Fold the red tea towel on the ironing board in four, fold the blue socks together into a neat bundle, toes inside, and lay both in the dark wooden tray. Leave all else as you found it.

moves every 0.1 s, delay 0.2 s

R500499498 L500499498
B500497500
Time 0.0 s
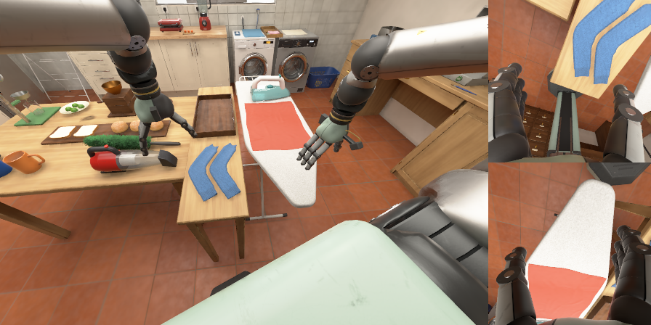C549 R570603347499600500409499458126t500425645i523574647m500574647r477574647e616504293 L445584345500600499591500541126t500576645i523426647m500426647r477426647e421499273

B502491498
L500499499 B504482496
B505473494
B507464493
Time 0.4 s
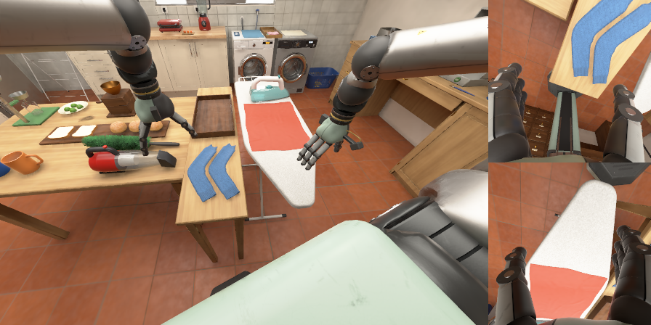C548 R570602347499600500409500458126t500425645i523574647m500574647r477574647e616504294 L445584345500600499591500541126t500576645i523426647m500426647r477426647e421499273

B508456492
R502500500 B509450491
B510445489
B511442488
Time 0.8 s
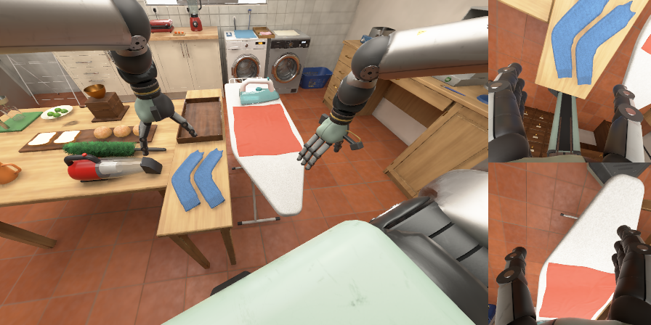C548 R570603347499600500409499458126t500425645i523574647m500574647r477574647e617504294 L445584345500600499591500541126t500576645i523426647m500426647r477426647e422499273

B511440488
B511439488
B511441489
B511442489
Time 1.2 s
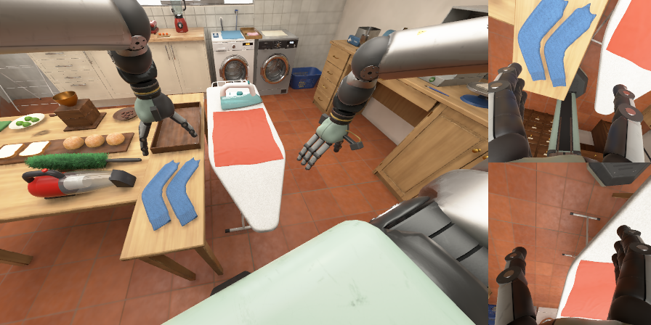C549 R570603347499600500409499458126t500425645i523574647m500574647r477574647e613504292 L445584345500600499591500541126t500576645i523426647m500426647r477426647e418499270

B510445489
B509451490
B508457491
B507465493
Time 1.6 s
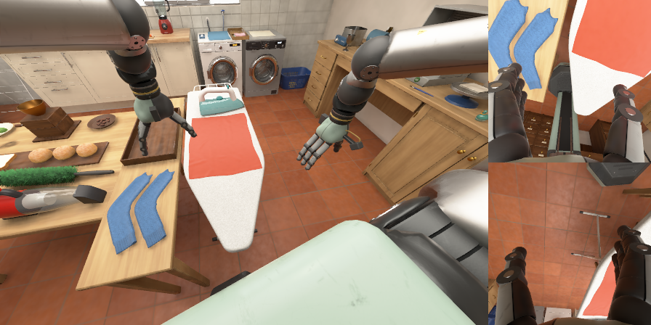C549 R569603347499600500409499458126t500425645i523574647m500574647r477574647e613504292 L445584345500600499591500541126t500576645i523426647m500426647r477426647e418499270

B505473495
B504482497
B502492498
B504496498
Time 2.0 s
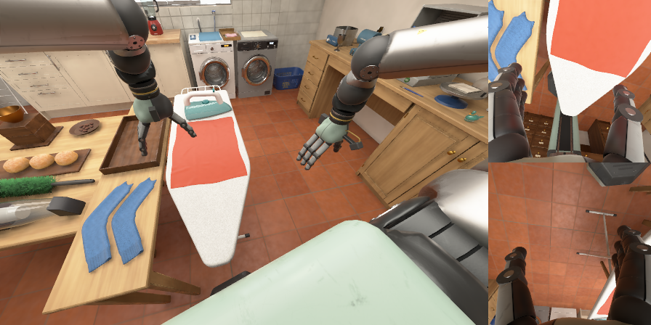C549 R569603346499600500409499458126t500425645i523574647m500574647r477574647e614504292 L444584345500600499591500541126t500576645i523426647m500426647r477426647e419499271

B512494497
B524488496
B534482493
L502503506 B543477491
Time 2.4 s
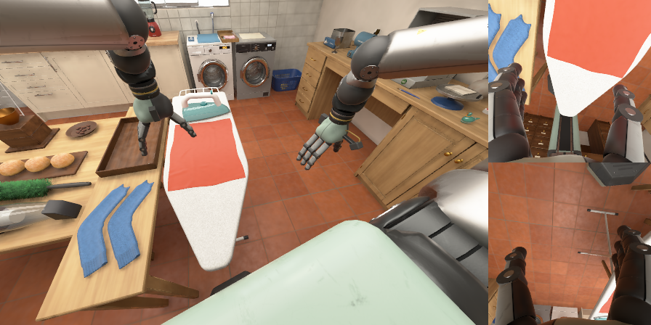C548 R569602347499600501409500458126t500425645i523574647m500574647r477574647e616504295 L444583345500600500591500541126t500576645i523426647m500426647r477426647e421499274

B548474490
B550473490
B548474490
B546475490
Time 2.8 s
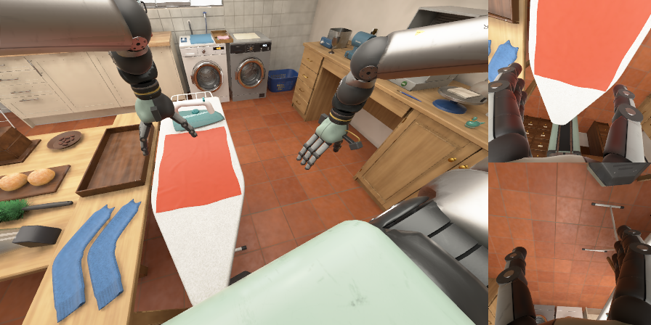C548 R570603347499600500409499458126t500425645i523574647m500574647r477574647e616504294 L445584346500600499591500541126t500576645i523426647m500426647r477426647e421499273

B540478491
B532483493
B521489495
B510495498
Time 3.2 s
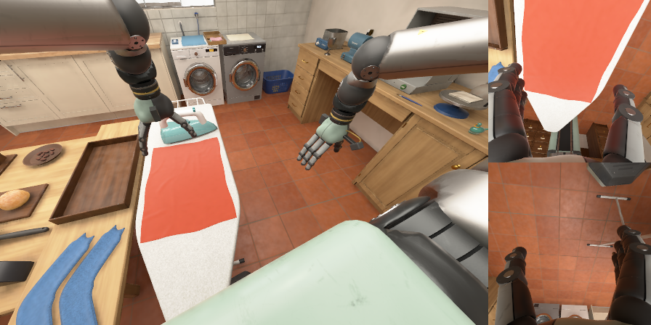C549 R570603346499600500409499458126t500425645i523574647m500574647r477574647e616504291 L445584345500600499591500541126t500576645i523426647m500426647r477426647e420499269

hold
hold
hold
hold
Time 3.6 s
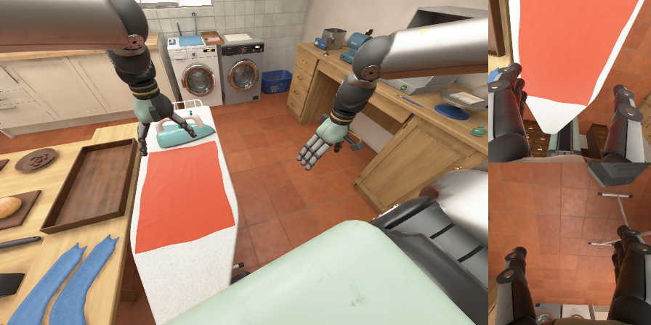C549 R569603346499600500409499458126t500425645i523574647m500574647r477574647e616504292 L445584344500600499591500541126t500576645i523426647m500426647r477426647e420498271

hold
hold
hold
hold
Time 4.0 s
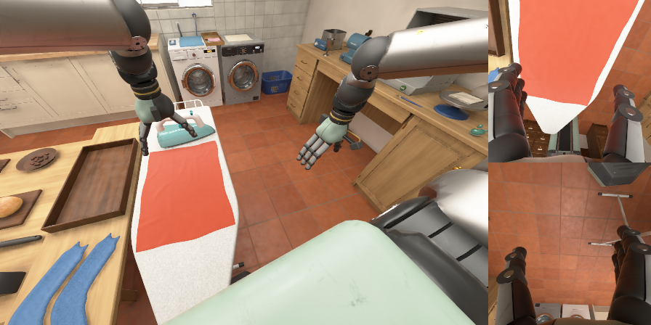C549 R570603347499600500409499458126t500425645i523574647m500574647r477574647e616504293 L445584345500600499591500541126t500576645i523426647m500426647r477426647e421499272

Rt500502500i500498500m500498500r500498500 L496502496500496500500t500497500i500503500m500503500r500503500
Rt500506500i500494500m500494500r500494500 L492507497500492500500t500494500i500506500m500506500r500506500
Rt500509500i500491500m500491500r500491500 L488511497500488500500t500491500i500509500m500509500r500509500
Rt500511500i500490500m500490500r500490500 L485512495500484500500t500490500i500510500m500510500r500510500
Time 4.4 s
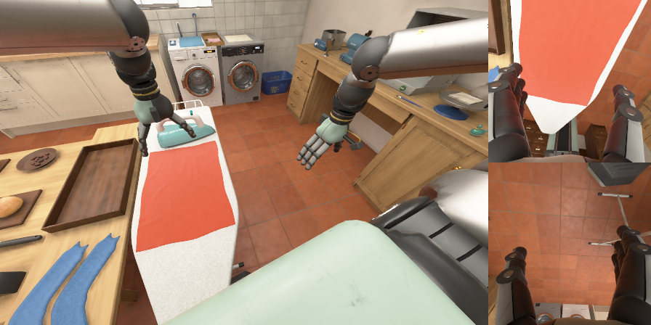C548 R570603347499600500409499458126t500425645i523573647m500573647r477573647e616504294 L444584345500600499590500543126t500575645i523427647m500427647r477427647e420499273

Rt500510500i500490500m500490500r500490500 L483513494500483500500t500490500i500511500m500511500r500511500
Rt500508500i500489500m500489500r500489500 L483513494501483500500t500492500i500511500m500511500r500511500
Rt500506499i500489499m500489499r500489499 L483514494501482500500t500494500i500511500m500511500r500511500
Rt500506499i500489499m500489499r500489499 L483514494500482500500t500494500i500511500m500511500r500511500
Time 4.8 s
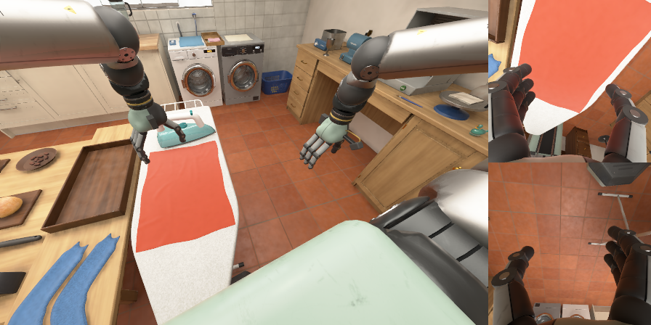C549 R570603347499600500409499458105t500438646i523560647m500560647r477560647e616504293 L438591343500600499577501564104t500563645i523441647m500441647r477441647e414503273

Rt500506500i500490500m500490500r500490500 L484514495500483500500t500494500i500511500m500511500r500511500
Rt500507499i500489500m500489500r500489500 L483514494500483500500t500492500i500511500m500511500r500511500
Rt500509499i500489500m500489500r500489500 L483514494500482500500t500491499i500511500m500511500r500511500
Rt500510500i500488500m500488500r500488500 L483513494500482500500t500490499i500512500m500512500r500512500
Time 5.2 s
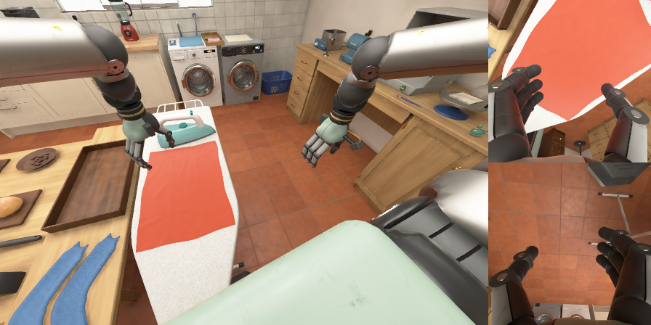C549 R570603347499600500409499458087t500443645i523548646m500548646r477548646e616504293 L431596342500600500560500580087t500557646i523452647m500452647r477452647e407507272

Rt500510500i500489500m500489500r500489500 L483513494500483500500t500490500i500511500m500511500r500511500
Rt500510500i500495500m500495500r500495500 L483514494500483500500t500490500i500505500m500505500r500505500
Rt500510500i500496500m500496500r500496500 L483514495501482500500t500490500i500504500m500504500r500504500
Rt500510500 L484514495501483500500t500490500
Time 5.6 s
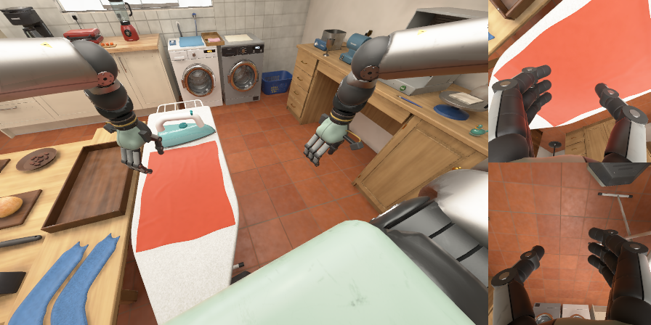C549 R570603347499600500409499458065t500453645i523535646m500535646r477535646e616504293 L424602340500600499537501593065t500547645i523465647m500465647r477465647e401512271

Rt500501500i500499500m500499500r500499500 L483513495500483500500t500498500i500501500m500501500r500501500
Rt500507499i500495499m500495499r500495499 L483514494500482500500t500494499i500505499m500505499r500505499
Rt500501500i500499500m500499500r500499500 L483513494500483500500t500499500i500501500m500501500r500501500
Rt500505500 L483514494500483500500t500495500
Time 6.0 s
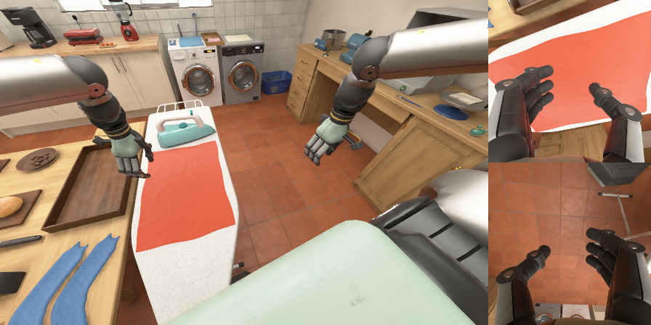C549 R570603347499600500409499458052t500462645i523532646m500532646r477532646e616504293 L416609339501600500508500600052t500538645i523469647m500469647r477469647e395517269

Rt500507499i500498500m500498500r500498500 L485512495500484500500t500493499i500502499m500502499r500502499
Rt500515497i500493499m500493499r500493499 L487511495501486501500t500487498i500506499m500506499r500506499
R500499499t500501500i500501500m500501500r500501500 L490507496501490501500t500499500i500499500m500499500r500499500
L493505497500493500500
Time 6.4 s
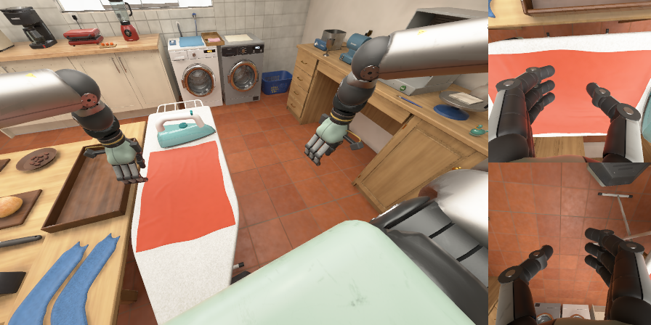C549 R570603347499600500409499458044t500468644i523529646m500529646r477529646e616504293 L410615337501600500483500599044t500533645i523471646m500471646r477471646e390522268

hold
hold
Lt500501500
Li500499500m500499500r500499500
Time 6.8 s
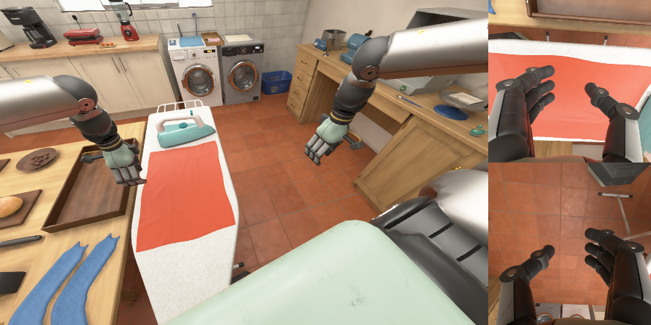C549 R570603347499600500409499458045t500468645i523531646m500531646r477531646e616504293 L407617336500600500474500597045t500532645i523470647m500470647r477470647e388524267

hold
hold
R499498498 L499499498
R499498497 L499499497
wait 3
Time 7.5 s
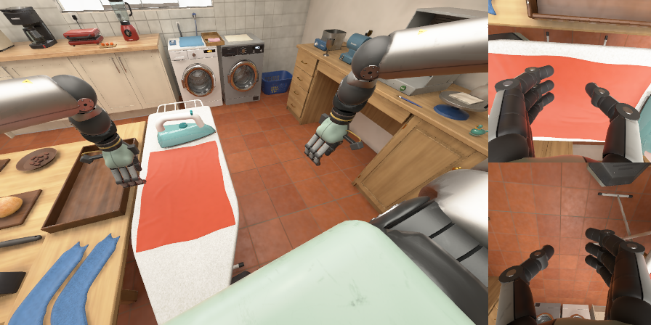C549 R570603347499600500409499458046t500468645i523531646m500531646r477531646e616504293 L407617336500600500474500597046t500533645i523469647m500469647r477469647e388524267

L500499499
hold
R500500498500500501500
R501501498500501502500
R501502499500502504500
R501504499500502505500
R500505499499502506500
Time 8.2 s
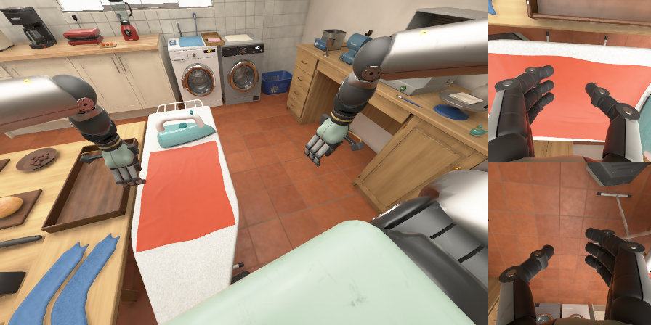C549 R570603347498600500409498459046t500468645i523531646m500531646r477531646e617505293 L407617336500600500475500597046t500533645i523469647m500469647r477469647e388524267

R499506499499502507500e511518500
R497508499499501508500e514523499
R495510499499501509500e513526500
R493512499498501510500e513528501
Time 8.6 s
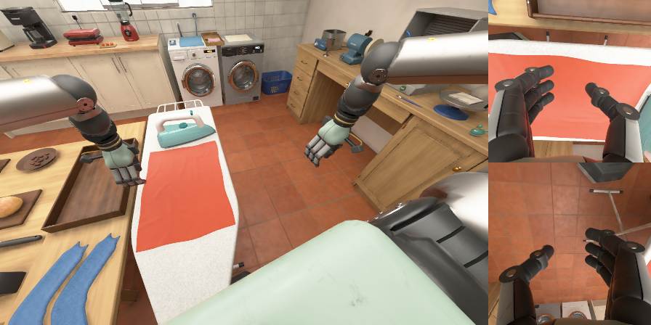C549 R570606347489599499408489461046t500468645i523531646m500531646r477531646e622511291 L407617336500600500475500597046t500533645i523469647m500469647r477469647e388524267

R489514499498501511500e512531502
R485516499498500512500e511535504
R480516500498498512500e509538507
R475516500498497513500e507542509
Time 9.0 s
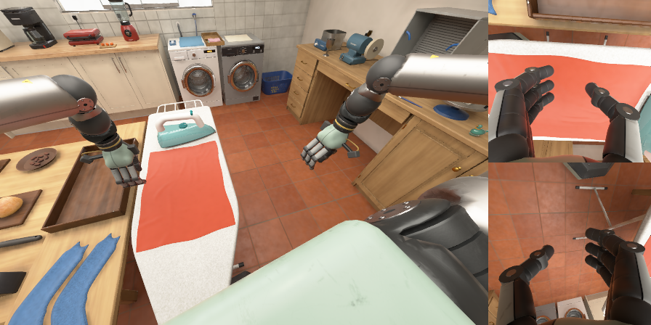C548 R566611347474596497411474463046t500468645i523531646m500531646r477531646e628522290 L407617336500600500475500597046t500533645i523469647m500469647r477469647e388524267

R469517499498496514500e502543512
R463515499498495514500e499542515
R458514498498493513500e494543521
R453512498499491512500e489542524
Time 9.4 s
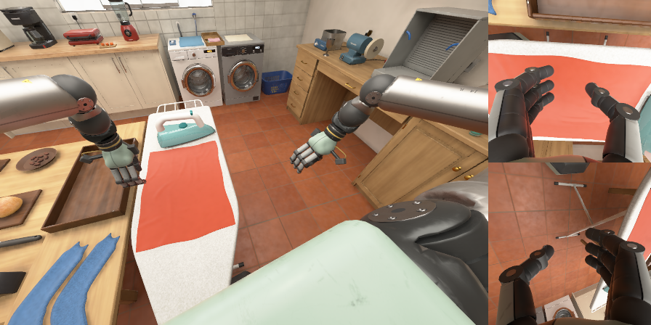C549 R557617348458590493418459461046t500468645i523531646m500531646r477531646e631539293 L407617336500600500475500597046t500533645i523469647m500469647r477469647e388524267

R448511496499489512500e483539527
R444508495500488512500e478534531
R442504494501486510500e472527534
R442501491501485509500e468522535
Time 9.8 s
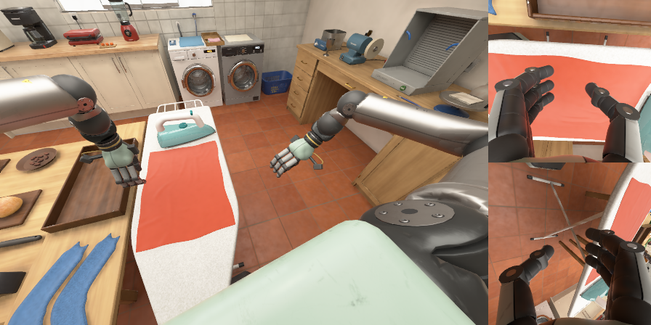C549 R535624347441579483435441452046t500468645i523531646m500531646r477531646e626556303 L407617336500600500475500597046t500533645i523469647m500469647r477469647e388524267

R442498489502484508500e464515536
R443498487504483506500e460509536
R446496486505482504500e456502536
R450496485506481502500e454495534
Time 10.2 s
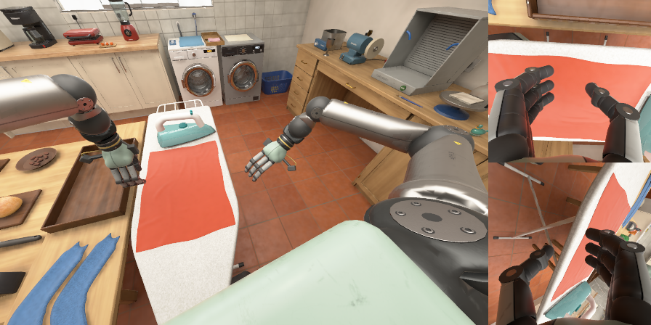C549 R513625344436571471453434441046t500468645i523531646m500531646r477531646e614565317 L407617336500600500475500597046t500533645i523469647m500469647r477469647e388524266

R454495486507481500500e452489531
R460495487509482499500e452482529
R465496488510482498500e453475524
R471496491511483496500e453471520
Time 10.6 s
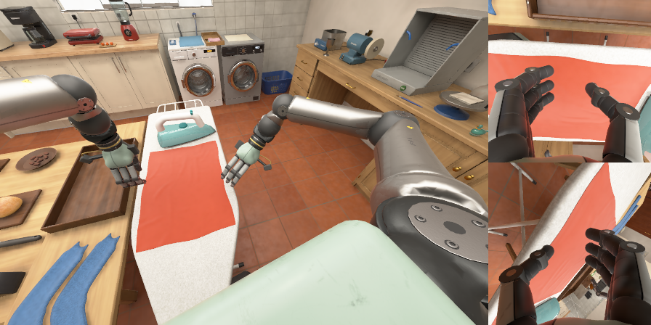C549 R488624338444572459478439424046t500468645i523531646m500531646r477531646e595564332 L407617336500600500475500597046t500533645i523469647m500469647r477469647e388524266

R476496494511484495500e454470516
R481496498512485494500e456466511
R485497502513486493500e457465507 Le503498502
R489495506514487493500e461464503
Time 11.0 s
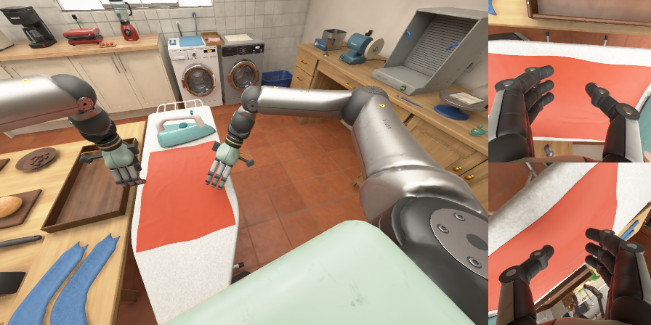C549 R475622335459581458496452412046t500468645i523531646m500531646r477531646e576552341 L407617336500600500475500597046t500533645i523469647m500469647r477469647e388524266

R494494509513489493500e465465499
R497493512513490492500e466465496
R498492514513491492500e468466493
R500491516513492493500e472469491
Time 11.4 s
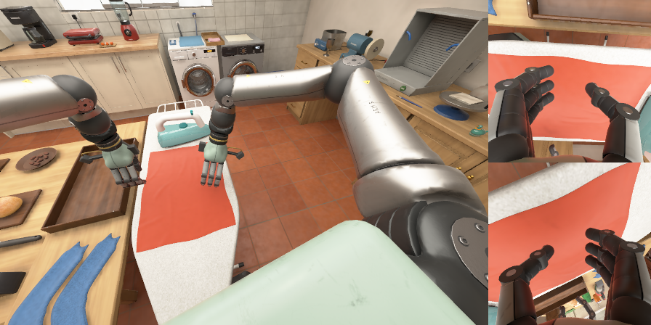C549 R471621338476592468510470405046t500468645i523531646m500531646r477531646e560537342 L407617336500600500475500597046t500533645i523469647m500469647r477469647e389523266

R501490516512493493500e475472490
R502489516511495494500e478475490
R503489515510496494500e480478490
R504490514508496495500e483482490
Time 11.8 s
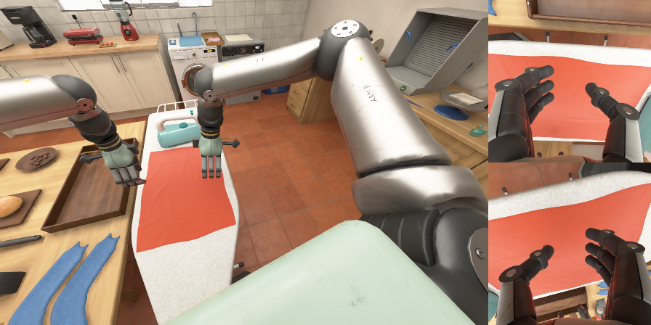C549 R471618345490598483520486403046t500468645i523531646m500531646r477531646e548523339 L407617336500600500475500597046t500533645i523469647m500469647r477469647e389523266

R503491511507497496500e486486491
R502492509506498497500e489489493
R502493507504498498500
R502495504503499499500
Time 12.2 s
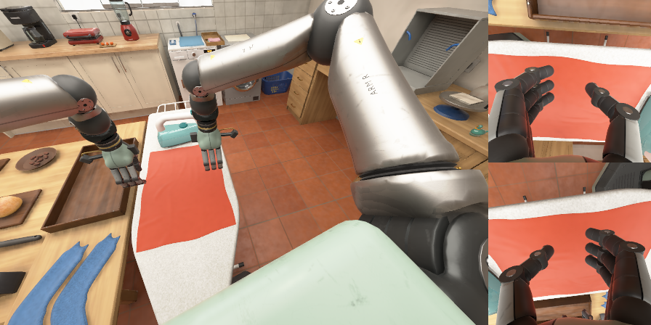C549 R472614352498600495524496403046t500468645i523531646m500531646r477531646e542514334 L407617336500600500475500597046t500533645i523469647m500469647r477469647e389523266

hold
hold
hold
hold
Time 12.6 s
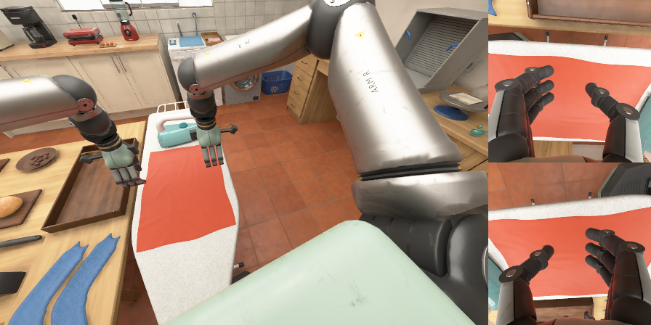C549 R473612354500600500526500403046t500468645i523531646m500531646r477531646e541512333 L407617336500600500475500597046t500533645i523469647m500469647r477469647e389523266

R501500499
R502500499
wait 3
R501503499 L501502498
R502513498 L502511497
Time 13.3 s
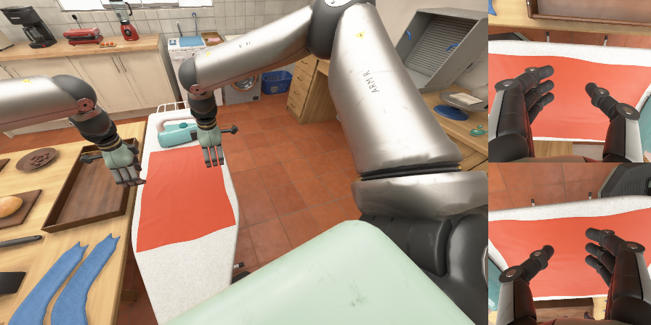C549 R473612354500600500526500403046t500468645i523531646m500531646r477531646e541512333 L407617336500600500475500597046t500533645i523469647m500469647r477469647e389523266

R503525496 L503520496
R503533495500500499500 L504526496
R503536495 L504528496
R503534495 L504527495500499500500
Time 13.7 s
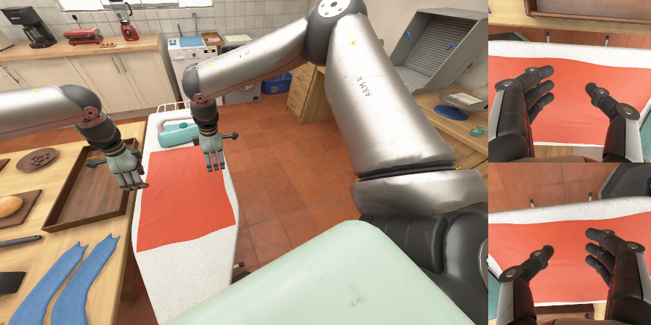C549 R474620353500600500526500403046t500468645i523531646m500531646r477531646e540515335 L408623335500600500475500597046t500533645i523469647m500469647r477469647e388526267

R504529495 L504522495
R503522496 L504516496
R502513497 L502511497
R501507498 L501507498
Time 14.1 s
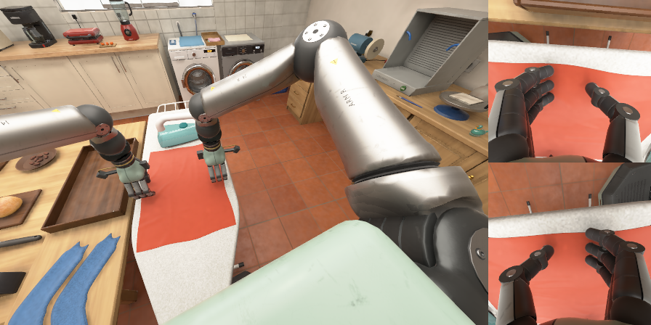C549 R475634351501600500526500403046t500468645i523531646m500531646r477531646e539524338 L410634333500600500474500596046t500533645i523469647m500469647r477469647e387532268

L500504499
R501504499m500501501r500501501
R501503499 L500504500
hold
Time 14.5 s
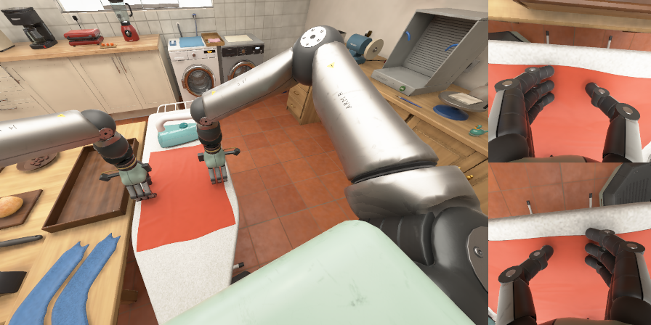C548 R474636352500600500526500403046t500467645i523531646m500530646r477530646e538526339 L410636334500600500474500596045t500533645i523470646m500470646r477470646e387534269

Rt500501501 L500503499i500499501
R501502499m500502501r500502501 Lm500499501r500499501
L500502499
Rm500502501r500502501
Rt500501500
R501502498
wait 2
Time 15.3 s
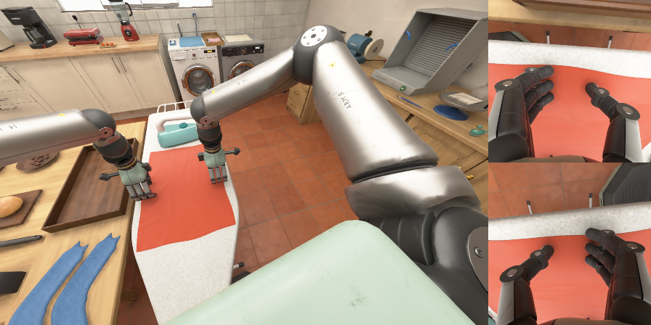C548 R474635352500600500526500403046t500467645i523531646m500531647r477531647e538525339 L410636334500600500474501596046t500532645i523469647m500469647r477469647e387534269

Rt500503500i500498500m500498500r500498500 Lt500498500i500502500m500503500r500503500
R500502498t500506500i500496500m500495500r500495500 L502502499t500495500i500505500m500505500r500505500
R499502498 Lm500505500r500505500
Ri500496500m500495500r500495500 L502502500t500495500i500505500m500505500r500505500
Rt500506500i500496501m500495500r500495500 Lt500495500i500505500m500505500r500505500
R500502499t500506500i500496501m500495500r500495500 Lt500495500i500505500m500505500r500505500
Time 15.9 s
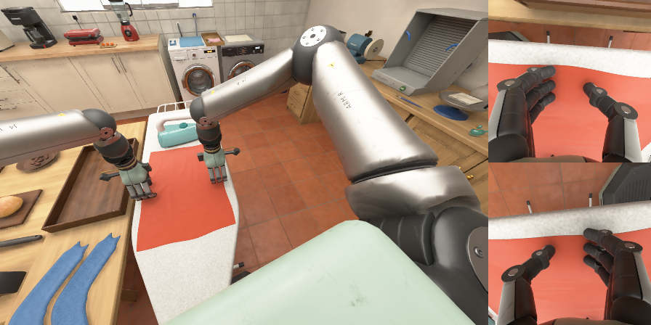C548 R474635352500600500526500403040t500470645i523528646m500527647r477527647e538526339 L410636334500600499474501596039t500529645i523472647m500472647r477472647e387534269

Ri500495500m500495500r500495500 L501503501t500495500i500505500m500505500r500506500
Rt500506500i500494500m500495500r500495500 Lt500495500i500505500m500506500r500506500
Rt500506500i500494500m500495500r500495500 L500502500t500496500i500505500
Rt500502499i500494500m500495500r500495500 L500502500t500496500i500505500m500506500r500506500
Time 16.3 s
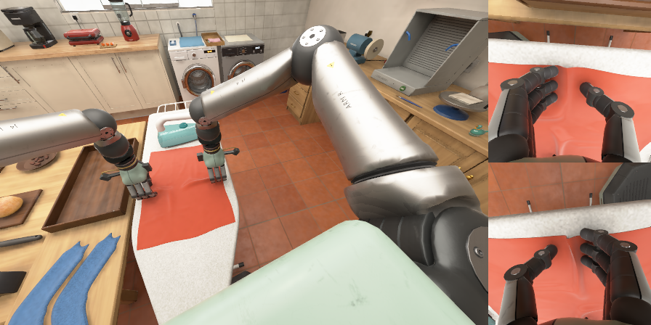C548 R474635352500600500526500403033t500473646i523524647m500523647r477524647e538526339 L410636334500600499474501596032t500524645i523475647m500475647r477475647e387534270

Rt500501499i500494500m500495500r500495500 Lt500496500i500505500m500506500r500506500
Ri500494500m500494500r500495500 Lt500496500i500505500m500506500r500506500
Ri500494500m500494500r500495500 Lt500496501i500505500m500506500r500506500
Ri500494500m500494500r500495500 Lt500496501i500505500m500506500r500506500
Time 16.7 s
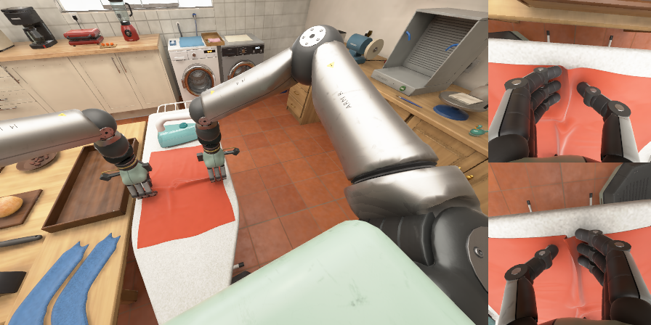C548 R474635351500600500526500403026t500474645i523516647m500518647r477518647e538525339 L410636334500600499474501596021t500519645i523480647m500480647r477480647e387534270

Ri500494500m500494500r500494500 Lt500495500i500506500m500506500r500506500
Ri500494500m500494500r500494500 Lt500494500i500506500m500506500r500507500
Ri500494500m500499500r500494500 Lt500494499i500506499m500507499r500507499
Ri500494499r500494499 Lt500494499i500506499m500507499r500507499
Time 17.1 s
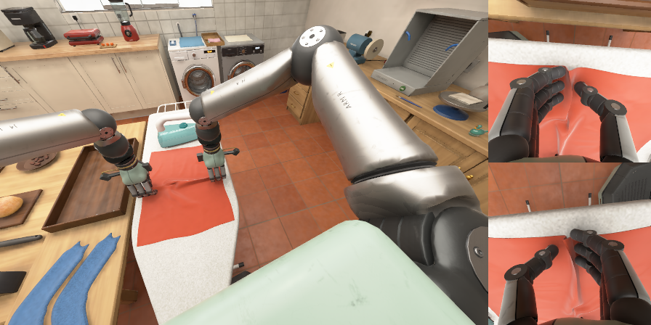C548 R474635351500600500526500403022t500474645i523509647m500514647r477514647e538526339 L410636334500600500474500596012t500515645i523486647m500486647r477485647e387534270

Ri500494499r500494499 Lt500494500i500505500m500506500r500507500
Rt500501499i500499499m500498499r500498499 Li500504500m500505500r500506500
Rt500506499i500498499m500495499r500497499 Lt500495500i500504500m500505500r500506500
Rt500511497i500496498m500492498r500495498 L501503499t500499499i500505500m500507499r500507499
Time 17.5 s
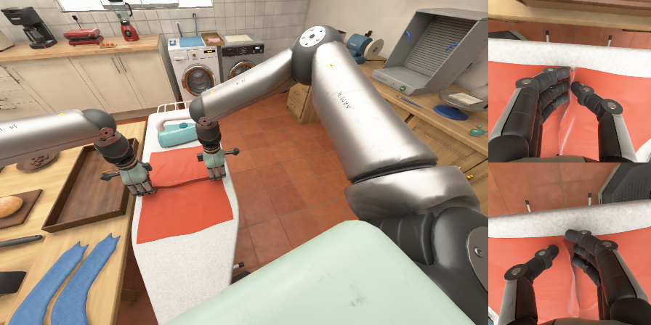C548 R474635351500600499526499403021t500475645i523502647m500513647r477509647e538526339 L410636334500600500474500596000t500510645i523492647m500492647r477492647e387534269

Rt500513497i500495498m500492498r500494498 Li500505500m500502499
Rt500511497i500495498m500494498r500494498 Li500505500
R501501500t500507498i500495499m500495499r500495499 L500503499t500494498i500501499m500504498r500501499
R501501500t500505499i500496499m500496499r500496499 L500502499t500489496i500502498m500507498r500503498
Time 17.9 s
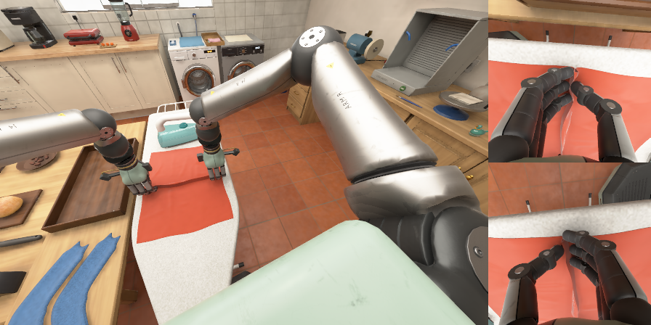C548 R474636351500600500526500403004t500484642i523499645m500506645r477505645e538526339 L410636334500600500474500596000t500511646i523497647m500493647r477499647e387534269

R501502500t500504499i500497499m500495499r500496499 Lt500485493i500504497m500509496r500505497
Ri500498499
Rt500505499r500497500 Lm500510496
Ri500499500 L501503498
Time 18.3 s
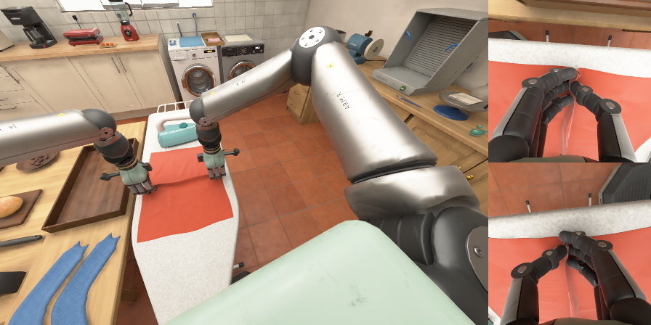C548 R474636351500600500526500403000t500487642i523495644m500505645r477501644e538526339 L410636334500600500474500596000t500509645i523500645m500492647r477502645e387534269

Rt500505498m500494499
Rt500506498r500498499
Rm500493499r500497499
hold
hold
Rm500493498
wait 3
R501499500 L501499499
R500494500 L501494499
R500486500t500507497 L501486499
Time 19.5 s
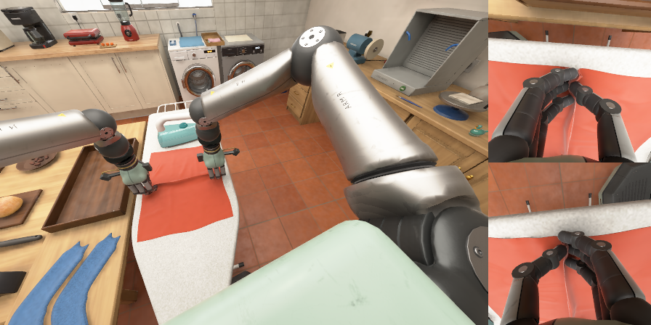C548 R474636351500600500526500403000t500487643i523494643m500505646r477498644e538526339 L410636334500600501474500596000t500509645i523501644m500492647r477502644e387534269

R500478499 L502479498t500487494
R500479497 L503479498
R500484498 L502483499
R500492499 L501491500
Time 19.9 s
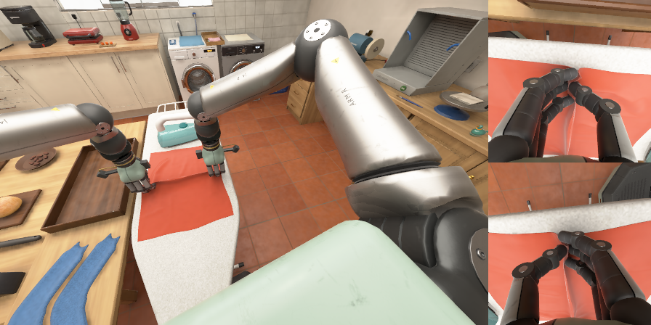C549 R474631351501600500526500403000t500487643i523494643m500505646r477498644e539523337 L411631333500600500474500596000t500507645i523502644m500491647r477502644e387531268

R500497500
hold
hold
hold
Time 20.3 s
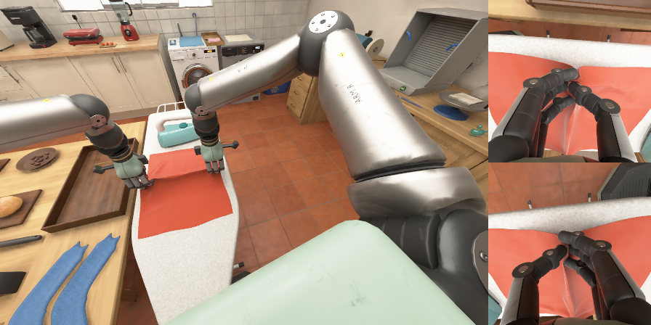C549 R474627351501600500526500403000t500488643i523494643m500505646r477497644e539521337 L411627334500600500474500596000t500507645i523502644m500491647r477503644e387529268

hold
hold
hold
hold
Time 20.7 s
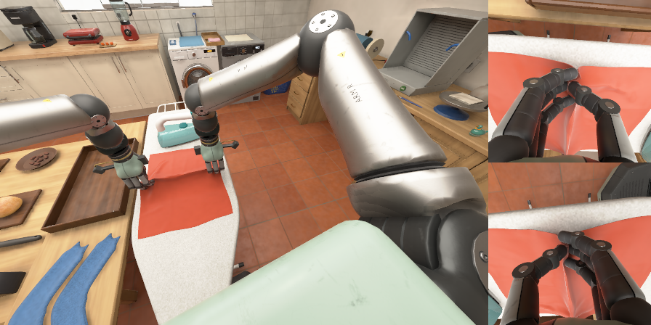C549 R474627351501600500526500403000t500488643i523494643m500505646r477497644e539520337 L411627334500600500474500596000t500507645i523502644m500491647r477503644e388529268

R499489502501500501500 L500489502501500501500
R498477506502500501500 L499477506502500501500
R498463511504500501500 L499463510504500501500
R498455513505500501500e502476489 L497454512505501501500
R496449515505500502500e502473487 L496449514506501502500e511470495
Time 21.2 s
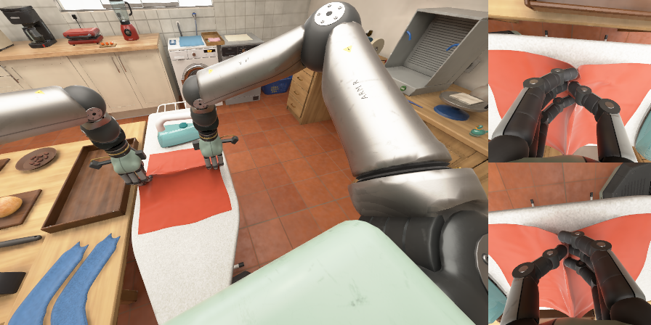C549 R473622352500600501526501403000t500488643i523494643m500505646r477497644e540518336 L411622335499600501474498596000t500507645i523502644m500490647r477503644e388526267

R496450515505500502500e501476487 L496450514505500502500e516467496
R496450517506500502500e499478487 L496449515505500502500e516471497
R497452517506500501500e496480486 L496451516506500502500e514479498
R496451516507500501500e496480485 L496451516507500502500e512481497
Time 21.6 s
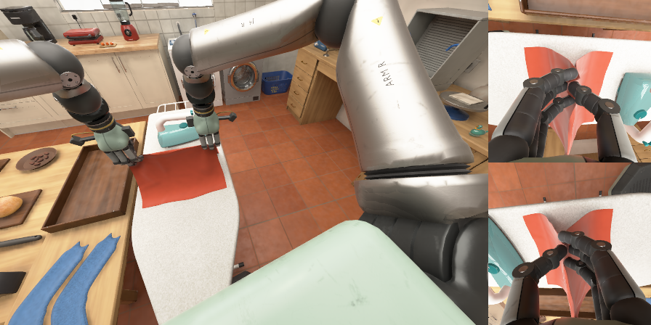C549 R471599360497599510526510404000t500488643i523494643m500505646r477497644e542507331 L409599343497599510475490596000t500507645i523502644m500490647r477503644e392514264

R497456511507501502500e499482486 L497456511507500502500
R503484490 L503483490505500501500
R509514470502500500500r500499500 L509514470
R510531462 L510532462
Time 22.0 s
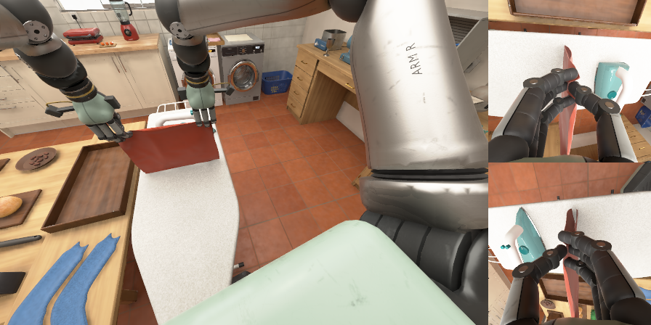C549 R470580366494598519525520405000t500488643i523494643m500505646r477497644e543497324 L408580348494598520475480595000t500507645i523502644m500490647r477503644e396505261

R510536462501500500500 L510537462
R510538464501500501500t500507497 L510538465501500500500
R510538465501500501500m500492497e501511509 L511538465e481515487
R510538464501500500500 L511539464501500500500e484515489
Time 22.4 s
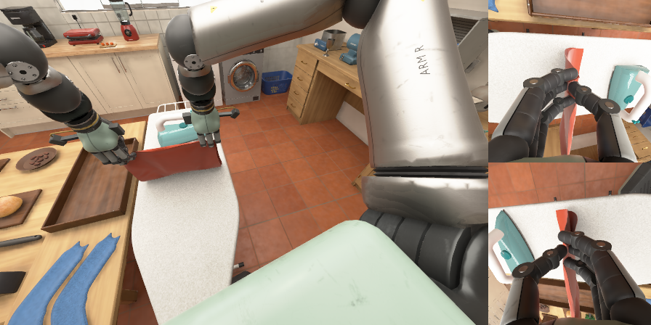C548 R474593351495598521525522406000t500488643i523494643m500505646r477497644e548500327 L411594333494598521475478594000t500507644i523502644m500490647r477503644e385509253

R510537464501500500500 L510537465501500500500
R510538464501500500500 L510538464501500500500
R510536464501500501500 L510537464501500500500e485524493
R511536463501500501500 L511537463501500500500
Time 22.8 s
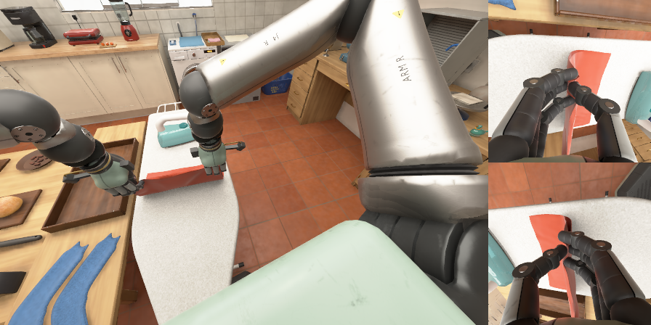C548 R478610336494597523525524406000t500488643i523494643m500505647r477497644e547505330 L415611318494597523475476594000t500507644i523502644m500490648r477503644e377516247

R511534463502500501500 L511534463502500500500
R510531465e473515502 L510531465
R509526470501499500500 L509527469501500501500
R507518477501499500500 L507519477
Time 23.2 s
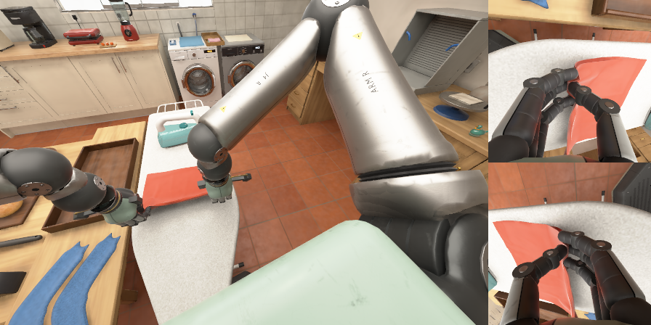C548 R482626320493597525524526407000t500488643i523494643m500505647r477497644e539513333 L419627303494596525475474593000t500507644i523502644m500490648r477504644e371525244

R506512484501500500500 L506512484501500500500
R503507492t500503499i500506502m500498499r500505501 L504506491t500494496i500495501m500507497r500495501
R502503497t500497501i500516503m500507500r500515502 L502503497t500505499i500486502m500498498r500485502
R501501499t500492502i500524503m500513500r500515502 Lt500513500i500483502m500491499r500484502
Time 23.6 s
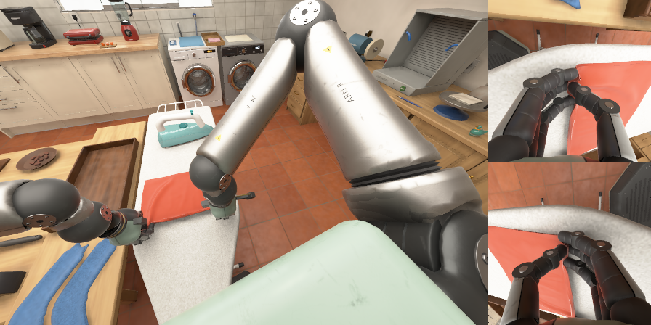C548 R484634312493596527525528407000t500488643i523494643m500505647r477497644e529517333 L422634294493596527475472593000t500507644i523502644m500490648r477503644e370531243

Rt500491502m500514500r500516501 Lt500515501i500483502m500490499r500483502
Ri500513501m500510500r500512501 Lt500512501r500488501
Rm500504500 Lt500506501m500496500
Rt500499500 Lt500502500i500498500
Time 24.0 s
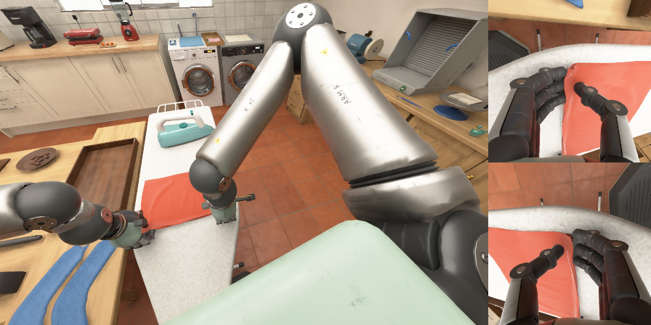C548 R484634311493596527525527407018t500482644i523515647m500517646r477513646e528518333 L422635294493596527475472593017t500517645i523484646m500483646r477486646e369532243

hold
R501499500
hold
R502499500
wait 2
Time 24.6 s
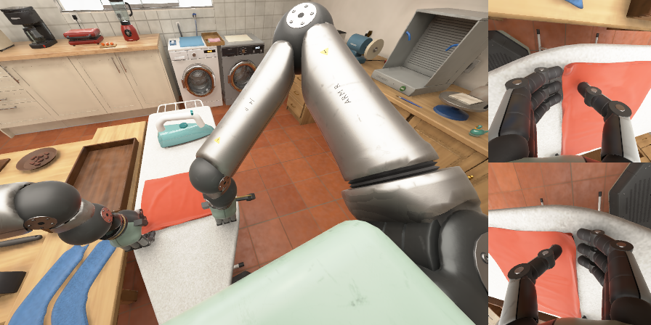C548 R484634312493596527525527407022t500480645i523519647m500519646r477519647e528518333 L422635294493596527475472593023t500521645i523481646m500481646r477481646e369532243

hold
hold
R500492500497500500500t500496500i500504499m500504500r500504500 L500491501496500500500t500504500i500496500m500496500r500496500
R499484503493500499500t500493500i500507499m500507500r500507500 L501482502493499499500t500508500i500492500m500493500r500492500
R496478512491500498500t500489500i500510500m500510500r500510500 L504477506491497498500t500511500i500489500m500490500r500489500e509480507
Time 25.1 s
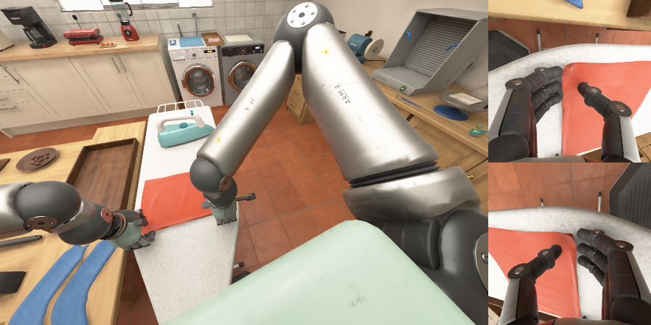C548 R484634312493596527525527407022t500480645i523519647m500519646r477519647e528518333 L422635294493596527475472593023t500521645i523481646m500481646r477481646e369532243

R491477519490500497500t500488500i500511500m500511500r500512500 L507478506490494497500t500511500i500489500m500489500r500489500
R489482520492500498500t500490500i500509500m500509500 L507482507493489497500
R490490517495500499500i500506500m500506500r500506500 L506489504496484497500
R490494516497500499500 L506493503497482498500
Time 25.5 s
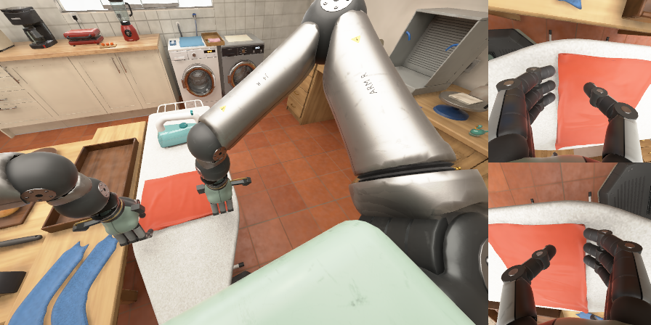C548 R481625317496599513525514404043t500469645i523530646m500530647r477530647e539514334 L423625296495599513468486594044t500531645i523470646m500470646r477470646e372525246

R489494517497500499500e498499499 L507494503497482498500
R489494519497500499500 L508495504498483498500
R488494521497500499500 L509494504498483498500
R487495521497500499500 L509494504497482498500
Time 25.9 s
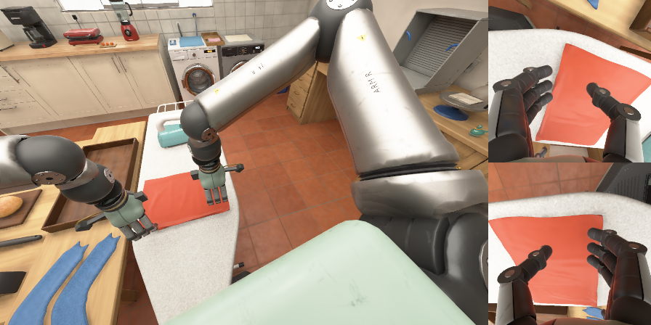C548 R477622325498600508526508404051t500465645i523534646m500534647r477534647e541514334 L426623298496600507444492583050t500534645i523467646m500467646r477467646e376523249

R486496520498500500500 L509495505497482498500e508497511
R486496518498500500500 L510496505498482498500
R485496517497500499500 L511496505498482498500
R484496516 L512496504498482499500
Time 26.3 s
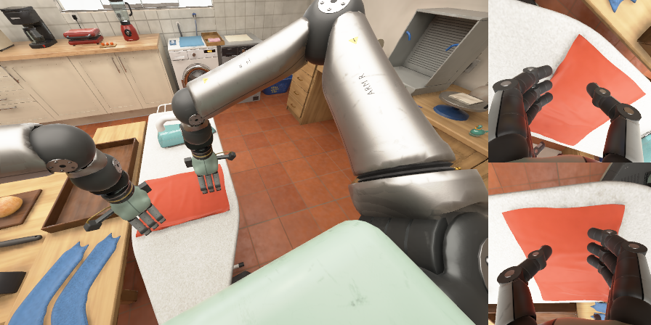C549 R471621333499600504526504403051t500465645i523534646m500534647r477534647e539514334 L429621299497600503426496568050t500534645i523467646m500467646r477467646e378522253

R483497515499500500500 L512497505499482499500e510494510
R483497513 L513498505500482499500e513489509
R482498512 L513497506500482500500e512493510
R481498510 L514498505500482500500e509500511
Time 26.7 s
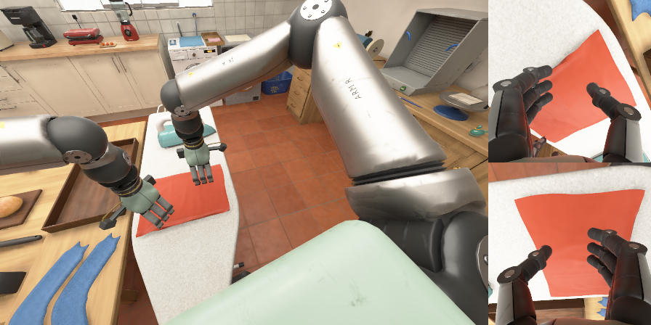C549 R463619341500600500526500403051t500465645i523534646m500534647r477534647e533516333 L434620302499600500409499542050t500534645i523467646m500467646r477467646e382521257

R479499510 L515498506500482500500e509502512
R479499509 L515499506500482500500e508503512
R479500507 L515500506500482500500e508504512
R480499506 L515500506501482500500e510503512
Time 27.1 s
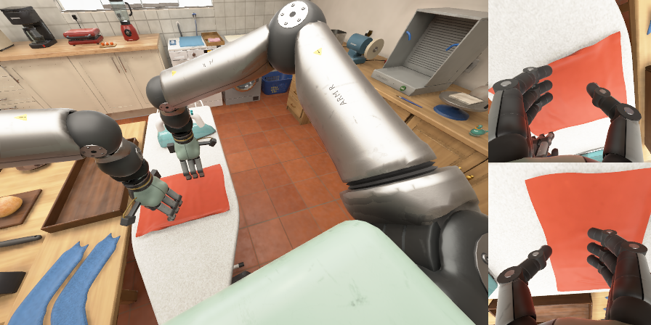C548 R455619345500600500526500403051t500465645i523534646m500534647r477534647e524517331 L439619304499600500402499519050t500534645i523467646m500467646r477467646e386519262

R481499506 L515500506501482500500
R482499506 L515499505500484500500
R484500505 L513499504500486500500
R488500504 L510500503500489500500
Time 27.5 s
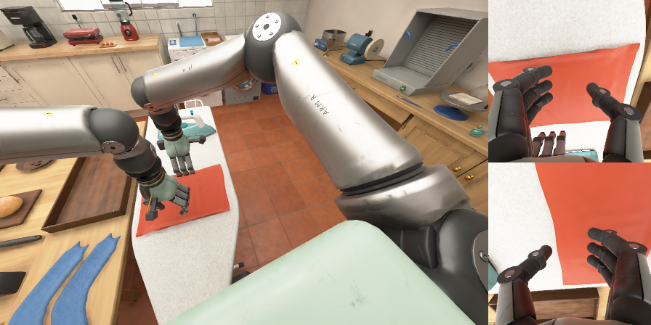C549 R445619349500600500526500403051t500465645i523534646m500534647r477534647e515520328 L446619308499600500401499489050t500534645i523467646m500467646r477467646e391520267

R493499502 L506500502500493500500
R497499501 L504499501500496500500
hold
hold
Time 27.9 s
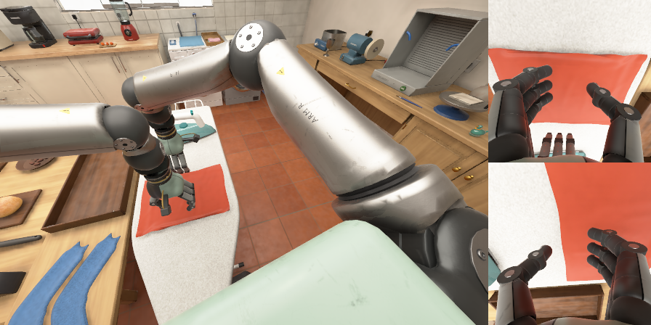C549 R441619351500600500526500403051t500465645i523534646m500534647r477534647e509522325 L450620309499600499403499475050t500534645i523467646m500467646r477467646e394521270

hold
R501505499t500499500i500501500m500501500r500501500 L501505498
R501515499 L501516496
R500526499 L502526495501500500500
R500533499500499500500m500501500 L502532494
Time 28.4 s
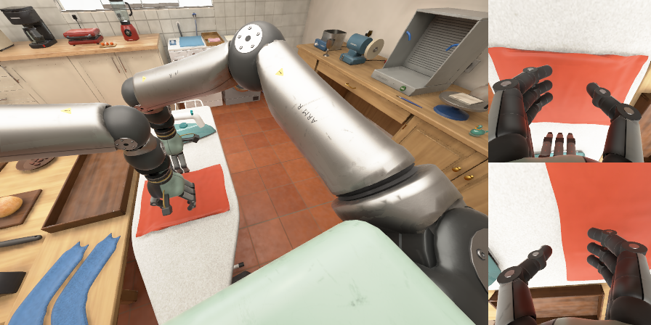C548 R440620351500600500526500403052t500465645i523534646m500534647r477534647e508523325 L450620309500600499403499474050t500534645i523467646m500467646r477467646e394522270

R500530499 L502529494
R501520499 L502521496
R502511499 L502512497
R502506498500500500500 L502505498
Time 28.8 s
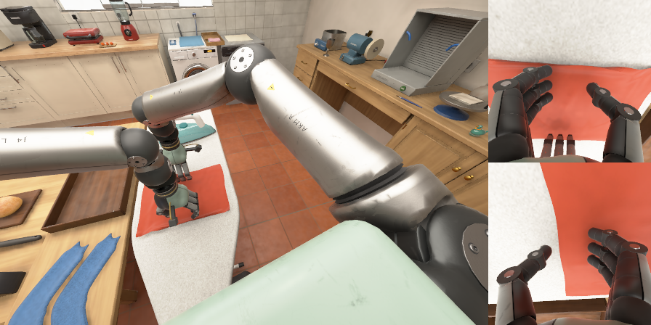C549 R440632351500600500527500404053t500464645i523534646m500535646r477534647e507530327 L451633307500600500403500474050t500534645i523467646m500467646r477467646e393530273

R501503499 L501502499
R501503499r500501500
L501502499m500500501r500499501
Ri500502501
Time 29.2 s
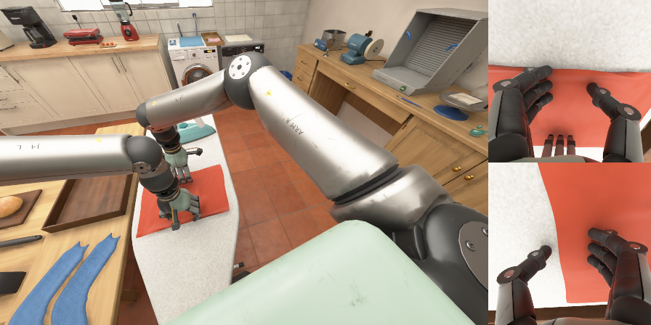C548 R440636351500600500527500404053t500464645i523534646m500534646r477534646e506533327 L451636307500600501404500474050t500534645i523467646m500467646r477467646e393532274

Rr500502501 Li500499501
Rm500501501 Lm500499501
hold
Rm500501501
Ri500502501r500502501
R501502498t500503500i500497500m500497500r500497500 Lt500497500i500503500m500503500r500503500
R502502497t500505500i500495500m500495500r500495500 Lt500495500i500505500m500505500r500505500
R502502496i500495500m500495500r500495500 L500502499i500505500r500505500
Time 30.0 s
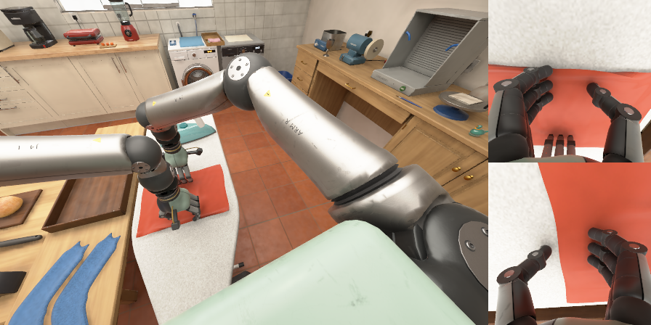C548 R440635351500600499527499404053t500464645i523534647m500534647r477534647e506533327 L451636307500600501404500474049t500535645i523468647m500468647r477468647e393532274

Rt500505500i500495500m500495500r500495500 Lt500495500i500505500m500505500r500505500
R501502498t500505500i500495500m500495500r500495500 L499501499t500495500i500505500m500505500r500505500
R502501497t500505500i500495500m500495500r500495500 Lt500495500i500505500m500505500r500505500
R502501497t500505500i500495500m500495500 L500502499t500495500i500505500m500505500r500505500
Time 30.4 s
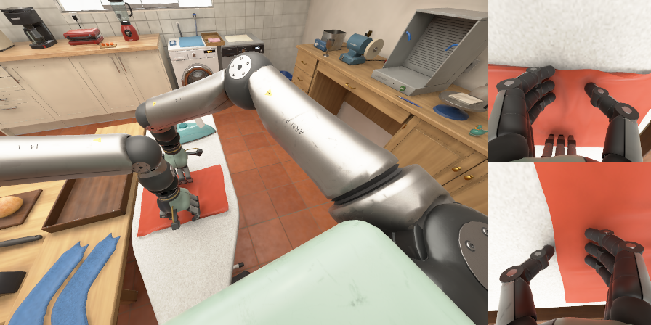C548 R440636350500600499527499404043t500469645i523530646m500530647r477529646e506533327 L451636307500600501404500474042t500531645i523471647m500471647r477472647e393532274

Rt500505500i500495500m500495500r500495500 L500502499t500495500i500505500m500505500r500505500
R501502498t500504500i500496500m500495500 Lt500495500i500506500m500505500r500505500
R502502498t500504500i500495500m500495500r500495500 Lt500495500i500506500m500505500r500505500
R502501498t500504500m500495500 Lt500495500i500506500m500505500r500506500
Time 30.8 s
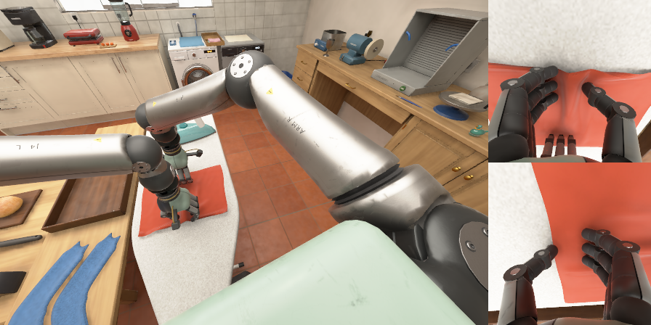C548 R440635349500600499527499404035t500474645i523526646m500526647r477526646e506532328 L451636307500600501403500474035t500527645i523475647m500475647r477476647e393532274

R501502498t500504500i500496500m500495500r500496500 Lt500495500i500506500m500505500r500506500
R501502498t500504500i500495500m500495500r500496500 Lt500494500i500506500m500505500r500506500
R502502498t500504500m500495500r500496500 L500502499500500500500t500494500i500506500m500505500r500506500
R502501498t500504500i500496500m500495500r500496500 Lt500494500i500507500m500505500r500506500
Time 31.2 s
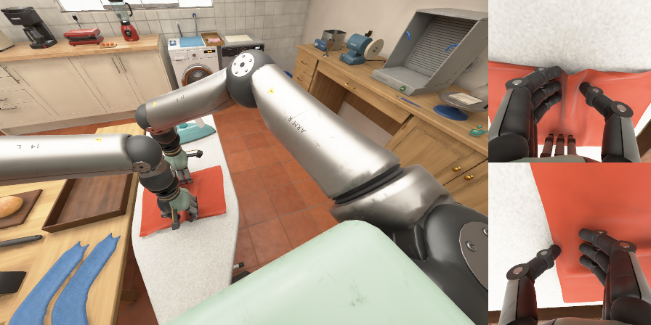C548 R440636348500600499527499404025t500478645i523521646m500521647r477521646e507532328 L451636307500600501404500474026t500523645i523481647m500480647r477482647e393532274

R501502498t500504500i500496500m500495500r500496500 Lt500494499i500507499m500505500r500506499
R501502498t500504500i500496500m500495500r500496500 Lt500499499i500507499m500505500r500507499
R502502498t500504500i500496500m500495500r500496500 Li500507499m500505500r500506499
R502502498t500504500i500496500m500495500r500496500 L501501500i500506500m500505500r500505500
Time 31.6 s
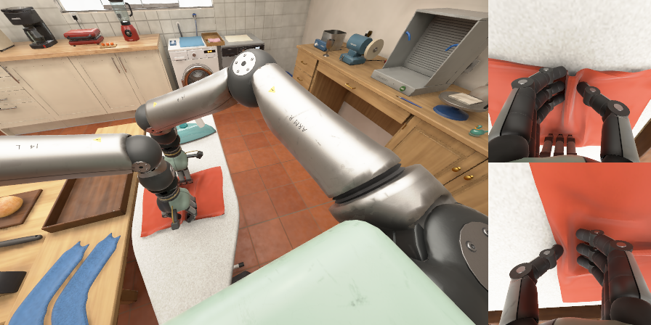C548 R441636347500600499527500404018t500482645i523518646m500518647r477518646e507532328 L451636307500600501404500474017t500520646i523486647m500485647r477486647e393532274

R501502498t500504500i500496500m500495500r500496500 Li500505500m500505500r500505500
R501502498t500504500i500496500m500495500r500496500 L500502499i500506500m500505500r500505500
R502502498t500504500i500496500m500495500r500496500 L500502499i500506499m500505500r500505500
R502502498t500504500i500496500m500495500r500496500 Li500506499m500505500r500506500
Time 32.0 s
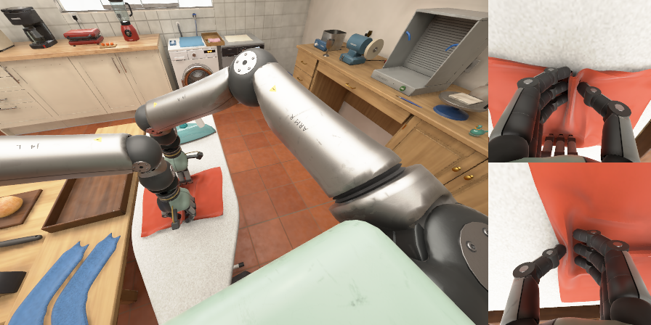C548 R441635346500600499527499404009t500486645i523514646m500513647r477513646e508532328 L451636307500600501404500474012t500520645i523493647m500491647r477493647e393532274

R502502498t500505500i500496500m500495500r500496500 Li500505500m500505500
R502502498i500496500m500495500r500496500 Lm500505500
R502502498t500505500i500496500m500494500r500496500 Lt500498500i500501500m500501500r500502499
R502502498t500501499i500495500m500499499r500496500 Lt500493498i500503498m500503498r500504498
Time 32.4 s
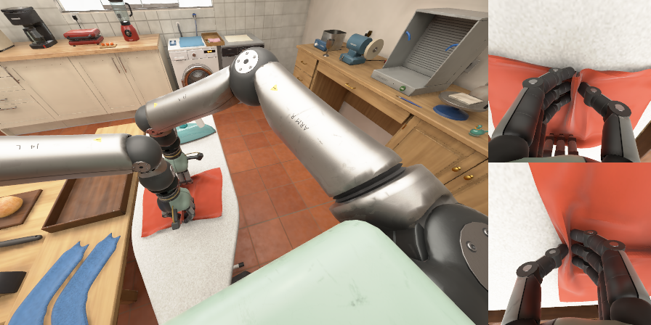C548 R441636345500600500527500404002t500490645i523510646m500510647r477509646e508531329 L451636307500600501403500474007t500520645i523498647m500495647r477497647e393532274

Rt500501499i500495500r500495500 Lt500488496i500506497m500505497r500507497
Ri500494500m500500499r500495500 Lt500487495i500506497m500506497r500507497
Ri500499500r500495500
Rt500504498i500498499m500498499r500499499
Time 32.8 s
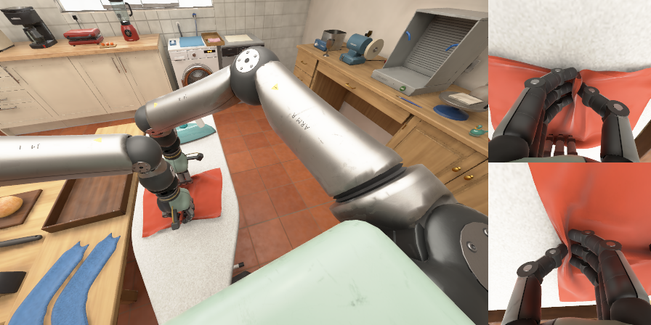C548 R441635344500600500527500404002t500489645i523507647m500509647r477505647e509531329 L451636307500600501403500474001t500516644i523502645m500497646r477501645e393533274

Rt500509496i500496497m500495498r500496497 Lm500506498
Rt500513494i500493497m500492497r500494497
Rt500514494
Rt500513494
hold
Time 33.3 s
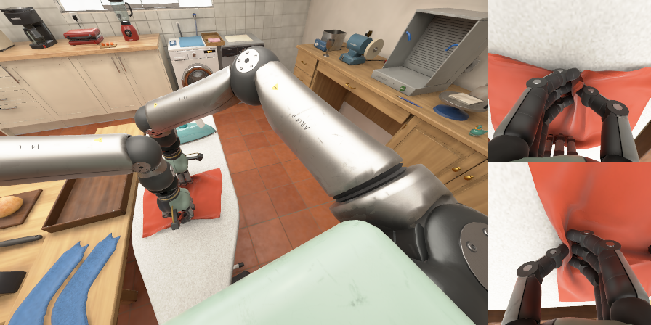C548 R441636344500600500527500404001t500491645i523505646m500509646r477503646e509531329 L451636307500600501403500474001t500516644i523504644m500497646r477503645e393533274

hold
R501498500 L501498499
R501493500 L501493499
R501485500 L501485500
R501477499 L501477499m500507497
R501476498 L501476499
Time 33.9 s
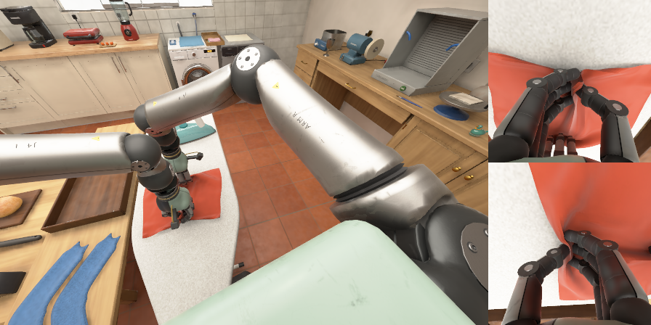C549 R442634344500600500527500404001t500492644i523502645m500510647r477503646e509530328 L451634307500600501403500474001t500515643i523505644m500496646r477503645e393532273

R502481498 L501481499
R501489499 L501489500r500503499
hold
R500499500 Li500501500
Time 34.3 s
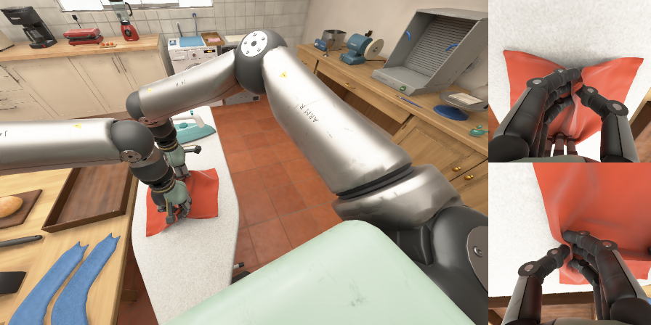C548 R442625344500600500527500404001t500492644i523501645m500511647r477502646e511525328 L451625307500600501403500474001t500515643i523505644m500496646r477504645e392527272

hold
L501499498
hold
R501491499 L501491499e502489497
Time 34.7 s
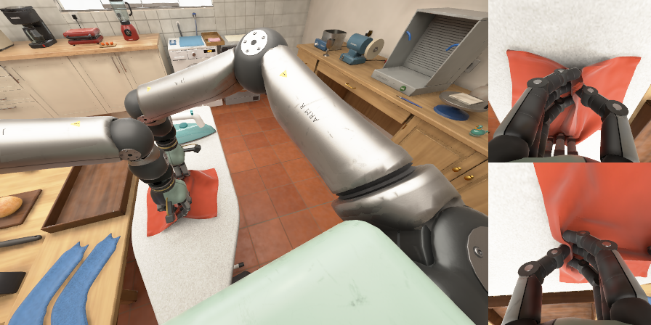C549 R442625344500600500527500404001t500492644i523501645m500511647r477502646e511525327 L451625307500600500403500474001t500515643i523505644m500496646r477504645e393526271

R501481499 L501481500e505476494
R502467499 L501467499e504471490
R502456499 L501457498e502471486
R501451500r500496498 L501452498e506465482
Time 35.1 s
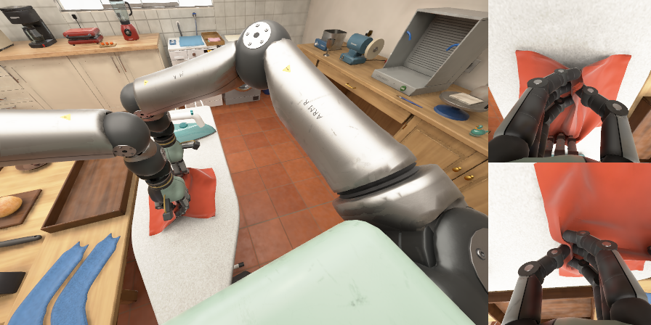C549 R442621344500600500527500404001t500492644i523500645m500511647r477502646e511522327 L451621307500600501403500474001t500515643i523505644m500496646r477504645e394521269

R500451500 L501451499e508463481
R501455499 L501455499e507472484
R501460500 L501460500e507476484
R501469500 L501469500e509476485
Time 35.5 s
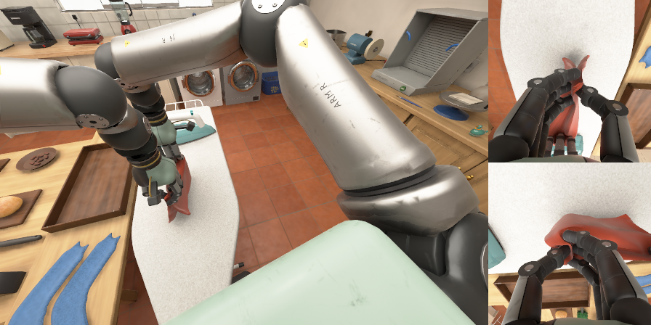C548 R442601344500600500527500404001t500493644i523500645m500511647r477502646e513511323 L451602307500600501403500474001t500515643i523505644m500496646r477504645e396506262

R501478500 L501477499e508482489
R501488499 L501488499e504492495
R501496500 Le501498499
L501499500
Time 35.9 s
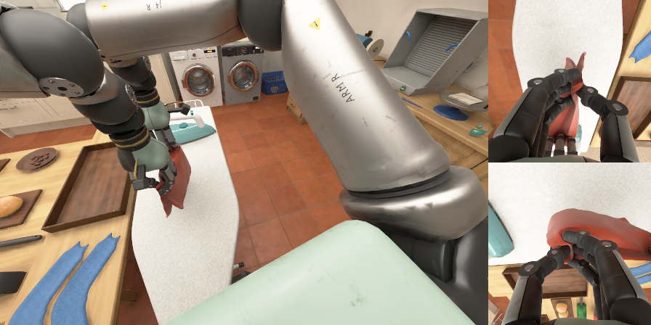C548 R442587344500600500527500404001t500493644i523500645m500511647r477502646e513505318 L450587307500600501404500474001t500515643i523505644m500496646r477504645e399496256

hold
hold
hold
hold
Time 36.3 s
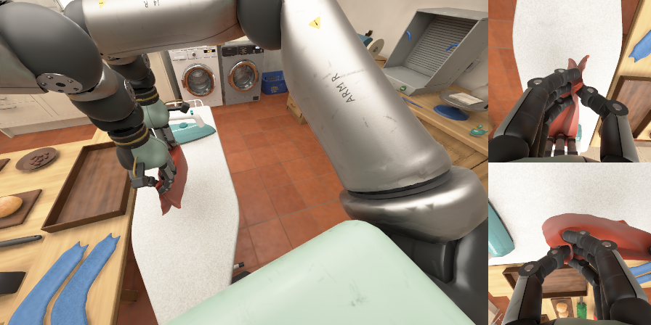C549 R442587344500600500527500404001t500493644i523500645m500511647r477502646e513504317 L451587307500600500404500474001t500515643i523505644m500496646r477504645e399495255

R501499499
hold
hold
hold
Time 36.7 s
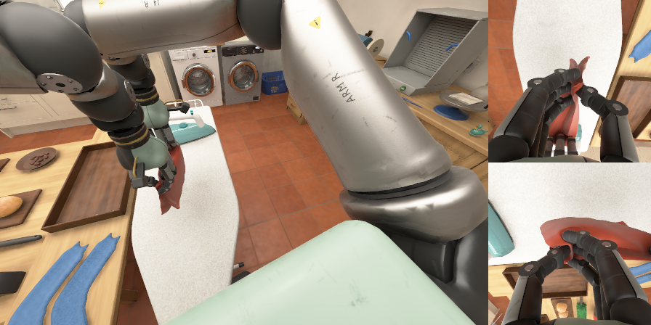C548 R442587344500600500527500404001t500493644i523500645m500511647r477502646e513504318 L451587307500600500403500474001t500515643i523505644m500496646r477504645e399495255

hold
hold
hold
hold
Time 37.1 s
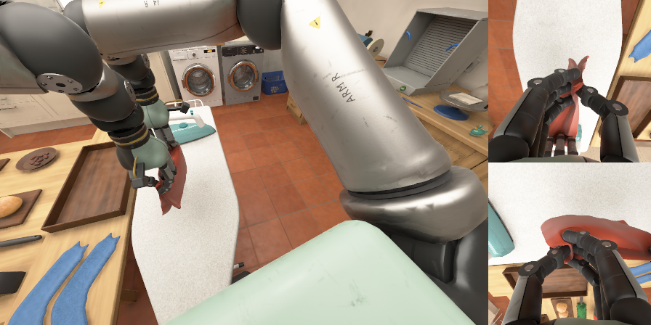C548 R442586344500600500527500404001t500493644i523500645m500511647r477502646e513504318 L451587307500600500404500474001t500515643i523505644m500496646r477504645e399495255

hold
hold
hold
hold
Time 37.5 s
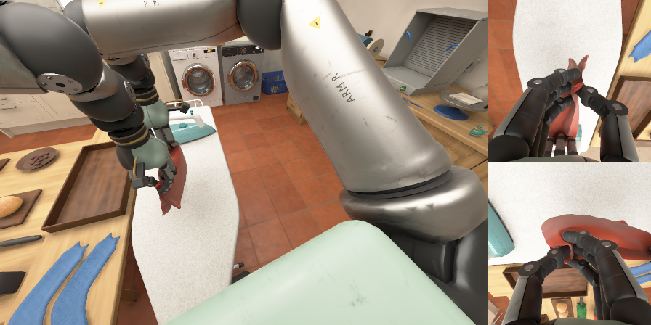C548 R442586344500600500527500404001t500493644i523500645m500511647r477502646e513504317 L451587307500600500404500474001t500515643i523505644m500496646r477504645e399495255

hold
hold
hold
hold
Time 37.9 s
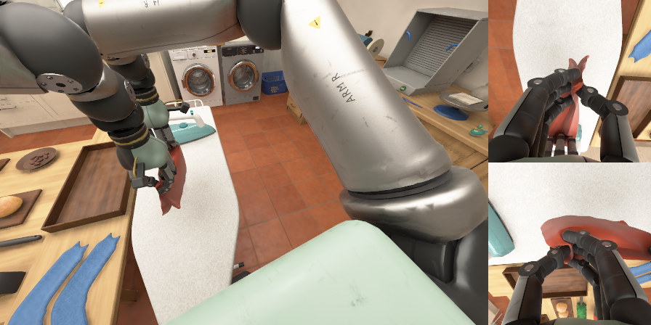C548 R442587344500600500527500404001t500493644i523500645m500511647r477502646e513504318 L451587307500600500404500474001t500515643i523505644m500496646r477504645e399495255

hold
B500500507
B500500519
B500500534
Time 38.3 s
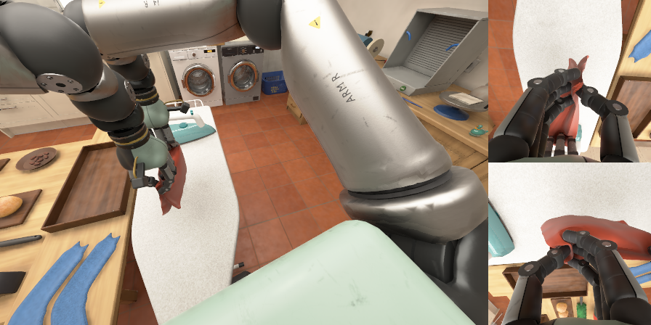C549 R442587344500600500527500404001t500493644i523500645m500511647r477502646e513504317 L451587307500600500404500474001t500515643i523505644m500496646r477504645e399495255

B500500548
B500500559
B500500567
B500500572
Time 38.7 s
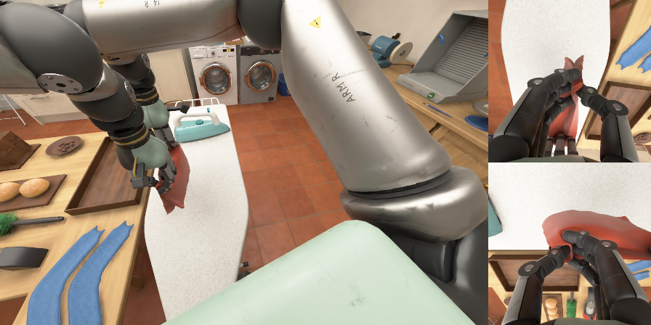C549 R441587344500600500527500404000t500493644i523500645m500511647r477502646e515504317 L451587307500600500404500474001t500515643i523505644m500496646r477504645e400495257

B500500573
B500500571
B500500566
B500500557
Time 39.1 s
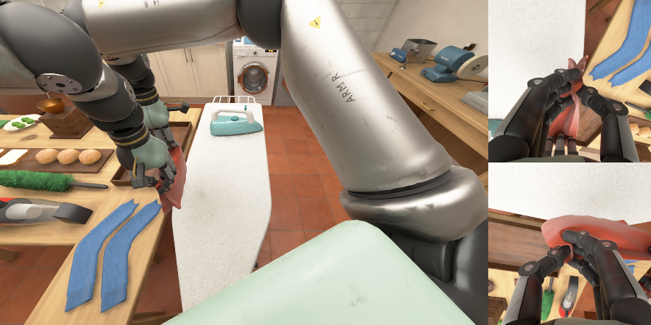C549 R442587344500600500527500404000t500493644i523500645m500511647r477502646e516504317 L451587307500600500404500474001t500515643i523505644m500496646r477504645e400495258

L502499499500500500500 B500500546
B500500533
B500500517
hold
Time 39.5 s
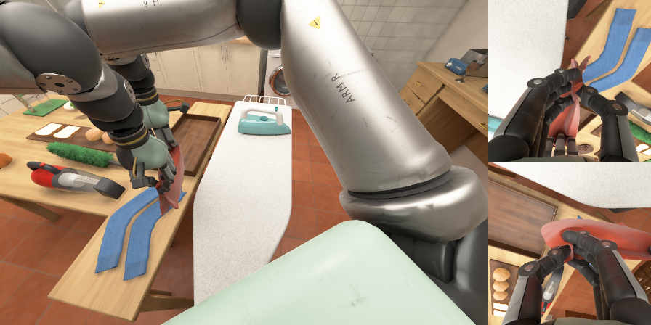C548 R442587344500600500527500404000t500493644i523500645m500511647r477502646e513504318 L451587307500600500403500474001t500515643i523505644m500496646r477504645e399495255

hold
hold
hold
hold
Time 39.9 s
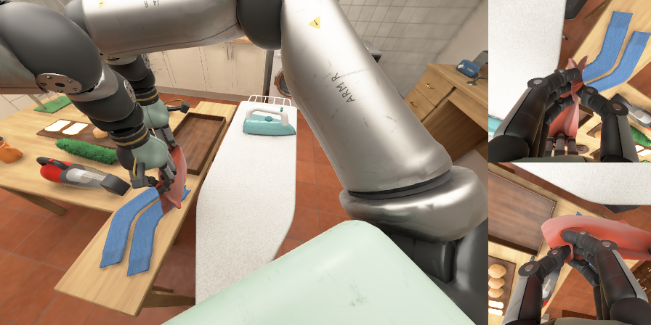C549 R442587344500600500527500404000t500493644i523500645m500511647r477502646e513504317 L451587307500600500403500474001t500515643i523505644m500496646r477504645e399495255

hold
hold
hold
hold
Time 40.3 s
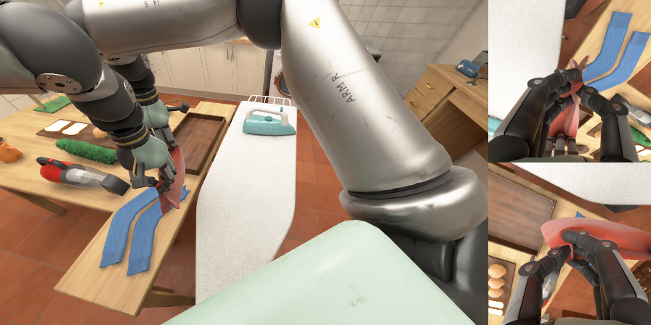C548 R442587344500600500527500404000t500493644i523500645m500511647r477502646e513504318 L451587307500600500403500474001t500515643i523505644m500496646r477504645e399495255

hold
hold
hold
hold
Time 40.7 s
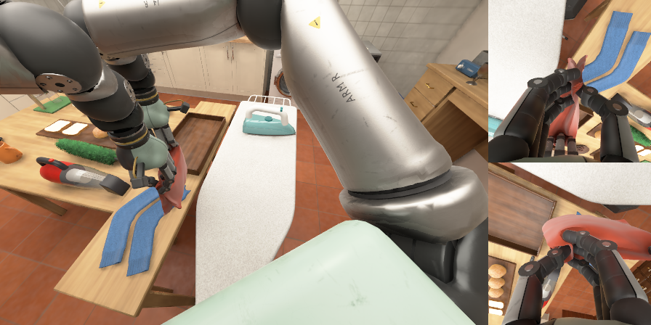C548 R442587344500600500527500404000t500493644i523500645m500511647r477502646e513504317 L451587307500600500403500474001t500515643i523505644m500496646r477504645e399495255

hold
hold
hold
hold
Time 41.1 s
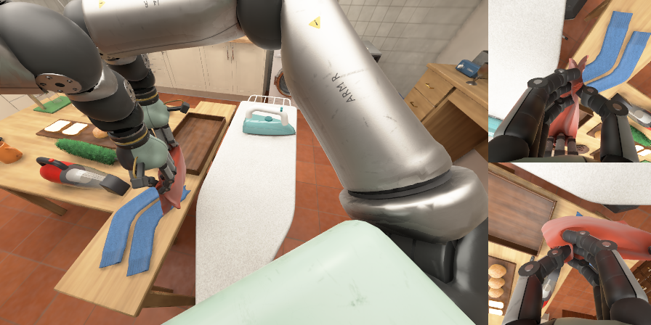C548 R442587344500600500527500404000t500493644i523500645m500511647r477502646e513504317 L451587307500600500403500474001t500515643i523505644m500496646r477504645e399495255

hold
hold
hold
R500500508501502503500 L497500508501502501500
R499501519503504505500 L493501519502504502500
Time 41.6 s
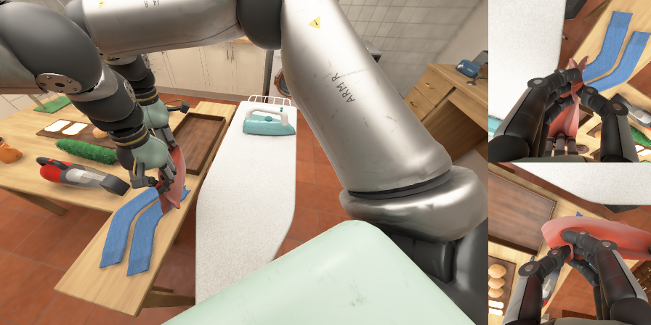C548 R442587344500600500527500404000t500493644i523500645m500511647r477502646e513504318 L451587307500600500403500474001t500515643i523505644m500496646r477504645e399495255

R498502532504506508500 L489501532503506504500
R497503540505507511500 L486502541504507505500
R497502544505508512500 L484502543505508505500e518501515
R496502543506508512500 L484501543506509506500e518501515
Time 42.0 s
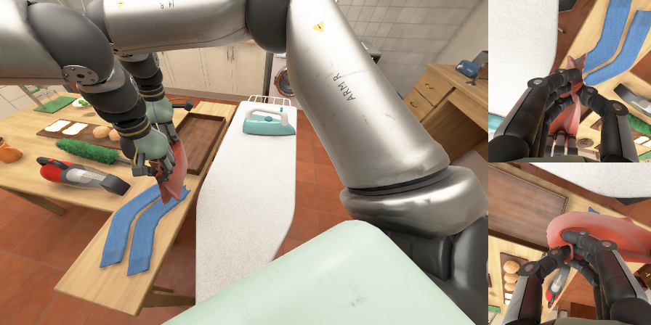C548 R440587352493600504522505402000t500493644i523500645m500511647r477502646e516506321 L448587316497600503402498479001t500515643i523505644m500496646r477504645e402496258

R495502542506509512500 L483500542506509506500e518503516
R495501543506509513500 L482501543505508505500e518506518
R495502542506508512500 L483502543505508505500e517508518
R495503544506508512500 L483502544506509506500e518510518
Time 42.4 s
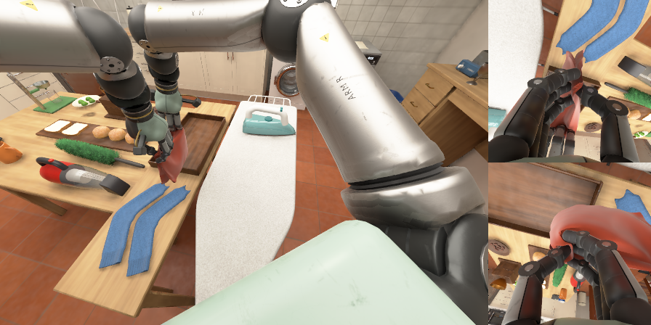C549 R437588374475596514506516401000t500493644i523500645m500511647r477501645e522511327 L439589337490599511401491493001t500515643i523505644m500496646r477504645e409496264

R495503543506508513500 L483501544506509506500e518512518
R496502543507509513500 L483501543506508505500e518514519
R495502542507509512500 L483501543506508505500e515519521
R495503541506509512500 L483501541506509506500e512524522
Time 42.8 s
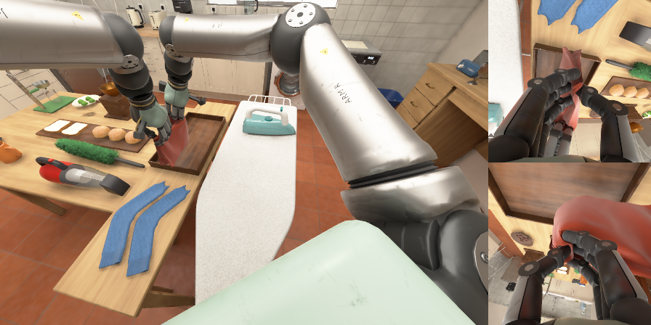C549 R435590393461588526490524403000t500493644i523500645m500511647r477501645e527518332 L432590356485597520401484505001t500515643i523505644m500496646r477504645e417500271

R495503535506509513500 L484501535506509506500e507524519
R494503529507509513500 L485502529506508506500e503522514
R487506526506506510500 L478506526505505504500e501526514
R479511524505502507500 L472511523504502503500e499532516
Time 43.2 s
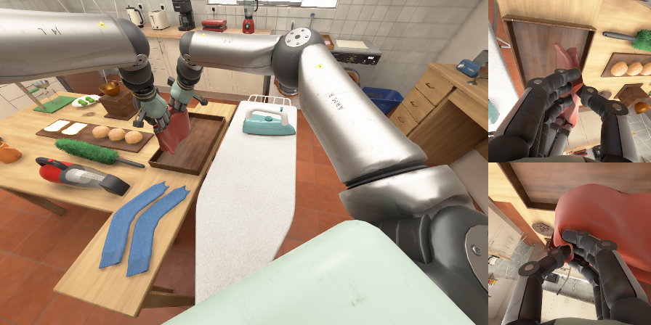C549 R432591410450577539473529408000t500493644i523500645m500511647r477502646e529526336 L425591374481594529404476516001t500515643i523505644m500496646r477504645e422508279

R481525515 L476525514e494534513
R491537505 L488538504502500501500e491528509
R507541498499500497500 L506542496501500500500
R522538495496500494500 L521539493499500499500
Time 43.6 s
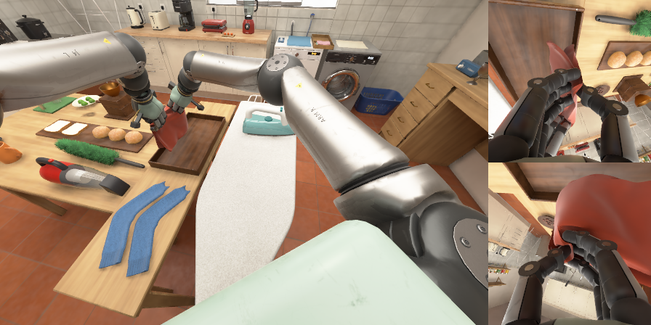C549 R425597419445571544468531410000t500493644i523500645m500511647r477502646e523536336 L417597383479592533406472518001t500515643i523505644m500496646r477503645e421520284

R530536493494501493500 L528538491497500499500
R531537491494501493500 L531538492497500498500
R531536491494500492500 L531537493497499497500
R531534492493500491500 L530535492496499497500
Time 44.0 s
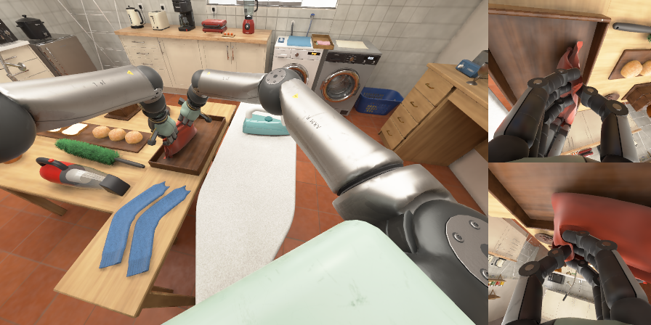C549 R433616418451578540469528409000t500494644i523500645m500512647r477499645e524543338 L425617381480593531405474519001t500515643i523505644m500496646r477504645e421528287

R529529492493500492500 L529530492496500497500t500491497
R527524491494500493500 L527525492496501497500
R521516493495500494500 L521517494497500498500m500508497
R515510495497500495500 L515510495497500498500
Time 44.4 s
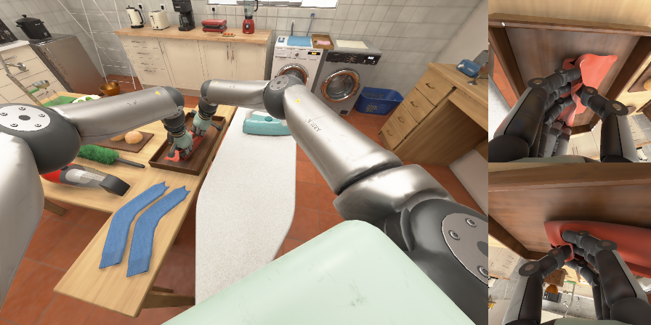C549 R445630415460585533472523407000t500494644i523500645m500512647r477499644e527547339 L436630378484595526404478520001t500514643i523505644m500496646r477504645e427537291

R507505496t500504497i500503500m500493497r500504500 L507505496t500495498i500495501m500503498r500496500
R503502497499500499500t500494500i500512502m500501499r500512502 L501503497t500501500i500484502m500494499r500485502
Rt500487501i500517502m500506499r500517502 Lt500505501i500479502m500487500r500480502
Rt500486502i500515502m500507500r500516502 Lt500507502i500481502m500487500r500481502
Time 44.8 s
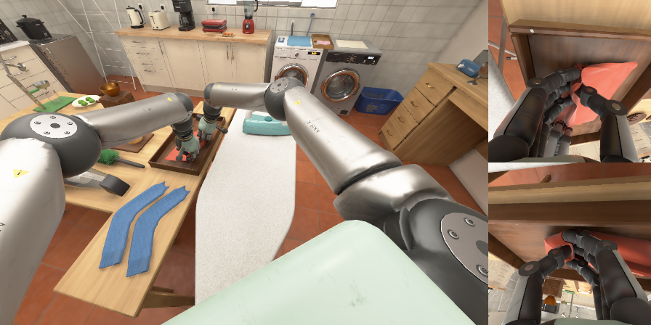C549 R451635413465589529474520406000t500494644i523500644m500512648r477499644e528548339 L443636376486597522404482521001t500514644i523505644m500495647r477504644e431542292

R500499498t500490501m500506500r500510501
Lt500503501m500496500
Rt500498500m500501500 Lr500498500
L499499498
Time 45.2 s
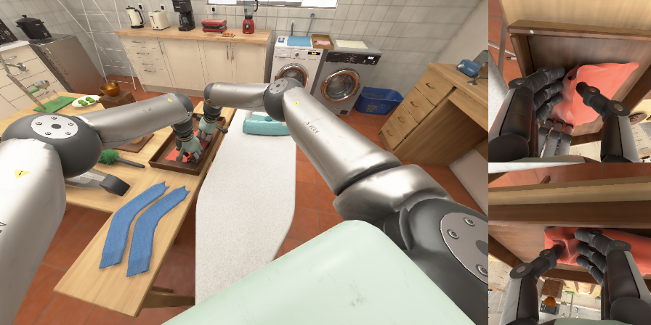C549 R452636413465590528474519405018t500482645i523516647m500517647r477516646e527548339 L443636377487597522404482521018t500519645i523484647m500483646r477484647e432542292

R500499497 L498499498
R499498496 L497499497
hold
hold
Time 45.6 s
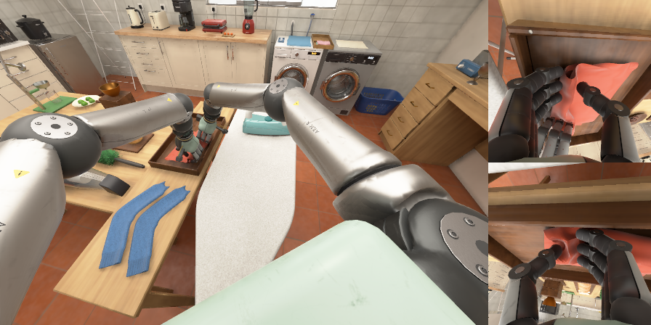C549 R451636413465590528474519405021t500480645i523518647m500518647r477518647e527549339 L443636377487597522404482521020t500519645i523482647m500482646r477482647e431542292

hold
hold
R500490499501500500500t500497500i500503500m500502500r500503500 L500490498t500503500i500498500m500498500r500497500
R500479498t500494500i500506500m500506500r500507500 L500479497t500506500i500494500m500494500r500494500
R502467492t500491500i500510500m500509500r500510500 L499467490t500509500i500491500m500491500r500491500
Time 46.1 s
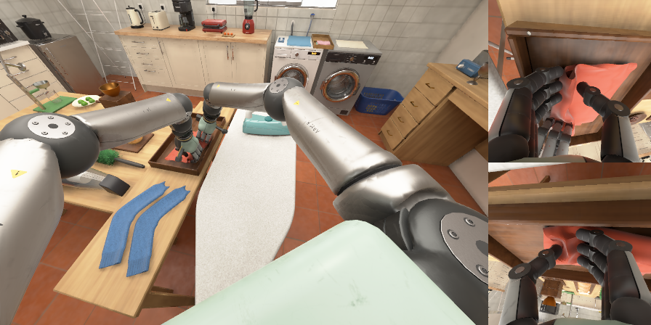C549 R451635413465590528474519405021t500480645i523518647m500518647r477518647e527548339 L442636376486597522404482521020t500520645i523482647m500482646r477482647e431542292

R505464484500499499500t500489500i500511500m500511500r500511500e512473501 L497463482t500511500i500489500m500489500r500489500e485471491
R508472479499495497500 L497472477499500499500
R510486476497491493500 L497487474496500498500
R511496474496489491500 L497497472495501497500
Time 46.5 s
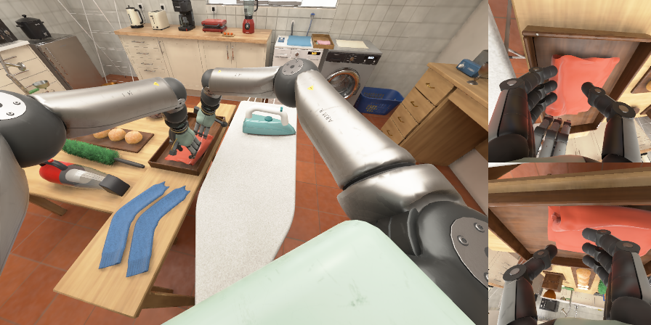C549 R452624410465589529474520406036t500473645i523527647m500526647r477527647e532539339 L442624373486597522404482521035t500527645i523474647m500474647r477474647e426532289

R511499472496487490500 L497500469495501497500
R515500467496486490500 L497500463495501497500
R516499462496486490500 L498500458494502497500
R518499460496487490500 L497500457494501497500
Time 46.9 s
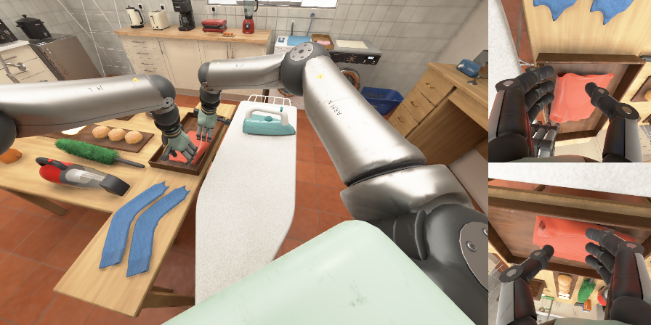C549 R458621398474595518495517402046t500467645i523531647m500531647r477531647e535532339 L441621359490598516404487523045t500532645i523469647m500469647r477469647e417527285

R518499461495487490500 L497500458494501497500e477496486
R517500462495487490500e496486495 L497501458494501496500e477496485
R516501462496487490500 L497501459495501496500
R515500464496487490500 L497501462495501497500
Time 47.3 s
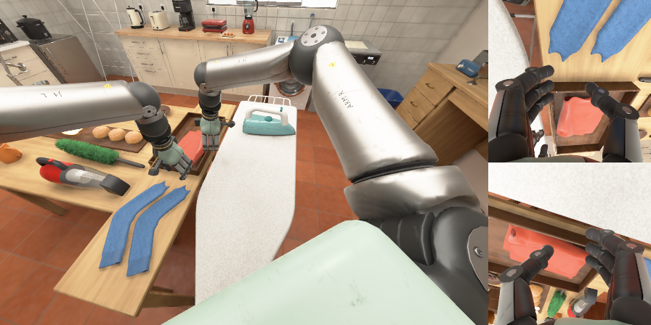C549 R465621381485599508517511402046t500467645i523531647m500531647r477531647e538525338 L439621342495600508404493526045t500532645i523469647m500469647r477469647e404524279

R514499469497489492500 L498500466495501498500
R511500477497492494500 L499500475496501498500
R508500484498495496500e497505501 L500500483
R504500491499497498500e498509503 L500500491
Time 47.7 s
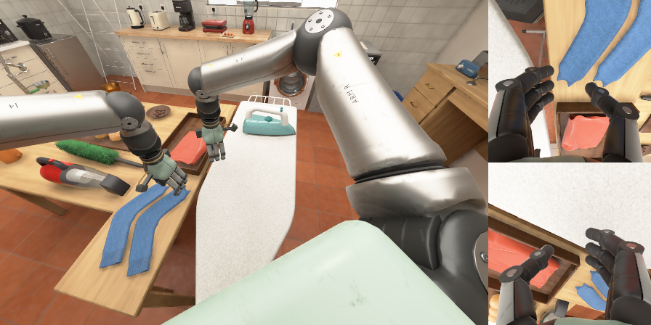C549 R472621367497600502535503406046t500467645i523531647m500531647r477531647e538520336 L438622327499600502404498528045t500532645i523469647m500469647r477469647e395524272

R502500497499499499500e497505501 L500499497499500500500
Re496502500
R500499499
hold
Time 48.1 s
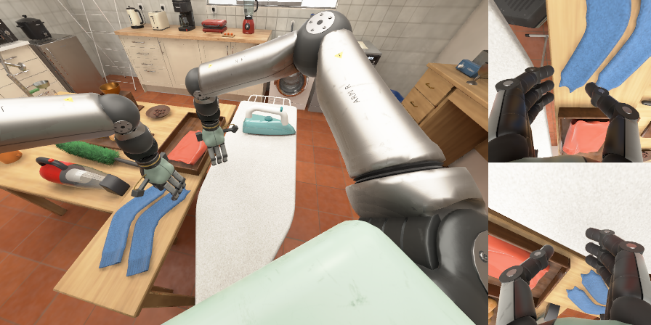C549 R473621364500600500538500408046t500467645i523531647m500531647r477531647e538521337 L438621323500600500404500528045t500532645i523469647m500469647r477469647e393524270

hold
L501499499
L502500500
hold
hold
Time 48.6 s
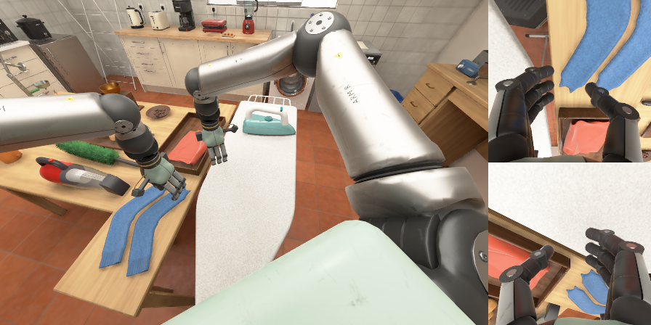C549 R473621364500600500538500408046t500467645i523531647m500531647r477531647e538521337 L438621323500600500404500528045t500532645i523469647m500469647r477469647e393524270

hold
B500500501
B500500508
B500500522
B500500538
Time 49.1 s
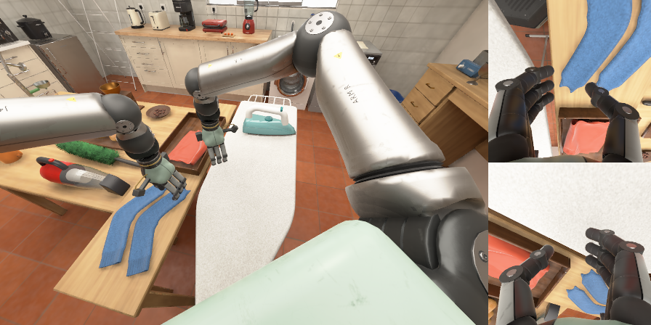C549 R473621364500600500538500408046t500467645i523531647m500531647r477531647e538521336 L438622324500600500404500528045t500532645i523469647m500469647r477469647e393524271

B500500551
B500500561
B500500567
B500500570
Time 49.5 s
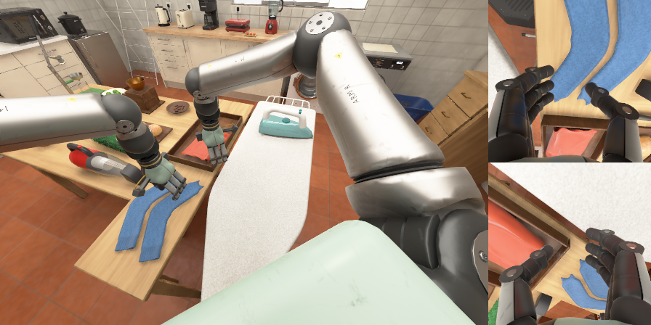C549 R473621364500600500538500408046t500467645i523531647m500531647r477531647e541521336 L438622324499600500404499528045t500532645i523469647m500469647r477469647e394524273

B500500571
B500500566
B500500558
B500500546
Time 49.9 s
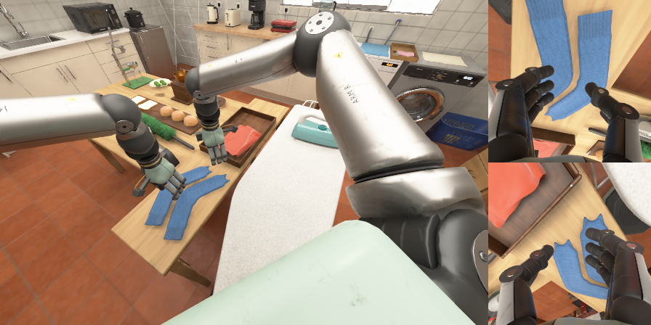C549 R473621364500600500538500408046t500467645i523531647m500531647r477531647e541521336 L438622324500600500404500528045t500532645i523469647m500469647r477469647e395524273

B500500531
B500500515
hold
hold
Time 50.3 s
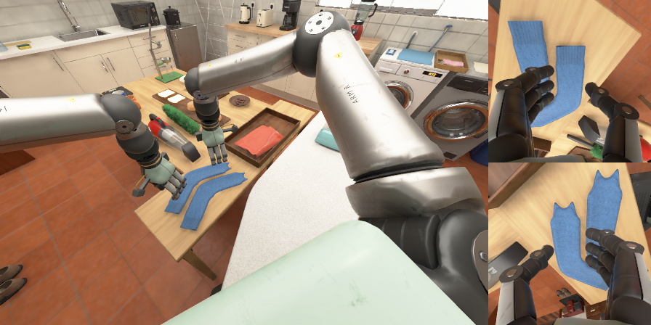C548 R473621364500600500538500408046t500467645i523531647m500531647r477531647e539521336 L438622324500600500404500528045t500532645i523469647m500469647r477469647e394524271

R501504500 L501503499 B500500500
R499517501500498500500 L500517499500499500500
R497530502500497500500 L500531499500497500500
R496541504500496500500 L501541500500496500500
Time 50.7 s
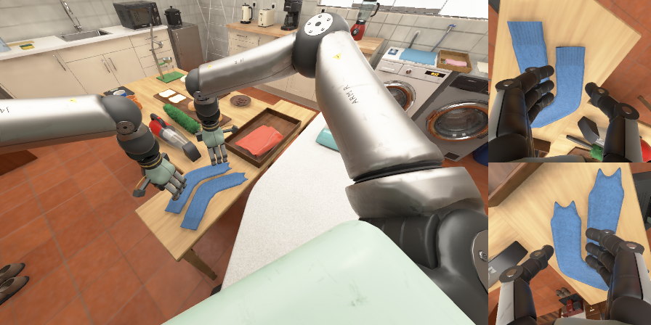C549 R473622364500600500538500407046t500467645i523531647m500531647r477531647e537521337 L438622324499600500404500528045t500532645i523469647m500469647r477469647e393524271

R497541504500496500500 L501541500500497500500
R498532503 L501531499501498500500
R499517501501499501500 L501518498501499500500
L501508498
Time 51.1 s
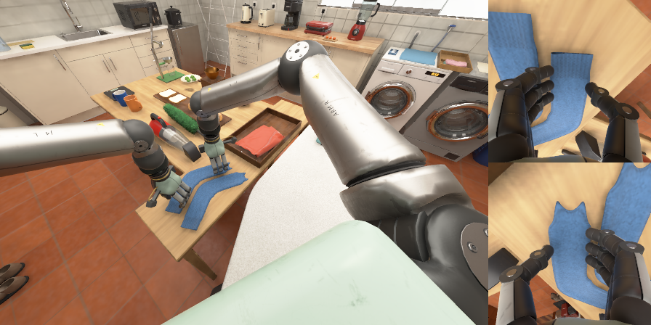C549 R472640366501600499543499410046t500467645i523531647m500531647r477531647e533531338 L439640324500600499403500523045t500532645i523469647m500469647r477469647e394534274

R501501498 L501503499
Li500499500
R500502500
hold
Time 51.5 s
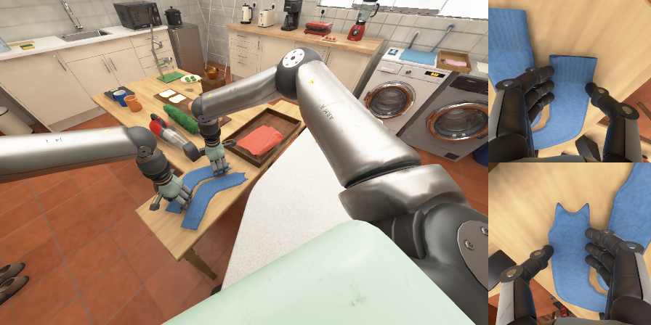C548 R471642367500600500544500410046t500467645i523530647m500531647r477531647e532534339 L438643324500600500403500523045t500532645i523470646m500470646r477470646e393538276

Lm500498500
Lm500498501
Li500498501r500498501
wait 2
L501502499
Rt500501500i500499500r500499500 Lt500499499i500499500m500500501r500500501
R500502498t500504500i500496500m500496500r500496500 Lt500495500i500504500m500504500r500504500
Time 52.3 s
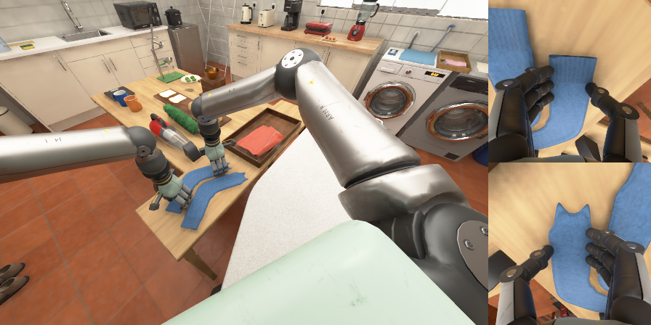C548 R471642367500600500544500410046t500467645i523531647m500531647r477531647e532534340 L438643324500600500403500523045t500532645i523470647m500469647r477469647e393538276

R499502497t500505500i500495500m500495500r500495500 L502501501i500505500m500505500r500505500
Rt500505500i500495500r500495500 Lt500495500i500505500m500505500r500505500
Rt500505500i500495500m500495500r500495500 Lt500495500i500505500m500505500r500505500
Rt500505500i500495500m500495500r500495500 L500502499t500495500i500505500m500505500r500505500
R500501500t500505500i500495500r500495500 Lt500495500i500505500m500505500r500505500
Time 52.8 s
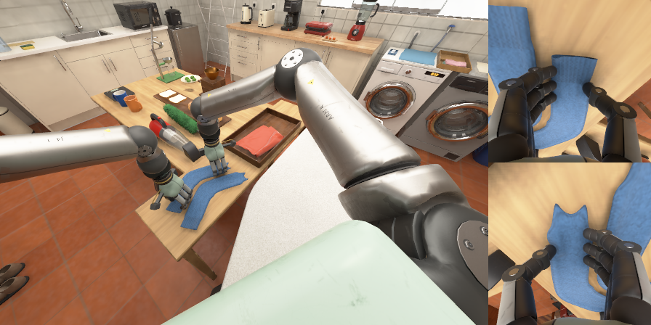C548 R471642366500600500544500410038t500472645i523527646m500527646r477527646e532534339 L439643325500600500403500523036t500528645i523474647m500474647r477474647e394538276

Rt500505500i500495500m500496500r500495500 Lt500495500i500505500m500505500r500505500
Rt500505500i500496500m500496500r500496500 L499501499t500495500i500505500m500505500r500505500
Rt500505500i500496500m500496500r500496500 Lt500495500i500504500m500504500r500505500
R501502499t500505500i500496500m500496500r500496500 Lt500495500i500504500m500504500r500505500
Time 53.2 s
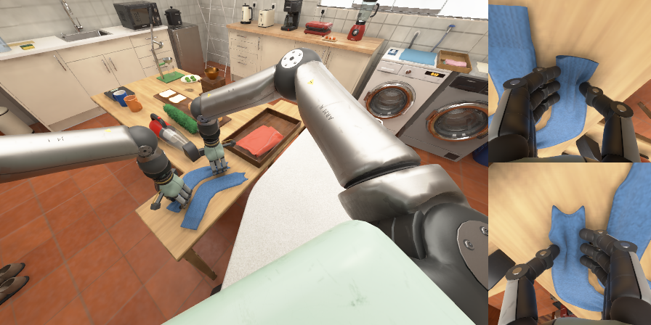C548 R471642366500600500544500410028t500477645i523522646m500523646r477522646e532534339 L439643325500600500403500523026t500523645i523480646m500479646r477479646e394538276

Rt500505500i500496500m500496500r500496500 L500502499t500495500i500504500m500504500r500505500
R501501500t500505500i500496501r500496501 Lt500495500i500504500m500504500r500504500
Rt500505500i500496501m500497501r500496501 Lt500495500i500504500m500504500r500504500
Rt500505500i500496500m500497501r500496500 Lt500495500i500504500m500504500r500504500
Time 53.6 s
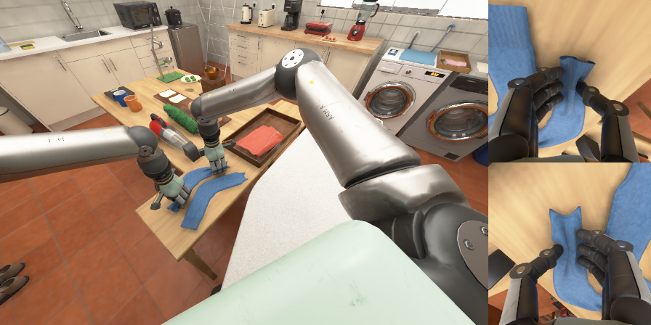C548 R471643366500600500544500410018t500482645i523517646m500518646r477517646e532534339 L439643325500600500403500523016t500517645i523484646m500484646r477485646e394538276

R500502500t500505500i500495500m500496500r500495500 L500501499t500495500i500504500m500504500r500504500
Rt500505500i500495500m500495500r500495500 Lt500496500i500504500m500504500r500504500
R501502499t500505500m500495500r500495500 Lt500496500i500504500m500504500r500504500
Rt500505500i500496500r500495500 L500502499t500496500i500504500m500504500r500504500
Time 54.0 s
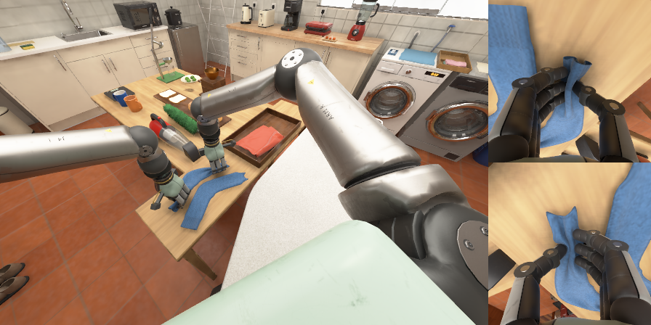C548 R471642366500600500544500410009t500487645i523513646m500514646r477513646e532534339 L439643325500600500403500523006t500512645i523489646m500488646r477489646e394538276

Rt500505500i500496500m500496500r500495500 Lt500496500i500504500m500504500r500504500
Rt500506500i500496500m500496500r500495500 Lt500498500i500504500m500504500r500504500
Rt500506499i500496500m500495500r500495500 Lt500501500i500504500m500505500r500504500
R501502500t500502499i500496500m500499500r500495500 L500502499i500504500m500501500r500505500
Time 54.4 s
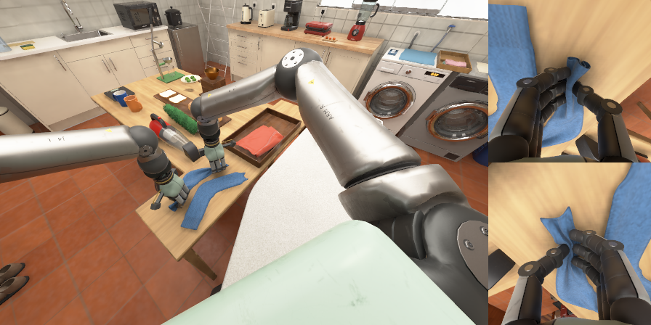C548 R471642366500600500544500410003t500491646i523508646m500511647r477508647e532534340 L439643325500600500403500523002t500510645i523493646m500490647r477493646e394538276

R501502500i500495500r500494500 Lt500500499i500504500r500505500
Ri500495500 L499501499t500498499i500499500m500501500r500501500
Rt500504498i500500499r500498499 Lt500493497i500501499m500504499r500501499
Rt500509497i500498499m500496499r500497498 L500502499t500488495i500503498m500506498r500503498
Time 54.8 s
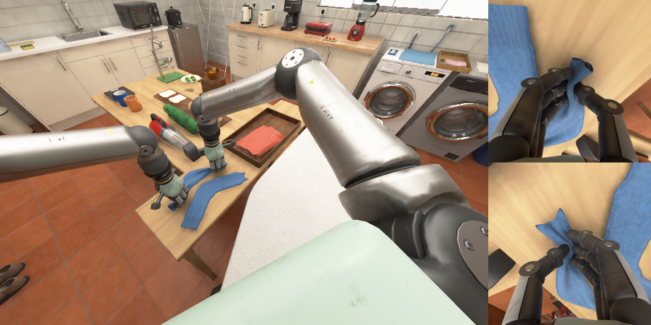C548 R471642366499600500544500410003t500491646i523504647m500511647r477504647e532534340 L439643325500600500403500523003t500512645i523497646m500492647r477498647e394538276

R501501500t500513494i500496498m500493498r500495497 Lt500486494i500505498m500508497r500505497
Rt500515493i500494498m500492497r500493497
Rm500491497
R501502499 L500501498
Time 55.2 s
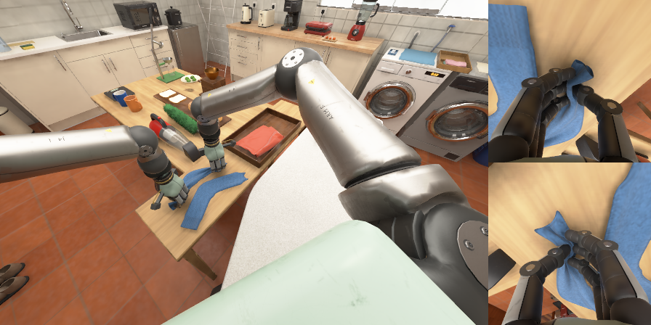C548 R471642366500600500544500410001t500493645i523502646m500512647r477502646e532534339 L439643325500600500403500523001t500510645i523500645m500491646r477499645e394538276

hold
Ri500499499
hold
hold
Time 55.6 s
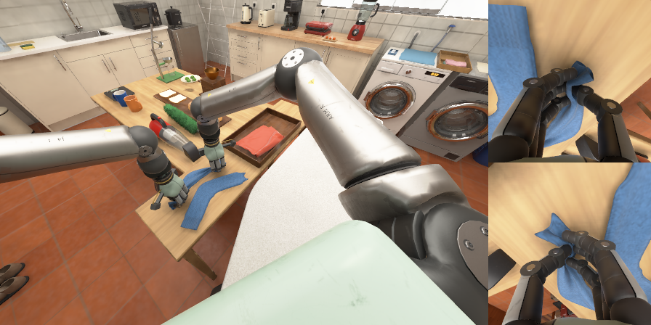C548 R471642366500600500544500410001t500494645i523499645m500513647r477500646e532534339 L439643325500600500403500523001t500510645i523501644m500491646r477500645e394538276

R501499499 L500498499
R501494499 L501493499
R500487498 L501486500
R500481497t500512494 L501481500
R500481497 L501482499
R500485498 L501485499
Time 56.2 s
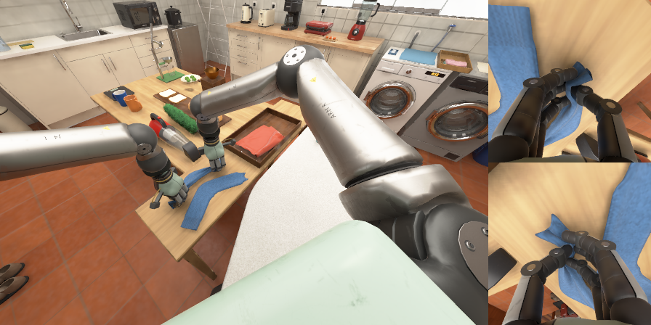C549 R471640366500600500544500410000t500495644i523499644m500513648r477499645e533532339 L439640325500600500403500523001t500509645i523501644m500490647r477500645e394536275

R500492499 L501492500
hold
hold
Ri500499500
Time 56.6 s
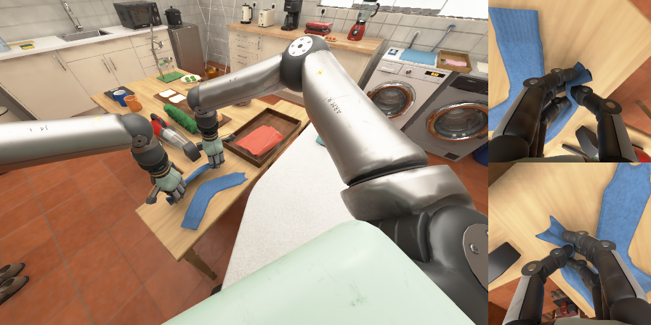C549 R470634366500600500544500410000t500496644i523499644m500514648r477498645e534529338 L439634325500600500403500523001t500509645i523501644m500490647r477500645e394533275

hold
hold
hold
R501500500m500488496
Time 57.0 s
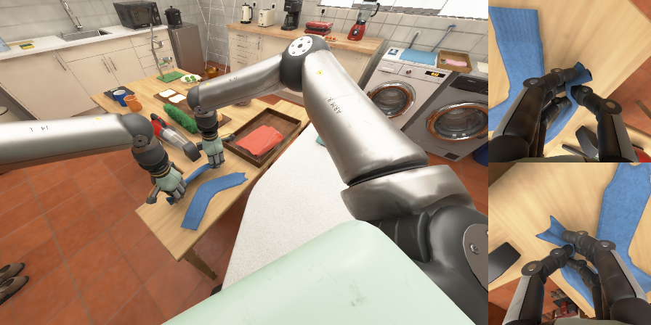C549 R470634365500600500544500410000t500496644i523498644m500514648r477498645e534529338 L440634325500600500403500523001t500509645i523501644m500490647r477500644e394533275

hold
hold
hold
R506498494 L506499494
R513498489 L512499489
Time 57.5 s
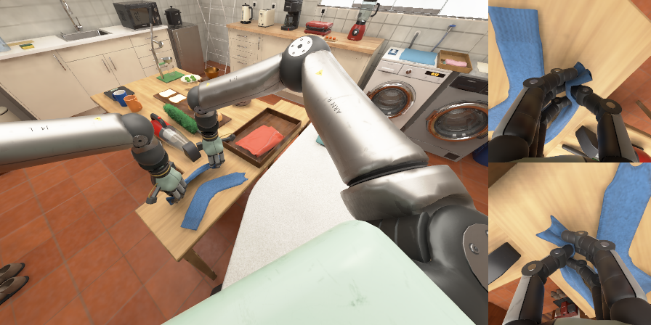C549 R471634366500600500544500410000t500497644i523498644m500514648r477498645e534529338 L440634325500600500403500523001t500509645i523501644m500490647r477500644e394533274

R520498483 L520498483
R525498479 L526498479
R527500478 L528501478e507501506
R526504478 L526505479e508503507
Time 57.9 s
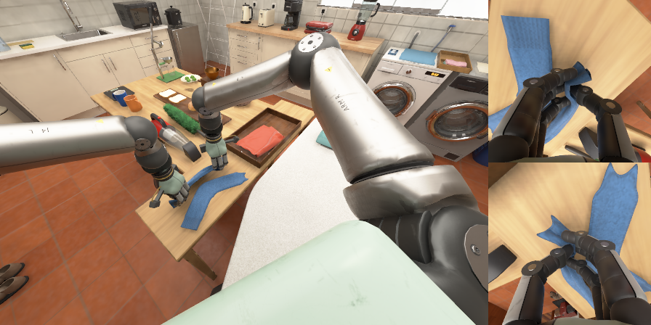C549 R476634362500600500544500410000t500497644i523498644m500514648r477498645e540528339 L444634321500600500403500523001t500509645i523501644m500490647r477500644e395533275

R523510481 L522510481e509508508
R518514485 L517514485e506511507
R512512489 L513512489e505510506
R507507492 L508507493e504505504
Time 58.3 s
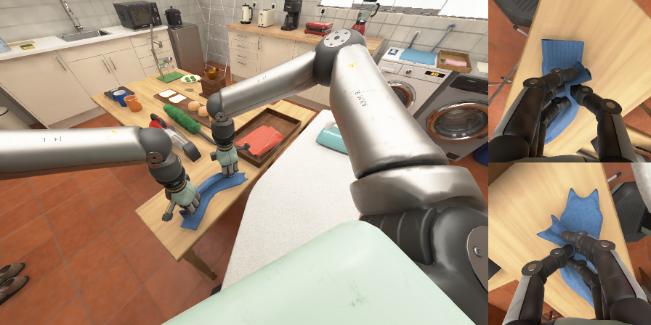C549 R486636353499600500544501410000t500497644i523498644m500514648r477498645e550527340 L455636313499600500403499523001t500509645i523501644m500490647r477500644e397534278

R504503495t500503497i500506501m500493497r500504500 L504504495t500495497i500495501m500504498r500496501
R502502497t500489500i500516502m500502498r500515501 L501502497t500507499i500484502m500494499r500485502
Rt500480501i500522502m500508498r500517501 L500501498t500515500i500482501m500488499r500484501
Rt500479501i500521501m500510499r500521501 Lt500517501i500483501m500487500r500481501
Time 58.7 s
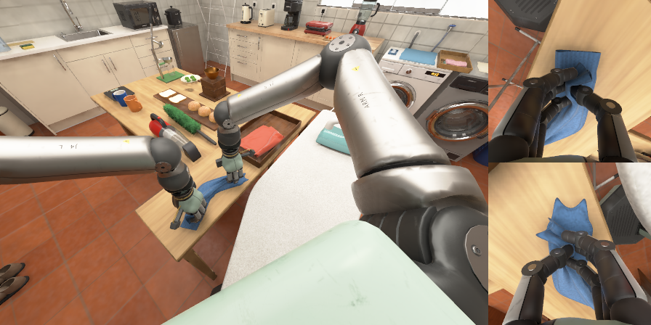C549 R490640350500600500544500410000t500496644i523499644m500514648r477499645e553529341 L459640309500600500403500523001t500509645i523501644m500490647r477500645e399537279

Rt500485501i500514501m500508500 Lt500512501i500487501
Rt500493500i500506500
Lm500499500
hold
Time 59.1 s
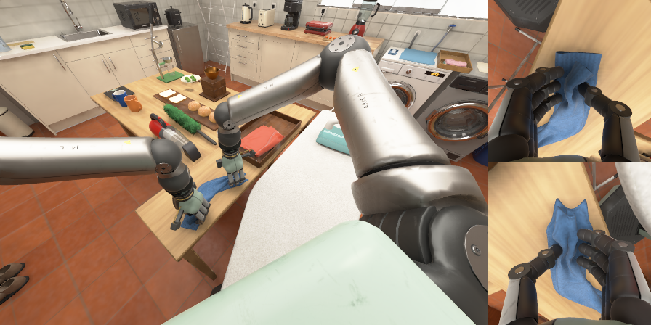C549 R490640350500600500544500410027t500478645i523521646m500522646r477519646e554529341 L459641309500600500403500523027t500523645i523481646m500478646r477481646e399537280

R500496499t500497500i500503500m500503500r500503500 L500496499t500503500i500497500m500498500r500497500
R499487499t500493500i500506500m500506500r500506500 L499487499t500506500i500494500m500494500r500494500
R497479498500499500500t500490500i500510500m500509500r500509500 L496478498t500508500i500492500m500492500r500492500
R493477496500497500500t500489500i500511500m500511500r500511500e495486496 L488471495t500506500m500494500
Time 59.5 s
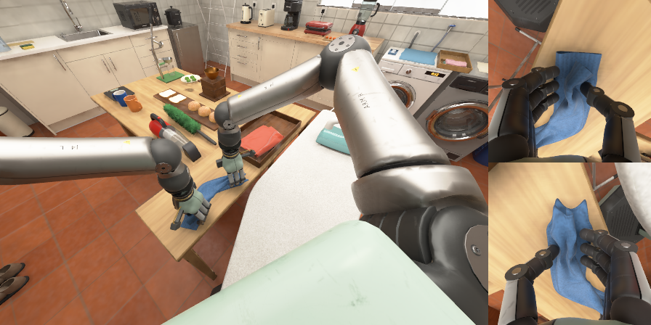C549 R490640350500600500544500410031t500475645i523523646m500524646r477523646e554529341 L459640309500600500403500523031t500525645i523477647m500477647r477477646e399537279

R491481495500494500500t500490500i500510500m500510500r500510500e492487496 L483473493e487476483
R493489495500489500500e492492497 L485483494e492478487
R495495497500484500500 L490492496e496487492
R497498498500482500500 L493495498e497493495
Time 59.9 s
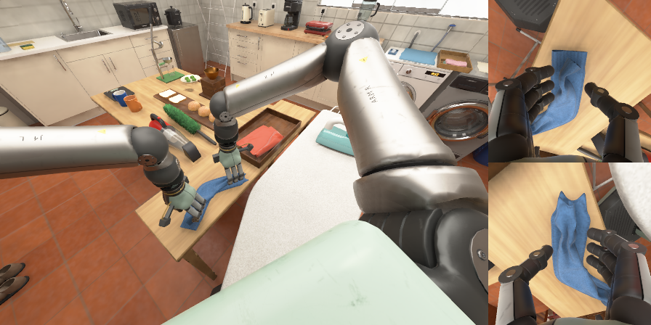C549 R488632349499600500547500412049t500466645i523533646m500533647r477533646e553524339 L455631308500600500403500523044t500532645i523470647m500470647r477470646e395529274

R497498498500482500500 L493495497
R496497497500482500500 L492495496
R496497497500482500500 L491495495
R496497497500483500500 L489494495
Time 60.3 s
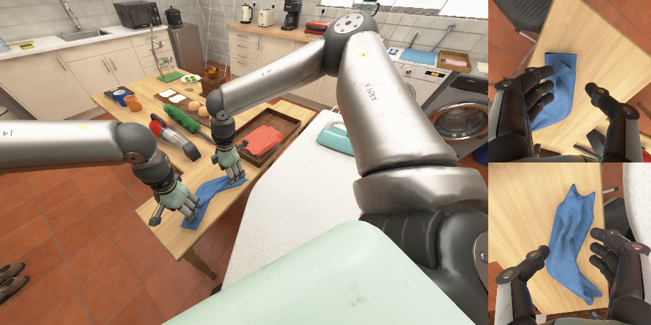C549 R486630348500600500568500427059t500461645i523537646m500538646r477537646e551521338 L450627307500600500403500523046t500532645i523469647m500469647r477469646e393525271

R496498497500483500500 L488494495
R495498496500482500500 L487493495
R495498496500482500500 L487493495
R495497497500482500500e495501500 L487493495
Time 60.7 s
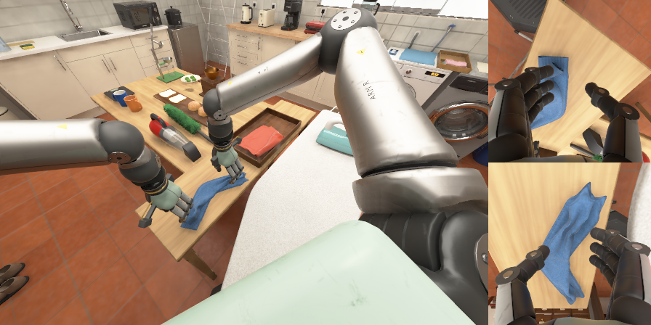C549 R484629347500600500585500448059t500461645i523538646m500538646r477537646e549520338 L446625305500600500403500523046t500532645i523469647m500469647r477469646e390524268

R495497497500483500500e497505502 L486493494
R494498496500483500500 L487493494
R494499496500482500500 L487493495
R494498496500482501500 L487493495500500499500
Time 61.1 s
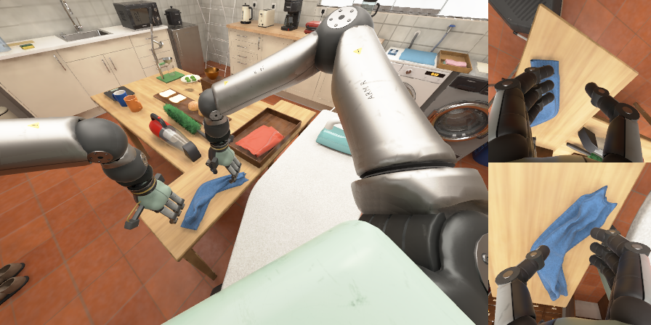C549 R482628346500600500596500472059t500461645i523538646m500538646r477537646e547520337 L440622303500600500403500523046t500532645i523469647m500469647r477469646e385522263

R495498496500483501500 L487493494
R495498496500483500500 L487493494
R495498496500482500500 L487493495
R495498497500482500500 L486493495
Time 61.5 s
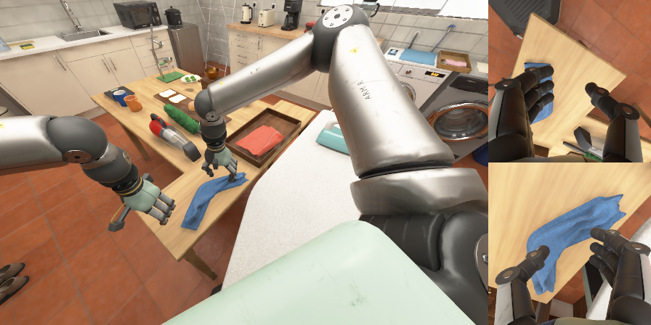C549 R479628345499600500600501499059t500461645i523538646m500538646r477537646e544519337 L434620302501600500403501523046t500532645i523469647m500469647r477469646e381521257

R495498497500482500500 L487493495e495494488
R494497496500482500500 L487493494e497494489
R494497496500483500500 L487492494e495497489
R495498496500483500500 L487492495e495497489
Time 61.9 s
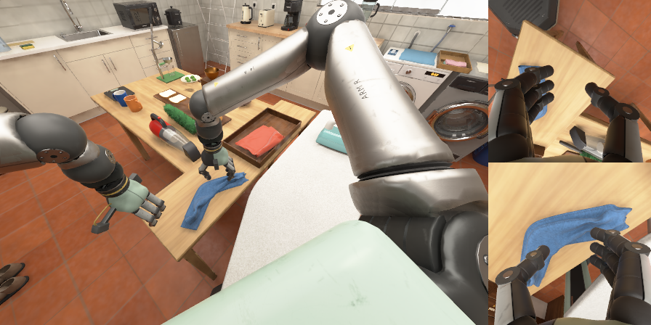C549 R476628344500600499597500526059t500461645i523538646m500538646r477537646e541517336 L428617300501600500403501523046t500532645i523469647m500469647r477469646e378520251

R495499497500483501500e495503500 L487493496e498493490
R495499497500484501500e497506502 L489494495e499491490
R497498497500487500500e496504501 L492494496e500493492
R498498497500491500500 L494496497
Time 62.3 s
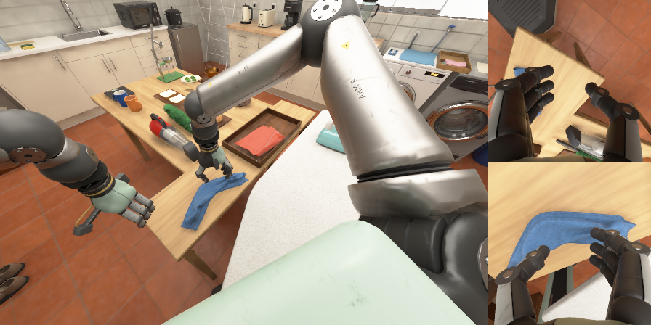C548 R474627343500600500587500550059t500461645i523538646m500538646r477537646e539516335 L422614298500600500403500523046t500532645i523469647m500469647r477469646e376517245

R499499498500494500500 L496497498
hold
L500499499
hold
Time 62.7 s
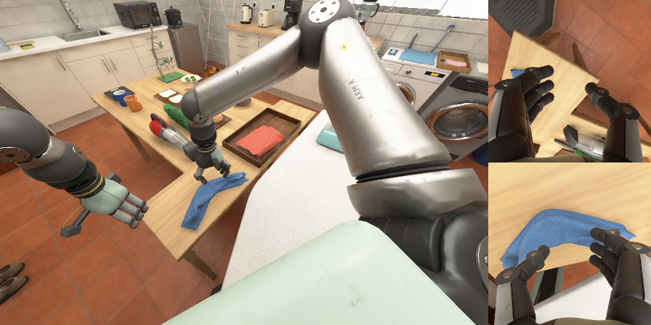C548 R472627342500600500578500563059t500461645i523538646m500538646r477537646e537516335 L419612297500600500403500523046t500532645i523469647m500469647r477469646e375515242

hold
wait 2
R500507499
R498518500501501500500
R497526500
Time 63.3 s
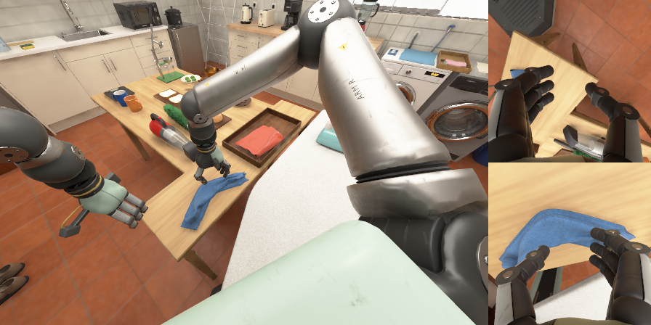C548 R472627342500600499578500563059t500461645i523538646m500538646r477537646e537516335 L418612297500600500403500523046t500532645i523469647m500469647r477469646e375515242

R496529500500501500500
R497525499500501500500
R499517500
R501508500
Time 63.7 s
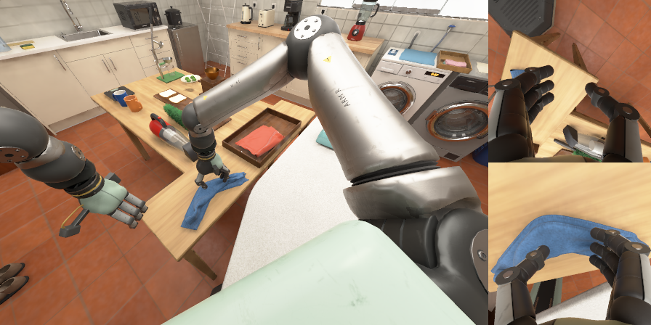C548 R471635342500600500578500562059t500461645i523538646m500538646r477537646e533523337 L418612297500600500403500523046t500532645i523469647m500469647r477469646e375515242

R501503499
R501502499
R501502499t500499500
hold
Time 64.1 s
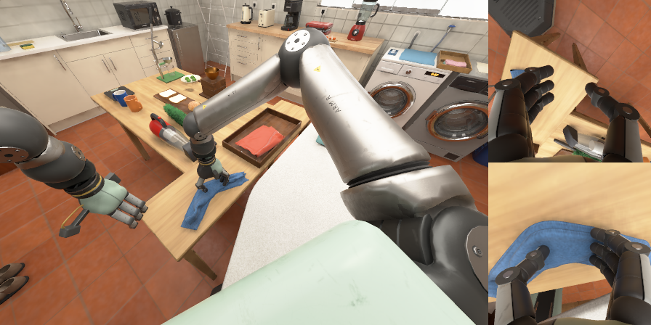C548 R470642342501600500579500561059t500461645i523538646m500538646r477537646e532526337 L418612297500600500403500523046t500532645i523469647m500469647r477469646e375515242

hold
Rr500501501
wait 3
Rt500502500i500497500m500497500r500497500
Rt500505500i500495500m500495500r500495500
hold
Rt500505500i500495500m500495500r500495500
Rt500505500i500495500m500495500r500495500
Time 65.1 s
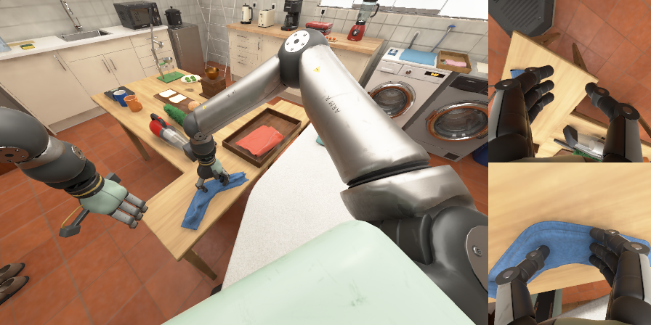C548 R470642342501600500579499562057t500461645i523536646m500536646r477536647e531527337 L418612297500600500403500523046t500532645i523469647m500469647r477469646e375515242

Rt500505500i500495500m500495500r500495500
Rt500505500i500495500m500495500r500495500
R501502499t500505500i500495500m500495500r500495500
Rt500505500i500495500m500495500r500495500
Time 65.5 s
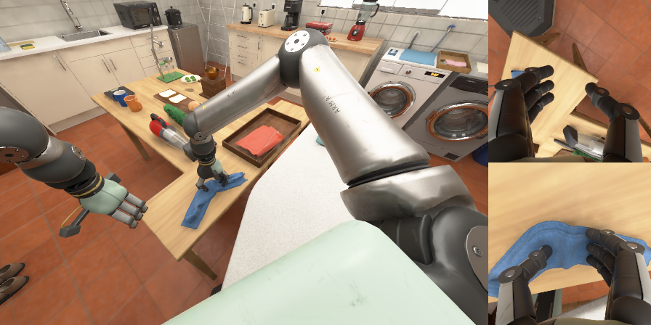C548 R470642342501600500579500562048t500466645i523530646m500531646r477532647e531527337 L418612297500600500403500523046t500532645i523469647m500469647r477469646e375515242

Rt500505500i500496500m500495500r500495500
R501501499t500505500i500495500m500495500r500495500
Rt500505500i500496500m500496500r500495500
Rt500505500i500496500m500496500r500495500
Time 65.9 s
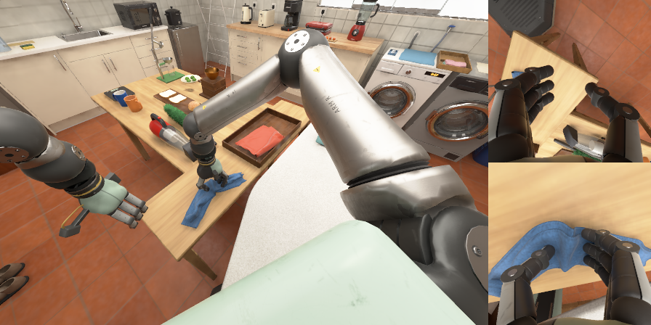C548 R470642342500600500579500562039t500470645i523525646m500527646r477527647e531527337 L418612297500600500403500523046t500532645i523469647m500469647r477469646e375515242

Rt500505500i500496500m500496500r500495500
R502502499t500505500i500496500m500496500r500495500
Rt500505500i500496500m500496500r500495500
Rt500505500i500496500m500496500r500495500
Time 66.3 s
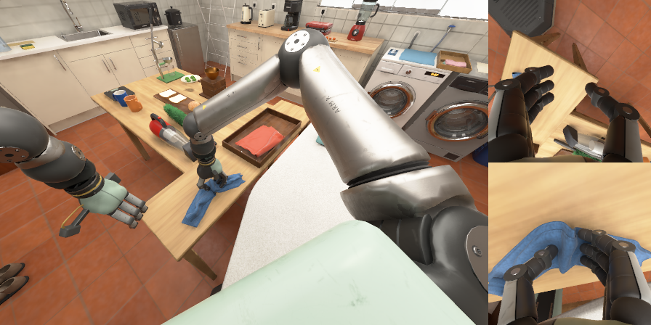C548 R470642342500600500579500562030t500474645i523520646m500522646r477522646e532527337 L418612297500600500403500523046t500532645i523469647m500469647r477469646e375515242

Rt500505500i500496500m500496500r500495500
R501501500t500505500i500495500m500496500r500495500
Rt500505500i500495500m500496500r500495500
R501502499t500505500i500496500m500496500r500495500
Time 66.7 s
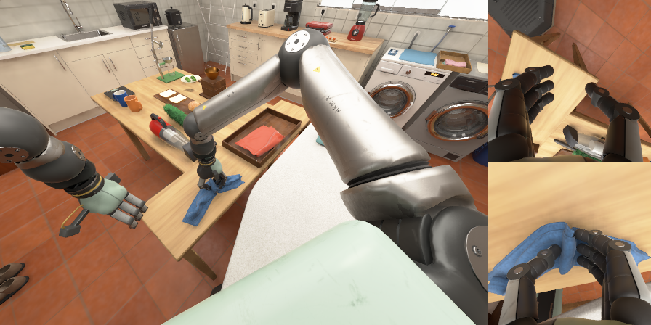C548 R470642342500600500579500562021t500479645i523516646m500517646r477517646e532527337 L418612297500600500403500523046t500532645i523469647m500469647r477469646e375515242

Rt500505500m500496500r500496500
Rt500505500m500496500
Rt500505500
Rt500503499i500498500m500499500r500498500
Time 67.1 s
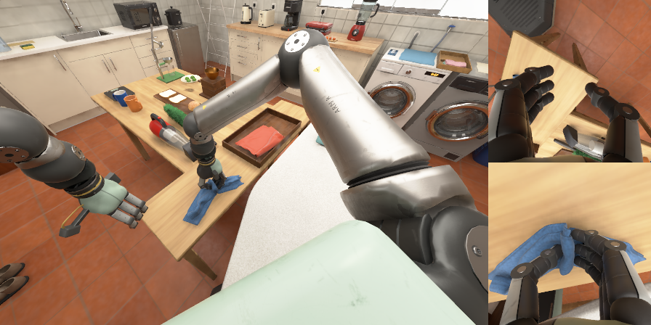C548 R470642342500600500579500562012t500483645i523511647m500513646r477512646e532527337 L418612297500600500403500523046t500532645i523469647m500469647r477469646e375515242

R502501500t500508497i500495499m500497499r500495499
Rt500512495i500492498m500494498r500493498
hold
R501502499t500510496i500495498m500494498r500495498
Rt500510496i500496498m500493498
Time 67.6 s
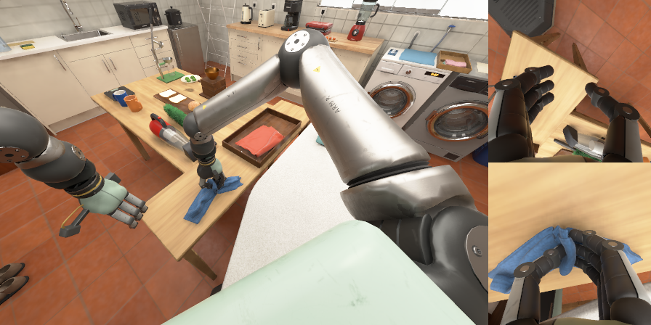C548 R470642342500600500579500562005t500488644i523507646m500511646r477508646e532527337 L418612297500600500403500523046t500532645i523469647m500469647r477469646e375515242

hold
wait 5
R501497499
R501493499
R501487499
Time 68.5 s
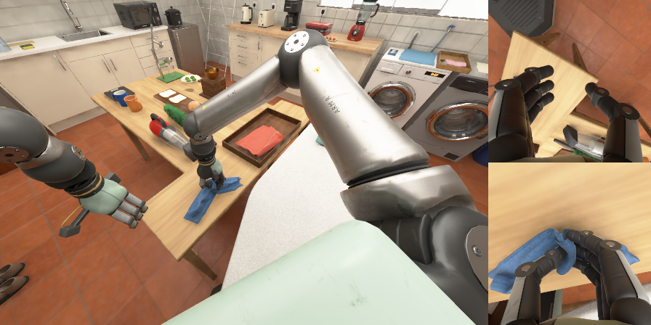C548 R470642342500600500579500561004t500489644i523504645m500511646r477505645e531527337 L418612297500600500403500523046t500532645i523469647m500469647r477469646e375515242

R502482499r500498499
R502482499
R501486499
R500492500
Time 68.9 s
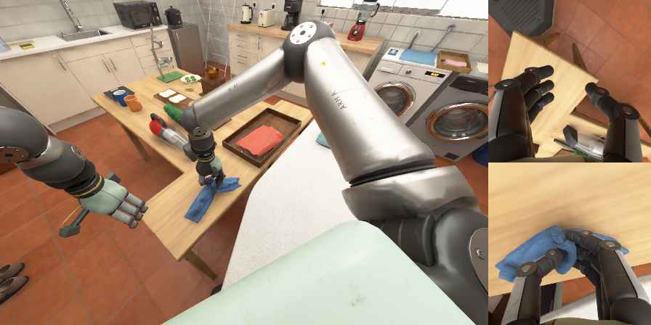C549 R470636342500600500579500561004t500490644i523504644m500512646r477504644e533524337 L418612297500600500403500523046t500532645i523469647m500469647r477469646e375515242

hold
hold
hold
hold
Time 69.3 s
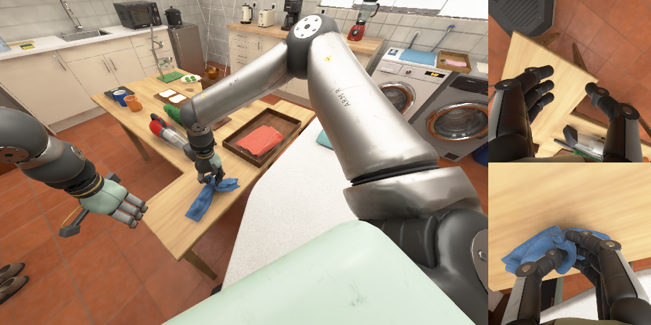C548 R470634342500600500579500561004t500490644i523504644m500512646r477504644e534522336 L418612297500600500403500523046t500532645i523469647m500469647r477469646e375515242

hold
R497492496
R492484492500500501500
R487475488
R483469485
R481465483
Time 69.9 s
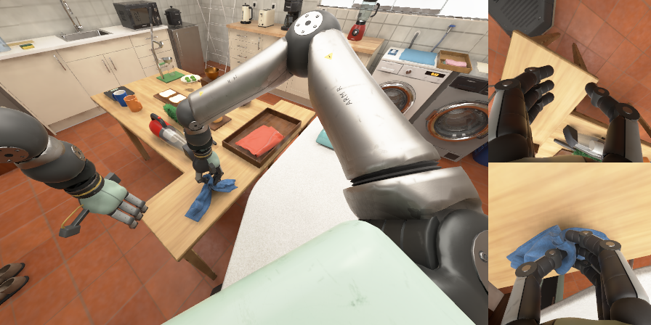C549 R469632341500600500579500562004t500490644i523504644m500512646r477504644e533520335 L418612297500600500403500523046t500532645i523469647m500469647r477469646e375515242

R481466483
R482466484
R484469487
R498489497497500503500
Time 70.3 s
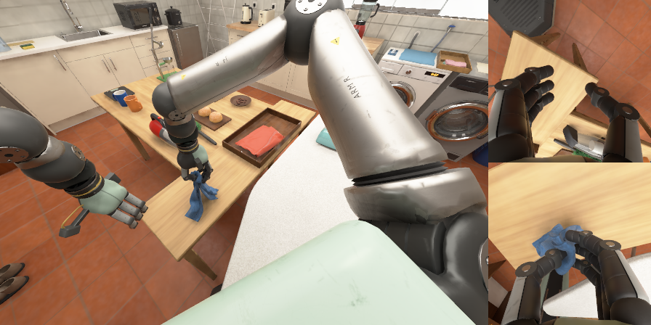C548 R461619335500600500579500562004t500490644i523503644m500512646r477504644e529513331 L418612297500600500403500523046t500532645i523469647m500469647r477469646e375515242

R513511508495500506500
R523526516494500507500
R525530518495500507500
R525531518496500506500e528520514
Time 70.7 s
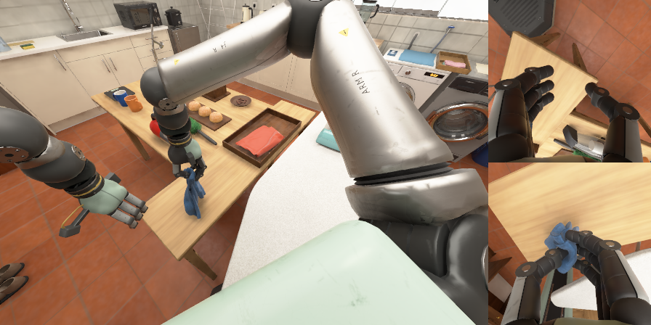C548 R459612333496600497579505561004t500490644i523503644m500512646r477504644e533511332 L419612297501600500403500523046t500532645i523469647m500469647r477469646e375515242

R524529517497500505500
R524528517497500504500
R525529517497500504500
R523526517497500504500
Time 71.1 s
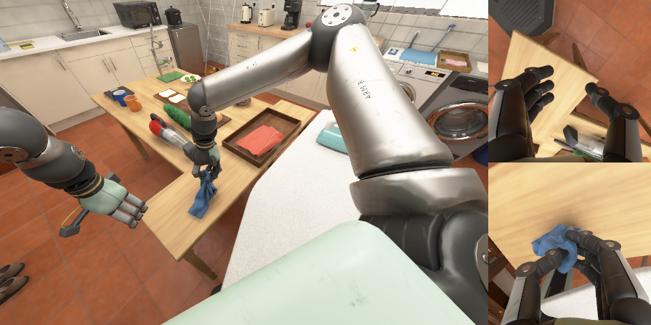C549 R467623339488599491578515561004t500490644i523503644m500512646r477504644e545520337 L418612297500600500403500523046t500532645i523469647m500469647r477469646e375515241

R520522515498500503500e520522507
R516515510499500502500e515519505
R510509506499500502500r500499500e511514503
R505505503t500504498i500503501m500496499r500504501
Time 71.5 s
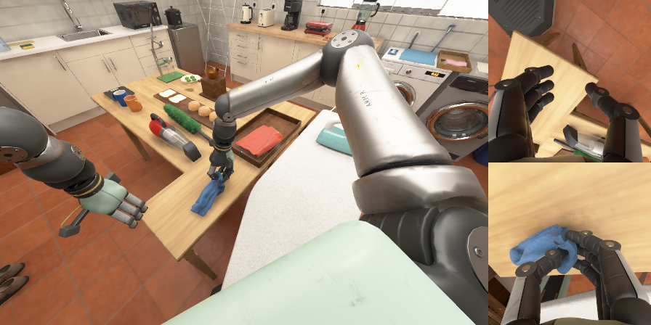C549 R476635347483598486577522560004t500490644i523503644m500512646r477503644e555529341 L418612297500600500403500523046t500532645i523469647m500469647r477469646e375515242

Rt500493500i500512502m500505500r500513502
R501500500t500486501i500518502m500510500r500518502
Rt500485501i500517501m500511499r500516501
Rm500508500r500510501
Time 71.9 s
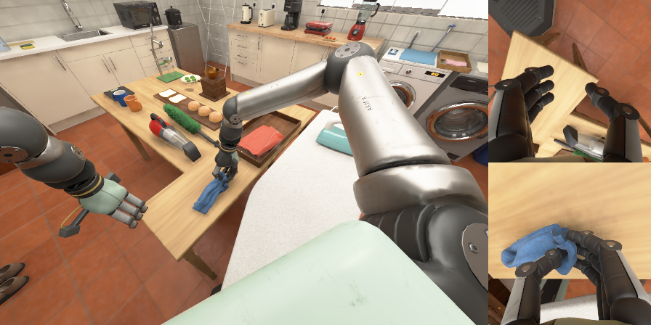C549 R480639350480597485576525560006t500489644i523507645m500513647r477507645e558532341 L418612297500600500403500523046t500532645i523469647m500469647r477469646e375515242

Rt500495500i500505500m500504500
hold
hold
R499492498501500498500t500497500i500503500m500502500r500503500
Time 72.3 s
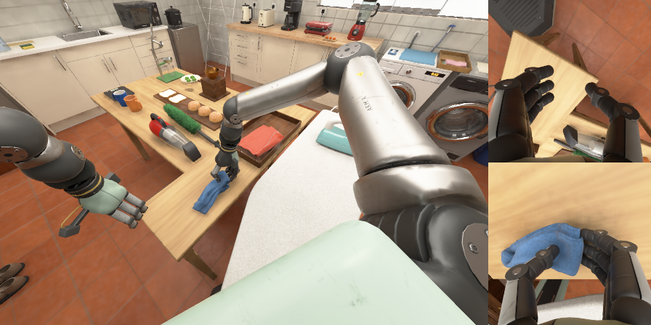C549 R480639350480597485576525560030t500475645i523523646m500523646r477523647e558532341 L418612297500600500403500523046t500532645i523469647m500469647r477469646e375515242

R499485498503500495500t500494500i500506500m500506500r500506500
R496477495506500492500t500491500i500509500m500509500r500509500
R494473490507498491500t500489500i500511500m500511500r500511500
R492478486506493493500t500488500i500512500m500512500r500512500
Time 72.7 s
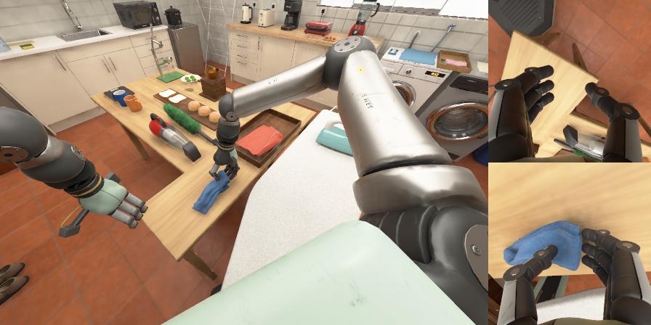C549 R480636350485598488577519560037t500472645i523527646m500526646r477526647e556530341 L418612297500600500403500523046t500532645i523469647m500469647r477469646e375515242

R492487485504487496500t500487500i500512500m500512500r500512500
R491491483504484497500t500490500i500509500m500509500r500509500
R490493481503484497500t500493500r500506500
R490494481503486497500
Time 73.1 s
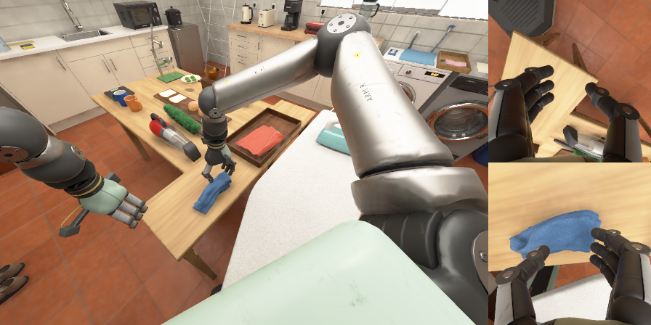C548 R477628345494600495572508569059t500461645i523538646m500538647r477538647e548522339 L418612297500600500403500523046t500532645i523469647m500469647r477469646e375515242

R491495482503488498500
R493496486502490499500m500501500
R496496490501493499500
R499498495
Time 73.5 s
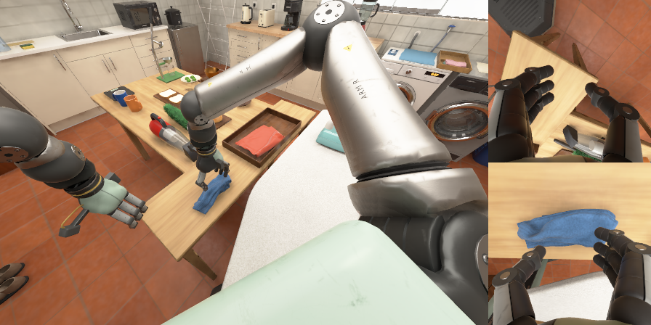C548 R472625337499600499554501584071t500455645i523543646m500543646r477544647e540518336 L418612297500600500403500523046t500532645i523469647m500469647r477469646e375515242

hold
hold
R501499499
R501501499
R500510499
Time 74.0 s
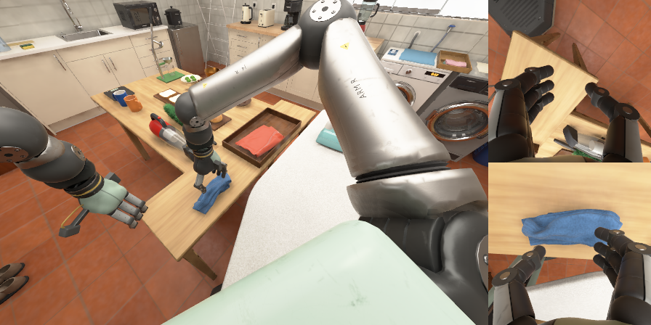C548 R471625335500600500550500586071t500455645i523543646m500544646r477544647e537517335 L418612297500600500403500523046t500532645i523469647m500469647r477469646e375515242

R500521499500501500500
R499529499500503500500
R499532499500503500500
R499525499500502500500
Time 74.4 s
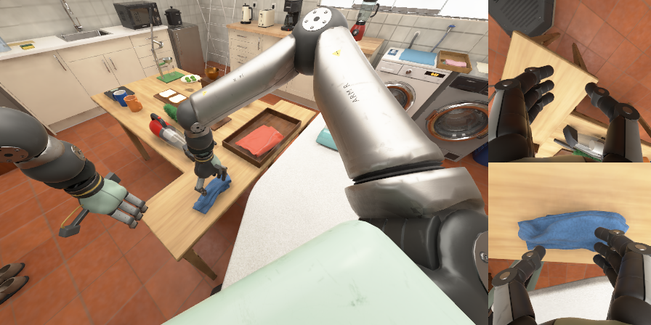C548 R471630335500600500551500586071t500455645i523543646m500544646r477544647e536520336 L418612297500600500403500523046t500532645i523469647m500469647r477469646e375515242

R500515499
R501508499
R501504499
R501502499
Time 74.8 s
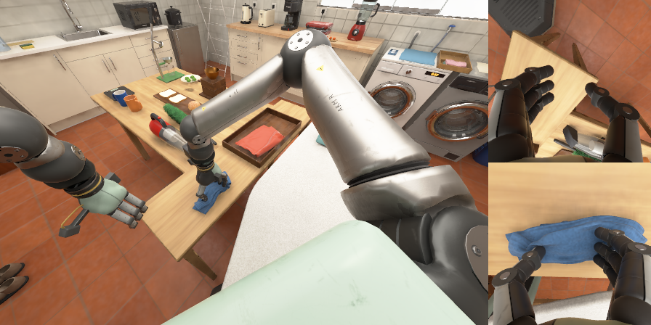C549 R470641335501600499554500584071t500455645i523543646m500544646r477544647e533527337 L418612297500600500403500523046t500532645i523469647m500469647r477469646e375515242

Ri500501500
hold
Rr500499500
hold
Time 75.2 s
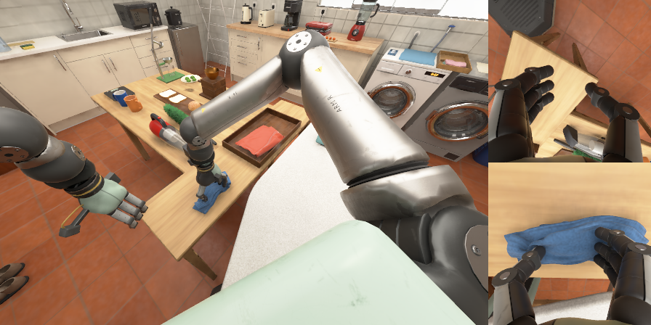C548 R470641335501600500554500584072t500455645i523544646m500544646r477544647e532527338 L418612297500600500403500523046t500532645i523469647m500469647r477469646e375515242

hold
Ri500501501
Rt500501501i500499501m500499501r500499500
Rt500505500i500495500m500495500r500495500
hold
R501501499i500495500m500495500r500495500
Rt500505500i500495500m500495500r500495500
Rt500505500i500495500m500495500r500495500
Rt500505500i500495500m500495500r500495500
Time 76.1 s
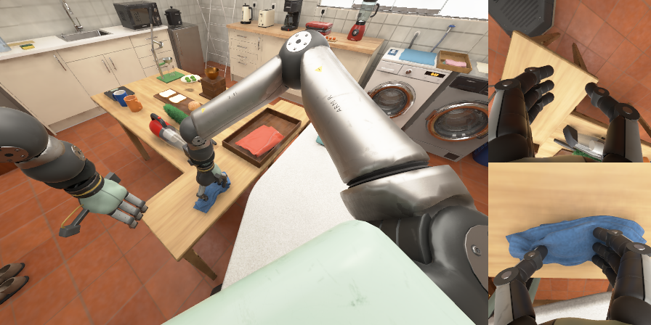C548 R470641335501600500554499584065t500458645i523541646m500541646r477541646e532527338 L418612297500600500403500523046t500532645i523469647m500469647r477469646e375515242

Rt500505500i500495500m500495500r500495500
Rt500505500i500495500m500495500r500495500
Rt500505500i500495500m500495500r500495500
Rt500505500i500495500m500495500r500495500
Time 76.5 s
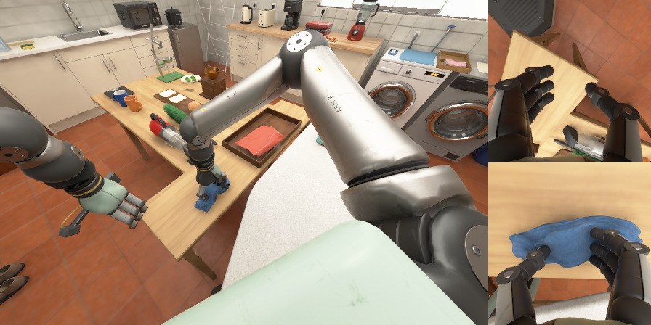C548 R470641335501600500554499584058t500462645i523537647m500538646r477538646e532527338 L418612297500600500403500523046t500532645i523469647m500469647r477469646e375515242

Rt500505500i500495500r500495500
Rt500505500i500495500m500495500r500495500
Rt500505500i500495500r500495500
Rt500505500i500495500m500496500r500495500
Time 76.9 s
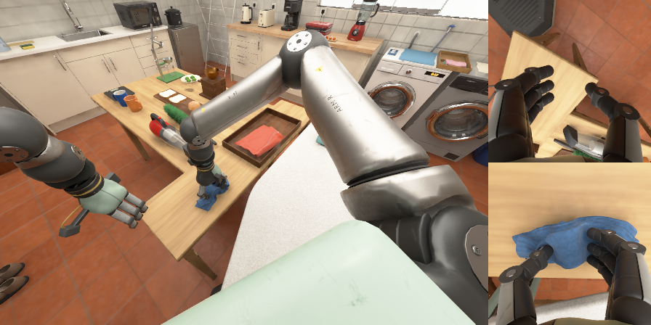C548 R470641335501600500554500584048t500467645i523532647m500533646r477533646e532527338 L418612297500600500403500523046t500532645i523469647m500469647r477469646e375515242

Rt500505500i500495500m500496501r500495500
Rt500505500i500495500m500496501r500495500
Rt500505500i500495500m500496500r500495500
Rt500505500i500495500m500495500r500495500
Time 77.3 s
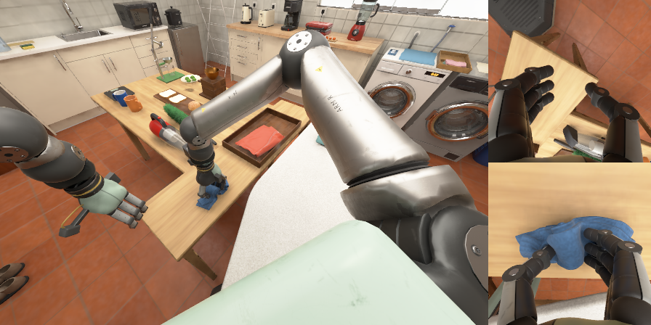C548 R470641335501600500554500584040t500471645i523528647m500529646r477529646e532527338 L418612297500600500403500523046t500532645i523469647m500469647r477469646e375515242

Rt500506500i500495500m500495500r500495500
Rt500506500i500495500m500495500r500495500
Rt500506500i500495500m500495500r500495500
Rt500506500i500495500m500495500r500495500
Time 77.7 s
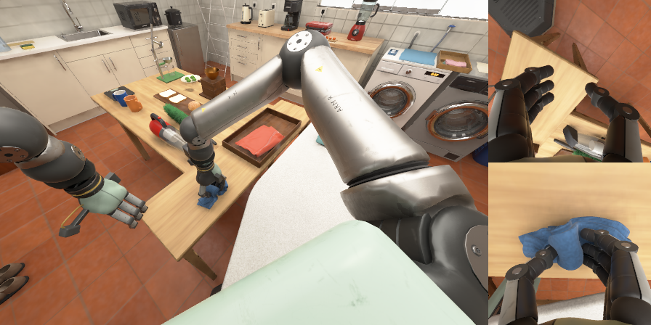C548 R470641335501600500554500584031t500476645i523523647m500525646r477524646e532527338 L418612297500600500403500523046t500532645i523469647m500469647r477469646e375515242

Rt500506500i500495500m500495500r500495500
Rt500507499i500494500m500495500r500495500
Rt500507499i500494500m500495500r500495500
Rt500507499i500494500m500495500r500495500
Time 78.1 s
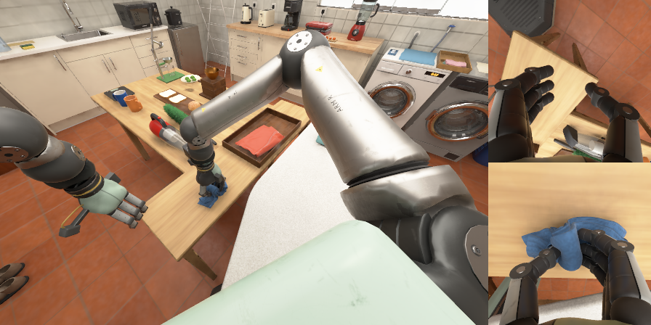C548 R470641335500600500554500584023t500481646i523519647m500521647r477520647e532527338 L418612297500600500403500523046t500532645i523469647m500469647r477469646e375515242

R502501499t500502500i500493500m500494500r500495500
Rt500501499i500494499r500494499
Rm500493499r500494499
R501501498m500493499
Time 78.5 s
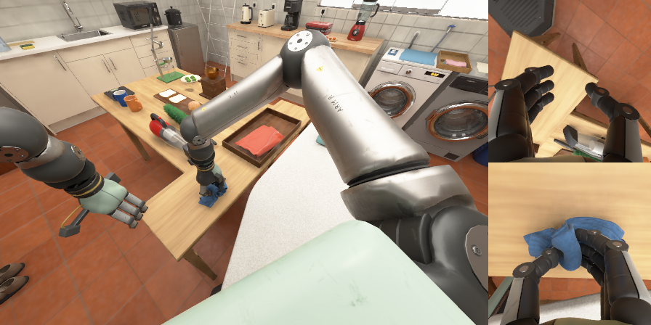C548 R470641335500600500554500584017t500483646i523515648m500518647r477516647e532527338 L418612297500600500403500523046t500532645i523469647m500469647r477469646e375515242

Rt500504499m500498499r500499500
Rt500509497i500495498m500496498r500497499
Rt500514495i500493498m500494498r500495498
R501502498t500516493i500492497m500492497r500493497
Rt500514494
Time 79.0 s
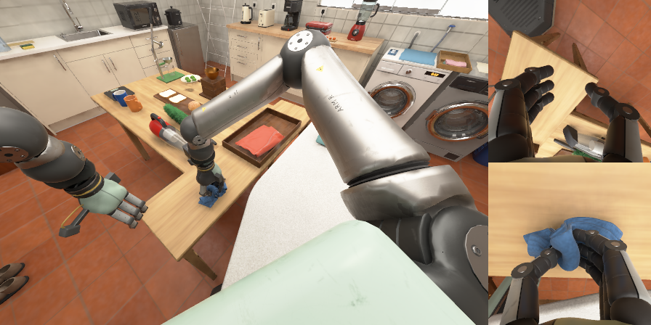C548 R470641335500600500554500584015t500483646i523512647m500516647r477513647e532527338 L418612297500600500403500523046t500532645i523469647m500469647r477469646e375515242

R501501499
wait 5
R501502499
hold
R501501499
hold
hold
R501495499
R501490499
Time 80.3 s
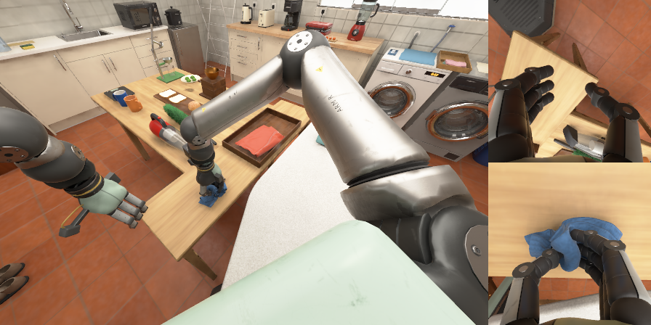C548 R470641335500600500554500584013t500485645i523510646m500515646r477512646e532527338 L418612297500600500403500523046t500532645i523469647m500469647r477469646e375515242

R501482499
R501475499
R501475499
R501480498500501500500
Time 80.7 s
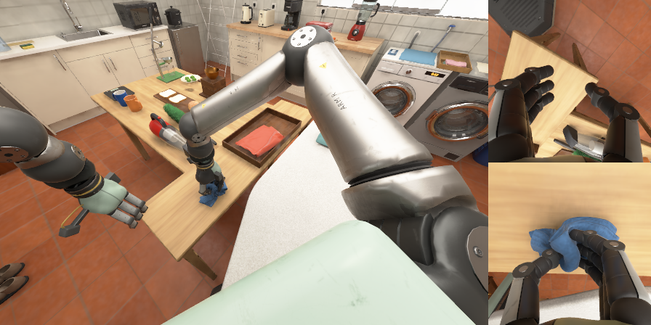C549 R470637335500600500554500584013t500485645i523509646m500515646r477512646e534525337 L418612297500600500403500523046t500532645i523469647m500469647r477469646e375515242

R501489499
R501496500500500500500
hold
hold
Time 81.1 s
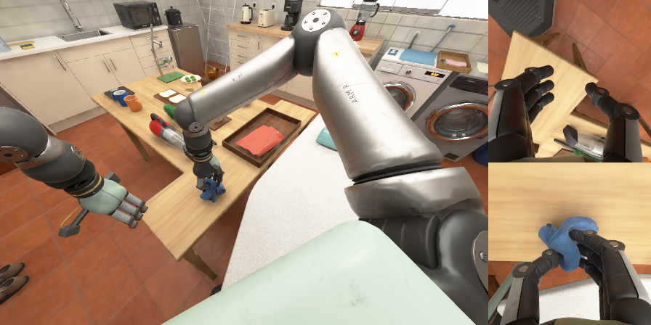C548 R470629335500600500554500584013t500485645i523509646m500515646r477511646e536520336 L418612297500600500403500523046t500532645i523469647m500469647r477469646e375515242

hold
hold
R504497503501504500500
R508493508502508500500
R512489513503512501500
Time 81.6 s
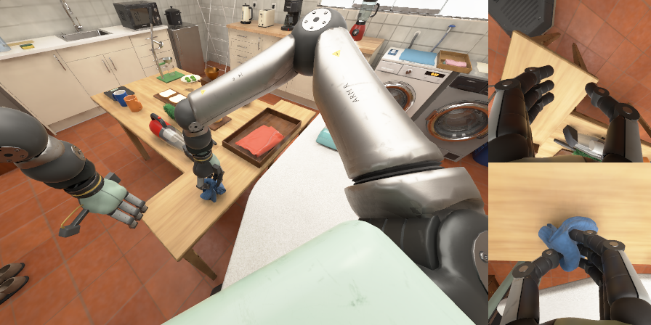C548 R470629335500600500554500584013t500485645i523509646m500515646r477511646e536520336 L418612297500600500403500523046t500532645i523469647m500469647r477469646e375515242

R514486516504516501500
R515485517504518500500
R515485518504518500500
R514485518504518500500
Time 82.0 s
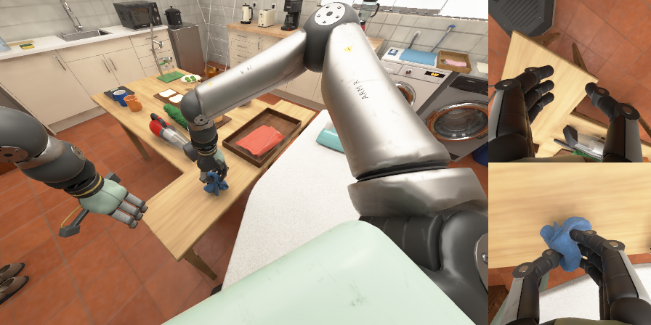C548 R474625339500600503565498576012t500486644i523509646m500515646r477511646e541518336 L418612297500600500403500523046t500532645i523469647m500469647r477469646e375515242

R515486518504518500500
R515486518504517500500
R515485519504517500500
R517485520504518499500
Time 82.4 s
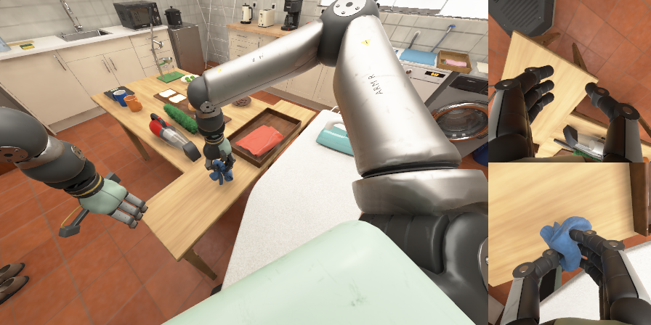C548 R480619348502600509585494552012t500486644i523509646m500516646r477511646e547515336 L418612297500600500403500523046t500532645i523469647m500469647r477469646e375515242

R518486522505518500500e507494497
R518489522505518501500e509495498
R517491521505517502500
R517495521506517502500
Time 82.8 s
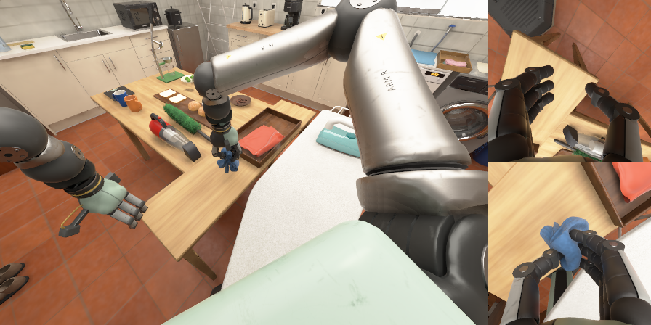C548 R487612358505599515596491528012t500487644i523508646m500516646r477511646e552513335 L418612297500600500403500523046t500532645i523469647m500469647r477469646e375515242

R518497522506517503500
R519498523506517503500
R520498525507517503500
R520498525507516503500
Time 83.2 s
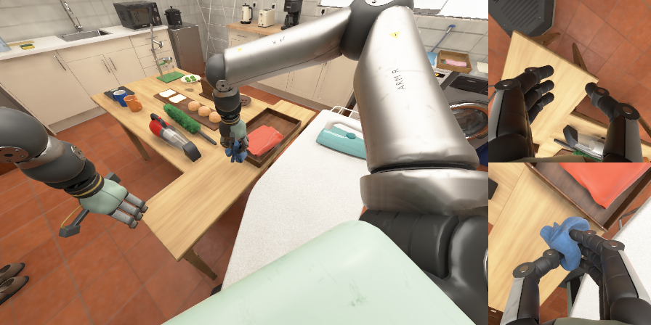C548 R495610368506598521600494501011t500487644i523508646m500516646r477511646e557513335 L418612297500600500403500523046t500532645i523469647m500469647r477469646e375515242

R520498525506516504500
R520498525506517504500
R520498524507517503500
R520498525507517503500
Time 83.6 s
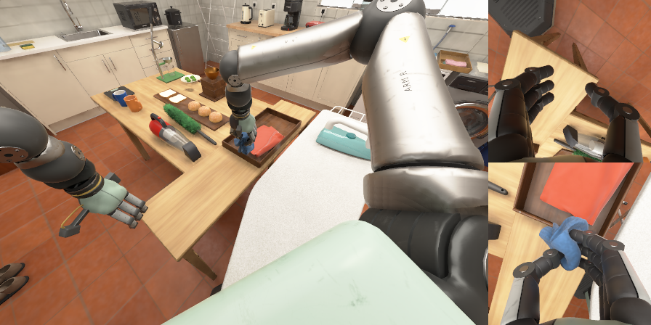C549 R503610379507596528597500476011t500487644i523508646m500516646r477511646e563515335 L418612297500600500403500523046t500532645i523469647m500469647r477469646e375515242

R520498525507517503500
R520498525506517503500e502503501
R520498525506517504500e501503501
R519497525507517504500
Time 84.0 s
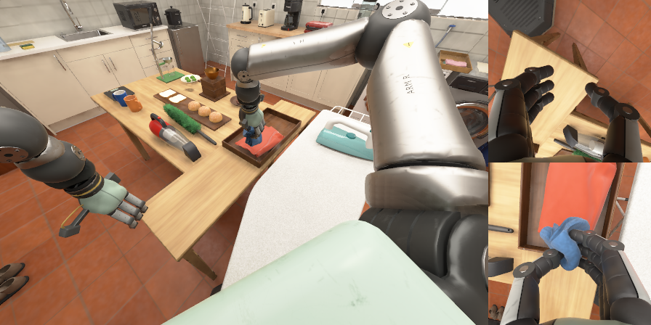C549 R511609389510593534589507455011t500487644i523508646m500516647r477511646e567517336 L418612297500600500403500523046t500532645i523469647m500469647r477469646e375515242

R519499525507517503500
R520500525507516505500
R520501525507515506500
R521502525507515507500
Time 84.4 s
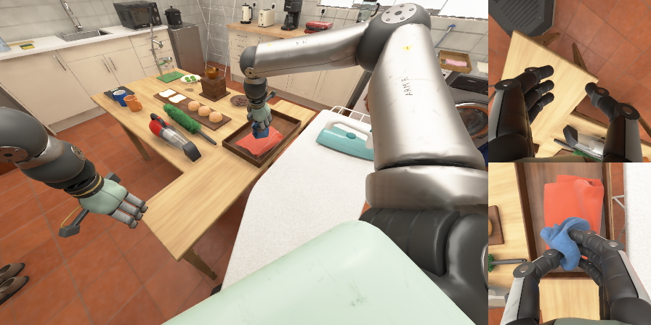C549 R519608401514591539574516435011t500487644i523508646m500516647r477511646e568519336 L418612297500600500403500523046t500532645i523469647m500469647r477469646e375515242

R520502526507515507500
R520502526508515508500e508516504
R520503526508515508500e509519504
R521504525508515507500
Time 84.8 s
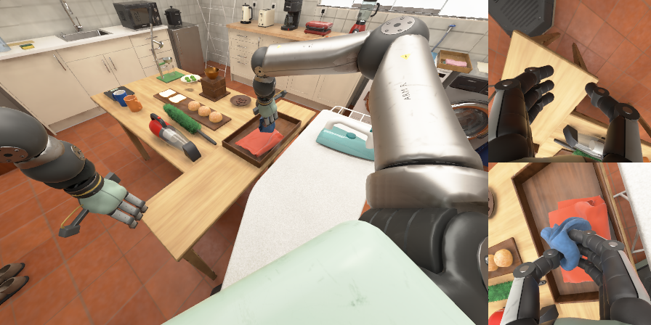C549 R528609412516588544556529422011t500487644i523508645m500516647r477511646e572523337 L418612297500600500403500523046t500532645i523469647m500469647r477469646e375515242

R520503525508515507500
R520502525508515508500
R520502525507515508500
R520503525507515507500
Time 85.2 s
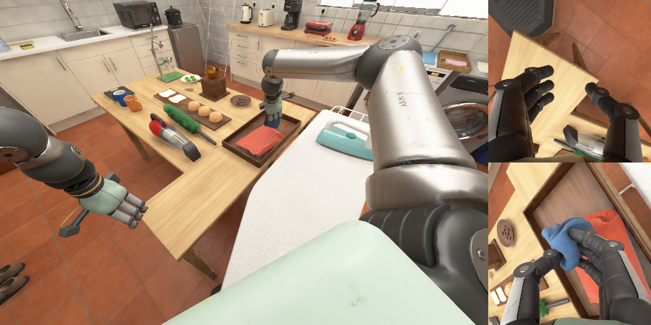C549 R538611426518584551530545416011t500488644i523508645m500516647r477511646e575530338 L418612297500600500403500523046t500532645i523469647m500469647r477469646e374515241

R519503525508515507500
R516502521508515507500
R513503517508515507500
R513507519508513507500
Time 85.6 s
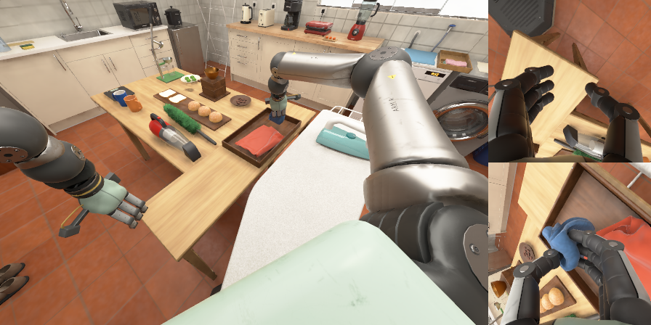C549 R547613437520581555505556417010t500488644i523508645m500516647r477511646e575534339 L418612297500600500403500523046t500532645i523469647m500469647r477469646e374515241

R516514523507511507500
R514525524507510506500
R510536520507510506500
R503538505505506503500
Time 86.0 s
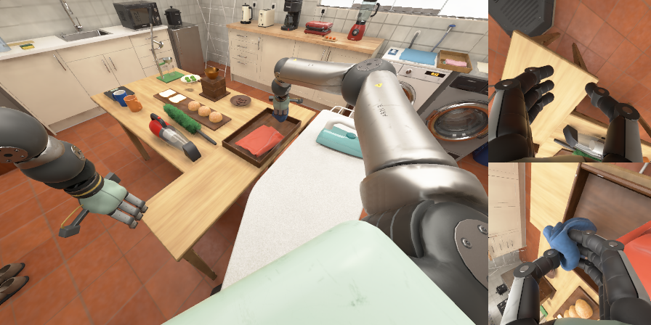C549 R553617447523577559483563424010t500488644i523508645m500516647r477511646e572541341 L418612297500600500403500523046t500532645i523469647m500469647r477469646e375515242

R497534490
R494522483
R495512483
R496504490t500504498i500502500m500497499r500501500
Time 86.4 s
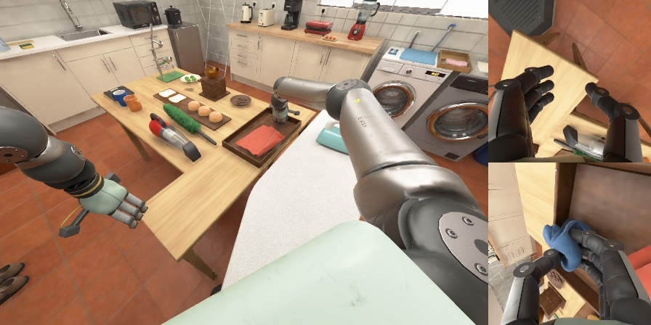C549 R556631451525575562473567431010t500488644i523508645m500516647r477511646e568551342 L418612297500600500403500523046t500532645i523469647m500469647r477469646e375515241

R499503496500500501500t500492501i500512501m500505500r500510501
Rt500485501i500518501m500510500r500515501e494499501
Rt500484501i500517501m500510500r500514500
Rt500485501m500508500
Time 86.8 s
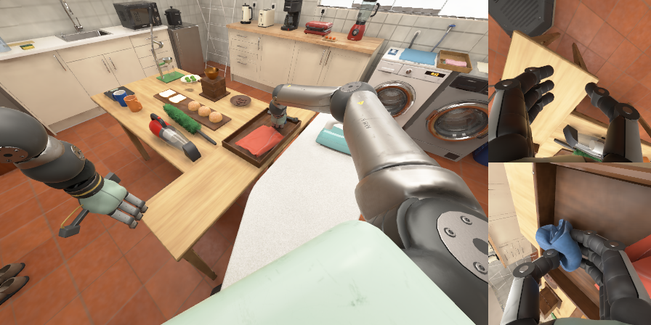C549 R554636447525574562473567431014t500486644i523511646m500518647r477514646e571552342 L418612297500600500403500523046t500532645i523469647m500469647r477469646e374515242

Rt500489500i500505500m500503500r500504500
Rt500496500i500501500
Rt500501500
hold
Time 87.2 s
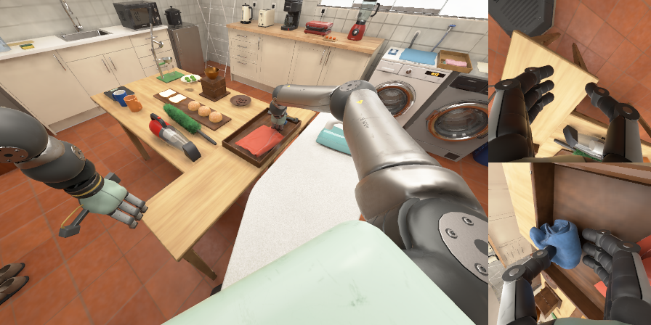C549 R554637447524574562472567431040t500470645i523527647m500527647r477527646e570551342 L418612297500600500403500523046t500532645i523469647m500469647r477469646e375515242

R498497496t500498500i500505500m500505500r500505500
R496494491t500493500i500509500m500508500r500508500
R495491488500500499500t500489500i500511500m500511500r500511500
R495491487t500488500i500512500m500512500r500512500
R495489487t500490500i500509500
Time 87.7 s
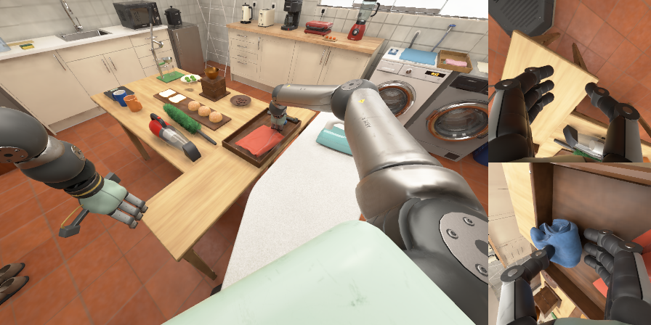C549 R553636445524574562472567431045t500468645i523531647m500531647r477531647e572550341 L418612297500600500403500523046t500532645i523469647m500469647r477469646e375515241

R496487487t500494500
R496480483
R495471475499500501500
R497466469496500503500r500501500
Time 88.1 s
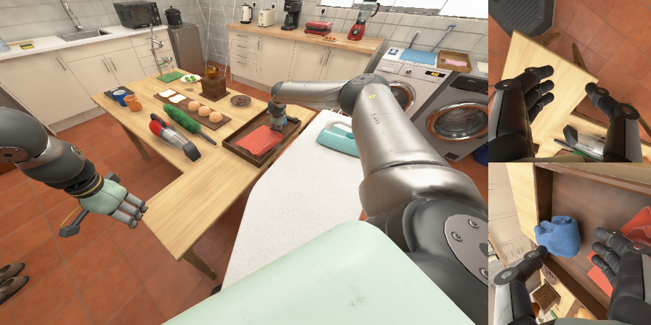C549 R551632440525574562473567431067t500457645i523542647m500542647r477542647e575546341 L418612297500600500403500523046t500532645i523469647m500469647r477469646e375515241

R499465466491500504500
R501466466488500505500
R502466466488500506500
R502469467489500505500
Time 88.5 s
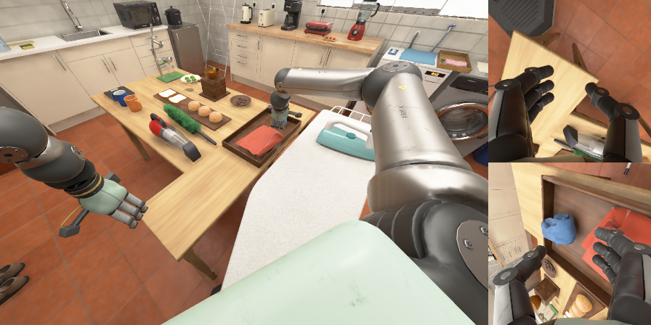C549 R550619428522579558471562427069t500456645i523543647m500542647r477543647e584539337 L418612297500600500403500523046t500532645i523469647m500469647r477469646e374515242

R501472470491500504500e509481491
R501477475492500503500e504481493
R501482481494500503500e502485495
R500490488496500502500e500490497
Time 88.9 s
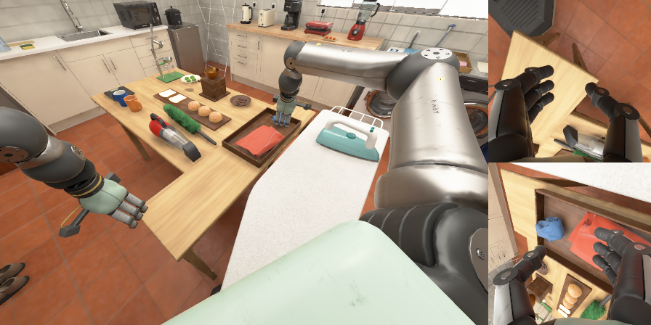C549 R550606414515588546467548419069t500456645i523543647m500542647r477543647e592532332 L418612297500600500403500523046t500532645i523469647m500469647r477469646e374515242

R500495495
hold
hold
hold
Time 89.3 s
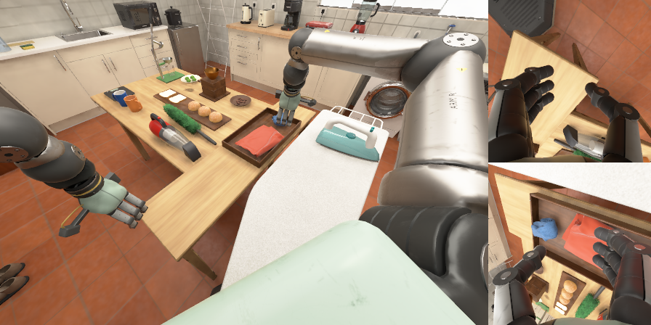C548 R550601409513591540466542416069t500456645i523543647m500542647r477543647e593527330 L418612297500600500403500523046t500532645i523469647m500469647r477469646e374515242

hold
hold
hold
hold
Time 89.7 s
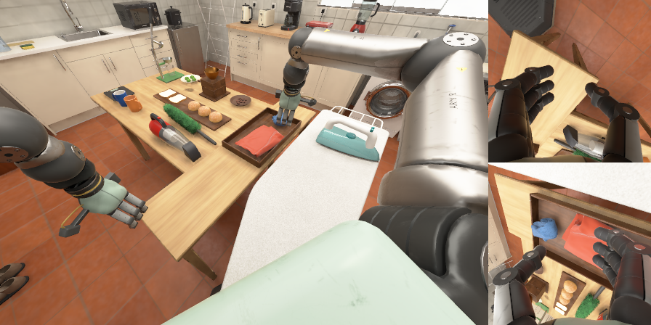C549 R550601409513591540466542416069t500456645i523543647m500542647r477543647e593527330 L418612297500600500403500523046t500532645i523469647m500469647r477469646e374515242

hold
hold
hold
hold
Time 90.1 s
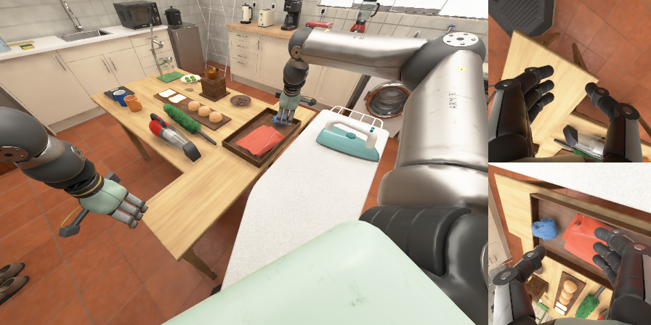C549 R550601409513591540466542416069t500456645i523543647m500542647r477543647e593527330 L418612297500600500403500523046t500532645i523469647m500469647r477469646e374515242

done
